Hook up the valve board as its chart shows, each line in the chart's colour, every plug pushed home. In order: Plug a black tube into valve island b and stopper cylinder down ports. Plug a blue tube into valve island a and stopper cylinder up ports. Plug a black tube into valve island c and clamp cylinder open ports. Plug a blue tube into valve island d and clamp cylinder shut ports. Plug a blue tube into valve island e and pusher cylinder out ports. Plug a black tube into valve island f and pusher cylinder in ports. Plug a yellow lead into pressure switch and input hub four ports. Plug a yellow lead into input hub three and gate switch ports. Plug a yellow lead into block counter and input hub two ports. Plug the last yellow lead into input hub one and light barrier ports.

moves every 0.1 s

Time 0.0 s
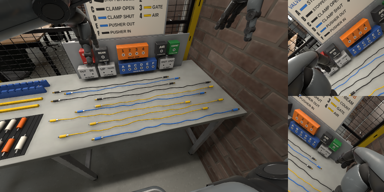C546 R574528354500600500480500598096t517487622i529606624m506607625r482607621e621537275 L459541344501600500521500402096t517513622i529394623m506393625r482393621e392525272 E488546

hold
R500497500 L500497500
R500490500e500490500 L500490500e500491500
R500482500e500482500 L500482500e500482500
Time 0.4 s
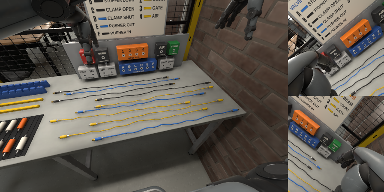C546 R575527354500600500480500598096t517487622i529606624m506607625r482607621e621538274 L459540344501600500521500402096t517513622i529394623m506393625r482393621e392526272 E488546

R500477499e500478500 L500477499e500477500
R500479499e500480500 L500479499e500479500
R500484500e500485501 L500484500e499483499
R500493500
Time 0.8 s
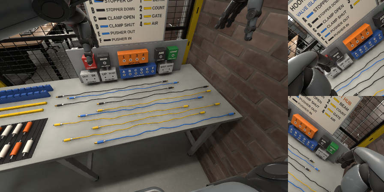C545 R575527354500600500480500598096t517487622i529606624m506607625r482607621e621537275 L460540344501600500521500402096t517513622i529394623m506393625r482393621e392525273 E488546

hold
L499500500
hold
hold
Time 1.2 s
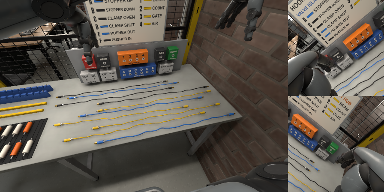C546 R575527354500600500480500598096t517487622i529606624m506607625r482607621e621537275 L459540344501600500521500402096t517513622i529394623m506393625r482393621e392525272 E488546

hold
R500502502
R502510505499502498500
R505520508498504496500e500509505
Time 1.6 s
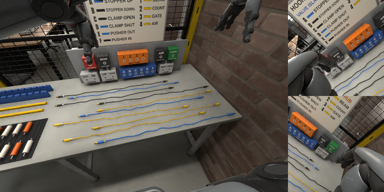C545 R575530355502600499482502598096t517487622i529606623m506607625r482607621e621537275 L459540344501600500521500402096t517513622i529394623m506393625r482393621e392525272 E488546

R507530512497505494500e500516508
R507539515497506492500e499520510
R506547516497506489500e498521510
R503552516498506487500e496524512
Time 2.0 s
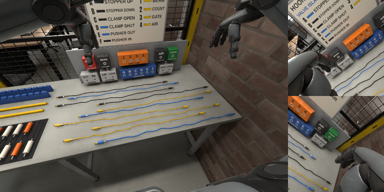C546 R579549361515599493491508599096t517487622i529606623m506607625r482607621e621546279 L459541344501600500521500402096t517513622i529394623m506393625r482393621e392525272 E488546

R499554516499506486500e494527513
R494554515501505485500e493529513
R488553513503503485500e492529512
R480550511506500485500e489529514
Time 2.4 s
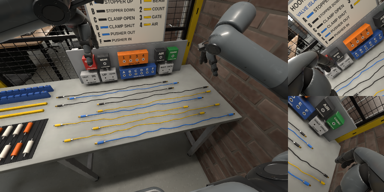C546 R576571367535593494499507600096t517487622i529606623m506607625r482607621e618557284 L459541344501600500521500402096t517513622i529394623m506393625r482393621e392525272 E488546

R473545508508497485500e488528513
R466540504510494486500e486528512
R461535500511492487500e485526511
R457529495512491489500e485524510
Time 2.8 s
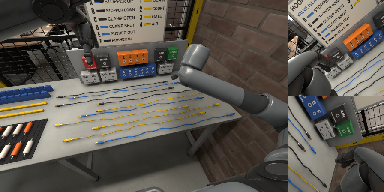C546 R562588368553584511489494599096t517487622i529606623m506607625r482607621e612569290 L459541344501600500521500402096t517513622i529394623m506393625r482393621e392525272 E488546

R453523491513489491500e485522509
R453519488513488493500e485520508
R454514485512488495500e486518507
R458510483511488497500
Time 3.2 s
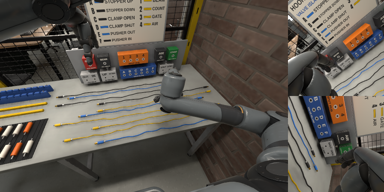C546 R542595364557574535471478593096t517487622i529606623m506607625r482607621e605578294 L459541344501600500521500402096t517513622i529394623m506393625r482393621e392525272 E488546

R463507482510489498500
R469504483508491499500
R476502486506493500500
R484501491504495500500
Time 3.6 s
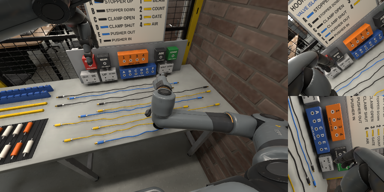C545 R529596358552569550460468586096t517487622i529606623m506607625r482607621e601583295 L459541344501600500521500402096t517513622i529394623m506393625r482393621e392525272 E488546

R492501495
hold
hold
hold
Re497511495
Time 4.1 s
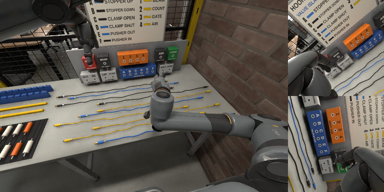C546 R528596357552568551459467585096t517487622i529606623m506607625r482607621e600584296 L459541344501600500521500402096t517513622i529394623m506393625r482393621e392525272 E488546

Re491528486
R500500500e486538480
R500500500500500500500e482539477
Re479537476
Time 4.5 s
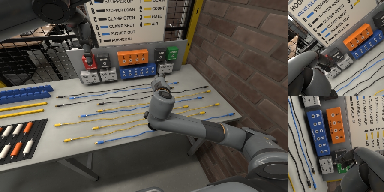C546 R528596357551569551459468585096t517487622i529606623m506607625r482607621e594597288 L459541344501600500521500402096t517513622i529394623m506393625r482393621e392525272 E488546

Re476535475
Re473534474
Re470532472
Re467528471
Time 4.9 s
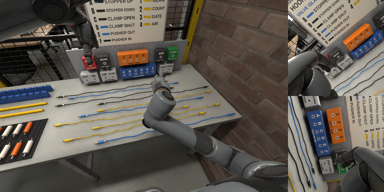C546 R528596357552569551459468585096t517487622i529606623m506607625r482607621e583612277 L459541344501600500521500402096t517513622i529394623m506393625r482393621e392525272 E488546

R499501499500500500500e464525471
Re467519474
R500500500e480510484
Re494503494
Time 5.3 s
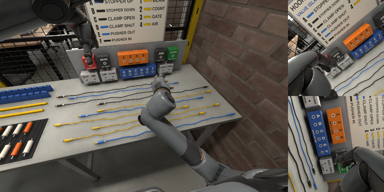C545 R528596357552569551459468585096t517487622i529606623m506607625r482607621e570620267 L459541344501600500521500402096t517513622i529394623m506393625r482393621e392525272 E488546

L501500500
hold
hold
B498500497
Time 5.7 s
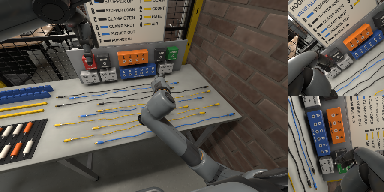C546 R528596357552569551459468585096t517487622i529606623m506607625r482607621e570620267 L459541344501600500521500402096t517513622i529394623m506393625r482393621e392525272 E488546

B493500486
B485500469
R502499498 L503499498 B476501452
R504499497 B469502439
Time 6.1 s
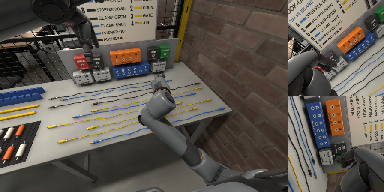C546 R528597357552568551459468585096t517487622i529606623m506607625r482607621e570620266 L460541344501600499521499402096t517513622i529394623m506393625r482393621e393525272 E488546

B466502432
L501499499 B464502430
R499499500 B465502432
B468502438
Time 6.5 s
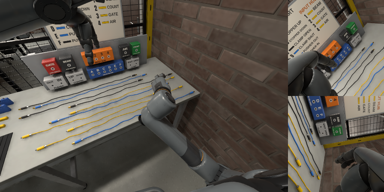C545 R529596357552569551459467585096t517487622i529606623m506607625r482607621e570620267 L460541344501600500521500402096t517513622i529394623m506393625r482393621e392525273 E488546

B473502448
B480501463
R498501501 B488501480
L497501501 B499500494
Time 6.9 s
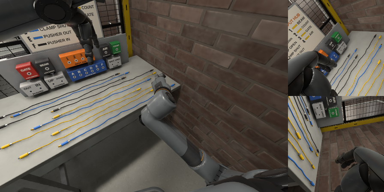C545 R528596357551569552459467585096t517487622i529606623m506607625r482607621e569620268 L460540344500600500521500402096t517513622i529394623m506393625r482393621e392525273 E488546

R496501502 L496501501 B512500496
B527500490
B540500481
B551499474
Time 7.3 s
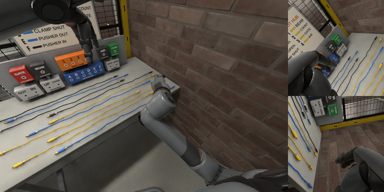C545 R528596357552568552459467585096t517487622i529606623m506607625r482607621e570620268 L460540344501600500521500402096t517513622i529394623m506393625r482393621e392525274 E488546

L501502505 B558498471
R501501502 B561498471
B560499474
B555499477
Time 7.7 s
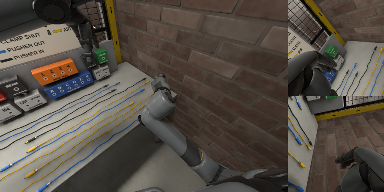C546 R528596357552569551459468585096t517487622i529606623m506607625r482607621e570620267 L460541344501600500521500402096t517513622i529394623m506393625r482393621e392525272 E488546

B545499479
B533499484
L501498495 B519500493
R500497496 B507500502
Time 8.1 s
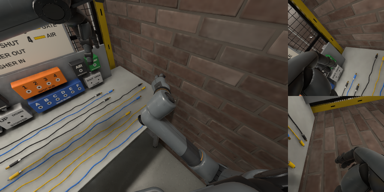C546 R528597357552569551459468585096t517487622i529606623m506607625r482607621e570620266 L460541344501600499521499402096t517513622i529394623m506393625r482393621e392525271 E488546

B500500513
B499500527
R499500499 L499500500 B500500541
R498501501 L498501502 B500500553
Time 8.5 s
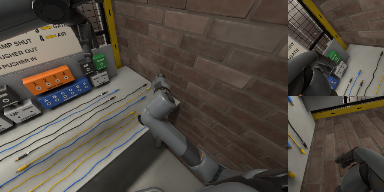C545 R528596357552569551459467585096t517487622i529606623m506607625r482607621e569620268 L459541344500600500521500402096t517513622i529394623m506393625r482393621e392525273 E488546

B500500562
R498499499500499500500 L498499498 B500500569
B500500574
B500500576
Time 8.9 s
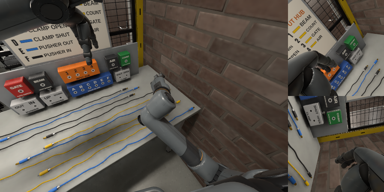C545 R528596357551569552458467585096t517487622i529606623m506607625r482607621e570620267 L459541344501600500521500402096t517513622i529394623m506393625r482393621e392525272 E488546

B500500576
B500500572
B500500566
B500500557
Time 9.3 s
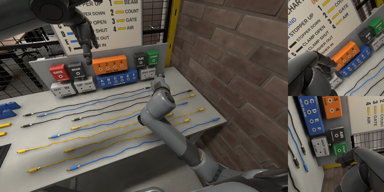C546 R528596357551569552458468585096t517487622i529606623m506607625r482607621e570620267 L459541344501600500521500402096t517513622i529394623m506393625r482393621e392525272 E488546

R501500500 B500500546
L502500501 B500500533
R502500500 B500500518
R502500500
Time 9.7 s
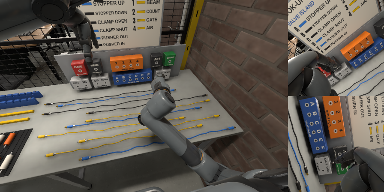C545 R528596357551569552458468585096t517487622i529606623m506607625r482607621e570620267 L459541344501600500521500402096t517513622i529394623m506393625r482393621e392525272 E488546

R502500500500501500500 L502500500
hold
R500500500
hold
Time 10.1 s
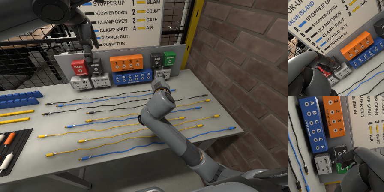C546 R528596357552569551459468585096t517487622i529606623m506607625r482607621e569620267 L459541344501600500521500402096t517513622i529394623m506393625r482393621e392525272 E488546

hold
hold
E505498
E522490
E543481
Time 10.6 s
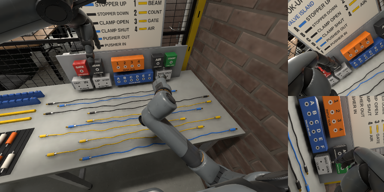C545 R531596356553569550461468586096t517487622i529606623m506607625r482607621e570620265 L462541345501600500518500402096t517513622i529394623m506393625r482393621e393525275 E489545

E552477
E541482
hold
hold
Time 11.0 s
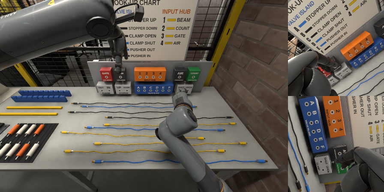C540 R553598348561569540477468592096t517487622i529606623m506607625r482607621e575622251 L483543349501600500500500400096t517513622i529394623m506393625r482393621e403527293 E499540

hold
hold
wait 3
L500501501
L498505504501501501500
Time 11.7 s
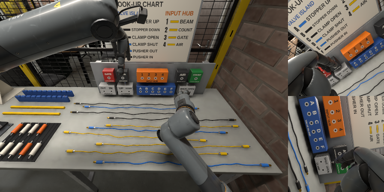C540 R554598347562569539478468592096t517487622i529606623m506607625r482607621e576622251 L485543350500600500499500400096t517513622i529394623m506393625r482393621e403527294 E500540

L496512508502501503500e499511503
L493518511504502505500e499518505
L491524514505503507500e498525506
L489529516506503508500e497529505
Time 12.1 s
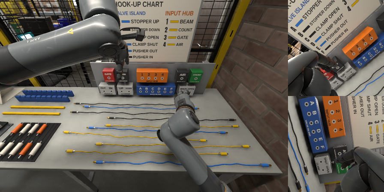C540 R554598347562569539478468592096t517487622i529606623m506607625r482607621e576622251 L481551355492600506496506400096t517513622i529394623m506393625r482393621e403534295 E500540

L488534516506503509500e497533504
L486537515507504510500e497540502
L485540512508505511500e496545499
Re500499500 L483542509508504512500e495548494
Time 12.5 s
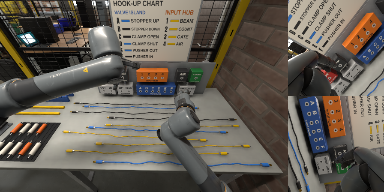C540 R554597347562569539478468592096t517487622i529606623m506607625r482607621e575622251 L474567362479596518488515402096t517513622i529394623m506393625r482393621e401550296 E500540

L482541505509503512500e495549490
L481539499509503512500e495549485
L481538494508503513500e496549481
L481534491508502513500e497547477
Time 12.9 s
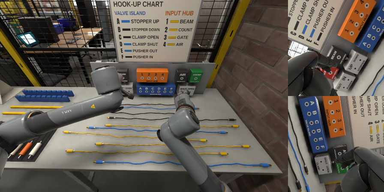C540 R554598347562569539478468592096t517487622i529606623m506607625r482607621e576622251 L466584361463588531480525405096t517513622i529394623m506393625r482393621e399571290 E500540

L481530487508500512500e498544474
L481526484507499512500e499540473
L481522482506498512500e500535472
L482517482505498511500e500530472
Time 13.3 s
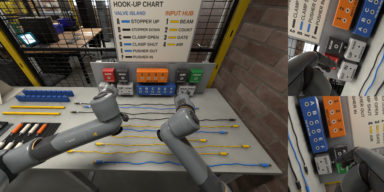C540 R554598347562569539478468592096t517487622i529606623m506607625r482607621e576622251 L457594355449577539477531408096t517513622i529394623m506393625r482393621e398589278 E500540

L484513483504498509500e501525474
L487510484503498507500e501520478
L490507487502498506500e501514483
L493505491502498505500e502509488
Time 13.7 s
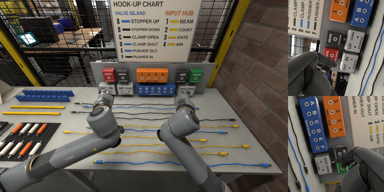C540 R554598347562569539478468592096t517487622i529606623m506607625r482607621e576622251 L451597349441570540476533409096t517513622i529394623m506393625r482393621e398597268 E500540

L496503495e501505493
L499501498500499501500
hold
hold
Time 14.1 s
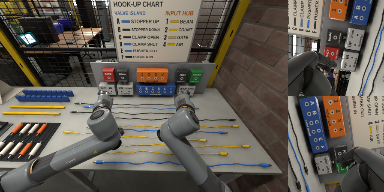C540 R554598347562569539478468592096t517487622i529606623m506607625r482607621e576622251 L451597348439568540477533408096t517513622i529394623m506393625r482393621e398599266 E500540

hold
Le506508496
Le516521489
Le524530484
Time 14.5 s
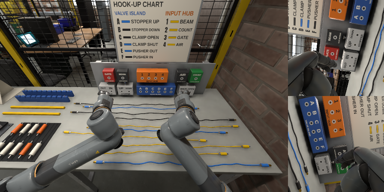C540 R554598347562569539478468592096t517487622i529606623m506607625r482607621e576622251 L451598348439569540477533408096t517513622i529394623m506393625r482393621e401603264 E500540

Le529531482
L501500499e531529481
Le533526481
Le535523481
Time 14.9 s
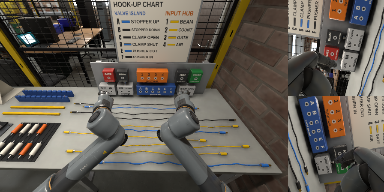C540 R554598347562569539478468592096t517487622i529606623m506607625r482607621e576622251 L451598348439569540477533408096t517513622i529394623m506393625r482393621e415615257 E500540

L500501500e537521481
Le536517483
hold
Le508503496
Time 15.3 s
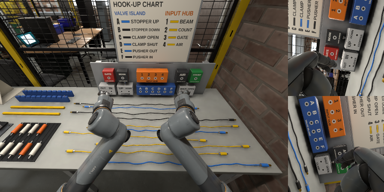C540 R554598347562569539478468592096t517487622i529606623m506607625r482607621e576622251 L450598348439568540477533408096t517513622i529394623m506393625r482393621e428622250 E500540

hold
hold
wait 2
Lm500510501r500504501
Lm500534493r502523499
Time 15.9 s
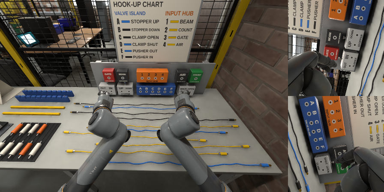C540 R554598347562569539478468592096t517487622i529606623m506607625r482607621e576622251 L451598348439568540477533408096t517513622i529394623m506395625r482394621e429622250 E500540

Li500501500m500555472r505557482
Lm500550457r505560457
Lm500529462r503541451
hold
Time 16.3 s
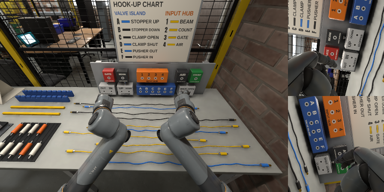C540 R554598347562569539478468592096t517487622i529606623m506607625r482607621e576622251 L451598348439568540477533408072t517513622i529395624m506454586r487458584e429622250 E500540

Lm500503492
Lm500501494r500500494
Lm500500496r500499495
Rm500490501r500497501
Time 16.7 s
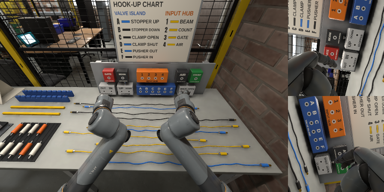C540 R554598347562569539478468592096t517487622i529606623m506607625r482607621e576622251 L451598348439568540477533408071t517513622i529395624m506457576r487460568e429622250 E500540

Rm500466493r502477499
Ri500499500m500445472r505443481
Rm500450457r505439456
Rm500471462r503459450
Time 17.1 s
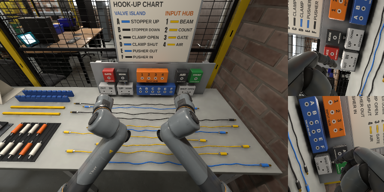C540 R554598347562569539478468592075t517487622i529605624m506553600r487553604e576622251 L451598348439568540477533408071t517513622i529395624m506456575r487460567e429622250 E500540

hold
Rm500497492r500498488
Rm500499494r500500495
R500500501t500504501i499491501r500501496 Lt500496501i499509501
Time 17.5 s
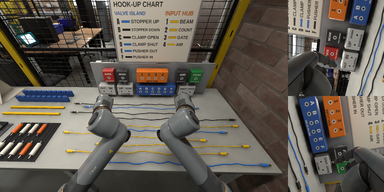C540 R554598347562569539478468592071t517487622i529605624m506543578r487539570e576622251 L451598348439568540477533408071t517513622i529395624m506456575r487460567e429622250 E500540

R501501503500501500500t500509502i499486502 L500501501t500491502i499514502
R501502507499502500500t500511502i499484498 L500503502499499500500t500489502i499516498
R502504512499503500500t500512500i499487492 L499505504499498500500t500488500i499513492
R503506516499504500500t500511495i499488486 L499507505499497500500t500489495i499512486
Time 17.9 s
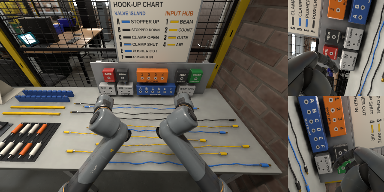C540 R555599350563569537480469593050t517498624i527586622m506543575r487540567e575621253 L450599348438569538478532408050t517502624i527414622m506456575r487460567e429622251 E500540

R504507517498505500500t500510492i499489487 L500508505499496500500t500490492i499511487
R504506518498505500500t500512485i499490492 L500508505498496500500t500488485i499510492
R504507518499505500500t500511488i499490497 L500509505498496500500t500489488i499510497
R504507518499505500500t500510491i499490499 L499509505499496500500t500490491i499510499
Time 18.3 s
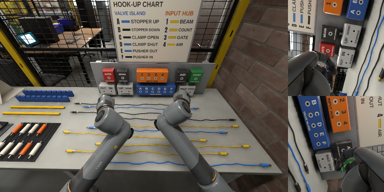C540 R557603357565570530487471595028t517514611i526573609m506543575r487540567e572620259 L450603350436570533484530406028t517486611i526427609m506456575r487460567e431622252 E500540

R504507518498505500500t500510497i500495500 L499508505499497501500t500490497i500505500
R503507518498505500500t500511499i500495500 L500508505498497501500t500489499i500505500
R503506519499505500500t500503500i500497499 L500508505498496500500t500497500i500503499m500500499
R504506519499505500500t500496500i500499500 L500509505499496500500t500504500i500501500
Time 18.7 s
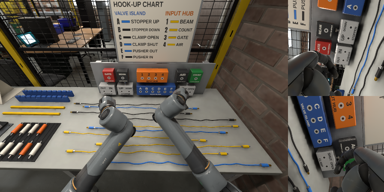C540 R559606365567570523495473596013t517525608i526566609m506543575r487540567e569618266 L450606352434570528489527405013t517475608i526434609m506456575r487460567e433622254 E500540

R504507518498505500500t500499500i500499500 L499509505499496500500t500501500i500501500
R504507518498505500500t500503500 L499508505499497500500t500497500
R504507519499505500500e498492516 L499508506498497500500
R504507519499505500500t500505500e504489518 L500508506498496500500t500495500
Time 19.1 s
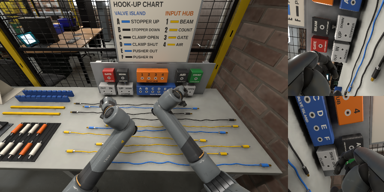C540 R561609373569571516503476597013t517525608i526565609m506543575r487540567e566615273 L450610355433570523493525404013t517475608i526435609m506456574r487460567e435622256 E500540

R504507518498505500500t501508497i500492496m500500498r500500498e506487519 L500508505499496500500t501492497i500508496m500500499r500500499
R504506518498505500500t500500499i500501500m500500499r500500499 L500508505499496500500t500500499i500499500
R504506518499504500500t500499500i500502501m500500501r500500501 L500509505499496500500t500501500i500498501m500500501r500500501e499498508
R503507518499504500500t499498501r500500501 L499509505498497500500t499502501m500500501r500500501e496496509
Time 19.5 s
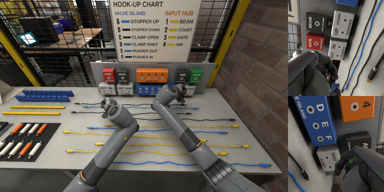C540 R563612381570571508510479597009t518528607i525563608m506543574r487540566e566610280 L450614357431571518500524403009t518472607i525437608m506456574r487460566e436621259 E500540

R504507519498505500500 L499509505498497500500e495496509
R504507518499505500500 L500508505499496500500e498496509
R503508516499504500500e499487515 L500508505499496500500
R503508514499504500500e503486514 L499508505498496500500
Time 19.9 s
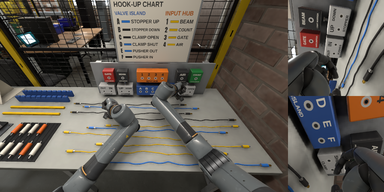C540 R564616388571571502517481597010t517528607i526565609m506543575r487540567e564605287 L449618359430571512505521402010t517472607i526435609m506456575r487460567e435620262 E500540

R503508510 L499508505498496500500
R502511505500501500500 L500508505499497500500
R500512502 L500508505499497500500e500497507
R499510500500500500500 L499507504499497500500e498496508
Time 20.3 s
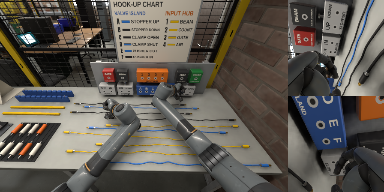C540 R565620391571571499520482596010t517528607i526565609m506543575r487540567e564603289 L449621361430571507510519402010t517472607i526435609m506456575r487460567e437619265 E500540

R499508500 L499505503499498500500e499498506
R500505500 L500503502499499500500
L500501501500499500500
R500500500
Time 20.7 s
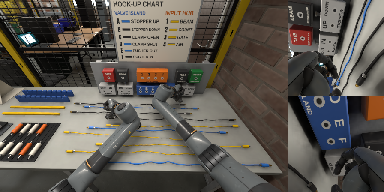C540 R565622391571571499520482596010t517528607i526565609m506543575r487540567e564603289 L449623362429571504512518402010t517472607i526435609m506456575r487460567e437618267 E500540

hold
R500500500
L501502500
L504507501500499500500
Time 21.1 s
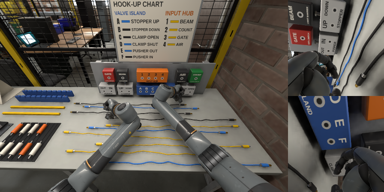C540 R565622391571571499520482596010t517528607i526565609m506543575r487540567e564603289 L449623362430571504513518402010t517472607i526435609m506456575r487460567e437618267 E500540

L507513502
L509520502500498500500e497496506
L509524502500497500500e496496507
L504523502
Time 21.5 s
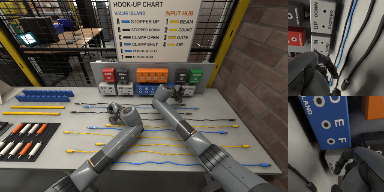C540 R565623391571571499520482596010t517528607i526565609m506543575r487540567e564603289 L453632363429571501516518403010t517472607i526435609m506456575r487460567e437617269 E500540

L502517501
L501510499
L501505499
hold
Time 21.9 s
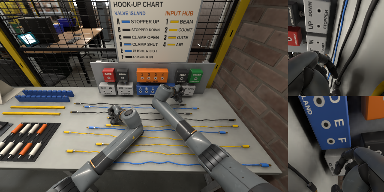C540 R565622391571571499520482596010t517528607i526565609m506543575r487540567e564603289 L453636363429571502516519403010t517472607i526435609m506456575r487460567e437618268 E500540

Li500501500
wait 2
Lt501496501i500504500
L501502500i499505500
Lt500496500
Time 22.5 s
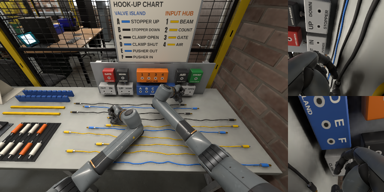C540 R565622391571571499520482596010t517528607i526565609m506543575r487540567e564603289 L453635363429571502516519403006t517469608i525437609m506456575r487460567e437618268 E500540

Li499505500
Li500505500
Lt500499500i499505500
Lt500498500i499506500
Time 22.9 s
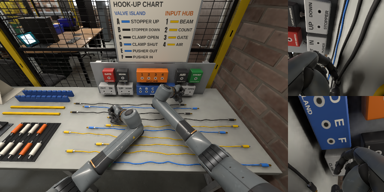C540 R565622391571571499520482596010t517528607i526565609m506543575r487540567e564603289 L453635363429571502516519403002t517467608i525441609m506456575r487460567e438618268 E500540

Lt500497500
Lt500496500i500501500
L500503499t501495497i500506496m500500499r500500499
Lt502489494i499512492m500500497r500500497
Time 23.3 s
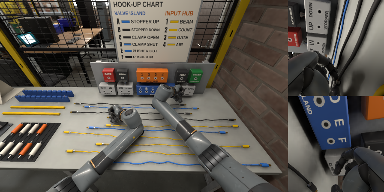C540 R565622391571571499520482596010t517528607i526565609m506543575r487540567e564603289 L454635363429571502516519403000t517465607i525442609m506456574r487460566e438618268 E500540

Lt503485491i499517489
Lm500500497r500500497
L500502499i499517489m500500497r500500497
Lt504485492m500500497r500500497
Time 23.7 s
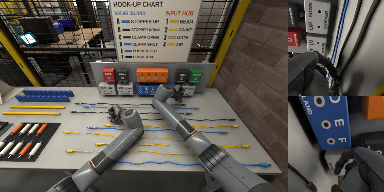C540 R565622391571571499520482596010t517528607i526565609m506543575r487540567e564603289 L454635363429571502516519403000t516465607i525442609m506456570r487460562e438618268 E500540

Lm500500497r500500497
Lm500500497r500500497
hold
Lm500500497r500499497
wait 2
L496499499t505481489i498522485m500499498r500499499
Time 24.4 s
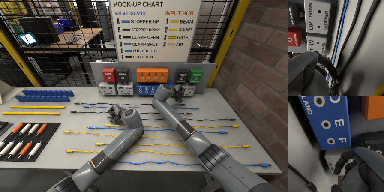C540 R565622391571571499520482596010t517528607i526565609m506543575r487540567e564603289 L454635363429571502516519403000t516465607i525442609m506456565r487459557e438618268 E500540

L490497499t505479488i498522484
L479496499t505480489i498521485r500499499
L469497499t505484491i499518487m500499498r500499499
L461498499t504488494i499514491r500499498
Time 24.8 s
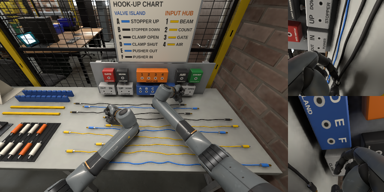C540 R565622391571571499520482596010t517528607i526565609m506543575r487540567e564603289 L445634363429571501516518403000t516465607i525443610m506455563r486457556e433618266 E500540

L460499499t503491495i499512492r500499499
L464501498
L470502499m500500501r500500501
L481503499500499501500
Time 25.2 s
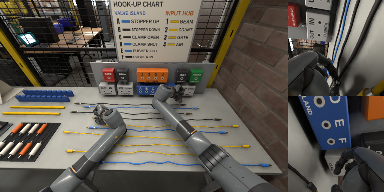C540 R565622391571571499520482596010t517528607i526565609m506543575r487540567e564603289 L430635362430571502516518403000t516465607i525443609m506454562r486457555e425618261 E500540

L490504499
L496503500
Le496498500
Lt504487494i499514491
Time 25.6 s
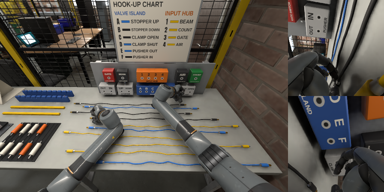C540 R565622391571571499520482596010t517528607i526565609m506543575r487540567e563603289 L427635362429570501517518403001t516466607i525443609m506454563r486457556e423618261 E500540

Lt504485493i499516490
Lt505482491i499517488
R500501500 Lt504486493i499514491
R502505499 Lt501495498i499505497
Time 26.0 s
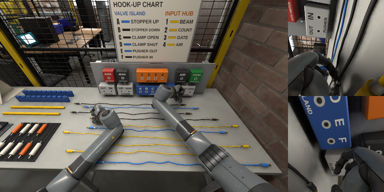C540 R565623391571571499520482596010t517528607i526565609m506543575r487540567e564603289 L427635362429570501517518403001t516466607i525443609m506454563r486457556e423617261 E500540

R504510498 Lt500501500i500499500
R506516498 L500501500t500502500
R508521498 L500500500t500503500i500497500
R508522498 L498494502t500503500i500497500
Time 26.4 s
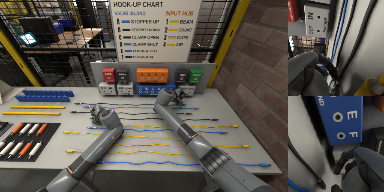C540 R568630390571571499520482596010t517528607i526565609m506543575r487540567e565605287 L427635362429570501517518403004t516468607i525441609m506454563r486457556e423617261 E500540

R506522498 L495486504t500506500i501492500m500501502r500501502
R503517499 L486476511500501500500t501504500m500502506r500502506
R500513500 L477471518t501502500i500496500m500502507r500503506
R499508500 L468470526500501499500m500501507r500502507
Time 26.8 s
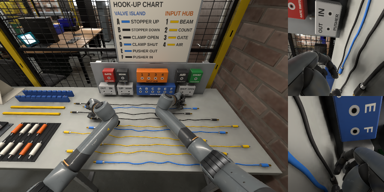C540 R569637389571571499520482596010t517528607i526565609m506543575r487540567e565606285 L420625368429570501516518403010t517472607i526435609m506457569r487459562e421615265 E500540

R500504500 L461474531m500500506r500501505
L458480534501501500500r500500504
Rt501500501 L457486535501502500500
Rt502499501 L456495535500502500500m500500501
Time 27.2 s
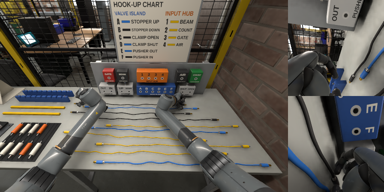C540 R569637389571571499519482596010t516528607i526565609m506543575r487540567e565607285 L402618383429571503514518403010t517472607i526435609m506456574r487460566e417608274 E500540

L457502534500502500500m500500501
L464510528
L474515521
L485516512501501500500
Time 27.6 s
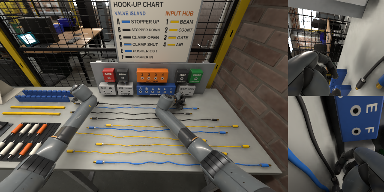C540 R569637389571571499519482596010t517528608i526565609m506543575r487540567e565607285 L388622394429571503513517402010t517472607i526435609m506456575r487460566e415602281 E500540

L494514505
Rt502500501
L501503500
R500502500t503499500
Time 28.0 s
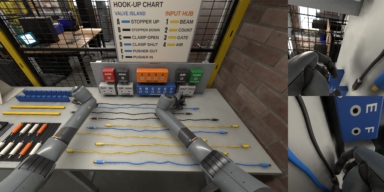C540 R569637389571571499519482596010t517528608i526565609m506543575r487540567e565607285 L388625395429571504513518402010t517472607i526435609m506456575r487460566e415602281 E500540

hold
Rt502502500i500497500 L500501500
Rt501504500i500495500 L500506501
Rt500504500i499495500 L501512501500498500500
Rt500504500i499495500 L501519502500497500500
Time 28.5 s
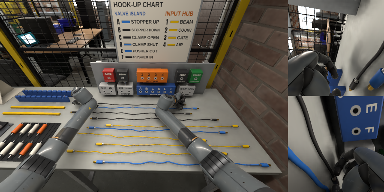C540 R569637389571571499519482596006t517529608i525561609m506543575r487540567e565607285 L388627395429571503514518403010t517472607i526435609m506456575r487460566e416602281 E500540

R500502501i500495500 L502522502501497500500
Ri499494500 L501520501
Rt501503500i499494500 L500516500
Rt501504499i499497499 L500510500
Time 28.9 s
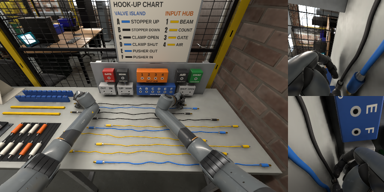C540 R569637390571571499519482596002t516531608i525556610m506543575r487540567e565606285 L388635395429571502516519403010t517472607i526435609m506456575r487460566e418603282 E500540

Rt502507497i499493496m500500498r500500499 L500506500
Rt503514493i499487491m500500497r500500497
Rt504518490i499483488
Rm500500497r500500497 Lt501500501
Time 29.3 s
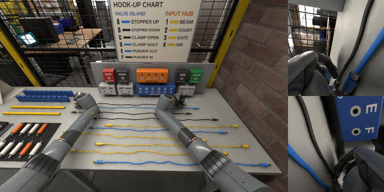C540 R569637390571571499520482596000t516533608i525555609m506543573r487540564e565607285 L388636395429571502516519403010t517472607i526435609m506456575r487460566e418603282 E500540

Rt504518491m500500497r500500497 L500503501499500500500
Rm500500497r500500497
Ri499482488m500500497r500500497 Lt501501501
L500503500t501498500i500503500
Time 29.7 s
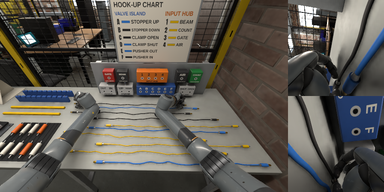C540 R569637390571571499520481596000t516533608i525555610m506544569r487540560e565607285 L388636395429570502516519403010t517472608i526435609m506456575r487460566e418603282 E500540

Rm500500497r500501497 Lt501495500i500505500
L501503500
Rt504519490m500500497r500501498 Li499505500e497499499
Li500505500
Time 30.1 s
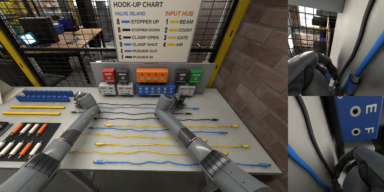C540 R568637390571571499519481596000t516533608i525555610m506544566r487541558e565607285 L388636395429570502516519403003t517468608i525440609m506456575r487460566e418603282 E500540

Rm500501498r500501499 Lt500499500i500505500
Lt500498500i500505500
Lt500501500i500501500
Lt501495497i500506497m500500499r500500499
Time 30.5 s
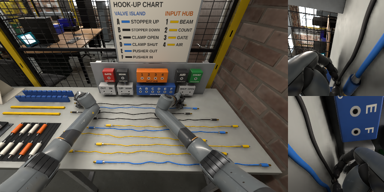C540 R568637390571571499519481596000t516533608i525555610m506545564r487542557e565607285 L388636395429571502516519403002t517468608i525442609m506456575r487460566e418603282 E500540

Lt502488494i499511493m500500497r500500497
Lt503484491i499515490
Lt502485493m500500497r500500497
Lt503484492i499516490m500500497r500500497
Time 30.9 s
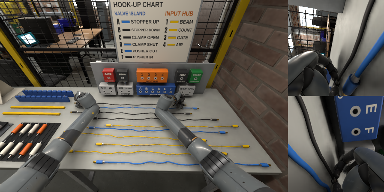C540 R568637390571571499519481596000t516533608i525555610m506545564r487542557e565607285 L388636395429571502516519403000t516465606i525442609m506456571r487460563e418603282 E500540

Lm500500497
Lm500500497r500500497
Lt505485493m500500497r500500497
hold
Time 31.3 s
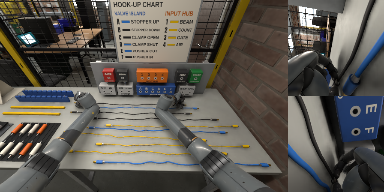C540 R568637390571571499519481596000t516533608i525555610m506545564r487542557e565607285 L388636395429571502516519403000t516465606i525442609m506456568r487460559e418603282 E500540

Li499517489m500500497r500499498
hold
R500501500t505521488i499480485m500500499r500501499 L500503499t505483491i498519487m500500497r500499499
R500498500t505524486i498477483 L500500499t506480489i499521485m500499498r500499499
R498493500t505525485i498477482 L502494499t506479488i498522484
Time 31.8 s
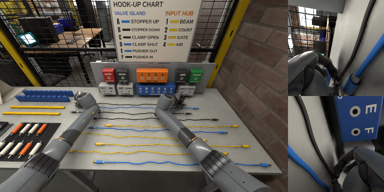C540 R568637389571571499520482596000t515533608i525555610m506545564r486543556e565607285 L389636395429571501516518403000t515465607i525443609m506456564r487458557e418603282 E500540

R493483500500499500500t505521488i499480485m500501499 L507484499500501500500t506478488i498523483r500499499
R487474499500496501500t505517491i499483488m500501498r500500499 L514475499500504499500t506482491i499520486m500499499r500499499
R480473498499490502500t505512494i499487491 L526473497499510498500t506486493i499516489m500499498r500499498
R473477498498484503500 L537476496498517497500t505490496i499512492
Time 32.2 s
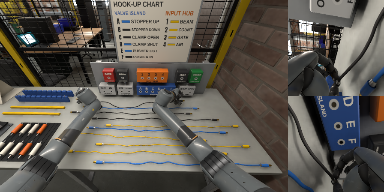C540 R562627389569572506510483598001t514533608i525555610m506546562r486543555e565607285 L397626394431572509506518402000t515465607i525443610m506455562r486457556e416603280 E500540

R468482497497477504500m500500501e510506492 L547482495497523496500t505489495i499513491
R464486497497472506500t504514493r500500501e513506490 L553486495496527494500t505487493i499515489m500500501
R464489497497471506500t504516492i499484489 L555489495496530494500t505484492i499517487r500500501
R464489498497471506500t505519490i499482487 L555489495497531494500t506482490i499519485e487497491
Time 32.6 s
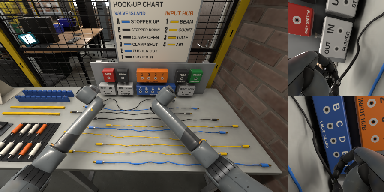C540 R546621389556578528472486595001t515533608i525555610m506546563r486543556e569609281 L420620393445578530468514406000t516465607i525443610m506454563r486457556e413606274 E500540

R463489498498470505500t505521488i498480485 L554490496497530494500t506480489i498521484
R463489500499470504500t506523487i499479483 L554490498498530495500t507478487i499523481
R464490501501470502500t506525485i498477481 L555490501501531498500
R464490502502469501500 L555490503503531499500
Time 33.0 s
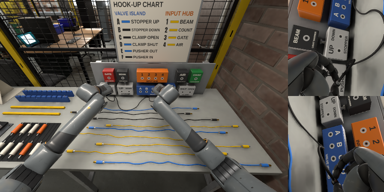C540 R529617390536580548435485574000t513534608i525555611m506546563r486543556e573609280 L444616393466580550431515429000t516465607i525443610m506454563r486457556e409603274 E500540

R463490503503469499500 L556490504503531500500
R463489503504470499500t509523486 L554489504504531501500
R465491503504471499500 L552490505504530501500
R469491504504473499500 L547491505503527500500
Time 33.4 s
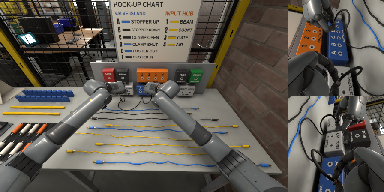C540 R513612392513576564409483539000t511535607i525554610m506546563r486543556e578603285 L468611395490576565407516467000t516465607i525443610m506454563r486457556e407596280 E500540

R476493503503479500500 L536493504503521500500
R485495502502486500500 L523496503502514500500
R492498501501493500500 L511498502
Rt510521487i498479482 L504498501500502499500
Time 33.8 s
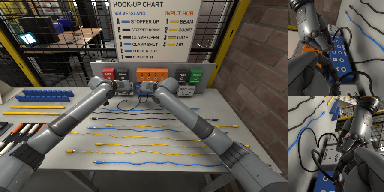C540 R507610393502574567404483522000t511535607i525554610m506546563r486543556e580598289 L477610396501574567403517483000t516465607i525443610m506454563r486457556e408591286 E500540

Rt510517490i499482486m500500499r500500499 Lt507482490i499520484
Rt509513493i499486489 Lt506486493i499516487m500500499r500499499
Rt508511494i499488491 Lt506490496i499513491
Lr500500499
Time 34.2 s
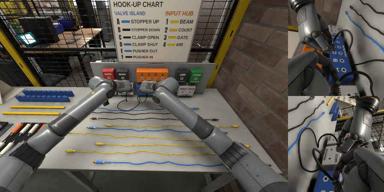C540 R507610393502574567404483522000t513534608i525554610m506546562r486543555e580598289 L477610396502574567403517484000t517465607i525443610m506454562r486456556e408591286 E500540

Rm500500501r500500501 Lr500501500
hold
hold
R500505501497501500500 L500506501497501500500m500500501r500500501
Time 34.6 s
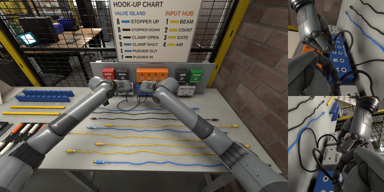C540 R507611393502574567404483522000t513534608i525554610m506546563r486543556e580598289 L477610396502574567403517484000t518466608i525443610m506454562r486457556e408591286 E500540

R500511503493503500500 L500513503493501500500
R500519506489505500500 L501522507490501500500
R500526508487506500500 L501528510489502500500
R500525510489505500500 L501524512492502500500i499513490
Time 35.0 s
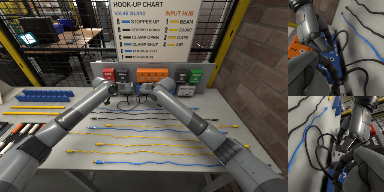C540 R507620395506584553406487532000t513534608i525554610m506546563r486543556e576597292 L477620399503583556402515484000t518466608i525443610m506454563r486457556e412589290 E500540

R500519512494503500500t507514494i499486490 L500516513496500500500t504486493i499515488
R500511512497502500500t507515493i499485489 L500508511498500500500i499516488
R500504510t506512494i499488491 L500502509t503489495i499512491
R500500508 L500499507
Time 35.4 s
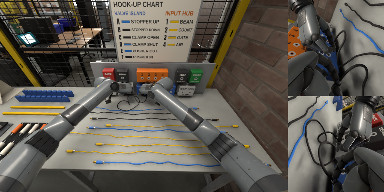C540 R507624400508587549407488535000t514533608i525554610m506546563r486543556e572594295 L477623403503585553402514484000t518466608i525443609m506454563r486457556e417588294 E500540

R500500507 L500499506
R500500506 L500500505
R500499505 L501500505
R500499504502499500500 L500500504502499500500t503487495i499514490
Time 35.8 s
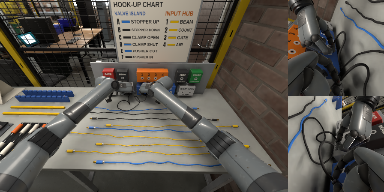C540 R507624403508586550407488534000t514533608i525554610m506546563r486543556e570593297 L477623405503584553402514484001t518466608i525443609m506454563r486457556e419587296 E500540

R500500504503500500500 L500499504504499500500t503485493i499516488
R501501503508500499500 L499500504508500500500t504482491i499518486
R501501502514500498500t505513494i499487491 L499500504514500499500t504480490i499520485
R502501502518500498500t506516493i499484489 L499500502517500499500t505478488i499522483
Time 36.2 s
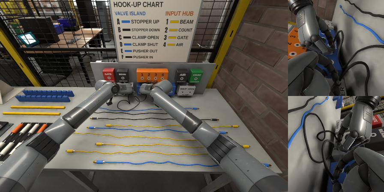C540 R507624403509578562406485532000t515533608i525554610m506546563r486543556e571596294 L478623406504576565403517486000t518466608i525444609m506454563r486457556e417590293 E500540

R502500501518500498500t506518491i499482487 L499499501518500499500t505477487i498522482
R501500503513500499500t506521489i498480485 L499498503512500500500
R501500505507500500500t507523487i499478482 L499498505
R502499506501500500500t507525485i498477480 L500498507500500500500
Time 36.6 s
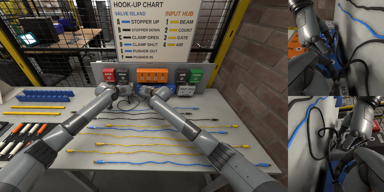C540 R507624404510568573406482529000t514534608i525554611m506546563r486543556e571601290 L477623407504567574403519488000t517466607i525443609m506454563r486457556e416594289 E500540

R501499506497500500500 L500498508498500500500
L499498508498500500500
R501500505
R501500505
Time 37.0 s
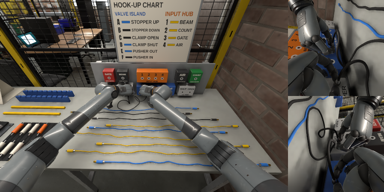C540 R507624405509570571406483530000t514534608i525554610m506546563r486543556e571600291 L477623408504569572403519488000t517466607i525444609m506454563r486457556e416593291 E500540

hold
L500499506
R501500506 L500499507
R501500507 L500499508
R501500509 L499499510
R501501511 L499499511
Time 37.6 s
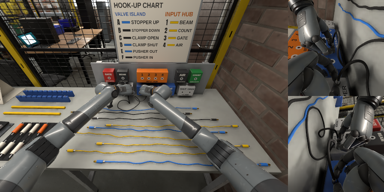C540 R507624406509570571406483530000t513533608i525554610m506546563r486543556e571599292 L477623409504569572403519488000t517466607i525443609m506454563r486457556e417593292 E500540

R501501512 L499499512
R502501512 L499499510
L499499510t504477486i498521484
R501500509
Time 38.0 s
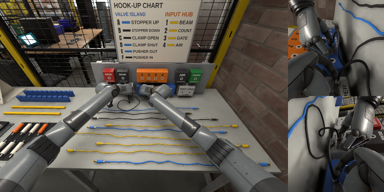C540 R508624407510570571406483530000t513534608i525554610m506546563r486543556e570598294 L477623409504569572403519488000t517466607i525443609m506454563r486457556e417592293 E500540

hold
hold
R501500505t505516493i499485490 L499500506t502485493i499514492
R501500502t501503499i500497499 L499499502t501497499i500503499
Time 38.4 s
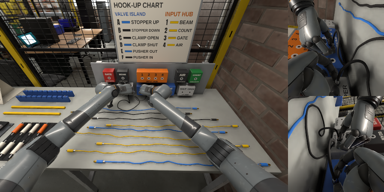C540 R507624407509570571406483530000t513534608i525554610m506546563r486543556e571599293 L477623409504569572403519488000t517466607i525443609m506454563r486457556e417592292 E500540

Rt500499500i500501500 L499499501t500501500i500499500
R501500502t500498500i500502500 Lt500502500i500498500
R501497500t500497500i500502499 L499497500t500503500i500498500
R500493497t500497500i500502500 L499493497t500503500i500498500
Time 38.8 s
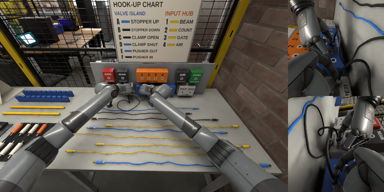C540 R508623406510570571406483530003t513531607i525556610m506546563r486543556e571599291 L477622408504569572403519487004t517468607i525441609m506454563r486457556e416592290 E500540

R501486490t501493500i501509499m500499503r500499503 L499485490500499500500t501505500i501493499m500501503r500502503
R503481483500502500500t503495500m500500506r500498506 L497480483500498500500t500503500m500500506r500502506
R511482478500507500500t504498500m500500506r500497506 L489482478500493500500t500502500i500496500m500500506r500503507
R521486478500513500500t503501500m500500506r500498506 L480487478500486500500m500500506r500501506
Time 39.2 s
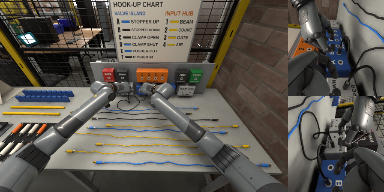C540 R511616398514570570408483536012t516527607i526565609m506545569r487541562e574601288 L473614401499569572404519480010t517472607i526435609m506455569r487460563e411594286 E500540

R534494482500520500500m500500505r500499505 L470495482500479500500m500501505r500500504
R545500487500526501500m500499505 L462500488500473499500m500501505r500500503e509531473
R549504490500528501500 L458504490500470499500r500500502e517531475
R551504491500529500500m500499502 L457505491500470500500e520527479
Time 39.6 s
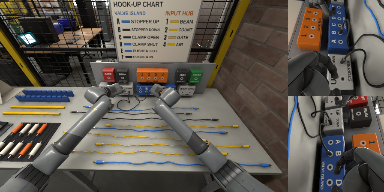C540 R530616392537571560427482566011t517528607i526565609m506544574r487540566e575610278 L456614395472570566419520445010t517472607i526435609m506456574r487460566e413605274 E500540

R551504491500530500500 L456505492500470501500m500500501e521521485
R551504490500530500500 L456505492500469500500e521517490
R551505491500530500500 L456504494500469500500
R552505491500530500500 L456505495499469500500
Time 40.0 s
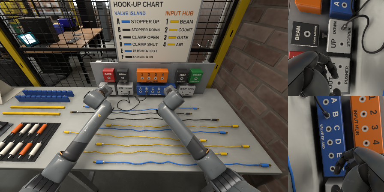C540 R553618387559571539462482591010t517528607i526565609m506544575r487540566e572614273 L436616392447570548450520416010t517472607i526435609m506456575r487460567e421613270 E500540

R552505491500530500500 L456505497499469501500
R551504492500529499500 L456505498499469501500
R551504492500529499500 L455505498500470500500
R550506493500528500500 L457506498500471500500
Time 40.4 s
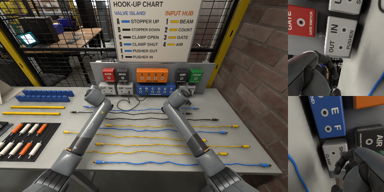C540 R576619382570571511503481598010t517528607i526565609m506544575r487540566e570614274 L416618390432571520492519402010t517472607i526435609m506456575r487460567e427613273 E500540

R542511494500524500500 L463510498499475500500
R532515496500518500500 L472514499499481501500
R518516497499511500500 L484516500500489501500
R508513498 L493514500500495500500
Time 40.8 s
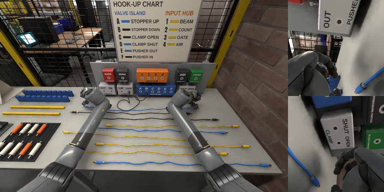C540 R587625380570571495525482595010t517528607i526565609m506544575r487540566e570612276 L406624389430571503515519403010t517472607i526435609m506456575r487460567e429610278 E500540

R502507499 L498508499
hold
hold
hold
R500508501 L502508498500502500500
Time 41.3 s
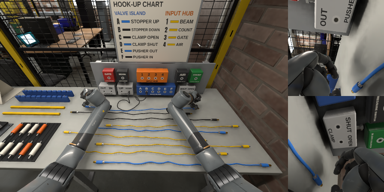C540 R588627380570571495525482595010t517528607i526565609m506544575r487540566e570612276 L406625389430571502515518403010t517472607i526435609m506456575r487460567e429611278 E500540

R500516502500501500500 L503517496500505500500
R500523501 L503523496500505500500
R500524501 L502524497500504500500
R500518501 L501519498
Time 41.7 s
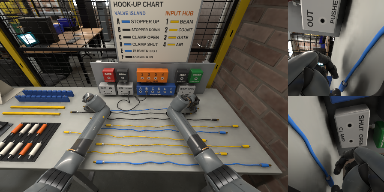C540 R588635380570571494526482595010t517528607i526565609m506544575r487540566e569613275 L407634387430571507509518402010t517472607i526435609m506456575r487460567e429613273 E500540

R500509501 L500510499
R500503500 L500503500
hold
Ri500499500
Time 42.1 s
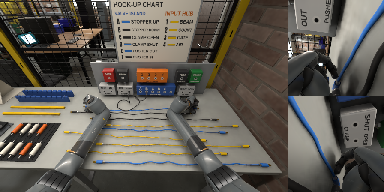C540 R588637381570571495526482595010t517528607i526565609m506544575r487540566e569613275 L407636387430571507509519402010t517472607i526435609m506456575r487460567e428613273 E500540

Lt500501501
Rt501502501i500497500 Lt501498500i500503500
Rt501504500i500495500 Lt500496500i499505500
R500502500i500495500 L501502500
Ri499495500 Lt500497500i499505500
Rt500502500i500495500 Li499505500
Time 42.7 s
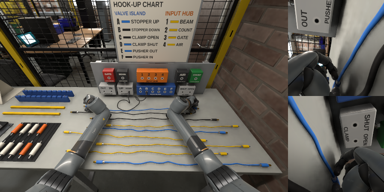C540 R588637381570571495526482595005t517532607i525561609m506544575r487540566e569613275 L407636387430571507509519402004t517468607i525439609m506456575r487460567e429613273 E500540

Ri500495500 Lt500499500i499505500
Rt500502500i500495500 Lt500498500i499505500
Rt500503500i500495500 Lt500501500i500501500
Rt500502499i500497498 Lt501495497i500506496m500500499r500500499
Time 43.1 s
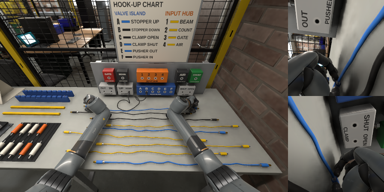C540 R588637381570571495526481595002t517533608i525558610m506544575r487540566e569613275 L408636388430571508509519402002t517468608i525442610m506456575r487460567e429613273 E500540

Rt501508495i499491494m500500498r500500498 Lt502488494i499511492m500500497r500500497
Rt502514492i499486490m500500497r500500497 Lt503483492i499515490
Rt503515492i499485490 Lt503485493m500500497r500500497
Rt503516492i499484490m500500497r500500497 Lt503484493i499516491m500500497r500500497
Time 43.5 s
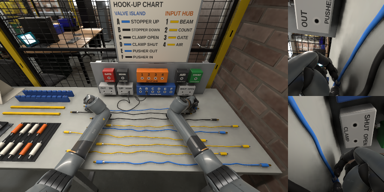C540 R588637381570571495526482595000t516534606i525557609m506544572r487540564e569613275 L408636387430571507509519402000t517466607i525443608m506456572r487460564e429613273 E500540

Rm500500497r500500497 Li499516490m500500497r500500497
Rm500500497 Lm500500497r500500497
R500502500m500500497r500500497 Lm500500497r500500497
hold
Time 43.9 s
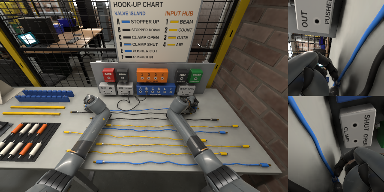C540 R588637381570571495526482595000t516535606i525557609m506544569r487540561e569613275 L408636388430571507509519402000t515466607i525443609m506456568r487460560e429613273 E500540

Rm500500497r500501497 Lt505485492m500500497r500499498
hold
Ri499483489m500500497r500501498
Lm500499498r500499499
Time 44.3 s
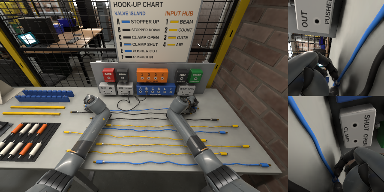C540 R587637381570571495526482595000t515535606i525557609m506544565r487541557e569613275 L408636388430571507509519402000t515465607i525443609m506456565r487459558e429613273 E500540

Rt506518491i499481487m500501498r500501499 Lt506482491i499519487
R499499499t506521489i498479485r500502499 L500500499t506480488i498521484r500499499
R498494499t506521488i498478484 L502495499t506479488r500499499
R494485500t506521488i498479484 L505485499500501500500t506478487i498523483
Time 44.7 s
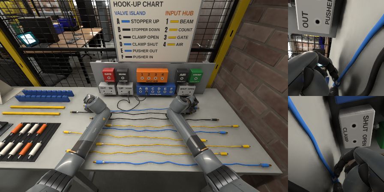C540 R587636380570571494526482595000t515535607i525557610m506545564r486543556e569613275 L408634387430571507509518402000t515465607i525443609m506455564r486457557e429614273 E500540

R488476501500498499500t506517491i499482487m500501499r500500499 L510476500500503500500t506481490i498520486m500500499r500499499
R477474501498492498500t506512494i499486490m500501498r500501499e499497504 L515474500499507499500t506486493i499516489m500500498r500499498
R466478502497486497500t506510496i499488492r500500499 L521477501499512497500t506490496i499512492
R457483504495481496500 L524482501499518495500r500500499
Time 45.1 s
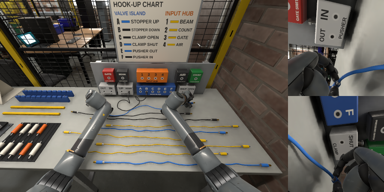C540 R576626382573569503511484598000t516535607i525557610m506546562r486543555e568613276 L416624388434573516496517402000t515465607i525444610m506455562r486457555e429614273 E500540

R450489505494476496500m500499501r500500501 L526487502499522493500t505488495i499513491m500500501r500500501e489502492
R446491505493474495500t504511495i499487491r500500501 L527490504498524492500t505486493i499515489
R445492504493473495500t504514493i499485489 L527491504498525492500t506483491i499517487
R446491505493473495500t504516492i499483488 L527491504499526493500t506481490i499519485
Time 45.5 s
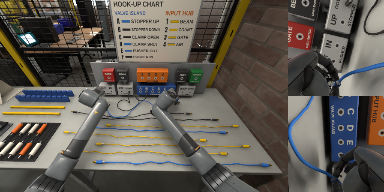C540 R553622385572565524472495596000t517535607i525557610m506545563r486543556e565613276 L428620389451580535463517409000t516466607i525444610m506455563r486456556e424614270 E500540

R447491505493473495500t505518491i499481486e501493509 L527490504499526493500t506479488i498521483
R448491505493473496500t505520489i498479484e503490513 L528490504500526494500t507477487i499522482
R448492506493473496500t506522487i498478482e503488516 L528490504502526495500r500501500
R448492505493473496500e499487518 L528491504504526497500i498523481
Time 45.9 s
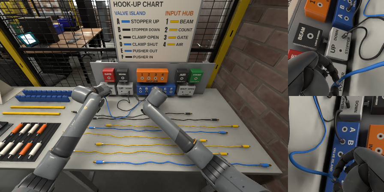C540 R529618388563563545437508577000t516535607i525557610m506545563r486543556e565609282 L441616392473582551433522429000t515465607i525444610m506455563r486457556e417610270 E500540

R448491505493473495500e494485518 L527491505505525498500
R448491506493473496500 L527491505505525498500
R449491506493473496500 L527491505506526498500
R450491506493474496500e492476524 L527492505506525499500
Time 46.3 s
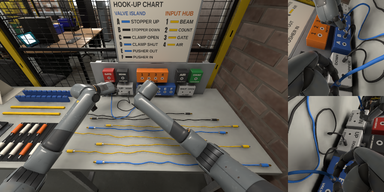C540 R506614391546565561413520546000t516535607i525557610m506545563r486543556e561602290 L454612394496577564412528461000t515465607i525444610m506455563r486457556e411605273 E500540

R454492506494476496500e494472525 L524493505505523499500
R467494505495482497500e494477518 L518494504503518499500
R479496503496488499500 L512496503502512499500
R489497501498494500500 L506498501501506499500t507479488i498522482
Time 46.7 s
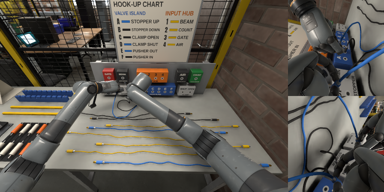C540 R493612393534567566406526523000t515535607i525557610m506545563r486543556e558593298 L461610395512574567406530483000t515465607i525444610m506455563r486457556e409600278 E500540

Lt507483492i499518486m500500499r500499499
Rt507518490i499480484 L500499500t506488494i499515489
Rt506514493i499484488m500501499r500500499 Lt506490496i499513491
Rt506510496i499487491
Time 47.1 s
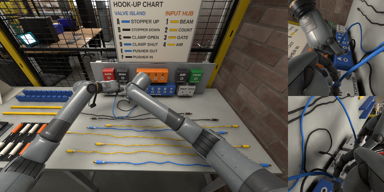C540 R493612394534567566406525522000t516535607i525556610m506545563r486543556e558592298 L461610395513574566406531484000t516466608i525444610m506455562r486456555e409599279 E500540

Lm500500501r500500501
Rt505510496
hold
Ri499488491m500499501r500500501
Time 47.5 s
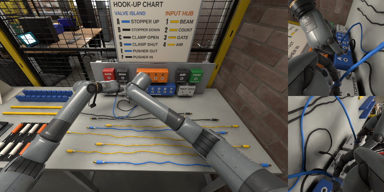C540 R493612394534567566406525522000t517534607i525556610m506546562r486543555e558592298 L461610395513574566406531484000t517466608i525444610m506455563r486456556e409599279 E500540

R501503500498500500500 L501504501498500500500
R502506501495501500500e501494504 L503511503495501500500
R503510503492503500500e500489507 L505520507493502500500
R505513505490504500500e497487508 L506527510491502500500
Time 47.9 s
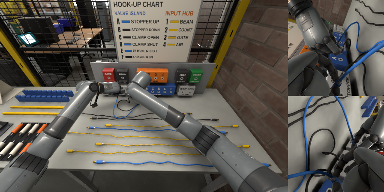C540 R494615394535572559406527523000t517534607i525556610m506545563r486543556e558590300 L463616397514579560406529483000t517466608i525444610m506455563r486456556e411598282 E500540

R506516506488504501500e493488507 L505524512492502500500
R505516505488504501500e492488507 L503517513t504487493i499515489r500501500
R505514506491503500500e495486508 L502509512499500500500t504484492i499517487
R506512508495502500500t504511495i499486490e497488506 L500503510t504485493i499516488
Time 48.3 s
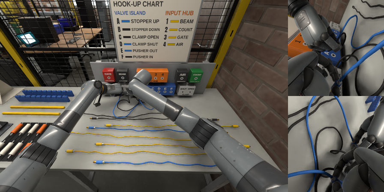C540 R496622396538580546408530523000t517534607i525556610m506545563r486543556e555584303 L464623402515582555406528483000t517466608i525444610m506455563r486457556e416596287 E500540

R506509510t502512494i499487492e496492504 L500499508t504489495i499513491
R503505509t502511495i499488493 L500499506500500500500
R501502507 L500500505
R500500506 L500500504
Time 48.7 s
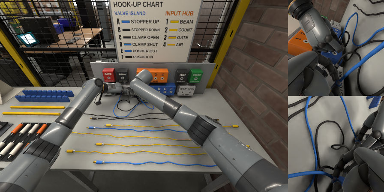C540 R497625400538581545408530523000t516535607i525556610m506545563r486543556e553582304 L464623405515582555406529483000t517466608i525444610m506455563r486457556e418594290 E500540

Rt503511495 L500499504501500500500
L500499505502499500500t504488494i499514490
L500500504507499500500t504486493i499516488
L500500503512498500500t504483492i499517487
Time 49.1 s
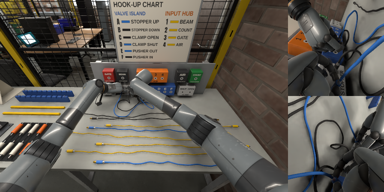C540 R497625400538581545408530523000t516535607i525556610m506545563r486543556e553581305 L464623406514578560406530484001t518466608i525444610m506455563r486457556e418595290 E500540

L499500501516498500500t504481490i499519485
L499499500518497499500t504483492i499517487
L499499502514498499500t504481490i498519485
L499498504t505479488i499521483
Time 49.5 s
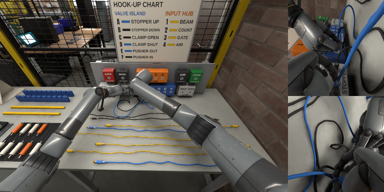C540 R497624401538581545408530523000t516535607i525556610m506545563r486543556e553581305 L464623407513565575407534487000t517466608i525444610m506455563r486457556e418601283 E500540

L499498506501500500500t505477486i498523481
L499498507498500500500
L499498508497500500500t505477487
hold
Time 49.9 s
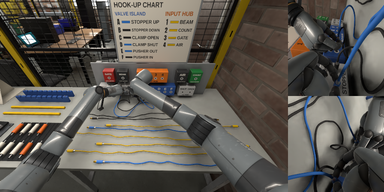C540 R497624401538581545408530523000t516535607i525556610m506545563r486543556e553581305 L465623408514567573406533487000t517466608i525444610m506455563r486457556e418600285 E500540

hold
hold
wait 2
R500501502
R500502503
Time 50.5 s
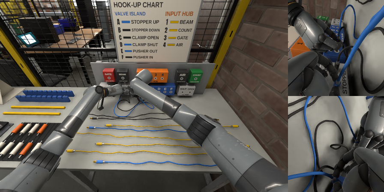C540 R497624401538581545408530523000t516535607i525556610m506545563r486543556e553581305 L464623408514567573406533487000t517466608i525444610m506455563r486457556e418600285 E500540

hold
R500502502
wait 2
R500502503502501500500
R500503504504503500500
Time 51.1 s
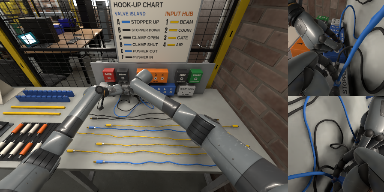C540 R497625401538580546408530524000t516535607i525556610m506545563r486543556e552581305 L464623408513567573406533487000t517466608i525444610m506455563r486457556e418600285 E500540

R501504506506504500500
R500503507506504500500
R500502507504502500500
R500502506
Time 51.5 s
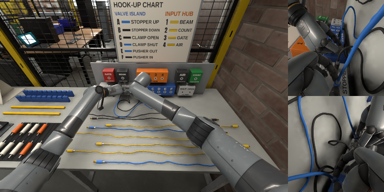C540 R497625404540577550409528531000t515535607i525556610m506545563r486543556e552583304 L464623408513567573406533487000t517466608i525444610m506455563r486457556e418600285 E500540

R500501506501500500500
R500501506
R500501505505498499500t504514494i499486491
R501501505509496499500t504516492i499484489
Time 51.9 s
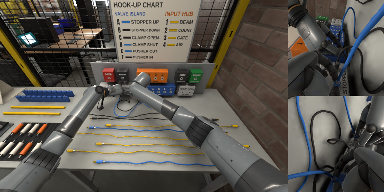C540 R497625405540575553409527531000t516535607i525556610m506545563r486543556e552583304 L464623408514567573406533487000t517466608i525444610m506455563r486457556e418600286 E500540

R501501504513494499500t504518491i498482487
R501500503515493499500t505520489i499480485
R501500503516493498500t505522487i498478483
R500500504515493498500t506523486i498477482
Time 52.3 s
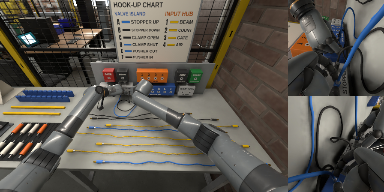C540 R497625405536561570407524527000t514535607i525556610m506545563r486543556e559589301 L464623408513567573406533487000t517466608i525444610m506455563r486457556e418600286 E500540

R500500506
R501500507
R500500509499501500500
R501500509497501500500
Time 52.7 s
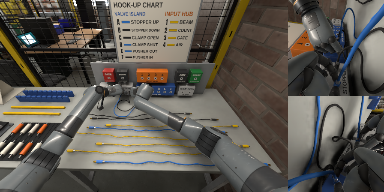C540 R497625406534557575406523526000t513535607i525556610m506545563r486543556e560591300 L464623408513567573406533487000t517466608i525444610m506455563r486457556e418600286 E500540

R501500509
hold
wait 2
R501500506
R501500507
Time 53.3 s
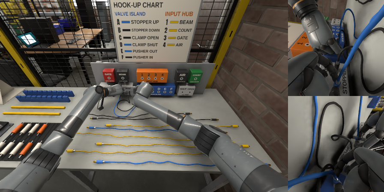C540 R497625407534558574406523526000t513535607i525556610m506545563r486543556e559589301 L464623408513567573406533487000t517466608i525444610m506455563r486457556e418600286 E500540

R501500509
R501501511
R501501513
R501501514
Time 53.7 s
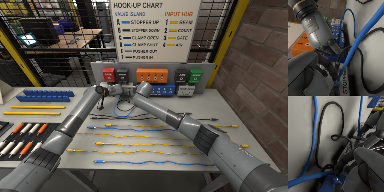C540 R497625408534559573406523526000t513534607i525555609m506545563r486543556e558589302 L464623408513567573406533487000t517466608i525444610m506455563r486457556e418600286 E500540

R502500513
hold
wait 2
L499500506
L499500508
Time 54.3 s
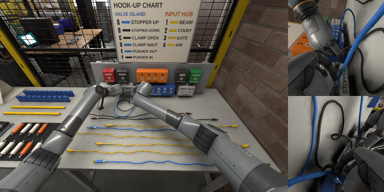C540 R497625409534559573406523526000t513534606i525554609m506545563r486543556e558589302 L464623408513567573406533487000t517466608i525444610m506455563r486457556e418600286 E500540

L499500510
L499500512
L499501513
L499501511
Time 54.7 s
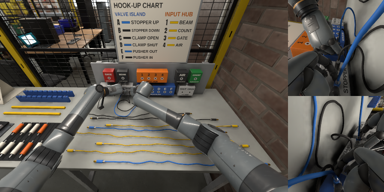C540 R497625409534558573406523526000t513534606i525554609m506545563r486543556e558589302 L464622410514567573406533487001t517466608i525444609m506455563r486457556e419599288 E500540

Lt504476486i498522483
L498501511
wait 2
R501500507t508523489i499481486m500500501r500499501 L498501506t502487494i499512493
R501500503t506512495i499492493m500499505r500498504 L498501501t501500500i500501500
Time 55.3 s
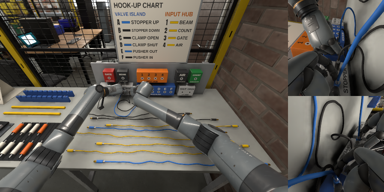C540 R497625408534558574406523526000t513534607i525555609m506545564r486543557e558589301 L464622409514567573407533487001t517466608i525444610m506455563r486457556e419599287 E500540

R501500502500501500500t505499500i501505498m500500506r500499507 Lt500501500i500499500
R501499502t504494502i501510500m500498508r500498509 L499500501t500502500i500498500
R499496501t504492502i501510500m500499507 L499498500t500503500i500498500
R497494497t503492502i501508501m500500506r500498504 L498494497t500503500i500497500
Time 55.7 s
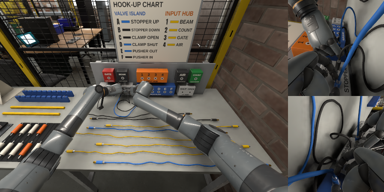C540 R497624407535558573406523526009t517528608i526564609m506543573r487540566e559589300 L464622408513567573407533487004t517469608i525441610m506455563r486457556e418600285 E500540

R495487489t501497500i500502500r500500503 L497486490500499500500t500506500i501492499m500501504r500501504
R497482480501502501500t500500499r500500501 L494480483500498500500t500503500i500494499m500502507r500501505
R510483474503506502500 L487482477499493501500m500501508r500500506
R526489472505511502500 L479487475499487501500m500500507r500501506
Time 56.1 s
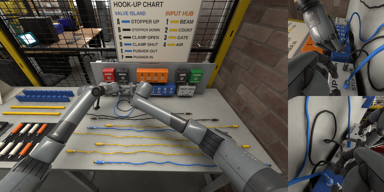C540 R499617399538557573408520532011t517527607i526565609m506544575r487540567e564592298 L459615401507568573408532479010t517472608i526435609m506457570r487458562e413602279 E500540

R544497473506517503500 L470495478498481501500m500500505r500501505
R557502476508521505500 L462500483498475501500m500500503e506523471
R563505478509523505500 L459503485498472502500r500501502e518526473
R562505478508524505500 L457504485498471502500e524525478
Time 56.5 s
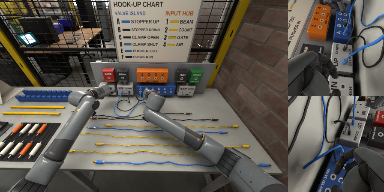C540 R523618388555552565420509560011t517527607i526565608m506544575r487540567e577603286 L442614393480570569420529447010t517472608i526435609m506456574r487460566e413610267 E500540

R557504480507526507500 L456504485497470502500
R551504483507527508500 L455505485497470502500
R546503485505529508500 L456505486497470502500
R543503486504530509500 L456506487497470502500
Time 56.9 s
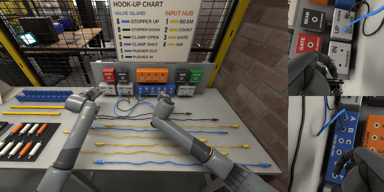C540 R544619380570556544450495586011t517527607i526565608m506544575r487540567e581609275 L422616386452572551450526417010t517472608i526435609m506456574r487460566e424618261 E500540

R542503487504530510500 L455505487497470503500
R542503487504529510500 L455505487497470503500
R541502487504529510500e494504496 L456505488497471502500
R540504488504529510500e494503498 L457506488497472502500
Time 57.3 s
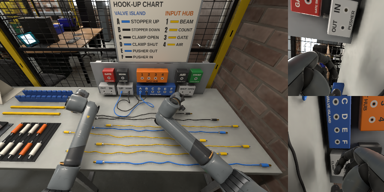C540 R562620373574565517491485598011t517527607i526565608m506544575r487540567e578613272 L401618380435572523489521403010t517472608i526435609m506456574r487460566e431619263 E500540

R535508490503525508500e495503498 L464511490497476502500
R527514492502519506500 L473516493498481502500
R516515495502511504500 L484517496498489501500
R507513498501505502500 L493514498499496501500e495499499
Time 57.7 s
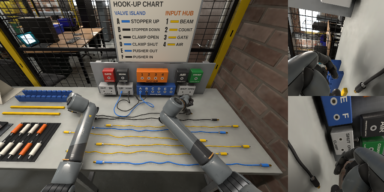C540 R572626369570571502516482597011t517527607i526565608m506544575r487540567e577614270 L391624376430571506511518402010t517472608i526435609m506456574r487460566e433618266 E500540

R502508499500502500500 L499508499e494500498
Lm500500501
L501500500500500500500
hold
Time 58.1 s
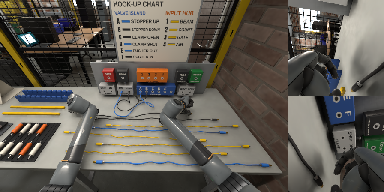C540 R573627369571571501517482597011t517527607i526565608m506544575r487540567e577614270 L391625376429571505511518402010t517472608i526435609m506456575r487460566e431618265 E500540

L500500500
hold
R499499500
R499498499
hold
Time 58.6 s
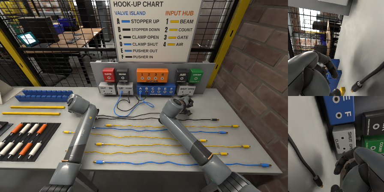C540 R572626369571571501517482597011t517527607i526565608m506544575r487540567e577614270 L391625376429571505511518402010t517472608i526435609m506456575r487460566e431618265 E500540

hold
hold
R501508501500501500500 L502507498500503500500
R501516502500502500500 L504516497500506500500
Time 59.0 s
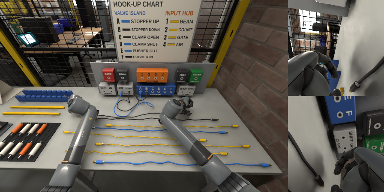C540 R572629369571571500518482597011t517527607i526565608m506544575r487540567e576614270 L392627376430571508508518402010t517472608i526435609m506456575r487460566e431618264 E500540

R501522502500502500500 L503523496500506500500
R500524502500502500500 L502524497500505500500
R500518501 L501518498
R500509500 L501509499
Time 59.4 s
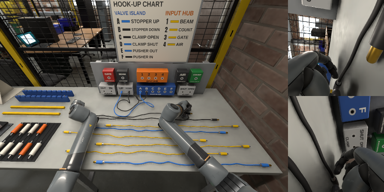C540 R573637370571571499520482596011t517527607i526565608m506544575r487540567e575615269 L393636375430571512502518402010t517472608i526435609m506456575r487460566e431620259 E500540

hold
R501502500
R501502500t501500501 L500501500
Lt501500500
Rt501502501i500498501 Lt501498500i500503500
Rt501505500i500496500 L500502500t501496500i500505500
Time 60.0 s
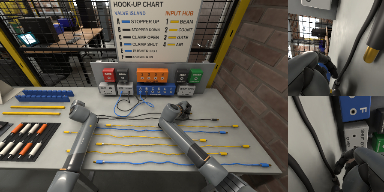C540 R572637370571571498520482596010t516528608i526565609m506544575r487540567e575615270 L393636375430571512502519402010t517472607i526435609m506456575r487460566e431620259 E500540

R500502500i500495500
Ri500495500 Lt500497500i499505500
Ri500495500 Li500505500
Rt500501500i499495500 L500502500i500505500
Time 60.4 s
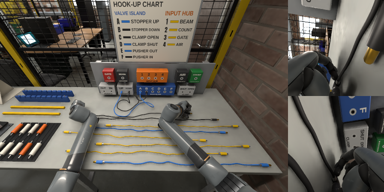C540 R572637370571571499520482596003t517532608i525560609m506544575r487540567e574615270 L393636375430571512502519402003t517468607i525440609m506456575r487460566e431620259 E500540

Rt500502500i500495500 Lt500498500i500505500
Rt500498500i500499500 Lt500497500i500505500
Rt501505497i500495497m500500498r500500498 Lt501498499i500503499m500500499
Rt502511494i499489493m500500497r500500497 Lt501492496i499508495m500500497r500499498
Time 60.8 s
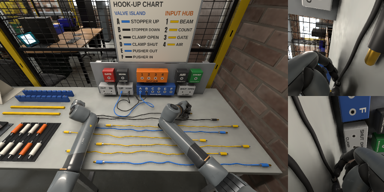C540 R572637370571571499520481596002t517532607i525558609m506544575r487540567e575615270 L393635375430571512502519402001t517467608i525443610m506456575r487460566e431620260 E500540

Rt503516491i499485490 Lt502486492i499513490r500500497
Rt502515493i499486491m500500497r500500497 Lt503485492i499515490m500500497
Rt503516493i499484491m500500497r500500497 Lt503484492i499517489m500500497r500500497
Rm500500497r500500497 Lm500500497r500500497
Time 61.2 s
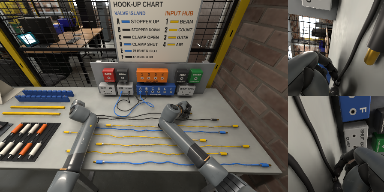C540 R572637370571571499520481596000t516534606i525557608m506544571r487540563e575615269 L393636375430571512502519402000t516466607i525443609m506456571r487460563e431620259 E500540

Rm500500497r500500497 Lm500500497
Ri499484490m500500497r500500497 L500503499m500500497r500500497
hold
Ri499484489m500500497r500501497 Lt505485493m500500497r500499497
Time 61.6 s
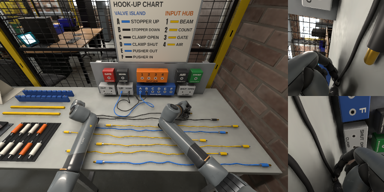C540 R572637370571571499520481596000t516534607i525557609m506544567r487540559e575615270 L393635375430571512502519402000t515465606i525443609m506456568r487460560e431620259 E500540

L500503500
Lm500500497r500499498
Rm500501498r500501499
R500502500t505518491i499481487 Lt506482490i499519486m500499498r500499499
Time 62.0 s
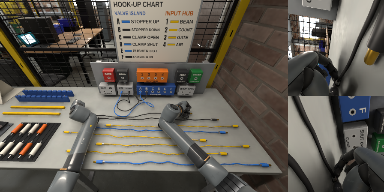C540 R572637370571571499520481596000t516534607i525557609m506545564r487542557e575615270 L393635375430571512502519402000t515465607i525443609m506456564r487458557e431620260 E500540

R500499499t505520489i498479485r500501499 L500500499t506479489i498521484r500499499
R499494497t505521488i498479484 L501495497t506479488i498522483r500499499
R498484491500500499500t505521489r500501499 L502485492t507478488i498523483
R497476483500500498500t506517492i499482487m500500499 L503476485500499501500t507482490i499520485
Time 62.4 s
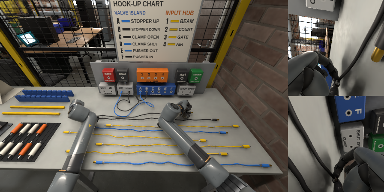C540 R572632367571570499520481596000t514535607i525557610m506545564r486543556e575615268 L394631372430571511503518402000t515465607i525443610m506455563r486457556e431621258 E500540

R498473472500500495500t506512495i499486491m500500498r500501499 L502472473500496505500t506486493i499516488m500499498r500499499
R499473461500501492500t506511495i499487491e512503483 L501473463500494508500t506489495i499513491
R499478452499501490500t506513494i499485489m500500499e514504477 L500477455501492510500t506487494i499515489m500500499e499506469
R499483447499501490500t506516492i499483487m500500501r500500501e512507471 L498482449501492510500t506484492i499517487m500500501e494505462
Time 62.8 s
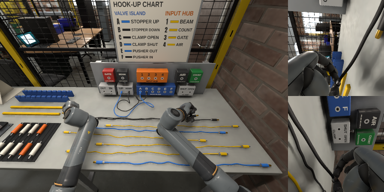C540 R571622350579562499517480596000t516535607i525557610m506545562r486543555e579617261 L393621356422562506509520402000t516465607i525443610m506455562r486456555e431623249 E500540

R499490443500501493500t506518491i499481486e501513459 L498488445501494508500t506482490i499519485r500500501e495504456
R499495442500501496500t506520489i498479484e488516447 L498493444500496504500t506480488i499521483m500500501
R499498441t506522487i498477481e482514440 L499496443t506478487i498523481
R500498442t507522487e484508439 L499497443
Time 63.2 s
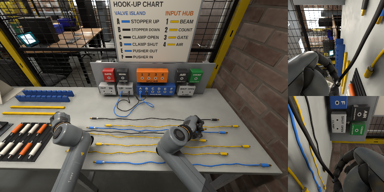C540 R570619325582558499517478596000t515535607i525556610m506545563r486543556e577623240 L393618332419558503512521403000t515465607i525444610m506455563r486456556e431624228 E500540

R499497447e488502445 L499497448
R499496456 L500495458t507478487
R498492476499500500500 L502492479500501500500
R497489500499498501500 L504489502499504499500
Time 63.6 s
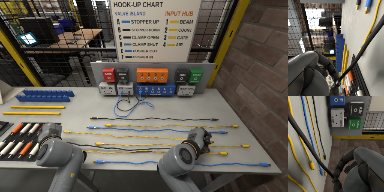C540 R570616311581558499516479596000t515535607i525556610m506545563r486543556e575623223 L393615319419558504511522403000t515465607i525444610m506455563r486456556e432621211 E500540

R497489525499492503500t507520489i498478483 L505488527499508497500t507479489i498521483
R499490542499486505500t507516492i499482486m500500499r500500499 L508491542498513496500t507483492i499518486m500500499r500500499
R502492546498482506500t506512495i499485490 L519494545497517496500t506488494i499515489
R504495543498480506500t506513494i499484488 L532496541496519498500t506487494
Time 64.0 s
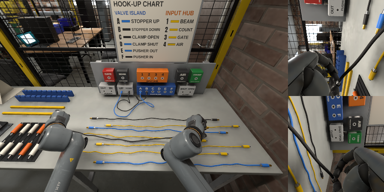C540 R570612327576564514497482598000t516534607i525556610m506545562r486543556e575624230 L400611335424563518492518402000t516466607i525444610m506455562r486456556e428622223 E500540

R506497537498480506500t506516492i499482486 L547497535496519500500t506484492i499518487
R508498531497481506500t506518490i499481484m500500501e518494509 L557499530495519502500t506482490i499519485m500500501
R508498529497481506500t507521489i499479483r500500501e520493509 L560500527495518503500t506479489i499521483r500500501
R508498529497481505500t507523487i498477480 L561500526495518504500t506477487i498523481
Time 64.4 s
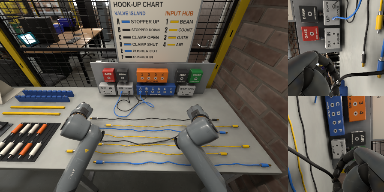C540 R572612342564571530472485595000t516535607i525556610m506545563r486543556e582622236 L423611348429562533465510407000t516465608i525444610m506455563r486456556e426623235 E500540

R508498528497481505500 L561500527495518503500t506479488i498522482
R508499528497481505500 L560500527494518503500
R508498529497481505500 L560500527494518503500t507478487i498523481
R508498529497481505500 L560500526494518503500
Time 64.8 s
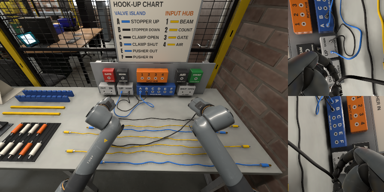C540 R575611354549577541449487585000t515535607i525556610m506545563r486543556e590618242 L450611360436561546442499419000t516465607i525444610m506455563r486456556e429622250 E500540

R508498529498481504500 L560500527495518503500
R508499529499481503500 L560500527495518503500
R508499529501481502500 L560499527494518503500e512486541
R509499529502481501500 L560499527494518503500e511482542
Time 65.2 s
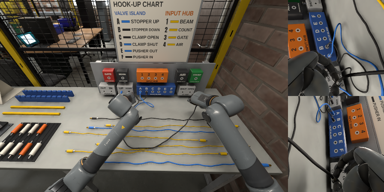C540 R578611367534578552428486568000t515535607i525556610m506545563r486543556e598612249 L476611372445562556423489437000t516465607i525444610m506455563r486456556e435618268 E500540

R509499529502481500500 L559499527495518502500e512478542
R509499530503480500500 L559499527495518502500e511473542
R509499530503480501500 L560499528494518502500e513468543
R509498530503481501500 L559499528494518502500e515463543
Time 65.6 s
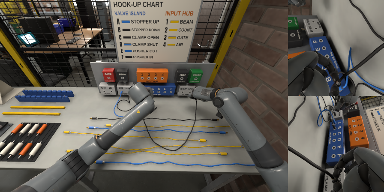C540 R581611380518576562412484545000t515535607i525556610m506545563r486543556e606603257 L503611384458564564410481460000t516465607i525444610m506455563r486456556e441606286 E500540

R509498529502482500500 L557499527495517502500e515458541
R508498526502483500500 L552498525495516502500e515454537
R505498519502487501500 L539498519496512501500e512460528
R504498512501492501500 L525498512498508500500e508472517
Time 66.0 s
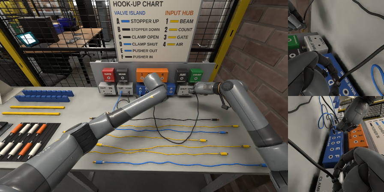C540 R584611390503575566405483524000t515535607i525556610m506545563r486543556e606595268 L523610393468567567405474480000t516465607i525444610m506455563r486456556e448588301 E500540

R502499506501496500500t508521489i499478481 L511499506499505499500e503486508
Rt508516492i499481485m500500499r500500499
Rt507512495i499485488r500500498 L500500500t507479488i498522481
R499499499t506510496i499487490r500500499 Lt507483492i499519485m500500499r500500499
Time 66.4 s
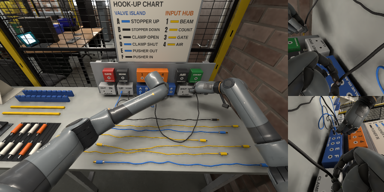C540 R584610391502574567404483522000t517534608i525556610m506545562r486543555e606594271 L525610394470567568405475483000t516465607i525444610m506455563r486456556e449584304 E500540

Lt506488494i499515488m500500498r500500498
Rm500500501r500500501 Lt506490496i499513490m500500499r500500499
R500500500
Lm500500501r500500501
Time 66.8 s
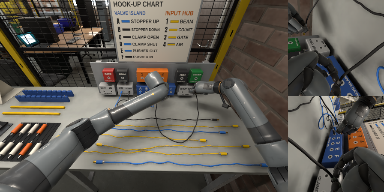C540 R584610391502574567404483522001t518533608i525556609m506545563r486543556e606594271 L525610394470567568405475483001t519467608i525444609m506455562r486456555e449584304 E500540

hold
hold
R500504501498499500500 L498504501499500500500
R500511504495498500500 L494510502497500500500
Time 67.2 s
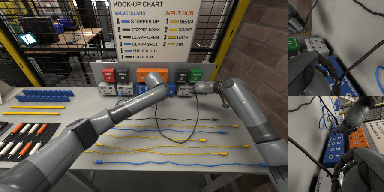C540 R584612392502575566404483522001t519533608i525556609m506545563r486543556e606594271 L524611394471568567405475484001t520467609i525444609m506455563r486456556e449584304 E500540

R500519508492497500500 L491517506494500500500
R500526512491497500500 L488524509493500500500
R500525514492497500500t503513494i499486490 L489523511494500500500
R500518514 L491517512
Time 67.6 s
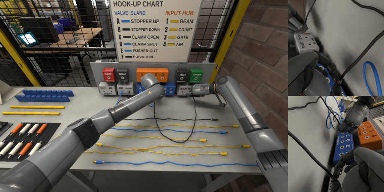C540 R584622396499583556403485519001t519533608i525556609m506545563r486543556e602591279 L520621398470574561405473486001t520467609i525444609m506455563r486456556e450584304 E500540

R500508512t503515493i499484488 L495508512499500500500t501487494i499513491m500500501
R500503509500500500500t504517491i499483486 L498503510t501488495i499512492
R501499508t504516492i499483487 L500500508
R500500506t503512495i499487491m500500499 L500499506
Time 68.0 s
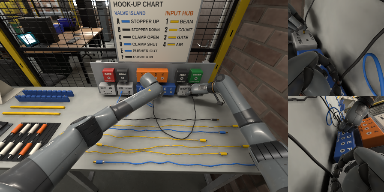C540 R584624400498583556403485519001t518533608i525556609m506545563r486543556e598589285 L519622402470574560405473486001t519467609i525444609m506455563r486456556e453582305 E500540

R500499505t503511495 L500499505
R500500504 L500500504
R500499505501500500500m500500501 L500500504
R500499505503500500500t503514493i499486489 L499500505t502487494i499513491
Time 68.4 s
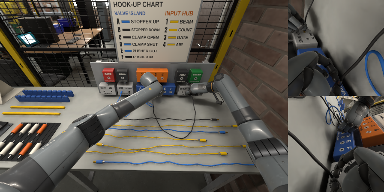C540 R584624402498582557403485519001t519533608i525556609m506545563r486543556e597588287 L519622404470574560405473486001t519467608i525444609m506455564r486456556e455581306 E500540

R500499504507500500500t503517492i499484488 L499499505503501500500t502485492i499515489
R501501503513501500500t503519491i499482486 L499500504508503499500t503482491i499517488
R501501502517500501500t503521489i499480484 L498501503512505499500t503480489i499519486
R500500501517500501500t504523487i499479483 L499500501514507499500t504478488i499520484
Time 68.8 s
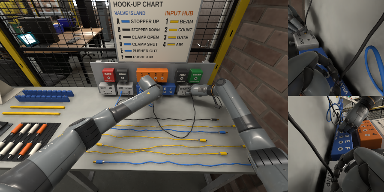C540 R584624403498570571403481516001t519533608i525556609m506545563r486543556e598593282 L519622405475566570404476488001t518467608i525444609m506455564r486456556e452584304 E500540

R500498503512500500500t504524486i499478481 L499499502512506499500t504476486i499522482
R500498505505500500500 L499500504507503500500
R501498507500501500500i499478482 L500499505
R501499508497501500500 L500500506499499500500
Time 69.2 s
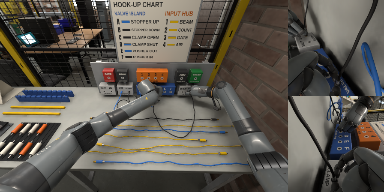C540 R584624404498567574403481515001t519533608i525556609m506545563r486543556e597595281 L520622406477561576403477490001t518467608i525444609m506455564r486456556e448587303 E500540

R501499508497500500500 L499500506498499500500
L499500506
hold
L499500506500500500500
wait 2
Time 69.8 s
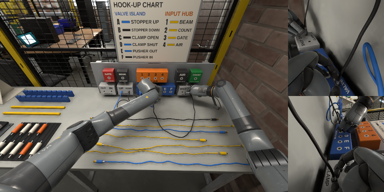C540 R584624404498569573403481515001t519533608i525556609m506545563r486543556e597594283 L520622406477562575403477489001t518467608i525444609m506455564r486456556e449586304 E500540

R501500508
R501500509 L499500508
R501500510 L499501509
R500500510 L498500510
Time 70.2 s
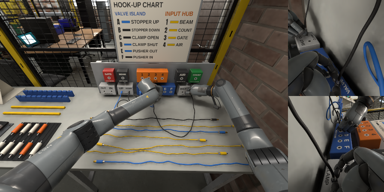C540 R585624405498569573403481515001t519533608i525556609m506545563r486543556e596593284 L520622407477562575403477489001t518467608i525444609m506455564r486456556e450586304 E500540

R500500510 L498501511
Rt502525485i498479485 L498501511
L498502509
hold
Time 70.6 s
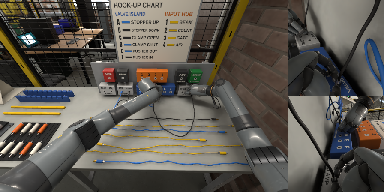C540 R584624406498569573403481515001t518533608i525556609m506545563r486543556e596593285 L520622408477562575403477490001t518467608i525444608m506455564r486456556e451585305 E500540

hold
R500500505t502518490i499484490 L498502505t502482490i499516490
R500500502t501506498i500495498 L498502502t501494498i500505498
R500500501t501499500i500501500 L498501501t500501500i500499500
R500499501t500498500 Lt500502500
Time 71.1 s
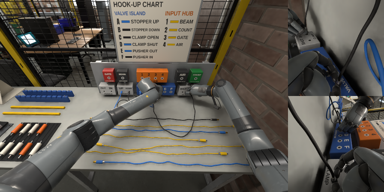C540 R585623405498568573403481516002t518532608i525556609m506545563r486543556e597594282 L520622407477562575403477490001t518467608i525444609m506455564r486456556e450586303 E500540

R500497501t500498500i500503500 L499498501t500503500i500498500
R499493498t500497500i500503500 L502494497t500503500i500498500
R500486491t500494499i501508500m500499502r500499502 L504486489500499500500t500505500i501493500m500501502r500501502
R502481482500502500500t500496499m500499506r500499505 L503482479500498500500t500503499i501493500m500501506r500501505
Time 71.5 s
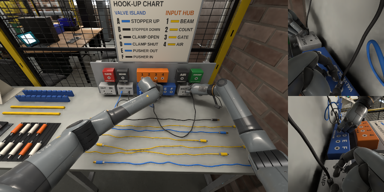C540 R585620403498568573403481516007t518529608i525560609m506545564r486543556e599594280 L520619404477562575403477489007t518471608i525440609m506455564r486457556e449586303 E500540

R504482473500506500500t499499499m500498507r500499505e520507470 L492483470502495499500m500502507r500501505
R506487468500511500500m500499507r500499505 L477489466504491498500m500501507r500501505
R508495466499518500500m500500506r500499505 L459497465506486497500t499500500m500500506r500501505
R510501465499523500500r500499504 L445502466506482496500r500501504
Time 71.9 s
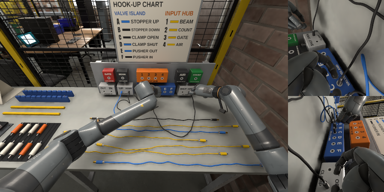C540 R587615390510569572407481531010t517528607i526565609m506543572r487542563e606598264 L511614391469559575405481476010t518472607i526435609m506457572r487458563e436595296 E500540

R510503466500526501500r500499504e495526457 L439505466507481496500r500501504
R511504466500527501500e480532462 L439505466507480496500
R512504466500528501500e470534467 L441505467507479496500
R514504467500529500500e464532472 L443505469507478495500
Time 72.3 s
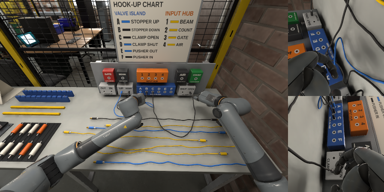C540 R593616375535569563425480564010t517528607i526565609m506544574r487541567e600610248 L485616377453555569415491449010t517472608i526435609m506456574r487459567e420606279 E500540

R514505467500529500500e459529477 L446505471506475494500
R514505467499528500500e457525480 L449504473504473493500
R514505466499528500500 L452503475504471492500
R515505466499529500500 L454503476504470492500
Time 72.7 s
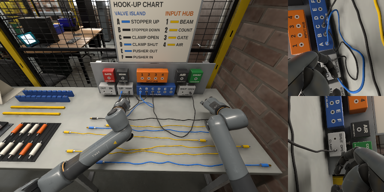C540 R599617360556570544457480588010t517528607i526565609m506544574r487541567e584621238 L462617365436557552440504420010t517472608i526435609m506456574r487459567e415613264 E500540

R514506467499529500500 L454503476504469491500
R514506467498528500500e474508492 L453502476504469491500
R514506468498528500500e492503493 L453503477503470491500
R514507469498527500500e502500494 L455504478503471491500
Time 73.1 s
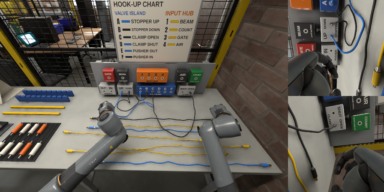C540 R606619345569571517495480598010t517528607i526565609m506544574r487541567e573624234 L442618354428565524481515403010t517472608i526435609m506456574r487459567e417617255 E500540

R512512474499523500500e499500494 L462509481503475493500
R509516481499517500500e494501495 L470514485502481495500
R504517490499510500500e497500496 L482515491501488497500
R501514496499504500500e504499496 L492514496
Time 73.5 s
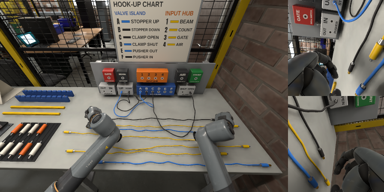C540 R609624336571571500520481596010t517528607i526565609m506544574r487541567e573624231 L429623347430571506510518402010t517472608i526435609m506456574r487459567e419619250 E500540

R501509499e505499498 L498509499500498500500
hold
hold
hold
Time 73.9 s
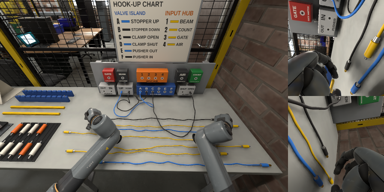C540 R609626335571571498521481596010t517528607i526565609m506544574r487541567e574624230 L428625347429571505512518402010t517472608i526435609m506456574r487459567e419619249 E500540

R499507501500501500500 L500508498500499500500
R500515501 L500516497500498500500
R500521501 L500522497500498500500
R499523500 L500523498
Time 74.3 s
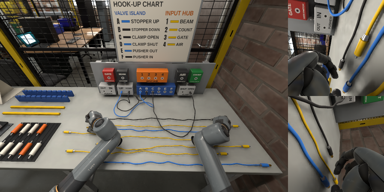C540 R609632336571571498522481596010t517528607i526565609m506544574r487541567e573624229 L428631346429571503514518403010t517472608i526435609m506456574r487459567e420620247 E500540

R499517500 L500518498500499500500
R500508500500501500500 L499510499
hold
R500501500500500500500
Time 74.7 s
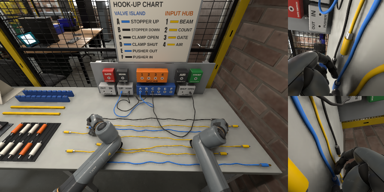C540 R609636336571571497522482596010t517528607i526565609m506544574r487541567e572624229 L428636346429571503515518403010t516472607i526435609m506456574r487459567e420620246 E500540

Lt502500500
Rt501500501
Rt501502501i500497500 Lt502498500i500502500
Rt500504501i499495500 Lt502496500i500505500
L500502500t501496500
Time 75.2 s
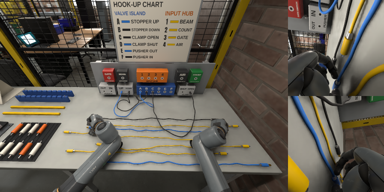C540 R609636336571571497522481596006t517530608i525562609m506544574r487541567e572624229 L428635346430571503515518403008t516471607i525437609m506456574r487459567e420620246 E500540

R499502501i499495500 Li499505500
Rt500502500i499495500 Lt501497500i499505500
R499502500
Rt500503500i499495500 L500502501t501503500i499505500
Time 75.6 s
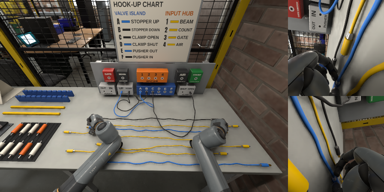C540 R609636336571571498522481596002t517533608i525559609m506544574r487541567e572624229 L429635346430571503515519403003t516469608i525442609m506456574r487459567e420620246 E500540

Rt500499499i500499499 Lt501503500i499504500
Rt501506497i499494497m500500499r500500499 Li499505500
Rt502512493i499488492m500500497r500500497 Li499505500
Rt503516491i499485490
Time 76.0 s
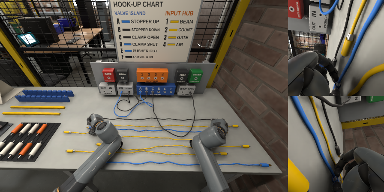C540 R609636336571571498522481596000t516534607i525558608m506544573r487541565e572624228 L429635346430571503515519403004t516471607i525446609m506456574r487459567e420620246 E500540

Rt503515493i499485491m500500497r500500497 Lt501497499i500502499
Rt504515493i499484491m500500497r500500497 Lt502490496i499508495m500500498r500500498
Rt504515493i499484490m500500497r500500497 Lt503483493i499513491m500500497r500500497
Rm500500497r500500497 Lt503482492i499516489
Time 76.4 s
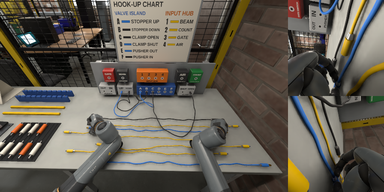C540 R609636336571571498522481596000t516535607i525557609m506544569r487541561e572624228 L429635346430571503515519403001t516469607i525446608m506456572r487459565e420620246 E500540

Rm500500497r500500497 Lm500500497r500500497
Lm500500497r500500497
Ri499483489m500500497r500501497 Lt504482492i499517489m500500497
Lm500500497r500500497
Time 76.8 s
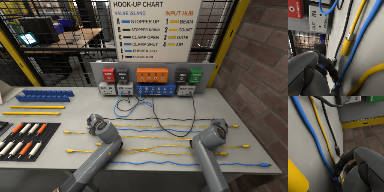C540 R609636336571571498522481596000t516535607i525557609m506544566r487541558e572624228 L429635346430571503515519403001t516468607i525446609m506456569r487459561e420620246 E500540

hold
Rm500501498r500501499 Lm500500497r500500497
L499502500
Lt504482491i499518488m500500497r500499498
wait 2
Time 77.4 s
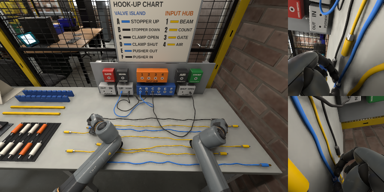C540 R609636336571571498522481596000t516535607i525557609m506545563r486542557e572624228 L429635346430571503515519403001t516468608i525446609m506456564r487458558e420620246 E500540

R500499499t506520489i499480485 L500499499t504477488i498521484m500499499r500499499
R499494497t506521488i498479484 L501494497t505476487i498522483e496498501
R497485493t506521489i499479485r500501500 L502484492t505477487r500499499
R495478486500500499500t505516492i499482489m500500499r500501499 L503476484500500502500t505481490i499519486m500500499r500499499
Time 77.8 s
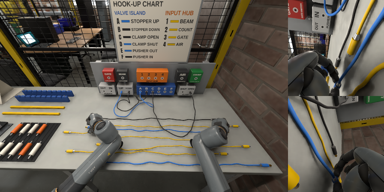C540 R608632333571571497522481596000t515535607i525557609m506545563r486543556e572624227 L429631343429571503515518403001t515468608i525446610m506455564r486457557e419620246 E500540

R496476474500500497500t505512494i499486491m500501498r500501498 L503473472500500505500t504486493i499515490m500499498r500499498
R497476463499500495500t505510495i499488492m500500499r500500499 L502473462500500508500t504487494i499514491m500500499r500499499
R498478455499500492500t505511495i499487491e504490458 L500477453500499510500t505484492i499516488
R499481452500500491500t505514493i499485489m500500501r500500501 L499481450500499510500t505482491i499518487r500500501e493497467
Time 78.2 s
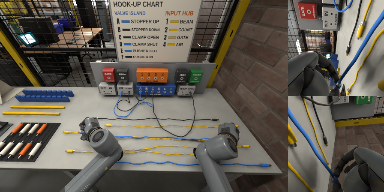C540 R607622317577564498520480596000t516534608i525557610m506545562r486543555e572622215 L429620326422562503512521403001t515468608i525446610m506455562r486456555e416619238 E500540

R500483460500500491500t505517492i499483488m500500501 L500484456500499507500t505479489i498520485m500500501e506502463
R499482474499500493500t505519490i499481486r500500501 L501485468500500504500t506477487i499522482e516505467
R498483497499497497500t505521488i498480484 L503486492499503501500t506475485i498523480e513504487
R497485517499492501500t506523486i499478482 L504487514499506499500t506477487i498522482
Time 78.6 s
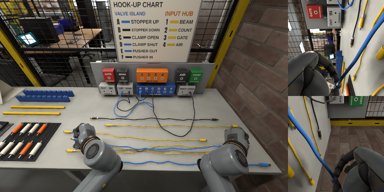C540 R606614311581559501514479597000t516534608i525557610m506545563r486543556e574618205 L430613318419559506508521403001t514468608i524446610m506455563r486456556e419620226 E500540

R495489533498486504500t506521488i499479484 L509489531498513497500t506479489i498520484
R491493540497481505500t506517491i499482487m500500499r500500499 L516493538497519496500t507483492i499517487m500500499r500500499
R484495541495479504500t505513494i499486490 L529496539496521497500t506487494i499514490
R476497540493478503500t505514493i499485489 L542498537495522500500t507484492i499516488
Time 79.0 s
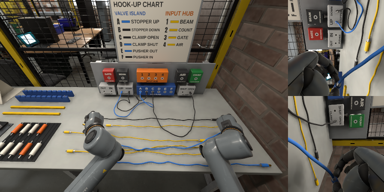C540 R601612328575564518489485598000t516534608i525557610m506545562r486543555e580620216 L440611334425563523483516403001t515468608i524446611m506455562r486456555e420621236 E500540

R471499540491478502500t505517492i499483488 L551500537494522503500t506482491i499518486
R469500540491478501500t505519490i499481486m500500501r500500501e520497541 L554501536493521504500t506479489i499520484m500500501r500500501e512499543
R468499539491479500500t505521488i498480484 L555501536493521504500t506477487i499522482
R469499539491479500500t506523486i499478482 L555500536494522504500t506475485i498523480
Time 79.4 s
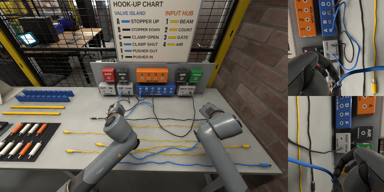C540 R587612345567568531459498591000t516534608i525557610m506545563r486543556e588619234 L463610349431561539454505412001t516468608i524446610m506455563r486456556e426621254 E500540

R470499538491479500500 L556500535494522503500
R473499538492478499500 L556500535493522503500
R480499538494478498500 L555500535493521504500
R486500537496478497500 L555500536493521504500
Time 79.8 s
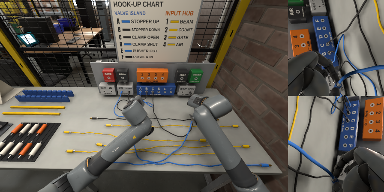C540 R577612362557570543433509574000t515535608i525557610m506545563r486543556e592615251 L487610365441561553429493430001t515468608i524447610m506455563r486456556e435616271 E500540

R489500536497478496500 L555500536493522503500e516477541
R491500536498478495500 L555500536494522503500e514471542
R492500537498477494500 L554500536494522503500e513464544
R492500537498477495500 L554500536493522503500e514457544
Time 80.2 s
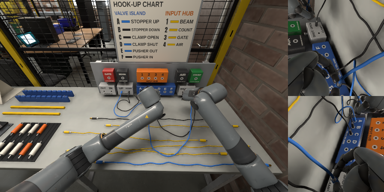C540 R573612378546568557414518548000t515535608i525557610m506545563r486543556e597607264 L511610380456564563412482457001t515468608i524447610m506455563r486456556e443604289 E500540

R493499535498479495500 L552500535493521503500e516452541
R494500532498481495500 L547499532494519503500e519450535
R495500524498485497500 L535498525496514502500e519460524
R497499516499489498500 L522498516497510500500
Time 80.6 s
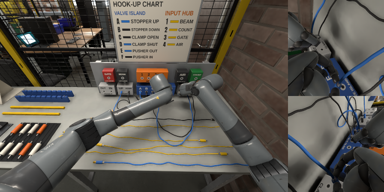C540 R570612391535568565406525525000t515535607i525557610m506545563r486543556e598598276 L530610392468566567405475480001t515468608i524447610m506455563r486456556e451584303 E500540

R498499507 L511500507
R499499502t507521488i498479483
Rt507517491i499482486m500500499r500500499 L500500500500501500500t507476486i499522481
Rt506512494i499486490 Lt506481489i499519485m500500499r500500499
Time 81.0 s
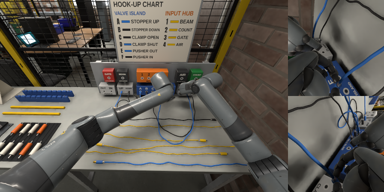C540 R570612392534567566406525522000t516534608i525557610m506545563r486543556e598597278 L532610393471567568405475483001t515468608i524447610m506455563r486456556e454582305 E500540

Rt506510495i499488491 Lt506485493i499515489m500500498
Lt505487494i499513491m500500499
Rm500500501
Lm500500501r500500501
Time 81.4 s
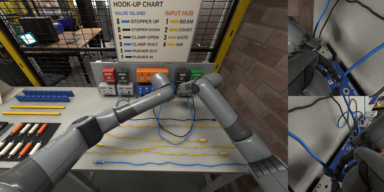C540 R570612392534567566406525522001t519533608i525556609m506545563r486543555e598597278 L532610393471567568405475484001t517469609i524447610m506455562r486457555e454582305 E500540

R500501500 L500501500
R500507502499499500500 L500507502
R500515504498498500500 L500513504501500500500
R500522508497497500500 L500520507
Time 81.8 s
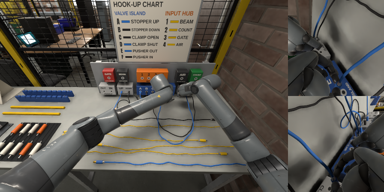C540 R570616393532569565405526520001t519533608i525556609m506545563r486543555e597597278 L532614395471567568405475483001t517469609i524447610m506455563r486456556e454583304 E500540

R501525511497496500500t501512495i499489493r500500501 L499524510502500500500
R503520513 L497521512
R503513512499499500500t502514493i499487491 L497514512t503485493i499514490
R501504511t502513494 L498506510t503487494i499513491
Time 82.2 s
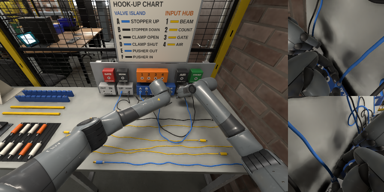C540 R571624398530570564405526516001t518533608i525556609m506545563r486543556e594596281 L531622400470566569405475483001t517469609i524447610m506455563r486456556e457584303 E500540

R500501508t502511495i499489493 L499501508
R500499507 L500499507
R500500505 L500500506
R500499505 L500500505
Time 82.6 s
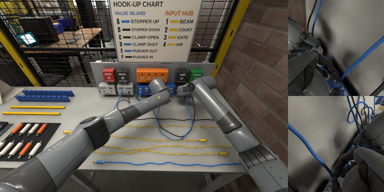C540 R571624401530570564405526516001t518533608i525556609m506545563r486543556e593595284 L531623403470566569405475483001t517469609i524447610m506455563r486456556e460582304 E500540

R500499504 L500499504
R499499504501500500500 L499499504
R500499504503499500500t502514493i499487491 L499500504t503484492i499515489
R500499504507497501500t503516492i499485490 L499500505502501500500t504482491i499517488
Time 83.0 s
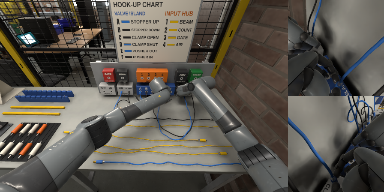C540 R571624403530569566405526516001t518533608i525556608m506545563r486543556e592594285 L531622404471566570405475483002t517469609i524447610m506455563r486456556e462581304 E500540

R500500503510495501500t503519490i499483488 L499500505504502500500t504479489i499518486
R500501504508496500500t504521489i499481487 L499501505504502500500t504477487i498520483
R500501505504498500500t504523487i498480485 L498500505504502500500t505475485i499522481
R499500506t504524486i498479484 L498501506t505474485
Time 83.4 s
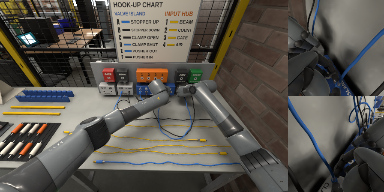C540 R571624404526562574404524514001t518533608i525556609m506545563r486543556e593596283 L531622405473562574404476484001t517469609i524447610m506455563r486456556e460582304 E500540

R499500507499501500500 L499501507500500500500i498523481
hold
hold
L498501506
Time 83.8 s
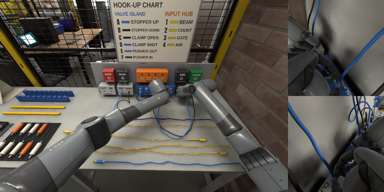C540 R571624405527563572404524515001t518533608i525556609m506545563r486543556e593596284 L531622406473562573404476484001t517469609i524447610m506455563r486456556e461582305 E500540

hold
R500500506 Lt504480489i499518486
R500500508 L498502504t501493497i499507496
R499500509 L498502501t500501500i500499500
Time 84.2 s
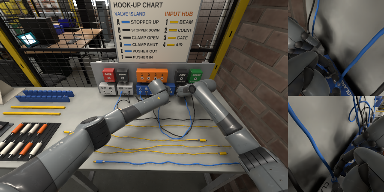C540 R571624405527563573404524515001t517533608i525556608m506545563r486543556e593596284 L531622406473562573404476484002t517469609i524447610m506455563r486456556e461582305 E500540

R499500510 Lt500502500
R499500509 L498501501t500503500i500498500
L499502499t500503500i500497500
L499504497501501500500t501505500i501493500m500501502r500501502
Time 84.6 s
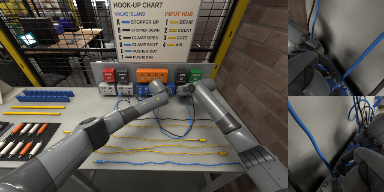C540 R571624406527564572404524515001t517533608i525556608m506545563r486543556e592595285 L531622405473562574404476484006t517472609i525444610m506455563r486456556e460582305 E500540

L499505495t501501499i501492499m500501506r500502505
L499504495501501499500t501498499i501495499m500501508r500503506
L500502498t500496499m500501507r500502507
Lm500500506r500501505
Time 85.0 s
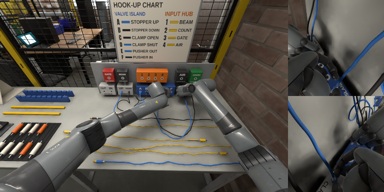C540 R571624406527564572404524515001t517533608i525556608m506545563r486543556e592595285 L530623402474561575404477485007t517471608i525438609m506456571r487460564e456585304 E500540

Lm500500504r500500504
Lt500499500
hold
Lm500500501
L499503503
L499504505
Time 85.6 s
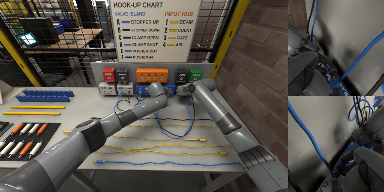C540 R571624406527563572404524515001t517533608i525556608m506545563r486543556e592595285 L530623403474561575404477485006t517470608i525438609m506456575r487459566e456585304 E500540

hold
L500503503
hold
Lt500499500
Lt500501500i500502500
L499503504i500505500
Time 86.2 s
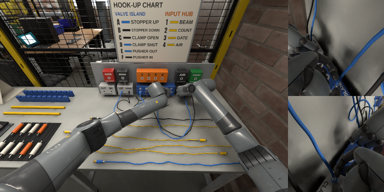C540 R571624406527563572404524515001t517533608i525556608m506545563r486543556e592595285 L530623403474561575404477485006t517470608i525438609m506456575r487459566e457585304 E500540

hold
L499503504i500505500
Li500505500
Li500505500
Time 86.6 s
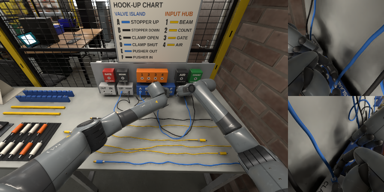C540 R571624406527563572404524515001t517533608i525556608m506545563r486543556e592595285 L530624404474561575404477485004t517471608i525444609m506456575r487459566e457585304 E500540

Li500503500
Lt501492497i500506496m500500499r500500499
L499502503t502483493i499513490m500500497r500500497
L499502505t504475487i499519484
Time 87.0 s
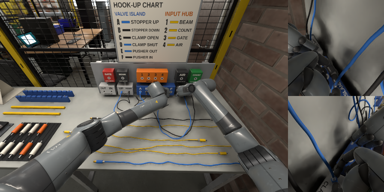C540 R571624406527563572404524515001t517533608i525556608m506545563r486543556e592595285 L530624404474561575404477485001t517469607i525447609m506456574r487459565e457585304 E500540

L499501506t504477488m500500497r500500497
L499501509t504477488i498521484m500500497r500500497
L499502512t505477489m500500497
L499502513m500500497r500500497
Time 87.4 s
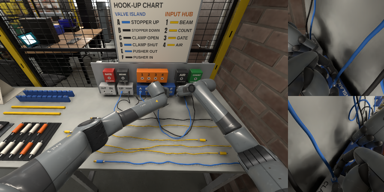C540 R571624406527563572404524515001t517533608i525556608m506545563r486543556e592595286 L530624405474561575404477485000t515467606i524447609m506456570r487459562e458584304 E500540

L499502513
L499502512m500500497r500500497
hold
hold
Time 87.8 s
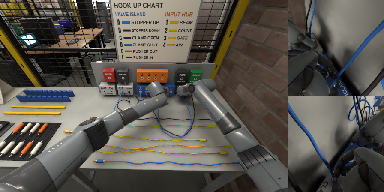C540 R571624406527563572404524515001t517533608i525556608m506545563r486543556e592595286 L530624406474561575404478485000t515467606i524447609m506456567r487459559e459584305 E500540

R499500506t502516492i499487492 L499502506t504486494i499513491m500500499
R499500503t500503499i500497499 L499502501t501498499i500503499m500500501r500500501
Rt500499500i500501500 L500502500t500501500i500499500
R499500503t500498500i500502500 L500501501t500502500
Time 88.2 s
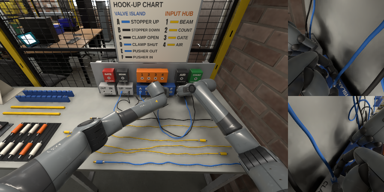C540 R571624405527563573404524515001t517533608i525556609m506545563r486543556e593595284 L530624404474561575404477485000t514468606i525446609m506456567r487459559e458584303 E500540

R498498501t500497500i500503500 L501498501t500503500i500498500
R496495497t500497500i500503500 L502494498t500503500i500498500
R494488489t500494500i500507500m500499503r500499503 L505487491t501507501i501490500m500500502r500500502
R494482480500501501500t500497499m500498507r500498506 L505483483500499500500t502505501i501489499m500500505r500500505
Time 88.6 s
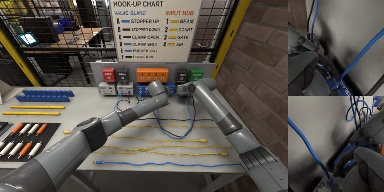C540 R569621403527563573404524514007t517529608i525560608m506545564r486543557e593596282 L531621402474561575404477485006t514472606i525442609m506456568r487459559e457584303 E500540

R502483469502506502500m500499508r500497506 L499483475502495499500t503502502i501492500m500500506r500500506
R512489461503512503500m500499507r500498506e513520464 L488488471503490498500t502498501i500498500m500500505r500500505
R523498455503519504500m500500505r500499505e509527453 L473494471505483497500t501497500m500500503
R531503452504524505500e504529447 L460500472507477496500t501498500
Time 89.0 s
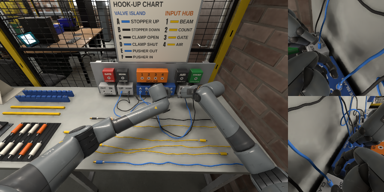C540 R574616388536562570407519531010t517527607i526564609m506543573r487540565e598603268 L526616391465559573406481471011t517473607i526435609m506456574r487460566e448592300 E500540

R536506451505527506500m500501502e497528444 L454503473508474495500m500500501r500500501
R538506451506528506500e490526444 L452503473509474495500
R539506450506528506500e483524445 L452504473509474495500
R539507450505528506500e477522448 L452504474508473495500
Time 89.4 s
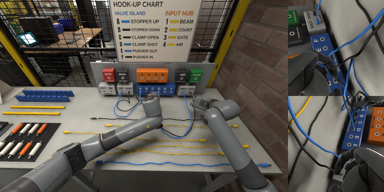C540 R590618366555561557424508565010t517527607i526565609m506544575r487540566e595615245 L505617380445554563423494437010t518472607i526435609m506456575r487460567e438603289 E500540

R540507451505528506500e472518452 L452503475507473495500
R540507451505528505500e469515456 L453504475506473494500
R540506451505528505500e466512460 L453503475505473493500
R540506451505528506500 L453502476504473492500
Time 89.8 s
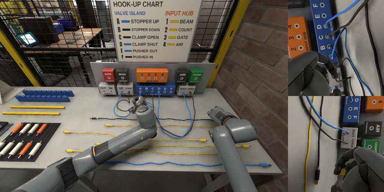C540 R607620344568563537455496589011t517527607i526565609m506544575r487540566e583621225 L484618369430556543452507412010t518472607i526435609m506456575r487460567e433610280 E500540

R540506451505528506500 L453503476503473491500
R540507450505528506500e477500471 L453503476503473491500
R540507450505528505500e492494469 L453503476503474492500e492508483
R539507451505527505500e501490470 L455503477503475492500e492507484
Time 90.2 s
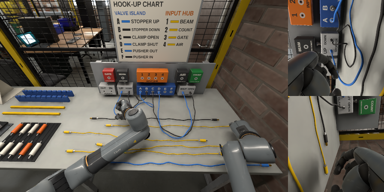C540 R624622322573567514494486599011t517527607i526565609m506544575r487540566e574621212 L464619358427565518490516402010t518472607i526435609m506456575r487460567e430614272 E500540

R533508455504522504500e500490472 L463508481502478493500
R524509460503517503500e493492475 L472514486502484495500
R513508470501510502500e496491478 L484516493501491498500
R505506481500504501500e503489480 L493514497500496499500
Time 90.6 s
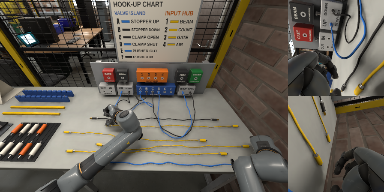C540 R634626305571571499520482596011t517527607i526565609m506544575r487540566e573617201 L452624351430571503514518403010t518472607i526435609m506456575r487460567e427617266 E500540

R502503491e505492488 L498508499500498500500
Re502497496
hold
hold
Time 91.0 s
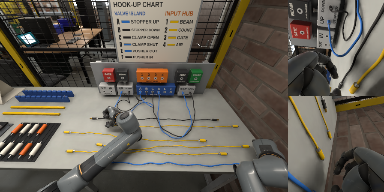C540 R634627303570571498521482596011t517527607i526565609m506544575r487540566e574615198 L451626351430571502516518403010t518472607i526435609m506456575r487460567e427617265 E500540

hold
hold
L501499499
L501498498
hold
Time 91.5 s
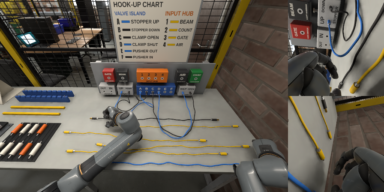C540 R634627303570571498521482596011t517527607i526565609m506544575r487540566e574615198 L451626350430571502516518403010t518472607i526435609m506456575r487460567e428617265 E500540

L500499499
hold
hold
L500507499
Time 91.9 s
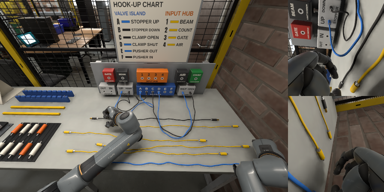C540 R634627303570571498521482596011t517527607i526565609m506544575r487540566e574615198 L451626350430571502516518403010t518472607i526435609m506456575r487460567e428617265 E500540

L501515498500499500500
L501521497
L501523498
L500517499
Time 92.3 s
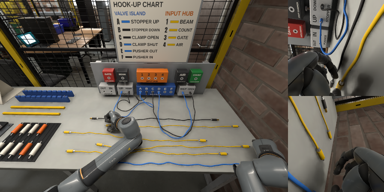C540 R634627303570571498521482596011t517527607i526565609m506544575r487540566e574615198 L452635349430571501517518403010t518472607i526435609m506456575r487460567e428618262 E500540

L500509500
L500503500500500500500
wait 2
Lt500496500i499505500
hold
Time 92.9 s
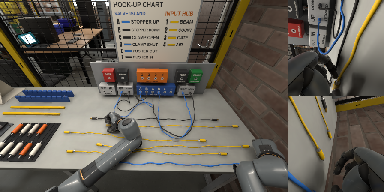C540 R634627303570571498521482596011t517527607i526565609m506544575r487540566e574615198 L452636349430571501517519403009t517472607i526435609m506456575r487460567e428619262 E500540

L500502500
Li499505500
Lt500499500
Lt500499500i499505500
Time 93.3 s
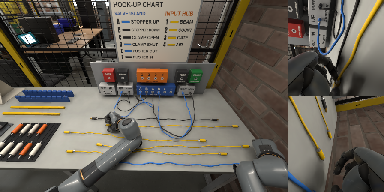C540 R634627303570571498521482596011t517527607i526565609m506544575r487540566e574615198 L452636349430571501517519403003t517468607i525440609m506456575r487460567e428619262 E500540

Lt500497500i499505500
Lt500497500
Lt501499499i500503498
L500503499t501493496i499508495m500500498r500500498
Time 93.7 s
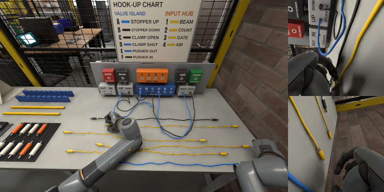C540 R634627303570571498521482596011t517527607i526565609m506544575r487540566e574615198 L452635350430571501517519403001t517467607i525442609m506456575r487460567e428619262 E500540

Lt502486493i499514491m500500497r500500497
Lt503484493i499515491
Lt503484493i499516491m500500497r500500497
Li499516490m500500497r500500497
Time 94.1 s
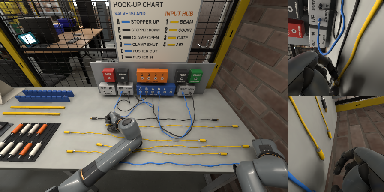C540 R634627303570571498521482596011t517527607i526565609m506544575r487540566e574615198 L452636349430571501517519403000t516465607i525442609m506456572r487460563e428619262 E500540

Lm500500497
Li499517489m500500497r500500497
hold
Lm500500497r500499497
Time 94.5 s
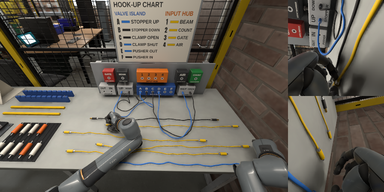C540 R634627303570571498521482596011t517527607i526565609m506544575r487540566e574615198 L452636349430571501517519403000t515465607i525442609m506456568r487459560e428619262 E500540

hold
Lt505485492m500500497r500499498
hold
L499501500t506480489i498521485m500499498r500499499
L497499499t506479488i498522484r500499499
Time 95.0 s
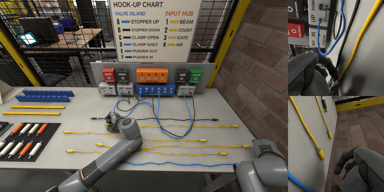C540 R634627303570571498521482596011t517527607i526565609m506544575r487540566e574615198 L452635349430571501517519403000t515465607i525443609m506456564r487458557e428619262 E500540

L491497498i498523483
L482496497t507480489i499521484
L477497496500501500500t507484492i499518487m500499498r500499499
L476500496t506488494i499514490r500499498
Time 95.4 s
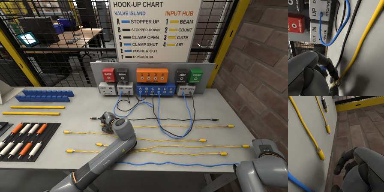C540 R634627303570571498521482596011t517527607i526565609m506544575r487540566e574615198 L444634348430571501516518403000t515465607i525443610m506455563r486457556e424618259 E500540

L482503497500501501500t505490496i499512492r500499499
L490504498t505490496
L496503499m500501501r500500501
L499502500
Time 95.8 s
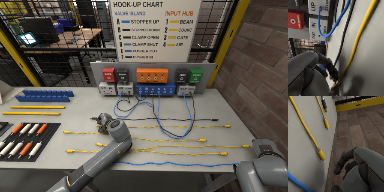C540 R634627303570571498521482596011t517527607i526565609m506544575r487540566e574615198 L440635347429570502516519403000t516466607i525443610m506455562r486456556e420618256 E500540

Lt505488494i499513491
Lt505486493i499515490r500501500
Lt505483492i499517488
R499502498 Lt502491496i499509494
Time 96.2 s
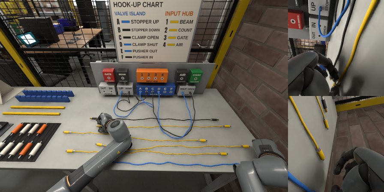C540 R634627303570571498521482596011t517527607i526565609m506544575r487540566e574615198 L440635348429570502516519403000t516466607i525443610m506455563r486457556e420618256 E500540

R499504494 Lt499500500i500501500r500499500
R498507489 Lt500501500i500499500r500499500
R498510485500499499500e494491481 Lt500502500i500498500
R498512486e496489481 L500497498t501502500i500497500e497499502
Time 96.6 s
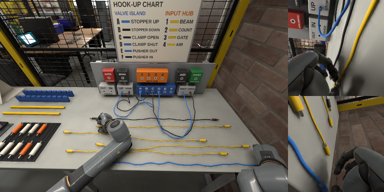C540 R634630297571571499520482596011t517527607i526565609m506544575r487540566e571612193 L440635347429571502516518403002t515467607i525443609m506455563r486456556e420618256 E500540

R498514490e499490485 L503490495t501503500i501496501
R499514494e500493491 L509480486500500501500t501506500i501492500m500501504r500502504
R500512498e500497496 L517473472500500502500t501504500i501494499m500500506r500503506e510506491
R501508499 L522473457500500502500m500500506r500501505e524515475
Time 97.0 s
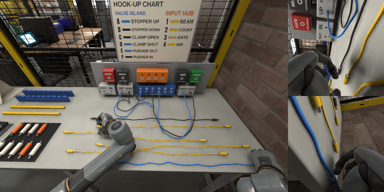C540 R633635295571571499520482596011t517527607i526565609m506544575r487540566e571610188 L445626339428569503515519403010t517472607i526435609m506456567r487459560e421619254 E500540

R501505500 L525480446m500500506r500501506e536520457
L521490442m500500505r500501505e537516444
Rt500500501 L514500444499500499500m500500505e529508437
L507507455i500501500m500500503e514501448
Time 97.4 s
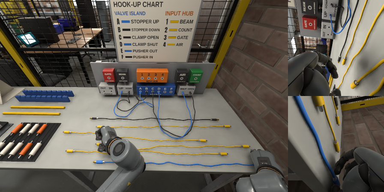C540 R633636296571571499520482596010t517528607i526565608m506544575r487540566e571610189 L452623315429570503515518403011t517472607i526435609m506456574r487460566e434625233 E500540

Rt501500501 L503508469499499499500r500500501e505497464
Ri500500501 L501506484e504497479
L501503494e503499490
Le501501498
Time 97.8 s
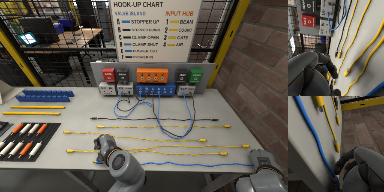C540 R633636296571571499519482596010t517528607i526564609m506544575r487540566e571610189 L453625309429571502516518403010t517472607i526436609m506456574r487460566e436624222 E500540

Rt501500501 L500500500500500500500
L500500501
Rt501505500i500495500 L500502498
R500502500 L501506492e501498488
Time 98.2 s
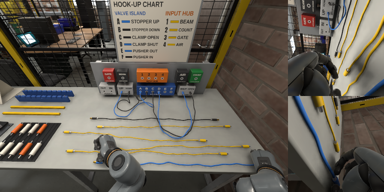C540 R633636295571571499519482596007t517530608i525563609m506544575r487540566e571610189 L453625308430571502516518403010t517472607i526436609m506456574r487460566e435624221 E500540

Ri500495500 L500511486e505495476
Ri499495500 L500515482500499500500e503493472
Rt500501500i500495500 L500518483
R500502499t500502500i500495500 L500519490
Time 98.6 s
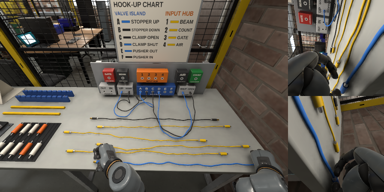C540 R633636296571570499519481596002t517533608i525559609m506544575r487540566e571610189 L453632302430571501516518403010t517472607i526436609m506456574r487460566e436621212 E500540

Rt500498499i500499499 L500515496
Rt501505497i500494496m500500499r500500499 L500509499
Rt502511494i499488492m500500497r500500497
Rt503516492i499485491
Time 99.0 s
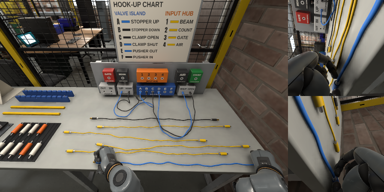C540 R633636296571571499519482596001t517534606i525557608m506544573r487540565e570610189 L453635301429571501517518403010t517472607i526435608m506456574r487460566e434621210 E500540

Rt502515493m500500497r500500497
Rt503516493i499485491m500500497r500500497 Li500500501
Ri499484491m500500497
Rm500500497r500500497 Lt501496500i500504500
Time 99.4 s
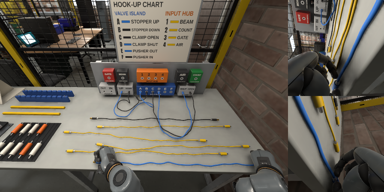C540 R633636296571571499519481596000t516534607i525557609m506544569r487540561e570610189 L453635301430571501517518403010t517472607i526435609m506456574r487460566e434621210 E500540

Ri499484490m500500497r500500497 L501502501i500505500
Lt500496500
Rm500500497r500501498 Li500505500
Li500505500
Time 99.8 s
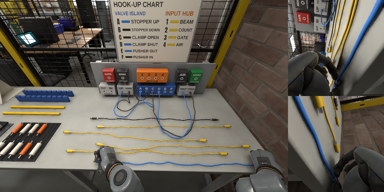C540 R633636296571571499519481596000t516534607i525557609m506544566r487541558e571610189 L453635301430571502517519403004t517468607i525439609m506456574r487460566e435621210 E500540

L500502499t500499500
Rm500501498r500501499 L500502499t500497500i499505500
Lt500497500i499505500
Lt500499500i500500501
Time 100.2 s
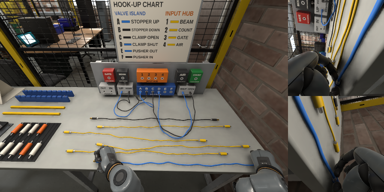C540 R633636296571571499519481596000t516534607i525557609m506545564r487542557e570610189 L453635301430571502517519403001t517467608i525442609m506456574r487460566e435621210 E500540

Lt501495497i499505497m500500499r500500499
Lt502489494i499511493m500500497r500500497
Lt503484491i499516489
Li499516490m500500497r500500497
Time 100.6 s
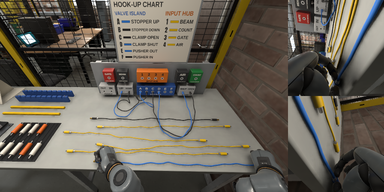C540 R633636296571571499519481596000t516534607i525557609m506545564r487542557e571610189 L453635301430571502517519403000t516465606i525442608m506456572r487460564e435621210 E500540

Lm500500497r500500497
Lt504485493m500500497
Lm500500497r500500497
Lm500500497r500500497
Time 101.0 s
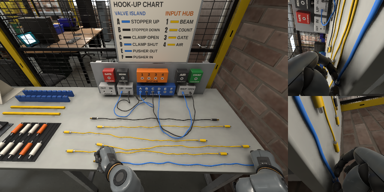C540 R633636296571571499519481596000t516534607i525557609m506545564r487542557e571610189 L453635301430571502517519403000t516465607i525442609m506456568r487460560e435621210 E500540

hold
Lm500500497r500499498
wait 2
R500499500t505520489i498480485r500501499 L501498500t504481489i498521486m500499498r500499499
R498494502500500499500t506521488i499479484 L503494502499501502500t505479488i499522485
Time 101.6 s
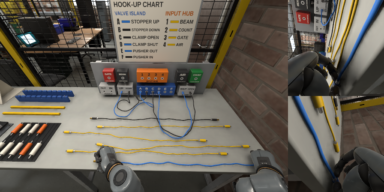C540 R633636295571571499520482596000t516534607i525557609m506545564r487542557e571610189 L453635301430571501517518403000t516465607i525442609m506456565r487458558e435621210 E500540

R496484509500501495500t506521489i499479485 L505484509500505505500t505480489r500499499
R494475517500501492500t506517492i499482488m500500499r500501499 L506476516501508507500t504484492i498518488m500500499r500499498
R494468525500501491500t505512495i499486491m500500498 L506468525501509508500t504488494i499514491m500500498
R496464532500499491500t505510496i499488492m500500499 L506464533501508509500t503490495i499512492m500500499
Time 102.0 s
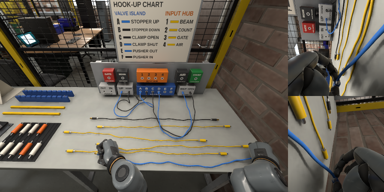C540 R631626302577564498519480596000t516535607i525557610m506545563r486544556e573614195 L455625308424564509505520402000t516465607i525443610m506455563r486457556e436623217 E500540

R499467542499496494500 L504467543500508506500
R500474550499493498500 L502474551500508502500m500500501e502505551
R500482558500490502500 L501481559500510498500t503488495i499513492r500500501e492501556
R496488562500487505500t504513493i499486490m500500501r500499501 L498488563499513496500t504486493i499515490e487496552
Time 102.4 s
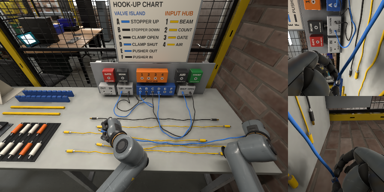C540 R631615323579560505509480598000t517534608i525557610m506545562r486544556e584618215 L456613329423561519492520402000t516465607i525443610m506455563r486457556e437625238 E500540

R486491558500483507500t504516492i499484489 L495492559497516494500t504484492i499517488e486494538
R474493551500480509500t505518491i499482487 L492494551497519493500t505481490i499519486e485494525
R459495542500476510500t505520489i499480485 L487496542496522493500t505479488i499520484e481494514
R447497536500473511500t505522487i498478483 L483498535495523493500t505477486i498522482e476493509
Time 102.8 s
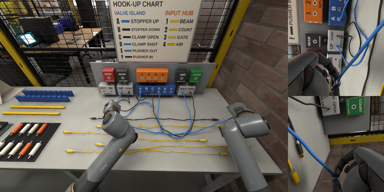C540 R620612346567569525484480597000t517534608i525557610m506545563r486543556e593617231 L454611352435568534468516407000t516465608i525443610m506455563r486457556e431623251 E500540

R441498534499472512500t506523486i499477482 L481498533495524493500
R441498534499471513500 L481498532495524493500
R441499534500471513500 L481498532495525493500
R441500534501472511500 L481498532496525494500
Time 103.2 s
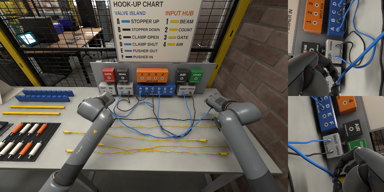C540 R595611362540579546451476584000t515535607i525556610m506545563r486543556e599613241 L447611367456576547439513422000t515465607i525443610m506455563r486457556e420618257 E500540

R441500533503473509500 L480498533498525496500
R441500533505473508500 L480499533500525498500
R441500534507473507500 L480499533502525498500
R441500534508473506500 L480499533503525499500
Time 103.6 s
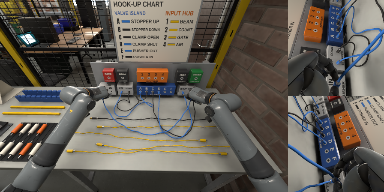C540 R570611378510579561426465557000t515535607i525556610m506545563r486543556e601608255 L441610382478578559415514449000t515465608i525443610m506455563r486457556e407608265 E500540

R443501533508474506500 L480499532503524499500
R448501530507476506500 L480499530503522499500
R460500523505482505500 L485499523503517499500
R473500514504488503500 L490499515502512499500
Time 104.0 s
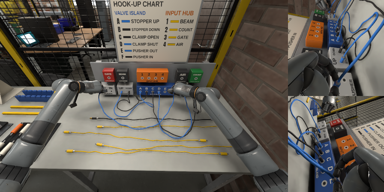C540 R548611391484572567415456527000t515535607i525556610m506545563r486543556e599601270 L434610394498575566404517478000t515465608i525443610m506455563r486457556e402597274 E500540

R486501506502493502500 L496499506
R496500501t508521488i499479482 Lt507481489i499519485
Rt507516492i499482486m500500499r500501499 Lt506485492i499516488m500500499r500499498
Rt507512494i499485489m500500498r500501498 Lt505490495i499512492
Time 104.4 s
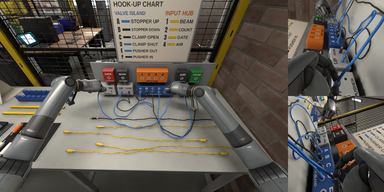C540 R544611393479571568414454521000t516535607i525556610m506545563r486543556e597600274 L433609396502574567403517483000t516465608i525443610m506455563r486457556e402595277 E500540

Rt506510496i499488491m500500499r500501499 Lr500500499
L499500500r500500501
Rm500500501r500500501
hold
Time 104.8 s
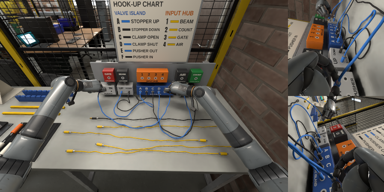C540 R544611393479571568414454521000t518534608i525556610m506545562r486544555e597601274 L433609396502574567403517483000t517466608i525443609m506455562r486456556e402595277 E500540

L499500500
hold
hold
hold
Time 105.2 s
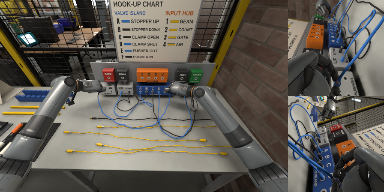C540 R544611393479571568414454521000t518534608i525556610m506545563r486544556e597601274 L433609396502574567403517483000t517466608i525443609m506455562r486456556e402595277 E500540

R498505501496499500500 L500505501500501500500m500500501r500501500
R495512503492497500500 L500512502
R492520507489496500500 L500521505501502500500
R491524510487495501500 L500525507
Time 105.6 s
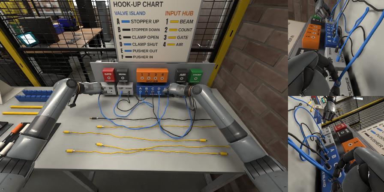C540 R542618395476578557413456523000t518534608i525556610m506545563r486544556e595599278 L433616398503574567403517485000t517466608i525443609m506455563r486457556e404596278 E500540

R493521512490496501500 L500523509
R495515512495498500500t503513493i499486489r500499500 L500517510500501500500
R497508511t503513494i499486490 L501510510
R499502510t503511495i499488491 L500504509
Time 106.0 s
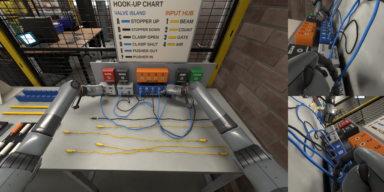C540 R540624399474582551413457524000t518534608i525556610m506545563r486543556e590596285 L433622402504574567402517486000t517466608i525443609m506455563r486457556e407596281 E500540

R500499508 L500500508
R501499506 L500499506
R501499505 L500499505
R500499505 L500500504
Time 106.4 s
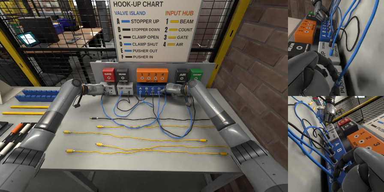C540 R540624402474582551413458524001t518534608i525556610m506545563r486543556e588594288 L433622405504574567402517486000t517466608i525443609m506455563r486457556e409594284 E500540

R500500504501501500500 L500500504
R500499504503501500500t503512494i499487491 L500500504
R500500503508503500500t503515493i499485489 L500500504
R500500503514505500500t504517491i499483487 L500500504t504487494i499514491
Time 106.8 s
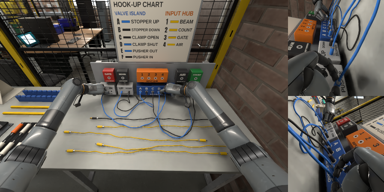C540 R540624403476578558413456523001t518533608i525556609m506545563r486543556e588596287 L433622406504574567402517486000t517466608i525443609m506455563r486457556e410593286 E500540

R500500502517505500500t504520490i499481486 L500500505502500500500t504484492i499516489
R500499501517505500500t504517491i499483488 L500500505504500500500t504482491i499517487
R500500503511504500500t504520490i499481486 L499501505505499499500t504480489i499519485
R501499505505502500500t504522488i499480484 L500500505504499499500t504478487i498521483
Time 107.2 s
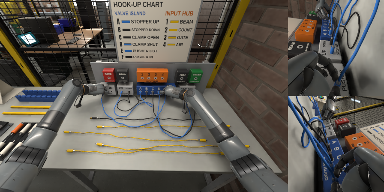C540 R540624404480566573414452520001t519533608i525556609m506545563r486543556e587602281 L433622408504570571403519487000t518466608i525443609m506455563r486457556e410594286 E500540

R501499506500500500500t504524486i498478482 L500501506502500500500t505477486
R501500508497499500500
L500501506
hold
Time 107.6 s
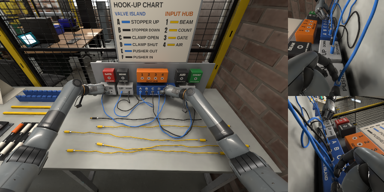C540 R540624405480568571414453520001t519533608i525556609m506545563r486543556e587601283 L433622408504570571403519487000t518466608i525443609m506455563r486457556e411594286 E500540

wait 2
R502500508 L500501507
R502500510 L500501509
R502500512 L500501510
R502500513 L500501511
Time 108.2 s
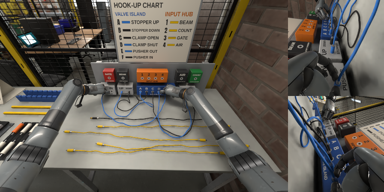C540 R540624406479568571414453520001t519533608i525556609m506545563r486543556e587601284 L433622410504570572403519487000t518466608i525443609m506455563r486457556e411594288 E500540

Rt503524486i499479484
R501501510 L500501508
Lt504476486i499521485
hold
hold
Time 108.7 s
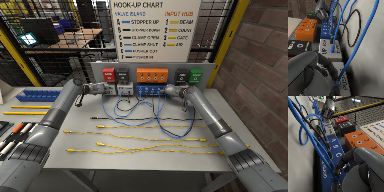C540 R541624407480568571414453520001t518533608i525556609m506545563r486543556e586600285 L433622410504570571403519487000t518466608i525443609m506455563r486457556e411593288 E500540

R500500507
R500500508
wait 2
R501500505t501513494i499488493 L500501504500500500500t502487494i499512493
R501500502t500501500i500499500 L500501501t500499500i500501500
R501500501t500499500i500501500 Lt500501500i500499500
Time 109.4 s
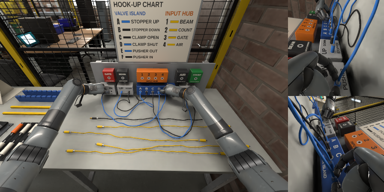C540 R541624406480567571414453520002t518533608i525556609m506545563r486543556e586601283 L433622409504570571403519487001t517466608i525443609m506455563r486457556e411594286 E500540

Rt500498500i500502500 L500500501t500502500i500498500
R502497500t500497500i500502500 L500498500t500503500i500497500
R503493497t500497500i500503500 L500493497t500503500i500497500
R506487489t500495500i501507500m500499504r500499504 L500485490500499500500t500506500i500494500m500501504r500501504
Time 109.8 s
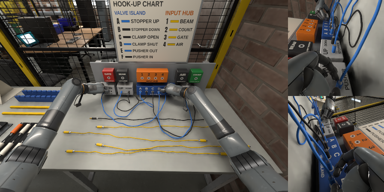C540 R542621405480567571414453520006t518530608i525560609m506545563r486543556e588600282 L433620407504570571403519487005t517469608i525440609m506455563r486457556e410594285 E500540

R509482480499502500500t500497500m500500506r500499505 L499480482500498500500t500503500m500502507r500501505
R516483473498508499500m500500506r500499505 L499482474500493500500m500501508r500500506
R523489470498514498500m500500506r500499506 L499487471499487500500m500500507r500501506
R529496471497521497500m500500505r500499505e504522461 L500495472499480500500i500499500m500500505r500501505e495523465
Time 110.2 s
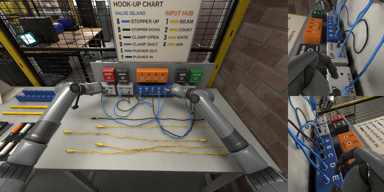C540 R550615394492570571417456534011t518527608i526565609m506545570r487541563e596604272 L432613397494571570405518473009t517472608i526436609m506456572r487459564e404598275 E500540

R535500474496526496500m500499505r500499504e485530462 L501501475500475500500m500500503e509529467
R538503476496529496500r500500502e472532466 L501504476501472500500m500500502r500501502e521533470
R540503476496531495500e466529471 L500504477501470500500e532533475
R541504475495531495500m500500501r500500501e464524477 L499504477500470500500e540531480
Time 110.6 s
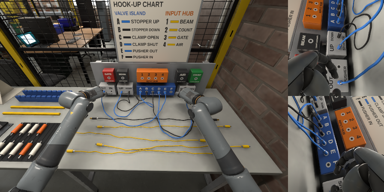C540 R567616382524573563436463567011t518527608i526565609m506544574r487541566e587616257 L431615386466571562424519438010t517472608i526435609m506456575r487460566e411611262 E500540

R541504475495531495500 L499504476500470500500
R541505476495531495500 L499505477500470501500
R540505477495531495500 L500505478500470501500
R540505477494530495500e485505497 L500506478499470501500e532510495
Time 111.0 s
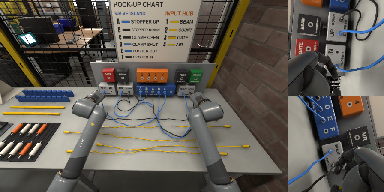C540 R585617371552575541469472591011t518527608i526565609m506544575r487540567e574622251 L429616376444571543458519412010t517472608i526435609m506456575r487460566e429621256 E500540

R541506476494530495500e497501500 L499506478499470501500e511503500
R541506477495530495500e497500504 L498505478499470501500e503499505
R539506478495529495500 L498506479499471501500e504498508
R532510482495525496500e498499507 L498511483499476501500e502498508
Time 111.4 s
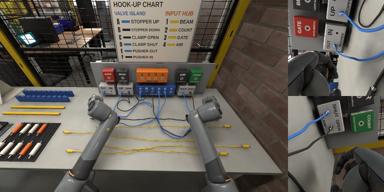C540 R603619360568572511507479597011t518527608i526565609m506544575r487540567e572622251 L428618366431571516497519402010t517472608i526435609m506456575r487460566e433621257 E500540

R525516487496519497500e503499504 L498515487499482501500e503499505
R515517492497511498500e503499501 L499516492499489500500e504501501
R506514496498505499500 L500514497500495500500
R501508499 L500509499
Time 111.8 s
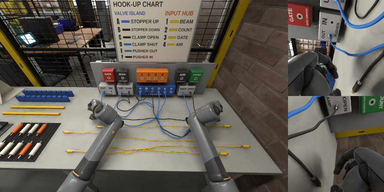C540 R608626357570571498521482596011t518527608i526565609m506544575r487540567e573622252 L427625362430571506511519402010t517472608i526435609m506456575r487460566e434621257 E500540

R500503500
L500501500499500500500
hold
R500502500 L500501500
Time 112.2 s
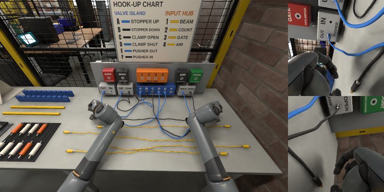C540 R608626357570571498521482596011t518527608i526565609m506544575r487540567e573622252 L427625362430571505511518402010t517472608i526435609m506456575r487460566e434621257 E500540

R500508500 L500508499500498500500
R500516500 L500516499500495500500
R501522501 L500522499500495500500
R501525501 L500524499500496500500e496500499
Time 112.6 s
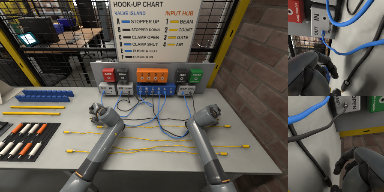C540 R608633357570571498521482596011t518527608i526565609m506544575r487540567e573623250 L427632362429571501517518403010t517472608i526435609m506456575r487460566e435622257 E500540

R500518500 L500518499e493499499
R500509500 L499509500
R500504500t500501500
Rt500501500 L500502500
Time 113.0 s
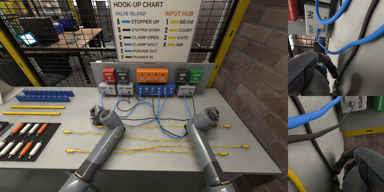C540 R609637357570571498521482596011t517527608i526565609m506544575r487540567e573623249 L427636362429571500518518403010t517472608i526435609m506456575r487460566e434622257 E500540

hold
hold
R500502500t501505500i500494500 Lt500496500i499505500
hold
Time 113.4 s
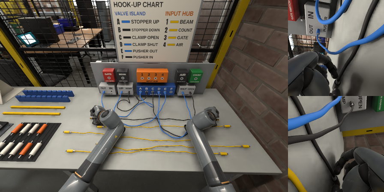C540 R608637357570571498521482596008t517529608i525563609m506544575r487540567e572623249 L427636362430571501518518403007t517470608i525436609m506456575r487460566e434622257 E500540

R500502500
Ri499494500 Lt500498500i499505500
Li499505500
Rt500501500i500494500 Lt500499500i499505500
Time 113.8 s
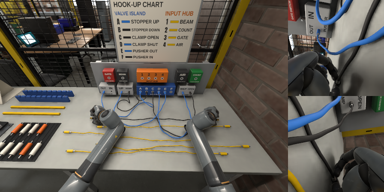C540 R608637357570571498521482596002t517532608i525558610m506544575r487540567e572623249 L427636362430571501518519403002t517467608i525441609m506456575r487460566e433622257 E500540

Rt500498499i500499499 Lt500497500i499505500
Rt501505497i500493496m500500498r500500499 Lt500501500i500501500
Rt502512494i499488492m500500497r500500497 Lt501495497i499506496m500500499r500500499
Rt502516492i499485490 L500503499t502488494i499511493m500500497r500500497
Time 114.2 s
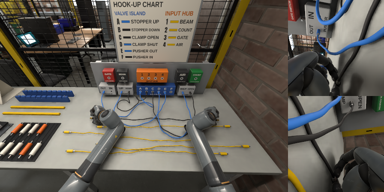C540 R608637357570571498521482596001t517533607i525556608m506544573r487540565e572623249 L427636362430571501518519403001t517467607i525443608m506456574r487460566e433622257 E500540

Ri499486491m500500497r500500497 Lt503483491i499515490
Rt503516493i499484491m500500497r500500497 Lm500500497r500500497
Rm500500497r500500497 Li499516490m500500497r500500497
Ri499484490m500500497r500500497 Lm500500497r500500497
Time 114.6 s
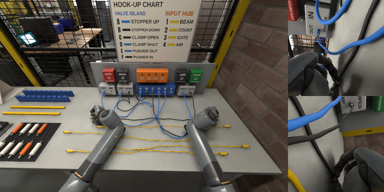C540 R608637357570571498521482596000t516533607i525556609m506544569r487540561e572623249 L427636362430571501518519403000t516465607i525442609m506456570r487460562e434622257 E500540

Rm500500497r500500497 Lm500500497r500500497
Lm500500497r500500497
Rt504516492m500500497r500501497
Lm500500497r500499498
hold
Rm500501498r500501499
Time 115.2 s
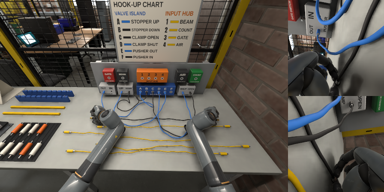C540 R608637357570571498521482596000t517533607i525556609m506544565r487542557e572623249 L427636362430571501518519403000t516465607i525442609m506456565r487459558e434622257 E500540

Lm500499498r500499499
R500500499t505521489i499480485r500501499 L501500499t506480489i499520486
R499497498t505522488i499479484 L501497499t506479488i498521485r500499499
R498489494500501499500 L502489495t506478488i498522484r500499499
R496479487t504517491i499482488m500500499r500501499 L504479488500500501500t506482491i499519487m500500499r500499499
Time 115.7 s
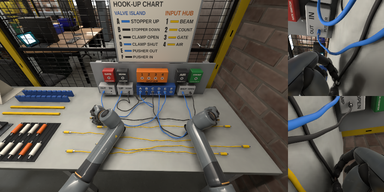C540 R608635356571571498521482596000t516534607i525556610m506545564r486543556e572623248 L428634361429571500518518403000t515465607i525443609m506455564r487458557e434622256 E500540

R495473476500500496500t504513494i499486491m500500498 L504473476500500504500t506486493i499516489m500499498r500499498
R496472464500500493500t503511495i499488492m500500499 L503472464500501507500t505491496i499512493
R498475454500500490500t504513494i499485491 L501474454500501510500t505489495i499513491
R500480446500500490500t504515493i499483489m500500501r500500501 L499479447500501511500t505487494i499515490m500500501r500500501
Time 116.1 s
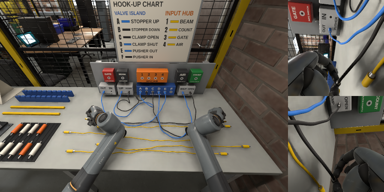C540 R606623342577564498519480596000t516534607i525556610m506545562r486543555e572624237 L429622347423564502515520403000t515465607i525443610m506454562r486457555e431623248 E500540

R500486442499501492500t505518491i499482487e506496445 L498486443500501509500t506484492i499517488
R501492440499501495500t505520489i499480485e505491441 L498491441t506482490i499519486
R500495443t505522487i498478482 L498493445500500502500t506480489i498520484
R499494450t506523486 L499494452t507478487i499522482e488493461
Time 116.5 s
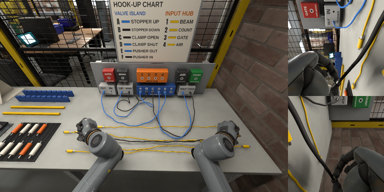C540 R606619318581558498517479596000t516534607i525556610m506545563r486543556e574621213 L428617323419558503511522403000t515465607i525443610m506454563r486457556e425623227 E500540

R498492470500500499500 L501492471e492495479
R497489495500499500500i498477481 L503489496499501500500
R498489522499496502500t507521488i499479483 L504489524499504499500t507480489i498521484
R499491545499492503500t506517491i499482486m500500499r500500499 L504491546499508497500t507484492i499518487m500500499r500500499
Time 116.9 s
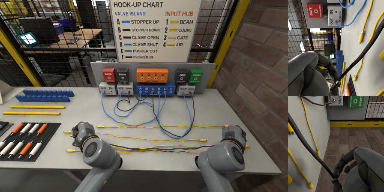C540 R605614314581559501515479597000t515534607i525556610m506545563r486543556e574620210 L429613320419559505509521403000t515465607i525443610m506454563r486457556e424622226 E500540

R498493557499488504500t506513494i499486490 L503493557498511496500t506488494i499514490
R496495561499485506500e515505551 L503495560497515495500
R490495556500481508500t506515492i499483488e516500543 L506497556496519496500t506486493i499516488
R481496548500477510500t505518491i499482486m500500501r500500501e515497531 L509498549493522498500t506483491i499518486m500500501r500500501
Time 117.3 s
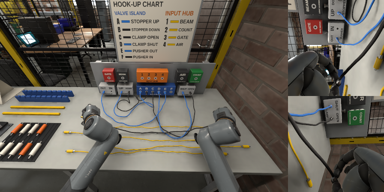C540 R603612338574565516496481598001t517533608i525556610m506545562r486543555e579622230 L431611344425564518490516402000t516465607i525443610m506454562r486457555e425622243 E500540

R472497541500474512500t505520489i499480484 L512498543490525499500t506481490i499520485
R468497537500472512500t505523487i499478482 L514499539489528499500t506479488i498521483e485489528
R466498535500471513500t505524486 L515499537489529500500t507478487i499522481
R466499535500470513500 L515499537489529501500
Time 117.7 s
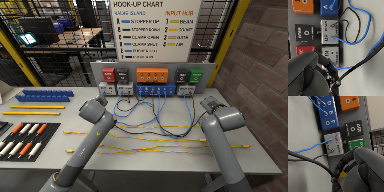C540 R589612356550577540462478590000t517534608i525556610m506545563r486543556e586620240 L437611363436568535453501412000t515465607i525443610m506454563r486457556e420618257 E500540

R466499536501470511500 L515499537490529502500
R465499537503470510500 L514500536492529504500
R463499538505469509500 L514500535495530505500
R463499538507469507500 L514500534496530506500
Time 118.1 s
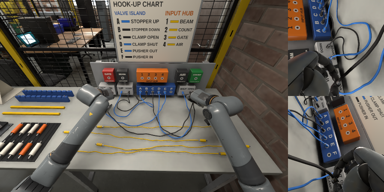C540 R573611373518580557431468566000t515534607i525556610m506545563r486543556e594614252 L444611379450570551421488439000t515465607i525443610m506454563r486457556e415610270 E500540

R464500538508470507500 L513500534497529507500
R466500537508472507500i498477481e505480538 L512501533497528507500
R471500531508477506500 L510500527498524505500
R479499522506483504500 L507499519499517503500
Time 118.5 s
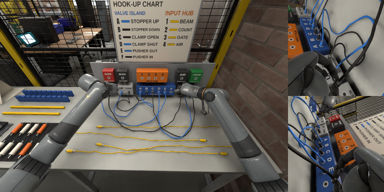C540 R558611389487573567416456531000t514535607i525556610m506545563r486543556e597605267 L451611392466568565406477474000t515465607i525443610m506454563r486457556e412600281 E500540

R488499511503490503500 L504500510499510502500
R495499503501495501500 L501499504t508480489i499521483
R499500500t509520488i498478482 L500500500500501500500t507484492i499518486m500500499r500500499
Rt509516491i499481485m500500499r500500499 Lt506488495i499514489m500500498
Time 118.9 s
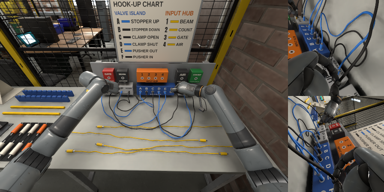C540 R555611392479571567414454521000t514535607i525556610m506545563r486543556e596603272 L452611396470568567405475483000t516465607i525443610m506454563r486457556e412597284 E500540

Rt508512494i499485489 L499500500t506491496i499512491m500500499
Rt507510495i499487490
Lm500500501r500500501
Rm500500501
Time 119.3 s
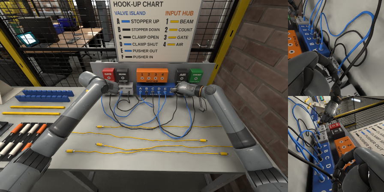C540 R555611392479571567414454522000t517534608i525556610m506545562r486543555e596603272 L452611396470568568405475483001t519467608i525444609m506454562r486457555e412597284 E500540

hold
R500500500 L500501500
R499503501498499501500 L496506502497501500500
R498507502495498501500 L492513505494501500500
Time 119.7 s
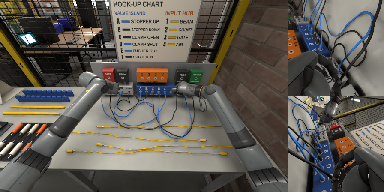C540 R555612392478571566414454522001t518533608i525556610m506545563r486543555e595603272 L451612396471569567405475484001t519467608i525444609m506454563r486457556e412597284 E500540

R497512504491496500500 L488520510492500500500
R496515505488495500500 L487525512491500500500
R496516506488495500500t504512495r500500501 L490520514493501500500
R495516506489495500500t504511495i499488491 L494512513t501486493i499513491m500501501
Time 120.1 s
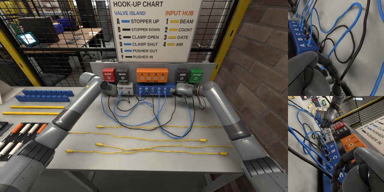C540 R553618394474581553413457523001t518533608i525556610m506545563r486543555e594599279 L446621400471576558405473488001t519467608i525444609m506454563r486457556e415593289 E500540

R495514507492496500500 L498505511t502484492i499515489
R496512508496498500500t504512494i499486490 L500501509t501488494i499512492
R497507509t503511495i499488491 L500500507t502489495i499511493
R499503509 L500499505
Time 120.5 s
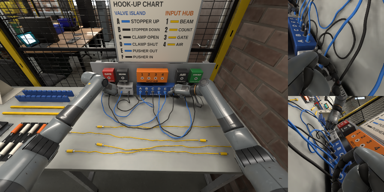C540 R551624397472584546412458523001t518533608i525556610m506545563r486543556e590596285 L446622405471576558404473488001t518467608i525444609m506455563r486457556e417591292 E500540

R500501507 L500499504
R500500504 L500499504
L500499504503501500500
L500499504505502499500t502486494i499513491
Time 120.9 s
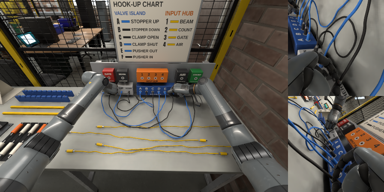C540 R551624399472584546412458523001t518533608i525556610m506545563r486543556e588595288 L446622406472575559404473489001t518467608i525444609m506455563r486457556e418590293 E500540

L499499503510504499500t502484492i499515489
L499499502514506499500t503482491i499517488
L499500501512506499500t504480489i499519486
R500500500 L499499502508504499500t504477487i499520484
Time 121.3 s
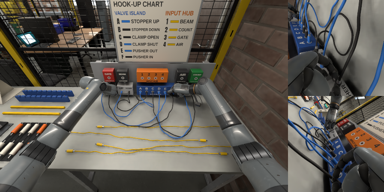C540 R551624399472584546412458523001t518533608i525556610m506545563r486543556e589595287 L446622407477566572403476491000t518467608i525444609m506455563r486457556e415595288 E500540

L500499504503501500500t504476486i499521483
L500498505499499500500
hold
L500499505499499500500
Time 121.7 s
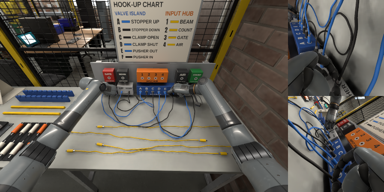C540 R551624399472584546412458523001t518533608i525556610m506545563r486543556e589595288 L446622408478565572403477492000t518466608i525444609m506455563r486457556e415595288 E500540

hold
hold
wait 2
R500502501
R501502502
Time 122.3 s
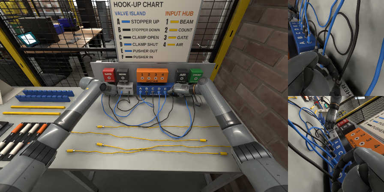C540 R551624399472584546412458523001t518533608i525556610m506545563r486543556e589595288 L446622408477566572403476491000t518466608i525444609m506455563r486457556e415594289 E500540

R501502502499500500500
hold
hold
R500501502
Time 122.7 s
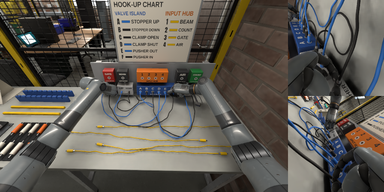C540 R551624400472584546412458523001t518533608i525556610m506545563r486543556e588594288 L446622408477566572403476491000t518466608i525444609m506455563r486457556e415594289 E500540

R500501504499501500500
R500501505
R500501506
R500500506
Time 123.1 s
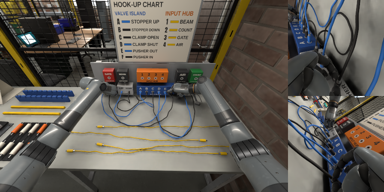C540 R551624402472585545412458524001t518533608i525556610m506545563r486543556e587593290 L446622408477566572403476491000t518466608i525444609m506455563r486457556e415594289 E500540

R500500506
R501501505501501500500
R501501504504502500500
R501500503510503500500t503513494i499485489
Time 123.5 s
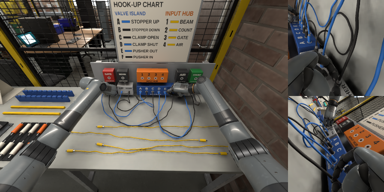C540 R551624403473583549413458524001t518533608i525556610m506545563r486543556e587593290 L446622408477566572403476491000t518466608i525444609m506455563r486457556e415594289 E500540

R501500502515505500500t504516493i499483488
R501500501517506501500t504518492i499482486
R501499501517506501500t505520490i499480484
R501499503512504500500t505523488i499478482
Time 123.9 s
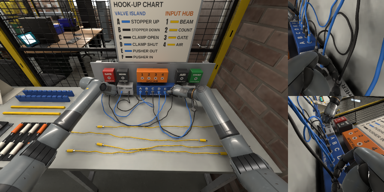C540 R551624403478570568414453520001t518533608i525556610m506545563r486543556e587602282 L446622408477566572403476491000t518466608i525444609m506455563r486457556e415594289 E500540

R502499505506502500500t505524487i498477481
R502499507501500500500
R502499506497499500500
hold
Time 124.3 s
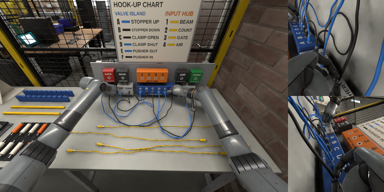C540 R552624404477570568414453520000t517534608i525556610m506545563r486543556e587602282 L446622408477566572403476491000t518466608i525444609m506455563r486457556e415594289 E500540

L500499504
hold
Lt503476486i499521484
hold
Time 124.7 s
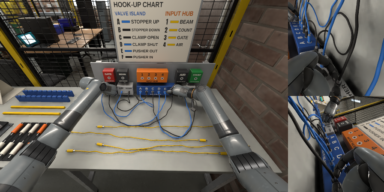C540 R552624404478570568414453520000t517534608i525556610m506545563r486543556e587601283 L446622408477566572403476491000t518466608i525444609m506455563r486457556e415594289 E500540

hold
hold
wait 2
R501499505 L500499505
R500499507 L500499506
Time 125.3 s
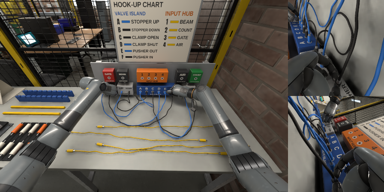C540 R552624404478570568414453520000t517534608i525555610m506545563r486543556e587601283 L446622408477566572403476491000t518466608i525444609m506455563r486457556e416594289 E500540

R500499509 L500499508
R501499511 L500499510
R501500513 L500500510
R501500512 L500501511
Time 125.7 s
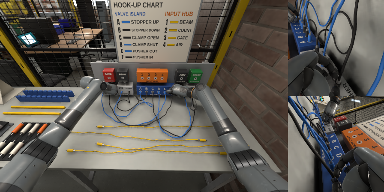C540 R551624406477570567414453520000t517534608i525556610m506545563r486543556e586600285 L446622410477566572403476491000t517466608i525444609m506455563r486457556e416594291 E500540

Rt504523486i498478483
R502500510
hold
hold
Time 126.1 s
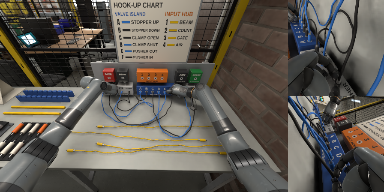C540 R551624407477570567414453520000t517534608i525556610m506545563r486543556e586600286 L446622410477566572403476491000t517466608i525444609m506455563r486457556e417593292 E500540

hold
hold
R502500506t502513494i499488492 L500500505t502487494i499511494
R502500502t500501500i500499500 L500500502t500501500i500501500
R501500501t500499500i500501500 L500500502500500500500i500499500
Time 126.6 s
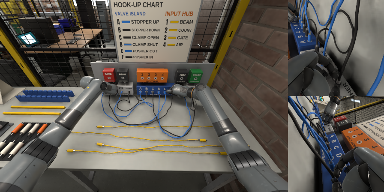C540 R552624406478570568414453520001t517533608i525556610m506545563r486543556e586601284 L446622409477565572403476491000t517466608i525444609m506455563r486457556e416594290 E500540

R501499501t500498500i500502500 Lt500502500i500498500
R502497499t500497500i500502500 L501497500t500503500i500497500
R503493497t500497500i500503500 L502493497t500503500i500497500
R505487489499501500500t501494500i501508499m500499504r500498504 L505486489500499500500t500505500i500493500m500501504r500502504
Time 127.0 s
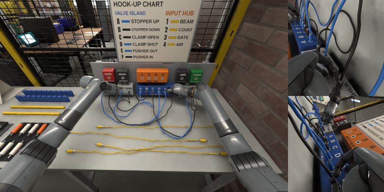C540 R552622404478570568414453520005t517531608i525558610m506545563r486543556e587601282 L447621408477565572403476491005t517469608i525441609m506455563r486457556e415594289 E500540

R508482479499503500500t501497500m500498507r500499505 L506482478500497500500t501503500m500501507r500501505
R513484466499508499500i500505499m500499508r500499505 L502484466501492498500m500501509r500501505
R516490456498514497500i500501500m500500507r500499505 L496490457503485497500m500500506r500501506e489526463
R519498450497521496500m500500505r500499505 L489498451505478496500m500500504e495533453
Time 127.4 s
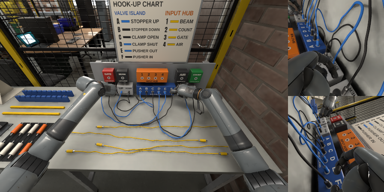C540 R558616392487572568416456531010t518528608i526565609m506544571r487542562e595606268 L447615395470564571404479479010t517472608i526435609m506457572r487459562e410600279 E500540

R521502448497526496500m500500503r500499504e495529440 L483503449506473494500m500499502r500501504e501535448
R523504448496529495500e474534442 L480506448506471493500m500500502e508534446
R524505448496530495500r500499501e461532446 L479506449506470494500e516531447
R526506448496531495500e454526450 L479506449506470494500m500500501r500500501e522527449
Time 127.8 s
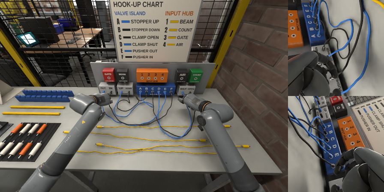C540 R568617369518575563432463564010t518528608i526565609m506544574r487541566e588619243 L438616373450563559419491441010t518472608i526435609m506456575r487460566e413615257 E500540

R527507447496531494500e451520454 L479505449506470494500e526523450
R527507447495531494500e463510457 L478506448506470494500
R526507448495531494500e480502461 L478506448506469495500
R526507449495531494500e492497465 L479506449506469495500
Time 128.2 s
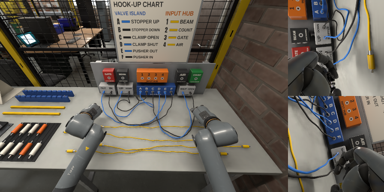C540 R580619346548576544464472589010t518528608i526565609m506544574r487540566e573624224 L428618351434564539452504412010t518472608i526435609m506456575r487460567e424623235 E500540

R526508449495531494500e495495469 L479506450506470494500
R526508449495530494500e494495472 L478506450505470494500e518500463
R524508449495529495500e497495476 L478507450505470495500e508496467
R520509453496525495500e496494476 L480509453505474496500e506494467
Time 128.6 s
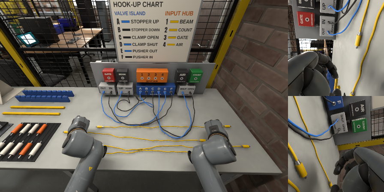C540 R591622323566573514503479598010t518528608i526565609m506544574r487540566e571621212 L418620328428568514494515401010t518472608i526435609m506456575r487460567e432623219 E500540

R517511458496520496500 L485511459504480496500e504492468
R510511469497512498500 L491511470502487497500e502492475
R504509481498506499500 L495510481e501494483
R501506491499502499500 L498506492499498500500e501497491
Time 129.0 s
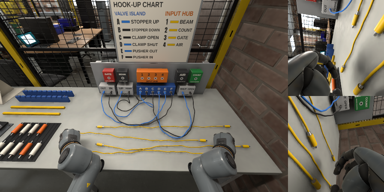C540 R595625309570571499521481596010t518528608i526565609m506544574r487540566e569618203 L414624315430571503515519403010t518472608i526435609m506456575r487460567e433619207 E500540

L500502498
hold
hold
hold
hold
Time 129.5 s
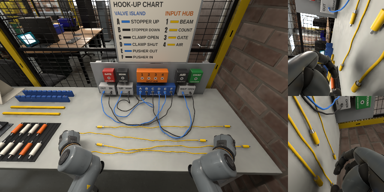C540 R596626308571571498521482596010t518528608i526565609m506544574r487540566e569618201 L414625314429571502515518403010t518472608i526435609m506456575r487460567e433619207 E500540

hold
R500499499 L501501500
hold
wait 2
R499508501 L500507499500499500500
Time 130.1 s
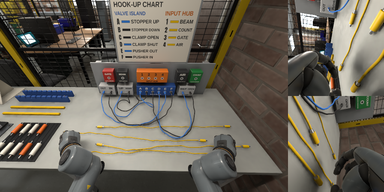C540 R596626307571571498521482596010t518528608i526565609m506544574r487540566e568618201 L414625314429571502515518403010t518472608i526435609m506456575r487460567e433619207 E500540

R498516501 L500516498
R498521500500499500500 L500522498500499500500
R499522500 L500523498501499500500
R500517500 L500518499
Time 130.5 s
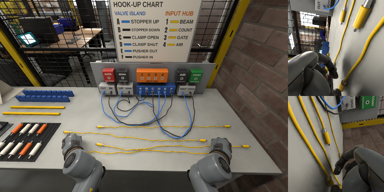C540 R595634308571571498520482596010t518528608i526565609m506544574r487540566e568617199 L414634313430571501517518403010t518472608i526435609m506456575r487460567e434618204 E500540

R500509500 L500509500
R500503500 L500503500
hold
hold
Rt500504500i499495500 Lt501496500i500505500
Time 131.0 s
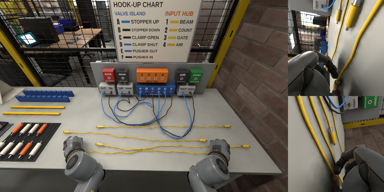C540 R595636308571571499520482596010t517528607i526565609m506544574r487540566e568616199 L414636313429571501517519403010t517472607i526435609m506456575r487460567e434618203 E500540

R499502500
Ri499495500 L501502500
Rt500502500i499495500 Lt500498500i500505500
Ri499495499 Li500505500
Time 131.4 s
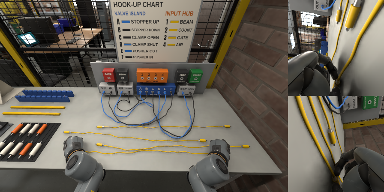C540 R595636308571571499520481596004t517532607i525561609m506544574r487540566e568616199 L414635313429571502517519403004t518468608i525439609m506456575r487460567e434618203 E500540

Rt500501500i499494499 Lt500499500
Rt500503500i499495500 Lt500497500i500505500
Rt500499500i500499500 Lt500496500i500505500
Rt501505497i500495497m500500499r500500499 Lt500501500i500501500
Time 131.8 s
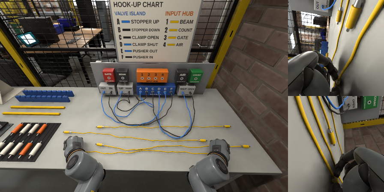C540 R595636308571571499520481596001t517533608i525557609m506544574r487540566e568616199 L414635313430571502517519403001t517466608i525442609m506456575r487460567e434618203 E500540

Rt502512494i499489493m500500497r500500497 Lt501495497i500506496m500500498r500500499
Rt503517491i499485490 Lt502488493i499512492m500500497r500500497
Rt503515493m500500497r500500497 Lt503484491i499516490
Rt503516492i499484490m500500497r500500497 L500502500m500500497r500500497
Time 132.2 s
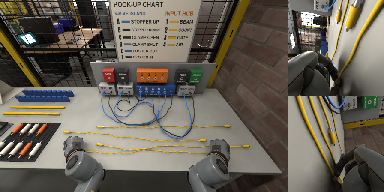C540 R595636308571571499520481596000t517534607i525557608m506544571r487540563e568616199 L414635313430571502517519403000t516465607i525442608m506456573r487459564e434618203 E500540

Rm500500497 Lt504484492i499516490m500500497r500500497
Rm500500497r500500497 Lm500500497r500500497
Rm500500497r500500497 Lm500500497r500500497
Lm500500497r500500497
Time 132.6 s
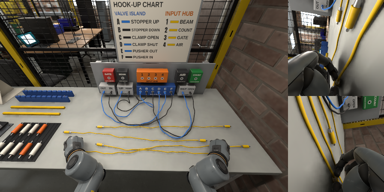C540 R595636308571571499520481596000t517534607i525557609m506544568r487540560e568616199 L414635313430571502517519403000t516465607i525442609m506456569r487459561e434618203 E500540

Rm500500497r500501498
Lm500500497r500499497
hold
Rm500501498r500501499
Lm500499498r500499499
R499501500t504518491i499482488r500501499 L500501500t505482490i499519487
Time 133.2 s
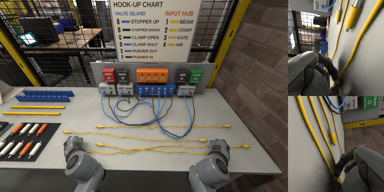C540 R595636308571571499520481596000t517534607i525557609m506545564r487542557e568616199 L414635313430571502517519403000t516465607i525442609m506456565r487458557e434618203 E500540

R499498500t504521488i498479485r500501499 L501498500499500501500t505479488i498521485
R498493501500500498500 L502493501499500502500t506479488r500499500
R496482504500500495500i498479485 L504482504500500505500t506479489
R493472508500501492500t505517491i499483488m500501499r500501499 L506471509500501508500t506483492i499517488m500500499r500499499
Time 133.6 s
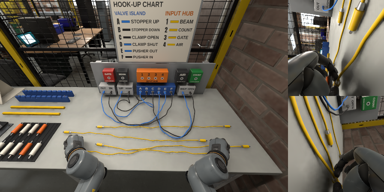C540 R594633308573568499520481596000t515535607i525557609m506545563r486543556e568617200 L415632314427568501516519403000t516465607i525443610m506455564r486457557e434619205 E500540

R494464517500500491500t505513494i499486491m500501498 L507464518500502509500t505488494i499514491m500499498r500499498
R495461527499497492500t505510496i499488493m500500499 L506461527500504508500t504490495i499512492r500500499
R497464538499491497500e509513544 L506465538500510503500e493510543
R498470545499485502500t503511495m500500501 L509471546499516499500m500501501
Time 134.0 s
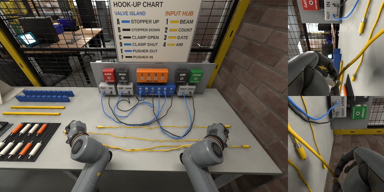C540 R592617319579561503512480597000t517534608i525556609m506545562r486544556e569623215 L418616325421561507507520402000t516465607i525443610m506454562r486457555e434623220 E500540

R496473545499480504500t503513494i499488492m500500501r500500501 L521477545499519497500t504489495i499513492r500500501
R492475541499478504500t503515492i499486490 L534482541499521496500t504486493i499515490
R489475535499478503500t504517491i499484488 L547485535498522496500t505484492i499517488
R487475531499478502500t504519490i499482487 L555485530498521497500t505482490i499519486
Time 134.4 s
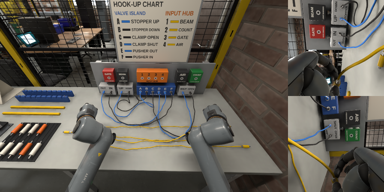C540 R589606338572565524484482597000t517534608i525556609m506545563r486544556e574624232 L431608344429565528479518404000t516465607i525443610m506455563r486457556e433625237 E500540

R486475530499479502500t505521488i499480485 L559485528499521498500t505480488i498521484e500497537
R486474530499479502500t505523486i498478483 L559485527499521498500t506478487i498523482e493493541
R486474529499479502500e519490534 L557486528498521498500e498491541
R486475529498479502500 L558485528498521498500
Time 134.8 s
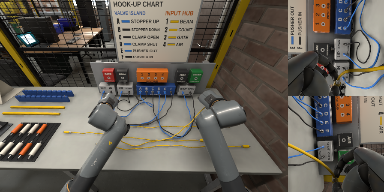C540 R583595352560568543456483588000t517534608i525556610m506545563r486544556e582621246 L457601356442567546451517414000t516465607i525443610m506455563r486457556e434622254 E500540

R487478529498479502500 L559485528498521498500e507487542
R487481530499479502500 L559485528498520498500e502482544
R486486530499479502500 L557485529498520498500e506481542
R486491530498479502500 L557485529498521497500e509478540
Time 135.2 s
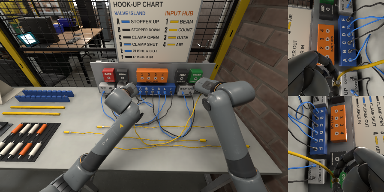C540 R576587365543570557432484572000t516534608i525556610m506545563r486544556e587615260 L482594369458569559429515432000t516465607i525443610m506455563r486457556e437615273 E500540

R487494530498479502500 L558485529498521497500e506474541
R488495530499480502500 L558485529498521497500e509471539
R487496531499480502500 L557485530498521498500e512469537
R487495531498480502500 L557485529498521497500e511463537
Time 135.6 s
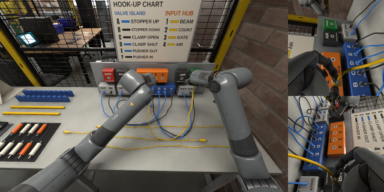C540 R570585379524572565414484549000t516534608i525556610m506545563r486544556e590607272 L508588381479572566412515456000t516465607i525443610m506455563r486457556e442603290 E500540

R487496530498480502500 L555485528498520497500e511459535
R489496527499482502500 L550486527499518497500e511458530
R492497520499486501500 L538490520499514498500e512467521
R495498513499491501500 L524493513499510498500
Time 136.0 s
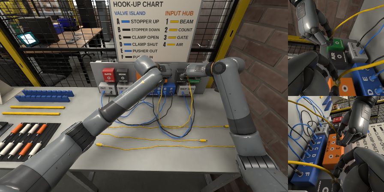C540 R565583390505574567405483526000t516534608i525556610m506545563r486544556e590598282 L530583392497574567404516479000t516465607i525443610m506455563r486457556e447586303 E500540

R497499506500495501500 L512497506
Rt505522487i498480483 L503499502
Rt505518491i499483487m500500499r500500499 Lt507479488i499521483
Rt504513493i499487490r500500498 Lt506483491i499518486m500499499r500500499
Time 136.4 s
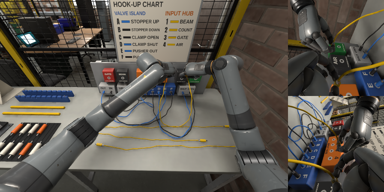C540 R564583392502574567404483522000t516534608i525556610m506545563r486544556e590597284 L533582394501574567403517483000t516465607i525443610m506455563r486457556e449584304 E500540

R500502500t504511495i499489492r500500499 L500502500t506488494i499514489
R499507503 L500508503t505490495i499512491
R499515506t503511495m500500501r500500501 L500516506501500500500e496501500
R500523509501501500500 L499524510m500501501e494500500
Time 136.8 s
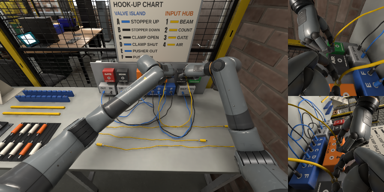C540 R564586393502574567404483522001t517534608i525556609m506545562r486544555e589597284 L533585395501574567403517483001t518466608i525443609m506454562r486457555e448584304 E500540

R499528512 L499527514501500500500e497500500
R499523514501500500500 L499522514501500500500
R500515514 L500513514
R500506511t503513494i499488491 L501505511r500500501
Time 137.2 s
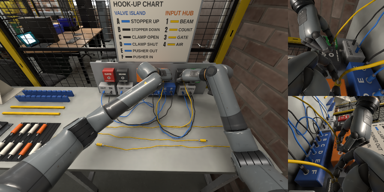C540 R564596399502573568404482522001t517534608i525556609m506545563r486543556e587599284 L533594401501573568403517483000t518466608i525443609m506455563r486457555e449583304 E500540

R500501508t502511495i499489493 L500501508
R500499507 L500499506i499511493
R499499506 L500499506501500500500e499493503
R499500505501500500500 L500500505503500500500
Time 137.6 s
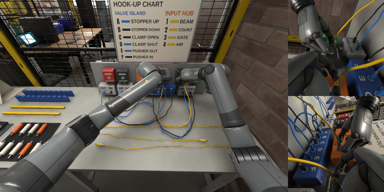C540 R564596402502573568404482522001t517534608i525556609m506545563r486543556e586597287 L534595404501573569403517484000t518466608i525444609m506455563r486457556e450581305 E500540

R500501504502500500500 L498500504506500500500
R500501505502500500500t503512494i499488491 L498501504508500500500t502486493i499513491
R501501507502500500500t503515493i499486490 L498502505507500500500t502484492i499515490
R501501507t504517491i499484488 L499502505t503482490i499517488
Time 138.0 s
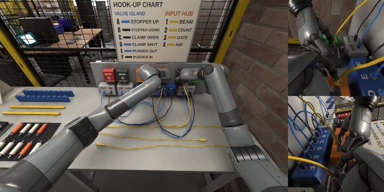C540 R564596404502572570404482521001t517533608i525556609m506545563r486543556e586597288 L533595405501566575403519485000t519466608i525443609m506455563r486457556e449583305 E500540

R501502507t504520490i499482487 L499501506t503479488i499519486
Rt504522488i498480485 L499502506499500500500t503477487i498521485
Rt505524486i499479483 Lt503476486i498521484
hold
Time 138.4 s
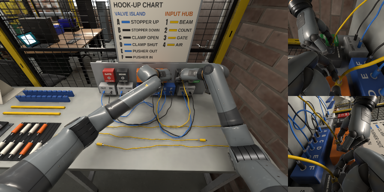C540 R564596405502571570404482521001t517533608i525556609m506545563r486543556e586597288 L533595406502566575403519486000t519466608i525444609m506455563r486457556e449583306 E500540

hold
R501502507 L498501507
R501502508 L498500508
R501502510 L498500509
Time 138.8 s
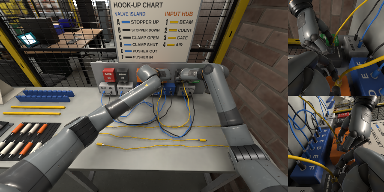C540 R564596405502571570404482521001t517533608i525556609m506545563r486543556e586597289 L533594406502566575403519486000t518466608i525443609m506455563r486457556e449583306 E500540

R501502511 L498501510
R501502511 L498502512
R501502510 L497503512
hold
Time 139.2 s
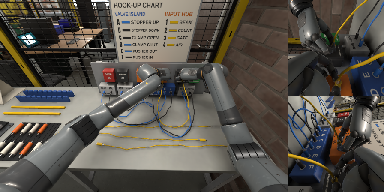C540 R564596406502571570404482521001t517533608i525556609m506545563r486543556e585596290 L533594408502566575403519486000t518466608i525444608m506455563r486457556e450582307 E500540

hold
L498503509
L498503510
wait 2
R501502506t502513494i499488493 L498503507t502487494i499511494
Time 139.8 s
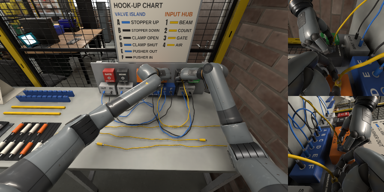C540 R564596407502571570404482521001t517533608i525556609m506545563r486543556e585595290 L533594408502566575403519486000t518466608i525444608m506455563r486457556e450581307 E500540

R501502502t500501500i500499500 L497503504t500499500i500501500
Rt500499500i500501500 L497503503t500501500i500499500
R500502502t500498500i500502500 L497502503t500502500i500498500
R500499501t500497500i500503500 L498499502t500503500i500498500
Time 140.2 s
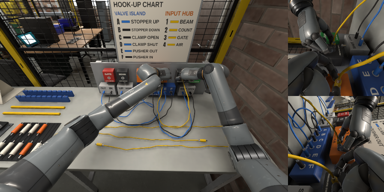C540 R564596405502571570404482522003t517532608i525557609m506545563r486543556e586596288 L533594407502566575403519486002t517467608i525442609m506455563r486457556e449582305 E500540

R499494498t500497500i500503500 L498494498t500504500i500498500
R499487492t501493501i501507500m500499504r500498504 L497486490t500505500i501493500m500501504r500502503
R502482484500501500500t501496500m500498507r500499505 L497481481500499500500m500500506r500501505
R506484474500504500500t500499500m500499508r500499505 L489485471501496500500i500496500m500499507r500501505
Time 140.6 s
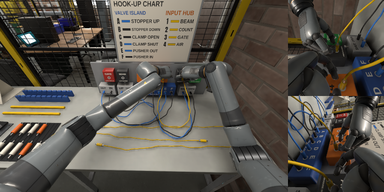C540 R564592402503571570404482522011t517526608i525563609m506544566r487542559e587596286 L532589403501566575403519485009t517472608i526436609m506456566r487458559e447583304 E500540

R511490467500508500500m500500507r500499506 L478492465501494500500t500500499m500500506r500501506
R519500463500514500500m500500505 L465504462501490500500m500500505r500501505
R525509461500519500500r500499504e503528460 L455512462502487500500m500501504r500501504
R529516459500523500500m500500502e498530456 L451517462502486501500
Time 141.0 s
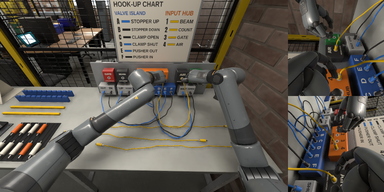C540 R572591386516571569410482540010t517528608i526565609m506543574r487541565e591606273 L518590388491564576406520473010t518472607i526435609m506456573r487459565e434595295 E500540

R531518459500524500500r500499502e495528455 L449517462502486501500r500501501
R532519459500524500500e492525456 L449518462502485501500m500500501
R532518459499525500500e488521457 L450518462502485501500r500500501
R532518459499525500500e484518458 L451517462502485500500
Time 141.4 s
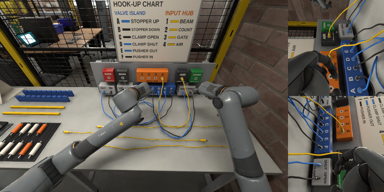C540 R586598368538571559429482568010t517528608i526565609m506544575r487540567e587617254 L496597372475562575413520455010t518472607i526435609m506456575r487460566e421607278 E500540

R533518459500525500500e481516460 L451517462502483500500
R533519459500525500500e479514462 L455518461500480500500
R533519459499525500500e477511464 L459519461499477499500
R534519459499525499500e475509467 L464519461498474498500
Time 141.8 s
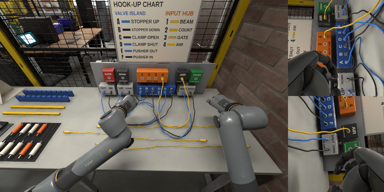C540 R600606350556571542458481589010t517528608i526565609m506544575r487540567e579623237 L476604355457562566429522433010t518472607i526435609m506456575r487460567e415615259 E500540

R534519459499525499500e484504467 L466518460497471497500
R534519460499525500500e494500466 L466518460497470497500
R534519460500525500500e501496466 L467518460497470498500
R533520460500524499500e497496470 L467519460497470498500
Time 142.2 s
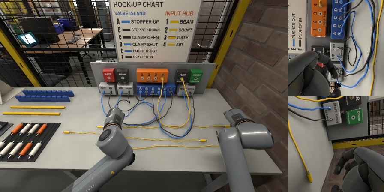C540 R615613331567571519492481598010t517528608i526565609m506544575r487540567e575623223 L460612337438567541464522409010t518472607i526435609m506456575r487460567e419620244 E500540

R532520462499523499500e500495474 L467520462497471497500
R526522469499519500500e498496480 L472522468497476497500
R519523478499514500500e493498486 L479523476498481498500
R511520488500508499500e495498490 L487521486498488500500
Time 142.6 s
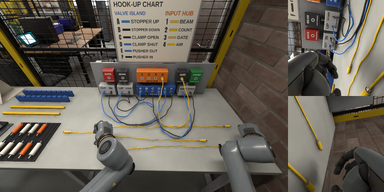C540 R626622317570571500518482597010t517528608i526565609m506544575r487540567e573621214 L448620323431571515498520402010t518472607i526435609m506456575r487460567e422622233 E500540

R504514496500503499500e501497492 L494517494
R501508499e503498496 L499509498
L500503499500499500500
L500501500
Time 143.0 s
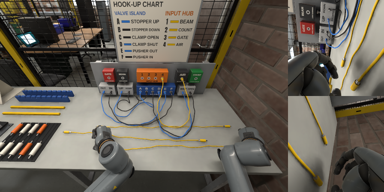C540 R627626316571571498521482596010t517528608i526565609m506544575r487540567e573621211 L447625321430570511503519402010t518472607i526435609m506456575r487460567e422622231 E500540

R500500500
R500501500 L500501500
R499508500 L500507500500501500500
R499515501500499500500 L500515500
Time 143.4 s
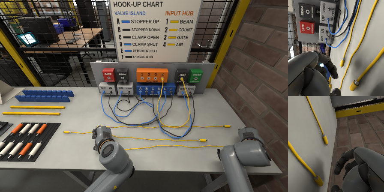C540 R627627316571571498521482596010t517528608i526565609m506544575r487540567e573621211 L447626321430570511503519402010t518472607i526435609m506456575r487460567e422622230 E500540

R499521501 L500522499
R499523500500499500500e502497492 L500524499500501500500
R500517500e505496493 L500517500
R501509500e503498497 L500509500
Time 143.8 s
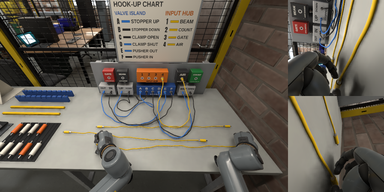C540 R627635316571571499519482596010t517528608i526565609m506544575r487540567e573620208 L447635321430570512502519402010t518472607i526435609m506456575r487460567e420621228 E500540

hold
Lt500500501
R500501500t501500500
Lt500501501i500500501
Rt501502500i500497500 Lt501498501i500502501
Rt501504500i500495500 Lt500496500i499505500
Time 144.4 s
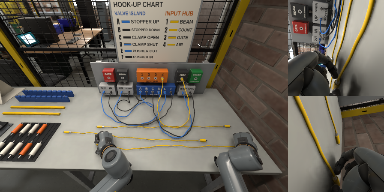C540 R627636316571571499519482596009t517529607i525564609m506544575r487540567e573620208 L447635321430570512502519402009t517471608i526436609m506456575r487460567e420621228 E500540

R499501500 L501502500
Ri499495500 Li499505500
Rt500502500i500495500 Li499505500
Ri500495500 Lt500499500
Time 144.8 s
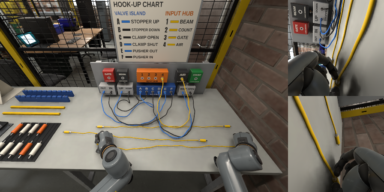C540 R627636316571571499519481596002t517532608i525559609m506544575r487540567e573620208 L447635321430570513502519402003t517467607i525440609m506456575r487460567e421621228 E500540

Rt500502500i500495500 Lt500498500i499505500
Rt500501499i500497499 Lt500497500i499505500
Rt501508496i499492495m500500497r500500498 Lt500496500
Rt502514492i499487491r500500497 Lt501498499i500503498
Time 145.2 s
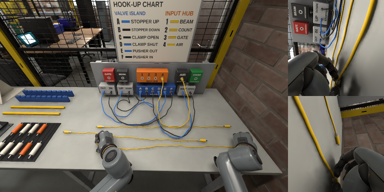C540 R627636316571571499519481596000t517534607i525557608m506544573r487540566e573620208 L447635321430570513502519402000t517466608i525442610m506456575r487460567e421621228 E500540

Rt503515492i499486490m500500497 L499503499t502492495i499509494m500500497r500500497
Rt503516492i499484490m500500497r500500497 Lt503486492i499515490
Rm500500497r500500497 Lt503485492i499516490m500500497r500500497
Rm500500497r500500497 Lt503484492m500500497r500500497
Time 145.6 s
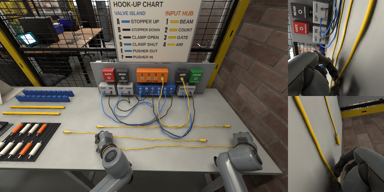C540 R627636316571571499519481596000t516534607i525557609m506544570r487540562e573620208 L447635321430571512502519402000t516465607i525442609m506456572r487459564e421621228 E500540

Rm500500497r500500497 Lm500500497r500500497
R500502500 L500502499i499517490m500500497r500500497
Rm500500497r500501497 Lm500500497r500500497
hold
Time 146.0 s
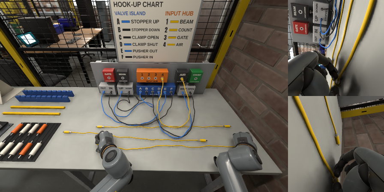C540 R627636316571571499519481596000t516534607i525557609m506544566r487541559e573620209 L447635321430571513502519402000t516465607i525442609m506456568r487459560e421621228 E500540

Rm500500497r500501498 Lm500500497r500499497
hold
Rm500501498r500501499 Lm500500497r500499498
Rt505519490i499482487 L500502500t505482490i499519487m500499498r500499499
R499498500t505521488i498479485r500501499 L501499500t505479488i498521484m500499498r500499499
R498493500500500499500t505522488r500501499 L502494500499500501500i498522484
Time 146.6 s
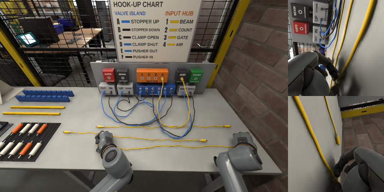C540 R626636316571571499519482596000t516534607i525557609m506545563r487542557e573620208 L447635321430571512502519402000t516465607i525442609m506455564r487458557e421621228 E500540

R496483503500501496500t505521488 L504483503500499505500i498521485r500499499
R495473507500501492500t505517491i499483488m500501499r500501499 L506472508501498508500t504483491i498518488m500500499r500499499
R495466516500500491500t504513494i499486491m500501498r500501499 L506465517502499509500t504488494i499514491m500499498r500499498
R496462524500499492500t504510496i499488493m500500499 L505462526501501508500t503490495i499512492r500500499
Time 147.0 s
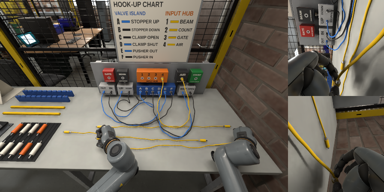C540 R625625320577564499518480596000t516534607i525557610m506546562r486543556e574621213 L449624325424563512501520402000t516465607i525443610m506455563r486457556e425623236 E500540

R497464535499494496500 L504465536500507504500m500500499e503498538
R495470542499487500500t504511495 L502471543499513499500m500501501r500500501
R485477543498482502500t503512494i499488492m500500501r500499501 L502478543498517496500t503488495i499513492
R472482540497480502500t503515493i499486490 L503482537497520494500t504486493i499515490r500500501
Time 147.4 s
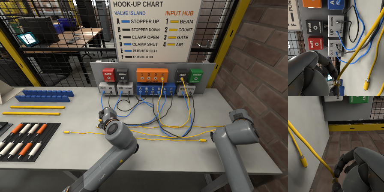C540 R622612336578562510502481598001t517534608i525556610m506545562r486543556e582621228 L451612342426563523486519403000t516465607i525443610m506455563r486457556e425621250 E500540

R458485533496481500500t504517491i499484488e514495524 L505483527497521493500t504484491i499517488
R447486527495481498500t505519489i499482486e509496523 L506484518496520493500t504481490i498519487
R441487523495482497500t505521488i499480485e504498525 L507484514496519494500t505479488i499521485
R440487523495482497500t505523486i498478483 L507484514496519495500t505477486i498522482
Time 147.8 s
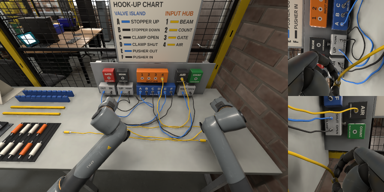C540 R601607350574562527475489596001t517534608i525556609m506545563r486543556e586620240 L454605352441571539460515410000t516465608i525443610m506455563r486457556e422619255 E500540

R441487524495482497500 L507484514496519495500
R441487524494482497500 L506484515496518495500t506477486
R441487523494482497500 L504484517496518495500
R442487523494482497500 L501484520496519496500
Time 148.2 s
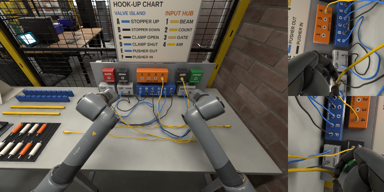C540 R575601361568561540450498587000t516534608i525556610m506545563r486543556e585617256 L457598359457577548438514423000t516465608i525443610m506455563r486457556e419616261 E500540

R443486525494481497500 L496484525498519497500
R444485527494480496500 L492484530501519498500
R445484529494478496500 L489484534502519499500
R446483530493477496500 L486484536502520500500
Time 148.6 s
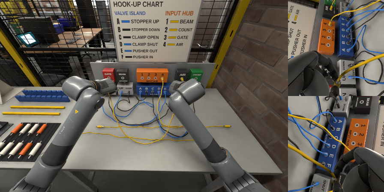C540 R551595373558562553428510568000t515534607i525556610m506545563r486543556e580611274 L455592371474578557419515443000t516465608i525443610m506455563r486457556e414609270 E500540

R447482531493477496500 L485484537503520500500
R448482531493477496500 L485484537503519499500
R449482530493477497500 L486485536503518499500
R453483528493479497500 L487486533502517499500
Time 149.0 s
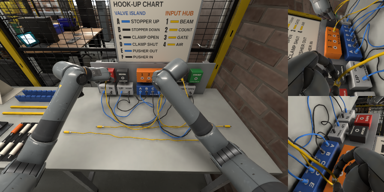C540 R528588387543565563411521539000t515534607i525556610m506545563r486543556e572598292 L450585387492575565406516469000t516465608i525443610m506455563r486457556e410599280 E500540

R465487521495484498500 L489489525502513500500
R477492514497489499500t508523487i499478481 L493492516502509500500
R489496506499494500500 L497496507
Lt506479487i499521483
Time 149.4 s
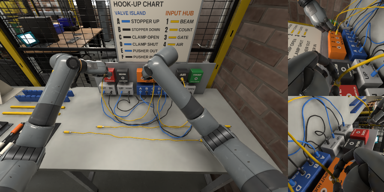C540 R517584394534567566406526522000t515534608i525556610m506545563r486543556e566589300 L447581395502574567403517483000t516465608i525443610m506455563r486457556e409592286 E500540

Rt508521488i499479483 Lt505483491i499518487r500500499
Rt507517491i499482486m500500499r500501499 Lt504487494i499514490m500499499
Rt505513493i499486489 Lt503490495i499512492
Rt503511495i499488492
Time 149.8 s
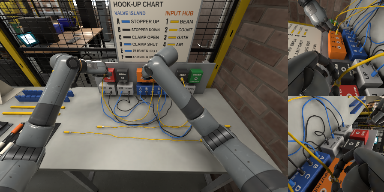C540 R517584394533567566406525522001t518533608i525556609m506545562r486543556e566589300 L447582395501574567403517483000t516465608i525443610m506454562r486457555e409592286 E500540

Lm500500501r500500501
Rm500500501
R502503502 L500504501
R504510504499498500500 L500511505500501500500
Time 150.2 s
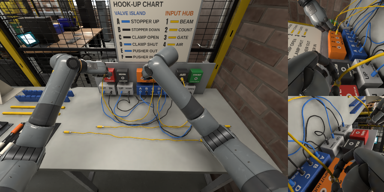C540 R517585394533567566406525522001t518533608i525556609m506545563r486544555e566589300 L447582396501574567403517483000t516465608i525443610m506454563r486457556e409592286 E500540

R507519507498497500500 L500520509501501500500
R510525510498496500500 L500527513502501500500
R510524513 L499527515502501500500
R507517514 L500519515
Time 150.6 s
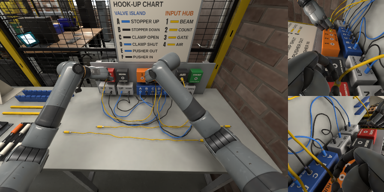C540 R520594398531569566405526517001t518533608i525556609m506545563r486544555e568591298 L447592401503573569403518485000t516465608i525443610m506454563r486457556e411594286 E500540

R504509512500499500500 L500510513t504488494i499513491
R501502510 L500504510t503489495i499512492
R500500508 L500500508
R500499506 L500499506
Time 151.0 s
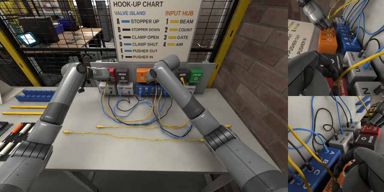C540 R521597403530569566405526517001t518533608i525556609m506545563r486544555e567589300 L447595406503572569403518485000t517465608i525443610m506454563r486457556e414592289 E500540

R500499504501500501500 L500499505501500500500
R500499504503499501500 L500499504504500500500
R500501505503498500500t502513494i499488492r500499501 L500500505506500500500t504487493i499514490
R501502506503498500500t503515492i499486490 L500501505506500500500t504484492i499516489
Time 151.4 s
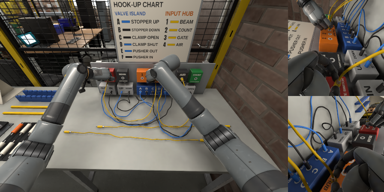C540 R521596405529567568404525516001t518533608i525556609m506545563r486543556e567589300 L447595408503569572403518486000t517466608i525443609m506454563r486457556e414593290 E500540

R501502507502499500500t503518490i499484488 L500501506504500500500t504482490i499518487
R501503508t503520489i499482487 L500502507t504479489i499519486
Rt503522487i498481485 Lt504477487i498521484
Rt504524486i499479484 Lt505476486i499522483
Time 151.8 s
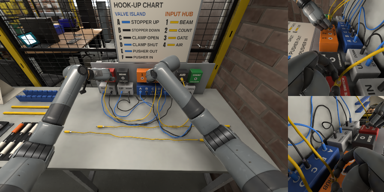C540 R521596406528566570404524516001t518533608i525556609m506545563r486543556e567589301 L447595409503567574403519487001t517466608i525443609m506454563r486457556e415594290 E500540

L500502507
hold
L500501506
hold
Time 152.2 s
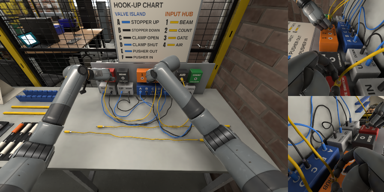C540 R521596406528566570404524516001t518533608i525556609m506545563r486543556e567589301 L447595409503567574403519487001t517466608i525443609m506454563r486457556e415594290 E500540

R501503507 L500501507
R502503509 L500500509
R502503511 L500500510
R502504513 L500501512
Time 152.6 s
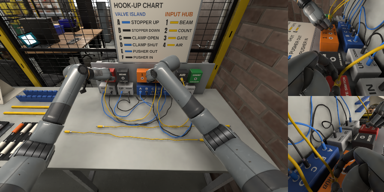C540 R522596407528566570404524516001t518533608i525556609m506545563r486543556e567589301 L447595410503567574403519487001t517466608i525443609m506454563r486457556e415593291 E500540

R502504512 L500502512
L500502509
Lt504476485i498521484
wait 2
R501504506t501513494i499489493 L500502505t502487494i499512493
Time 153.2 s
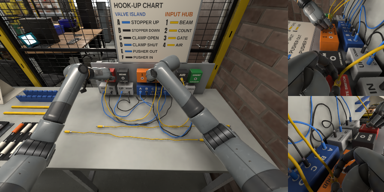C540 R522596408528566570404524516001t518533608i525556609m506545563r486543556e567588302 L447595410503567574403519487001t517466608i525443609m506454563r486457556e415592292 E500540

R501503503t501500500i500499500 L500502503t501500500i500501500
R501503502t500499500i500501500 L500502502499500500500t500501500i500499500
Rt500498500i500502500 L500501502t500502500i500498500
R500500501t500498500i500503500 L500499501t500503500i500497500
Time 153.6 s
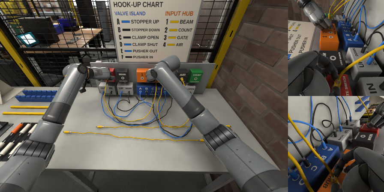C540 R522597407528566570404524516004t518531608i525557609m506545563r486543556e567589300 L447595409503567574403519487003t517468608i525442609m506454563r486457556e415592290 E500540

R498495498t500497500i500503500 L500494498t500503500i500497500
R494488490500501500500t500494501i501508500m500499504r500499504 L500486492t500506500i500494500m500501504r500502504
R493483481500502500500t499496500m500498507r500499505e498505497 L499482484500499500500t500504500m500500506r500501505
R499486471501506501500t499499499i500505500m500499508r500500506e502515490 L494484475500495500500t500502500m500500506r500501505
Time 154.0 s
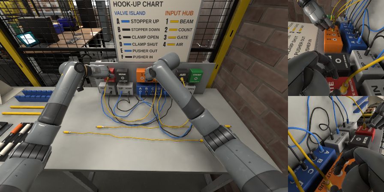C540 R520592401530566569405524518012t518526608i526565609m506544568r487542560e567589299 L446589404502567574403519485011t517473608i525436609m506455567r487458560e413593288 E500540

R508494464503512502500i500501500m500500507r500499505 L490491469500490499500m500500506r500501506
R519505461504519504500m500500505r500499505 L484503465500484499500i500499500m500501505e492526466
R528513460505524505500 L479512464499479500500m500501504r500501504e497530461
R533518459506527505500 L476518464499476500500m500501503e502530459
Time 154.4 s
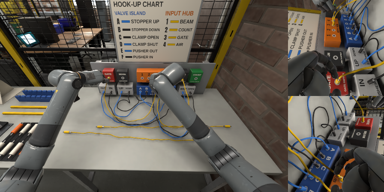C540 R529594384545564563412516546010t517527607i526565609m506544574r487541566e571602288 L438591390483568572410519461010t517472608i526435609m506456573r487459566e409603275 E500540

R534519458506528505500m500500501 L475520464499474499500e507529460
R534520458506528505500r500500501 L474520464500473499500r500500501e513527461
R534520459506528505500 L473520465499473500500e517525464
R534519460506528505500 L473520465499473500500e521522467
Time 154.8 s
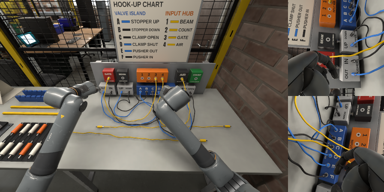C540 R544602366562563547437504577010t517527607i526565609m506544575r487541567e575614271 L426599374459569560432520430010t517472608i526435609m506456575r487459567e414614258 E500540

R534519460506529505500 L473521465499473500500
R534519459506529505500 L473521465499473500500
R534519459506528505500 L473521466499473500500
R535519459506528505500 L473521466499473500500
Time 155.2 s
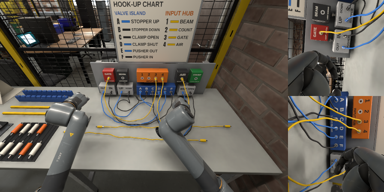C540 R559609347571565525473492596010t517527607i526565609m506544575r487541567e575621254 L413608358440570539464520409010t517472608i526435609m506456575r487459567e423621245 E500540

R535519460505528505500 L473521466498473500500
R535520460505528505500 L473522466498474500500
R534520461505527505500 L473523468498475500500e510503481
R529522467505523503500 L478524473499479501500e499500483
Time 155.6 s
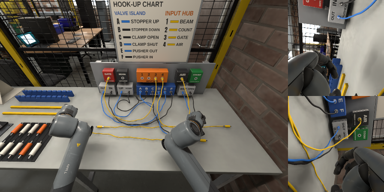C540 R573617330572570503512484598010t517527607i526565609m506544575r487541567e574624237 L401616343431571514500519402010t517472608i526435609m506456575r487459567e430624235 E500540

R521523476503518502500 L484525481499484501500e500500486
R512521487501510501500 L491522490499491500500
R505516495501504501500 L496516496499496500500
R502509498 L499509499
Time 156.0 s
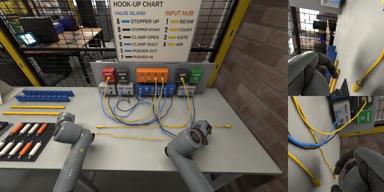C540 R578625324570571496525481595010t517527607i526565609m506544575r487541567e574624229 L397625339430571505511518402010t517472608i526435609m506456575r487459567e431624231 E500540

hold
hold
L500500500
R500502500 L500501500
R500508501 L500508499500499500500
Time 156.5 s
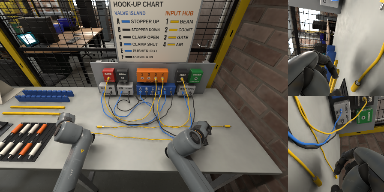C540 R578626324570571496525481595010t517527607i526565609m506544575r487541567e574624229 L397625339430571505511518402010t517472608i526435609m506456575r487459567e431624230 E500540

R500516501500499500500 L500516499500498500500
R500522501 L499522499500498500500
R500525501500499500500 L500524500e495498493
R500518501 L500518499e492498494
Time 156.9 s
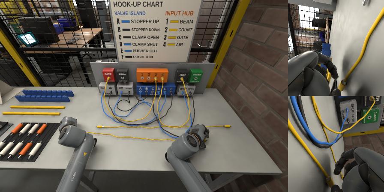C540 R578634324570571496524482595010t517527607i526565609m506544575r487541567e575623226 L397633339430571503514518403010t517472608i526435609m506456575r487459567e431624228 E500540

R500509500 L499510499e496499497
R500503500 Le499500500
R501502500 L500502500
hold
Rt501500501
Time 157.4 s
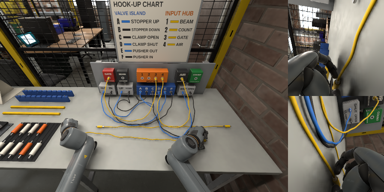C540 R578636325570571497524481595010t517528607i526565609m506544575r487541567e575623225 L397635339430571503514518403010t517472608i526435609m506456575r487459567e430624228 E500540

Rt501502501i500498500 Lt501498500i500503500
Rt501504501i500495500 Lt501496500i500505500
R500502500
Ri500495500 L501502500t500497500i499505500
Rt500502500i499495500 Lt500498500i500505500
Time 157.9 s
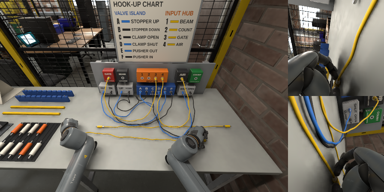C540 R577636325570571497524481595004t517531608i525560609m506544575r487541567e575623225 L398635339429571504514518403004t517468608i525439609m506456575r487459567e430624227 E500540

Li500505500
R500502500t500503500i499495500 Lt500498500i500505500
Rt500503500 Lt500497500i500505500
R500502499t501502499i500497499 Lt500498499i500503499
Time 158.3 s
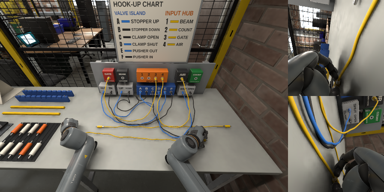C540 R577636325570571497524481595001t517533608i525558609m506544575r487541567e575623225 L398635339430571504514519403001t517467608i525442609m506456575r487459567e430624227 E500540

Rt502508496i500492495m500500497r500500497 Lt501492496i499508495m500500498r500500498
Rt503514492i499486491 Lt502486492i499514491m500500497r500500497
Rt503515492i499485490m500500497r500500497 Lt503485492i499515490
Rt503516492i499484490m500500497r500500497 Lt504484492i499517490m500500497r500500497
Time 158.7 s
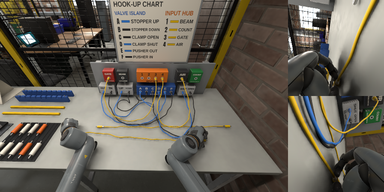C540 R577636325570571497524481595000t516535607i525558608m506544572r487541564e575623225 L398635339430571504514518403000t516465607i525442609m506456572r487459564e430624227 E500540

Rm500500497r500500497 Lm500500497r500500497
Rm500500497r500500497 Lm500500497
Rm500500497r500500497 Li499517489m500500497r500500497
Ri499483489m500500497 Lt505484491i499517488m500500497
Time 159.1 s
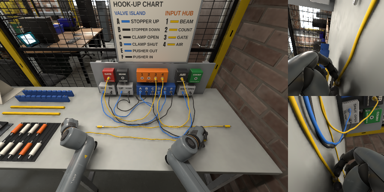C540 R577636325570571497524481595000t515535607i525558609m506544568r487541560e575623225 L398635339430571504514519403000t516465607i525443609m506456568r487459560e430624227 E500540

R500500499499500499500t506520489i499479485m500500497r500501497 L500501499t505479488i498521484m500500497r500500497
R499496497t506521488i498478484m500500497 L500499498t506479488m500500497r500499497
R497487495499499497500r500501498 L502493496499499501500t506478487i498523483m500500497
R494477494500498494500t506519489i498479485m500501498r500501498 L504486494500499504500t507481490i499520486m500499498
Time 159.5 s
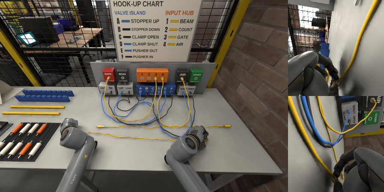C540 R577632323572569497522481596000t514536607i525557609m506544565r487542557e575623225 L398633337429570502514518403000t515465607i525444609m506456564r487458557e430624227 E500540

R494468500500498491500t506515492i499483488m500501498 L505479495500499506500t506484492i499516489m500499498r500499498
R495463509500498490500t506511495i499487491m500501498r500501498 L506475497500499508500t505489495i499513492m500499498
R497463522499494494500t505509496i499488492r500501499e503500531 L506472504500500508500t505490495i499511492r500499499
R499467535499489499500e506498533 L506470512500501507500r500499500
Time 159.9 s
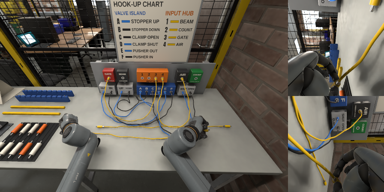C540 R575617330579561502513480597000t515535607i525557610m506545563r486543555e576624234 L400622338422562503512520403000t515465607i525444609m506455562r486457556e430624229 E500540

R500473541499483503500t505510496r500500501 L513471518501504505500
R499480540498479506500t505513494i499486490m500500501 L523473522501509502500
R498483535498478507500t505515492i499484488 L536477523501515498500
R497484529497478507500t505518491i498482487 L548480524501520495500
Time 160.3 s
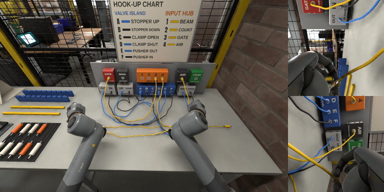C540 R574609346571567522486483598000t516535607i525557610m506545563r486543556e578622244 L412611347423561517496521402000t516465607i525444609m506455562r486457556e430624238 E500540

R497484526496479506500t506520489i499480484 L554482525501523494500i499512492m500500501
R497484525496479506500t506522487i498478482 L555482525501524493500t505487494i499514491e500498520
R496484525497479506500t507522487 L555483526501525493500t506484492i499516489
R496484525497479506500 L554483526501525493500t506482491i499518487
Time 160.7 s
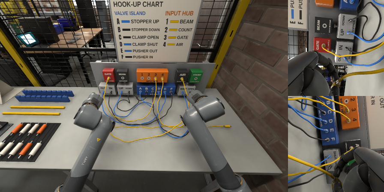C540 R572602358556575537459486590000t515535607i525557610m506545563r486543556e583619252 L437604359439567542464524410000t516465607i525444610m506455563r486457556e431623247 E500540

R498485525497479505500 L554483526501525493500t506480489i498520485
R501485526497479505500 L555483526501524493500t507478487i499522482
R506485526498479504500 L554483527501524492500t507477487
R511485526500478502500 L554483527501525492500
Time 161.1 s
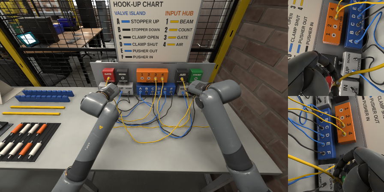C540 R573596370538579548434487574000t515535607i525557610m506545563r486543556e588613262 L461596371465571560438530428000t515465607i525444610m506455563r486457556e432621259 E500540

R515485525502478501500 L553483527501525493500
R517485525503479501500 L553483528501525493500
R518485526503479501500 L553483528500525492500
R519485526503479500500 L553483528500524492500
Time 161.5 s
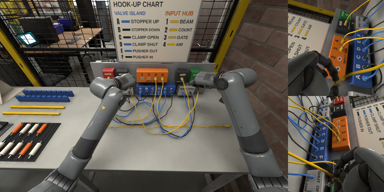C540 R579589381521577561414484549000t515535607i525557610m506545563r486543556e596605269 L485589383495573568419537454000t515465607i525443610m506455563r486457556e433614275 E500540

R519485526503479500500 L551484528501523492500e508477535
R518486524502480500500 L549485527501523493500e510475534
R514488519502484500500 L539487521501519494500
R509491513502489501500 L526490515501513495500
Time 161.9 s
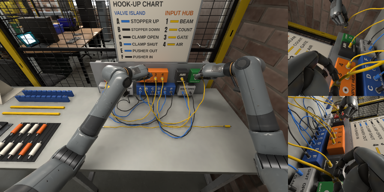C540 R586584391504575566405483525000t515535607i525557610m506545563r486543556e600593279 L505583392521571567413545480000t515465607i525443610m506455563r486457556e437603289 E500540

R504495506501494501500 L513495508500507497500
Rt508521488 L504498503
Rt508517491i499481485m500500499 L500499500t508480488i499521483
Rt507513494i499484488m500501498r500501499 Lt507484492i499518487m500500499r500500499
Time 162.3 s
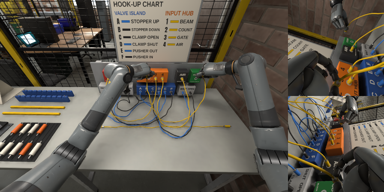C540 R586583392501574567404482522000t515535607i525557609m506545563r486543556e600591281 L508582394525571566413546483000t515465607i525443610m506455563r486457556e438600292 E500540

Rt506509496i499488491 L500500500500500499500t506489495i499514490
Rm500500499 Lt506490495i499513491
Rm500499501r500499500
Lm500500501r500500501
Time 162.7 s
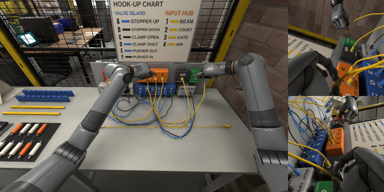C540 R586583392501574567404482522000t517534607i525556609m506545562r486543556e600591281 L508582394525571566413547483000t517466608i525444610m506455562r486457555e438601292 E500540

hold
hold
hold
R500507503498500500500 L502507502499501500500
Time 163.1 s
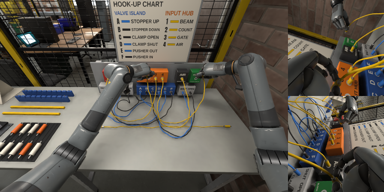C540 R586584392501575567404482522000t517534608i525556609m506545563r486543556e600591281 L508583394525571566413547483000t518466608i525444610m506455563r486457556e438601292 E500540

R500515506496500500500 L504514505498503500500
R500523510494499500500 L506522509497505500500
R500528512494499501500 L507525512496505500500
R499525513495500501500 L507522514497503500500
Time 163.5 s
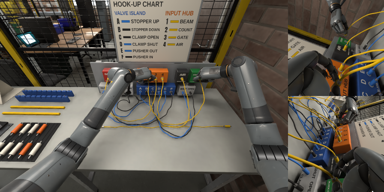C540 R587594396500580560404483523000t517534608i525556609m506545563r486543556e598590284 L511592398529574560412546486000t518466608i525444609m506455563r486457556e439599293 E500540

R499518513 L506515513
R500508512t504512495i499487490r500500501 L503507511500501500500t504486494i499514490
R500503510t504511496i499487491 L501502509t504487494
R500500508t504510496i499488491 L500500507t503489495i499512492
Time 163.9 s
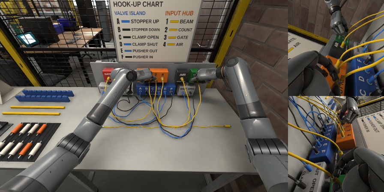C540 R587598401500581559404483523000t517534608i525556609m506545563r486543556e596587288 L512595403530574560412546487000t518466608i525444609m506455563r486457556e441596296 E500540

R500499506 L499500506
R500499505 L500500505
R500499504502500500500 L500499504501499500500
R500499503507500500500t503513494i499486490 L500499502506498500500
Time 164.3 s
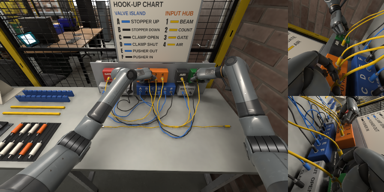C540 R587598403500579561404483523001t519533608i525556609m506545563r486543557e595586290 L512595405529574561412546487000t518466608i525444609m506455563r486457556e442594298 E500540

R500499503513500500500t503516493i499484489 L500499502510497499500t503487494i499513491
R501498502516500500500t503519491i499482487 L500499501513496499500t503488495i499512492
R501497502516500500500t504521489i499481485 L500498501515495499500t503486493i499514490
R501498504t504523487i499479483 L499499502511496499500t504483492i499516489e497508492
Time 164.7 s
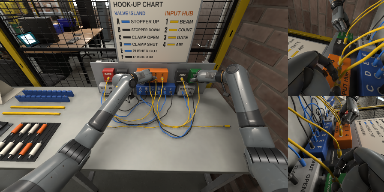C540 R586597403500566575404479519001t518533608i525556609m506545563r486543557e595593284 L512595405526560575414549491001t519467608i525444609m506455563r486457556e441600293 E500540

R501498507503501500500t504524486i498478482 L499500504t503485493i499514491
R501499508499501500500 L498500505499500500500t503483491i499516489
R502499508497500500500t504524487 L498501506496501500500t503480489i499518487
R502499508 Lt503478487i499519485
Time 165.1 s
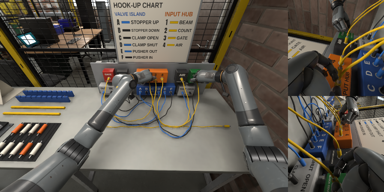C540 R587598404500568574404479519001t518533608i525556609m506545563r486543557e595593286 L512595406527561574414549490001t519467609i525444609m506455563r486457556e441600294 E500540

R501499508 Lt503476486i498521483
Rt503524486i498479485 Lt503475485i498522482
hold
hold
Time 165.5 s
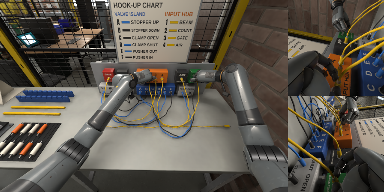C540 R587598404500568573404479519001t517534608i525556609m506545563r486543557e595592286 L512595406527561574414549490001t519467609i525444609m506455563r486457556e440600294 E500540

R501499508 L499501506
R501498509 L498501508
R500497511 L498501510
R499499511 L498501512
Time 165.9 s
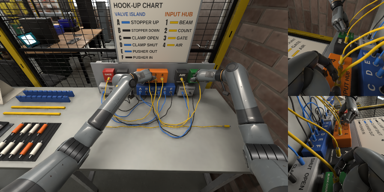C540 R587597406500568574404479519000t514534607i525556609m506545563r486543557e594592287 L512595407527561574414549490001t518467608i525444609m506455563r486457556e440599295 E500540

L497502514
L498503513t504475485i499521484
L498504511
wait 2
R499499508
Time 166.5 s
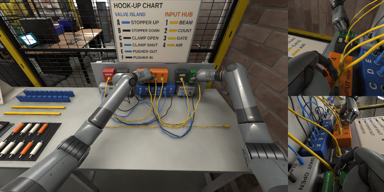C540 R587597406500568574404479519000t514535607i525556609m506545563r486543557e594591288 L512594409527561574414549490001t518467608i525444609m506455563r486457556e441598296 E500540

R499499509
hold
hold
R499499506t503512495i499488493 L498504505t502487493i499512493
R499499503t500501500i500499500 L498504501t500499500i500501500
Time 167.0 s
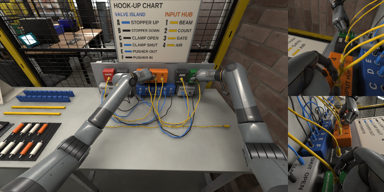C540 R587597406500568574404479519000t514535607i525556609m506545563r486543557e594591287 L511594408527561575414549490001t517467608i525444609m506455563r486457556e441598296 E500540

R499499502t500499500i500501500 L498504501t500501500i500499500
Rt500498500i500502500 L498503501t500502500i500498500
R500497500t500498500i500503500 L497500500t500503500i500498500
R500493497t500497500i500503500 L496495497t500504500i500498500
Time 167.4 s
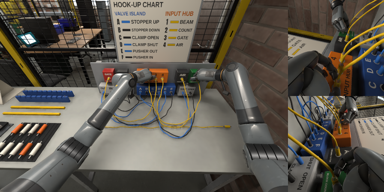C540 R587596405500567574404479519003t514532607i525558610m506545563r486543557e595591286 L511594407526561574414549490004t517468608i525441609m506455563r486457556e440599294 E500540

R500485489500501500500t502493500i501507500m500499504r500499504 L493487489t500505500i500493500m500501504r500502504
R501481481500503499500t502495500m500498507r500499505 L490482480499498501500t500503499i501493499m500502507r500501505
R506486472499508500500t502498500m500499509r500499505 L484487471498493502500i500495500m500501508r500501505
R511495467499514500500i500502499m500500507r500499505 L478496466497486502500i500499500m500500507r500501506
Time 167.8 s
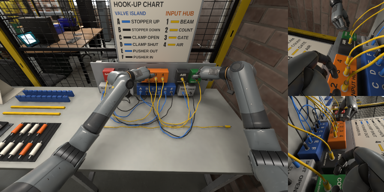C540 R588590398505568573405480525010t516527607i526564610m506543569r487542561e598595280 L506589400522563575413548485010t517472607i526434609m506457569r487458561e437603289 E500540

R515508466499520501500m500501505r500499505 L470508465496479503500m500499505r500501505e501532464
R518517467499526501500t501500501r500499504 L464516465495473503500r500501504e497529462
R519521468499529501500m500500502e488533461 L460520466495470504500r500501502e497524463
R518521469500530500500m500500501e480531466 L458521467494469504500m500500501e495518467
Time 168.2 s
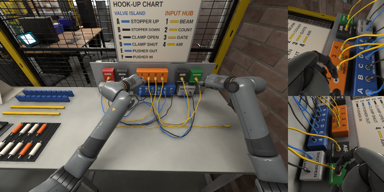C540 R596595383529569566420480556010t517528608i526565609m506544574r487540566e597607263 L490594385492568573423542452010t517472607i526435609m506456574r487460566e436615274 E500540

R519522470499530500500e475528471 L459522467494469504500r500500501e499515470
R521522470499530500500e471525475 L460522467494470504500e497511474
R522522469499530500500 L460521467494470505500e497508479
R521523469499531500500 L459521468494469505500e502508481
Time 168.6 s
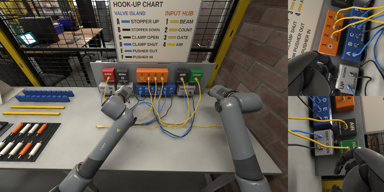C540 R605604369554570548451480585010t517528608i526565609m506544575r487540566e586618252 L471603370460572556449533421010t517472607i526435609m506456575r487460567e434620262 E500540

R520523470499531500500 L459522469494469505500e506507482
R521523471498530500500 L459523469494470505500e501504487
R521523471498530500500e485506488 L459523469493470504500e494501492
R521524471498529500500e493504489 L459523470494470504500e496501493
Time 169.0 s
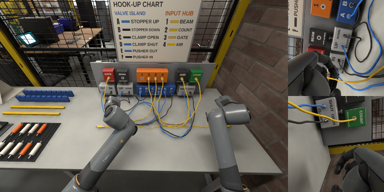C540 R615613354568571520492480598010t517528608i526565609m506544575r487540566e575623246 L453612356437573527487524404010t517472607i526435609m506456575r487460567e434622256 E500540

R518525476499525500500e501501490 L465525475495474504500
R514527482499519500500e502501492 L474526481495481503500
R509523490499511500500e500501494 L484523488497488502500
R503517496499505500500e498501496 L493517495
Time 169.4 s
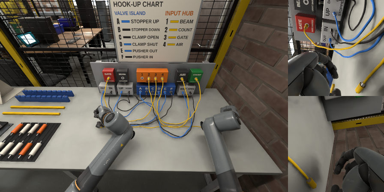C540 R621623345570571500519481596010t517528608i526565609m506544575r487540566e574623242 L441622347430571503514519403010t517472607i526435609m506456575r487460567e433623251 E500540

R500509499 L498509499499498501500
hold
L501500500
hold
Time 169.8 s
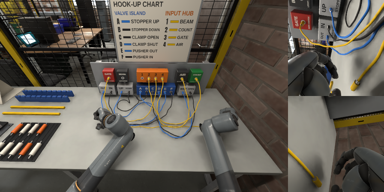C540 R621626345570571498521482596010t517528608i526565609m506544575r487540566e574624241 L440625347429571501516518403010t517472607i526435609m506456575r487460567e434623251 E500540

R500500500
hold
R500504500 L499504500
R500512499 L499511500
R500519499500499500500 L498519500500499500500
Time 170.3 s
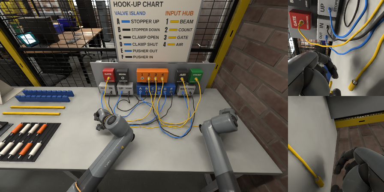C540 R621628345571571498521482596010t517528608i526565609m506544575r487540566e574624240 L440627346429571501516518403010t517472607i526435609m506456575r487460567e434623250 E500540

R500524499 L498524500500498500500
R500522499 L499521500
R499514500 L500514500
R499506500 L500506500
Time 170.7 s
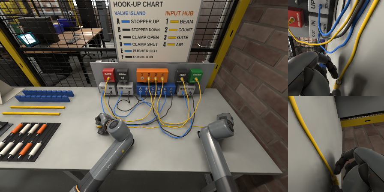C540 R621636345570571499520482596010t517528608i526565609m506544575r487540566e573624237 L440635346429571500518518403010t517472607i526435609m506456575r487460567e434624248 E500540

R500502500
Rt501500500
L500501500t500500501
Rt501499500
Rt501504500i500495500 Lt500496500i499505500
R500501500 L501502500t500496500
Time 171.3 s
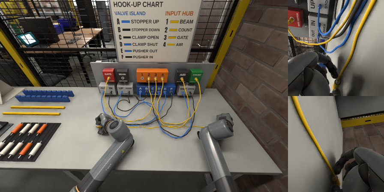C540 R621637345570571499520482596009t516528607i526565609m506544575r487540566e573624238 L440635347429571500518518403009t517471608i526435609m506456575r487460567e434624248 E500540

hold
Ri499495500 Lt500498500i499505500
Rt500501500
Rt500501500i500495500 Lt500499500i499505500
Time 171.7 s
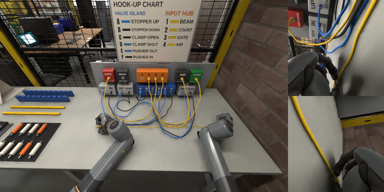C540 R621636345570571499520481596003t517532608i525559609m506544575r487540566e573624238 L440635347429571501518518403003t517468607i525440609m506456575r487460567e434624248 E500540

Rt500503500i500495500 Lt500498500i499505500
R500502500t500499500i500499500 Lt500497500
Rt501506497i500495497m500500499r500500499 Lt501499499i500502499
Rt502512493i499489493m500500497r500500497 Lt501492496i499508495m500500498r500500498
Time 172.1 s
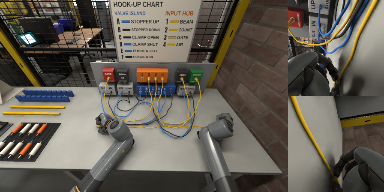C540 R621636345570571499520481596002t517533608i525557609m506544575r487540566e573624238 L440635347429571501518518403001t517467608i525442609m506456575r487460567e434624249 E500540

Rt503517491i499485490 Lt502486492i499513491m500500497r500500497
Rm500500497r500500497 Lt503485492i499515491
Ri499484490m500500497r500500497 Lt503484493i499516491m500500497r500500497
Rm500500497 Lm500500497r500500497
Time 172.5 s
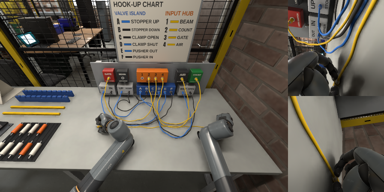C540 R621636345570571499520481596000t517534607i525557608m506544571r487541562e573624238 L440635347429571500518518403000t516465607i525442608m506456572r487460564e434624248 E500540

Rm500500497r500500497 Li499516490m500500497
Rt503516492m500500497r500500497 Lt504485492m500500497r500500497
hold
Rm500500497r500501498 Lm500500497r500500497
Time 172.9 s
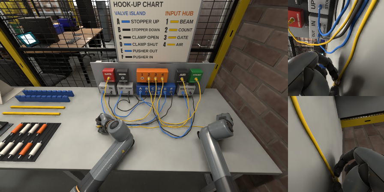C540 R621636345570571499520481596000t516535607i525557608m506544567r487541559e573624238 L440635347429571501518518403000t516465607i525442609m506456568r487460560e434624248 E500540

hold
Lm500500497r500499498
Rm500501498r500501499
R499501499t505520489i498480486 L500501499t505480489i498521486m500499498
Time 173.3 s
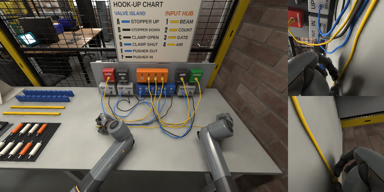C540 R621636345570571499520481596000t516535607i525557609m506544565r487542558e573624238 L440635347429571501518518403000t516465607i525442609m506456565r487459558e434624248 E500540

R499499497t506521488i499479485r500501499 L501500497t505479488i498521485r500499499
R498497490t506522488i498478484 L501498491t506478487i498523483
R498496480t506521489i498479485e502499480 L501496481m500500499r500499499
R498496469t506517491i499483488m500501499r500501499e505498469 L501496470t507480489i498522484
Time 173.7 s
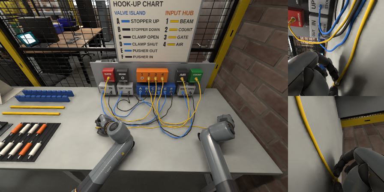C540 R620636340570571499520482596000t515535607i525557610m506545564r486543557e573624233 L441635342430571500518518403000t514464607i525443610m506455564r487458557e433624245 E500540

R498497459t505512494i499486491m500501498r500501498e504496459 L501497462t507484492i499518487m500500499r500499499
R498499455i499487491r500501499e504493454 L501499458t506488494i499514490m500499498r500499499
R498500455t505514493i499485489m500499500e500490452 L501500456t507487493i499515489m500500499
R498501455t505516492i499483488r500500501e494487453 L500500456t507484492i499517487
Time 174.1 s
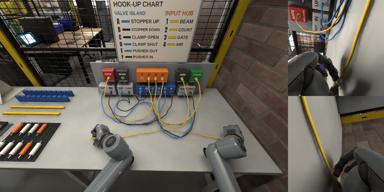C540 R619635323570571499519482596000t516535607i525557610m506546562r486544555e574621214 L441634325430571501517518403000t515465607i525443610m506454562r486457556e430624230 E500540

R498501454t505519490i499481486e490485452 L500500457t507482490i499519485m500501501
R499499456500501499500t505521488i498479484m500500501 L500498460500500501500t506480488i498521483m500500501r500500501
R499498461500501498500t505523486i498478482r500499500 L501496466500501502500t507478487i499523482
R498491474499501496500t506523486 L502489480499503504500e489493487
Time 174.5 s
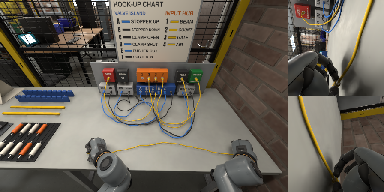C540 R618634304571570499520481596000t516535608i525557610m506545563r486543556e569614195 L441633308429570502516519403000t515465607i525443610m506455563r486457556e425620216 E500540

R497482491499501494500 L503480498499505507500
R497473509499500492500t506519489i499480485 L503472514500506509500i499523481
R498465522500499491500t505515493i499484489m500501498r500501499 L503466525500506508500t507481490i499520484r500500499
R500463534500496494500t504511495i499488492 L502465535500507505500t507485493i499516488m500500499
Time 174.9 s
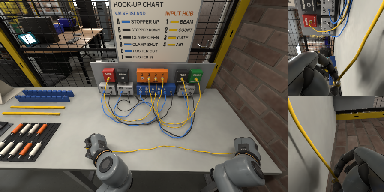C540 R617623306579562499517480596000t516535608i525557610m506545563r486543556e571615198 L442621312422562508506520402000t515465607i525443610m506455563r486457556e424621222 E500540

R500469544499492498500m500500499 L501471544500510501500t506490496i499513491
R495476551499487501500t504511495m500499501e528510549 L502478549500513498500i499512491e499502538
R486482552498484503500t504513493i499486490r500500501 L503482550499516495500t505487493i499514489e495499534
R473485547497482502500t504516492i499484489 L505482545500518494500t505484492i499516488m500500501
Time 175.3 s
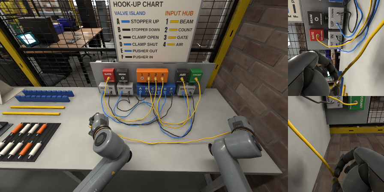C540 R615612326578562511501481598000t517534608i525557609m506545563r486544555e581620218 L443611332426563521489519402000t517466608i525443610m506455562r486457556e425623238 E500540

R457487539496481500500t504518490i499482487 L507479537501519494500t505482490i499518486r500500501
R446486532495481498500t504520488i498480485r500499500 L508477531501519495500t505480488i498520484
R442486530494481497500t505522487i499479483 L509476528501519495500t506477487i499522483
R441486530494481497500t505523486i498478482 L509476528501519495500t506477486i498522481
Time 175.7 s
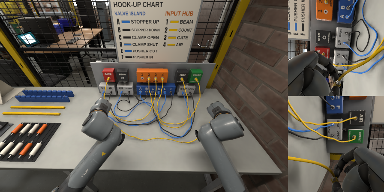C540 R594607343574562527474489596000t517534608i525557609m506545563r486543556e585620235 L447602348439568540464521409000t516466608i525443610m506455563r486457556e423621248 E500540

R441487529494481497500 L509477528501519495500
R441487529495481497500 L509476527501519495500t507477486
R441486529495481497500 L509476527501519494500
R441486529494481497500 L509478527501518494500
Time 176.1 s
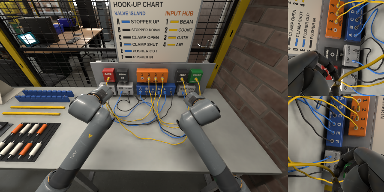C540 R568601356568561541448499586000t517534608i525557609m506545563r486543556e583618254 L452591360457571555443525422000t515465607i525444610m506455563r486457556e420617258 E500540

R441486529494481497500 L508483528501518495500
R442486529494482497500 L508488528500519495500
R441486529494482497500 L508492528500519495500
R441486529495481497500 L508494528501518495500
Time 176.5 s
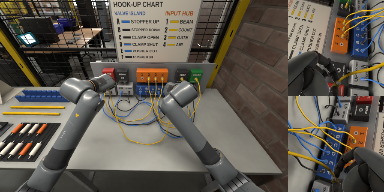C540 R543595370558562552428510569000t517534608i525557609m506545563r486543556e576612274 L457586372478573564426530440000t515465607i525444610m506455563r486457556e417612268 E500540

R442486529495481497500 L508496529501518495500
R442486530494481497500 L508497529501519494500
R441486530494481497500 L508496529501519494500
R442486529495481497500 L507496528500518495500
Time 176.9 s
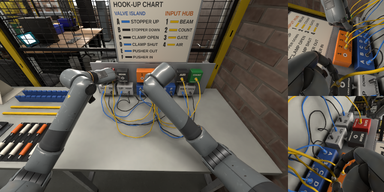C540 R517590383546564561413520545000t517534608i525557609m506545563r486543556e564600292 L461584385501573568415536463000t515465607i525444610m506455563r486457556e414605276 E500540

R445487528495482497500e480460533 L507497527500517495500
R455489523495485498500e484462526 L506497523501514496500
R470491517497490499500e488472517 L505498516500510497500
R482495509499494501500e494483509 L503498508500506498500
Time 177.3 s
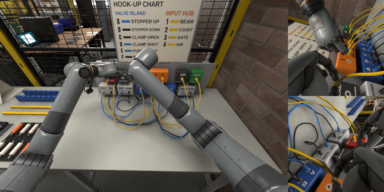C540 R498585393536567565407526524000t517534608i525557609m506545563r486543556e556584303 L465582394519572566411541481000t515465607i525444610m506455563r486457556e414597284 E500540

R493498503499497501500 L501499503
Rt505522488i498479484 Lt508481490i499520484r500500499
R501500500t505518491i499482487r500501500 Lt507485493i499517487m500500499
Rt504513493i499486490m500501499r500501499 Lt507490495i499513490
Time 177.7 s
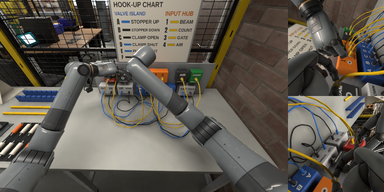C540 R496585394534568566406526522000t517534608i525557609m506545563r486543556e556583304 L465582395521572566411542483000t516465608i525444610m506455563r486457556e414597286 E500540

Rt503511495i499488492
L500500499
Rm500500501r500500501
hold
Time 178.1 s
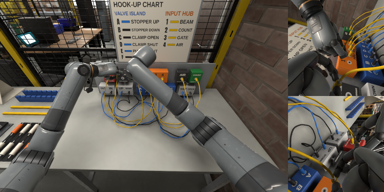C540 R496585394533568566406525522001t517534608i525557609m506546562r486544555e556583304 L465582395521572566411542483001t519467608i525444609m506455562r486457556e414597286 E500540

hold
R502506502 L502506503500502500500t502488495i499512492m500500501r500500501
R504512505499499500500 L505514506499504499500
R506518508498498500500 L508522510498505499500
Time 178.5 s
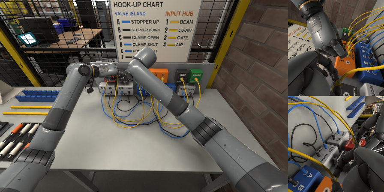C540 R497587395533568565406526521001t517534608i525557609m506546563r486544556e557583304 L466585396523572565411542485001t519467608i525444609m506455563r486457556e415597286 E500540

R507522509497497500500 L509526514499505500500
R508521510 L508523515499504500500
R507515511499499500500 L506516513t502486494
R504509510 L503508511t502484492i499514490
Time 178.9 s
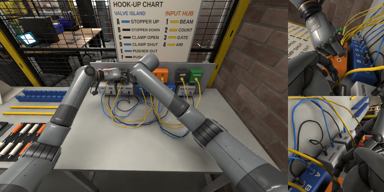C540 R500596399532570564405526518001t517534608i525557609m506546563r486544556e558584303 L470595402527573562410542489001t519467608i525444609m506455563r486457556e419595290 E500540

R502503509 L501503509t501487494i499511492
R500500508 L500500508
R500500506 L500499506
R500500505 L500499505501500500500
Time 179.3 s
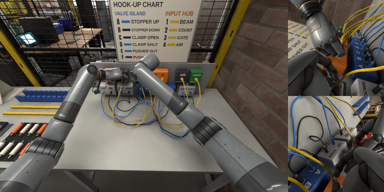C540 R500597403532570564405527518001t517534608i525557609m506546563r486544556e556583304 L470596406527574562410542489001t518467608i525444609m506455563r486457556e421593292 E500540

R500499504 L500498504503499500500t503487494i499512492
R500499504 L500498503507498500500t503484492i499514490
R500500504501499500500 L499499502511497499500t503482491i499516489
R500501503504498500500 L499499502515496498500t503479489i499518487
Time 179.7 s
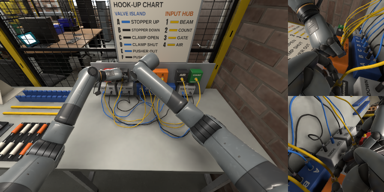C540 R500597405531570565405526517001t518534608i525557609m506546563r486544556e556582305 L470595407526568569410543491001t519467608i525444609m506455563r486457556e421596290 E500540

R501501503506497501500t502512494i499487491r500499500 L500498502515496498500t504477487i499520485
R501501504506497501500t503515493i499485490 L499498504509497499500t504475485i499521483
R501502505t503517491i499483488 L499498506503499500500
R501502505t503520489i498482486 L499499507499500500500
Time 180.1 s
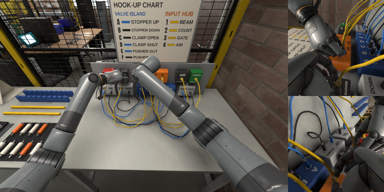C540 R500597406528565571404524516001t518534608i525556609m506546563r486543556e558584304 L470595407524558578411546493001t519467608i525444608m506455563r486457556e422600287 E500540

R501502506t504522488i499480485 L499500508497501500500
Rt504524486i498478483 L499500508
hold
hold
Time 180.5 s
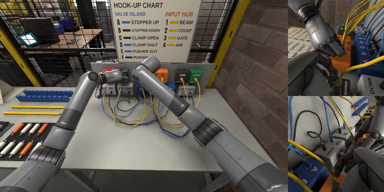C540 R500597406528565571404524516001t518534608i525556609m506546563r486543556e558584304 L470595408525560576411545493001t519467608i525444608m506455563r486457556e422599289 E500540

R501502506 L499499508
R501502508 L499498509
R501502510 L499498511
R501503512 L499499511
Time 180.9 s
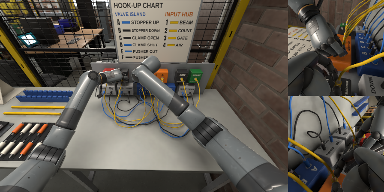C540 R500597407528565571404524516001t518534608i525557609m506546563r486543556e557584305 L470594409525560576411545493001t519467608i525444608m506455563r486457556e422599290 E500540

R501504513 L499501510t503475485i498521485
R501504511499500500500
Rt504524485i498479484
R502504510
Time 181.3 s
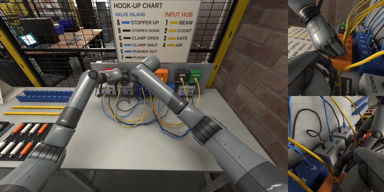C540 R500597409528565570404524516001t517534608i525556609m506546563r486543556e556582306 L469594410525560576411545493001t519467608i525444608m506455563r486457556e422598291 E500540

hold
hold
L500501508
L500501509
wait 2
R501503505t502513494i499488493 L499501506t501486493i499511493
R501503502t500501500i500499500 L499501503t500499500i500501500
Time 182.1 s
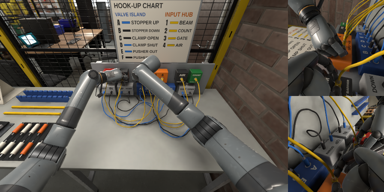C540 R500597408528565570404524516001t517534608i525556609m506546563r486543556e557583305 L470594410525560576411546493001t519467608i525444608m506455563r486457556e422598290 E500540

R501503501t500499500i500501500 L499501502t500501500i500499500
Rt500498500i500502500 Lt500502500i500498500
R499500500t500497500i500503500 L499499502t500503500i500497500
R497495498t500497500i500503500 L499496500t500504500i500497500
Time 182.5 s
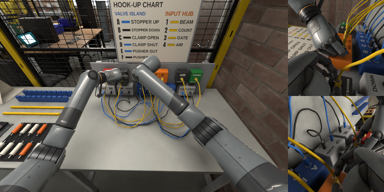C540 R500597407528565570404525516004t517531608i525558609m506546563r486543556e557583304 L469594409525560576411545493004t518469608i525442609m506455563r486457556e422598289 E500540

R494487490t500491501i501510500m500499504r500499504 L498491496t500508500i501490500m500501504r500502504
R495481482500501500500t500490501i501511500m500500506r500499505 L496487492t499508499i501489500m500502507r500501505
R505480476500502501500t500494500m500500506r500499505 L495484486m500501508r500501505
R519481473500503503500m500500506r500499506 L495484482500500501500t499502499m500500507r500501505
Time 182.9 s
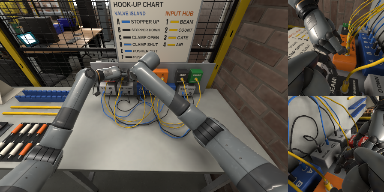C540 R499590400529566570404524517019t517522609i526569609m506545568r487542561e559584303 L468589406525560576411546493016t518477608i526431609m506457569r487458561e420598287 E500540

R537484474499504505500t500501499i500501500m500499505r500499505 L494484477498498502500m500500505r500501504
R551487475498505507500m500499504r500499504 L492484473497497503500m500500503r500501504
R558488476498506508500m500499503 L489484469495495504500r500501503e486506485
R560488476498506508500r500500501 L485484467494493505500e486504486
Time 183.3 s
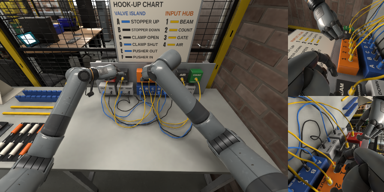C540 R518584389527569567404515523018t517523608i526570609m506544574r487540566e573592296 L464582394518564575410541487017t517477607i526430609m506456574r487459566e414600281 E500540

R560489477498506508500 L483485468493493506500
R559489477498506507500 L482486469493493506500
R560489477498506507500e525512476 L478487472493493506500
R560488476498506508500e522511476 L474488474494494505500m500500501
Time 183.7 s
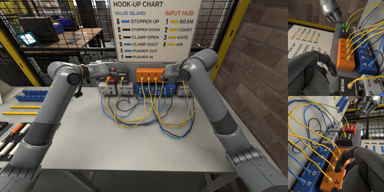C540 R543579379524573564405504531017t517523608i526570609m506544575r487540566e586598286 L455576381505572570409532474017t517477607i526430609m506456574r487460567e406600276 E500540

R559488476498506508500e521509477 L470489477495495504500
R559488477498506507500e519507478 L468491479495496504500
R560488477498506508500e517505480 L467491480495496504500
R560489477498506508500e516504481 L467491480495495504500
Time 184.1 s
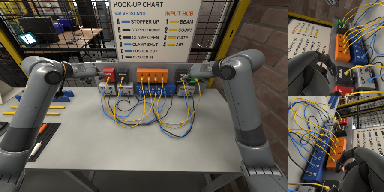C540 R568574368521577561408494539017t517523608i526570609m506544575r487540566e594601276 L441573371496576565409524466017t517477607i526430609m506456575r487460567e399597271 E500540

R557490477498506507500e514502484 L469490480495495504500
R553489479499506507500e512500487 L471491482495496504500
R541491485499504505500e508499492 L478494486496497503500
R527495490499503503500 L485496491497497502500
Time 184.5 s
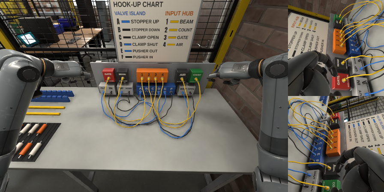C540 R589569360517579558412485546017t517523608i526570609m506544575r487540566e598602271 L429569364488579559410517459017t517477607i526430609m506456575r487460567e394594267 E500540

R513498496 L493498496
hold
hold
hold
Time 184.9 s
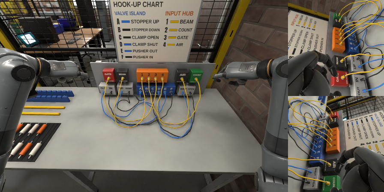C540 R593569358517580558413485547017t517523608i526570609m506544575r487540566e599602270 L427569363486580558411516457017t517477607i526430609m506456575r487460567e393593266 E500540

L500500500
hold
hold
hold
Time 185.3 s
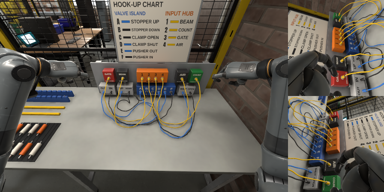C540 R593569358518580558413485547017t517523608i526570609m506544575r487540566e599602270 L427569363486580558411516457017t517477607i526430609m506456575r487460567e393593266 E500540

hold
hold
hold
hold
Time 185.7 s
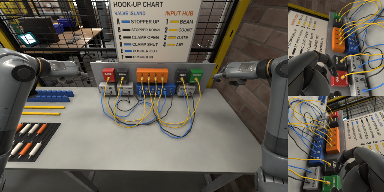C540 R593569358518580558413485547017t517523608i526570609m506544575r487540566e599602270 L427569363486580558411516457017t517477607i526430609m506456575r487460567e393593266 E500540

done
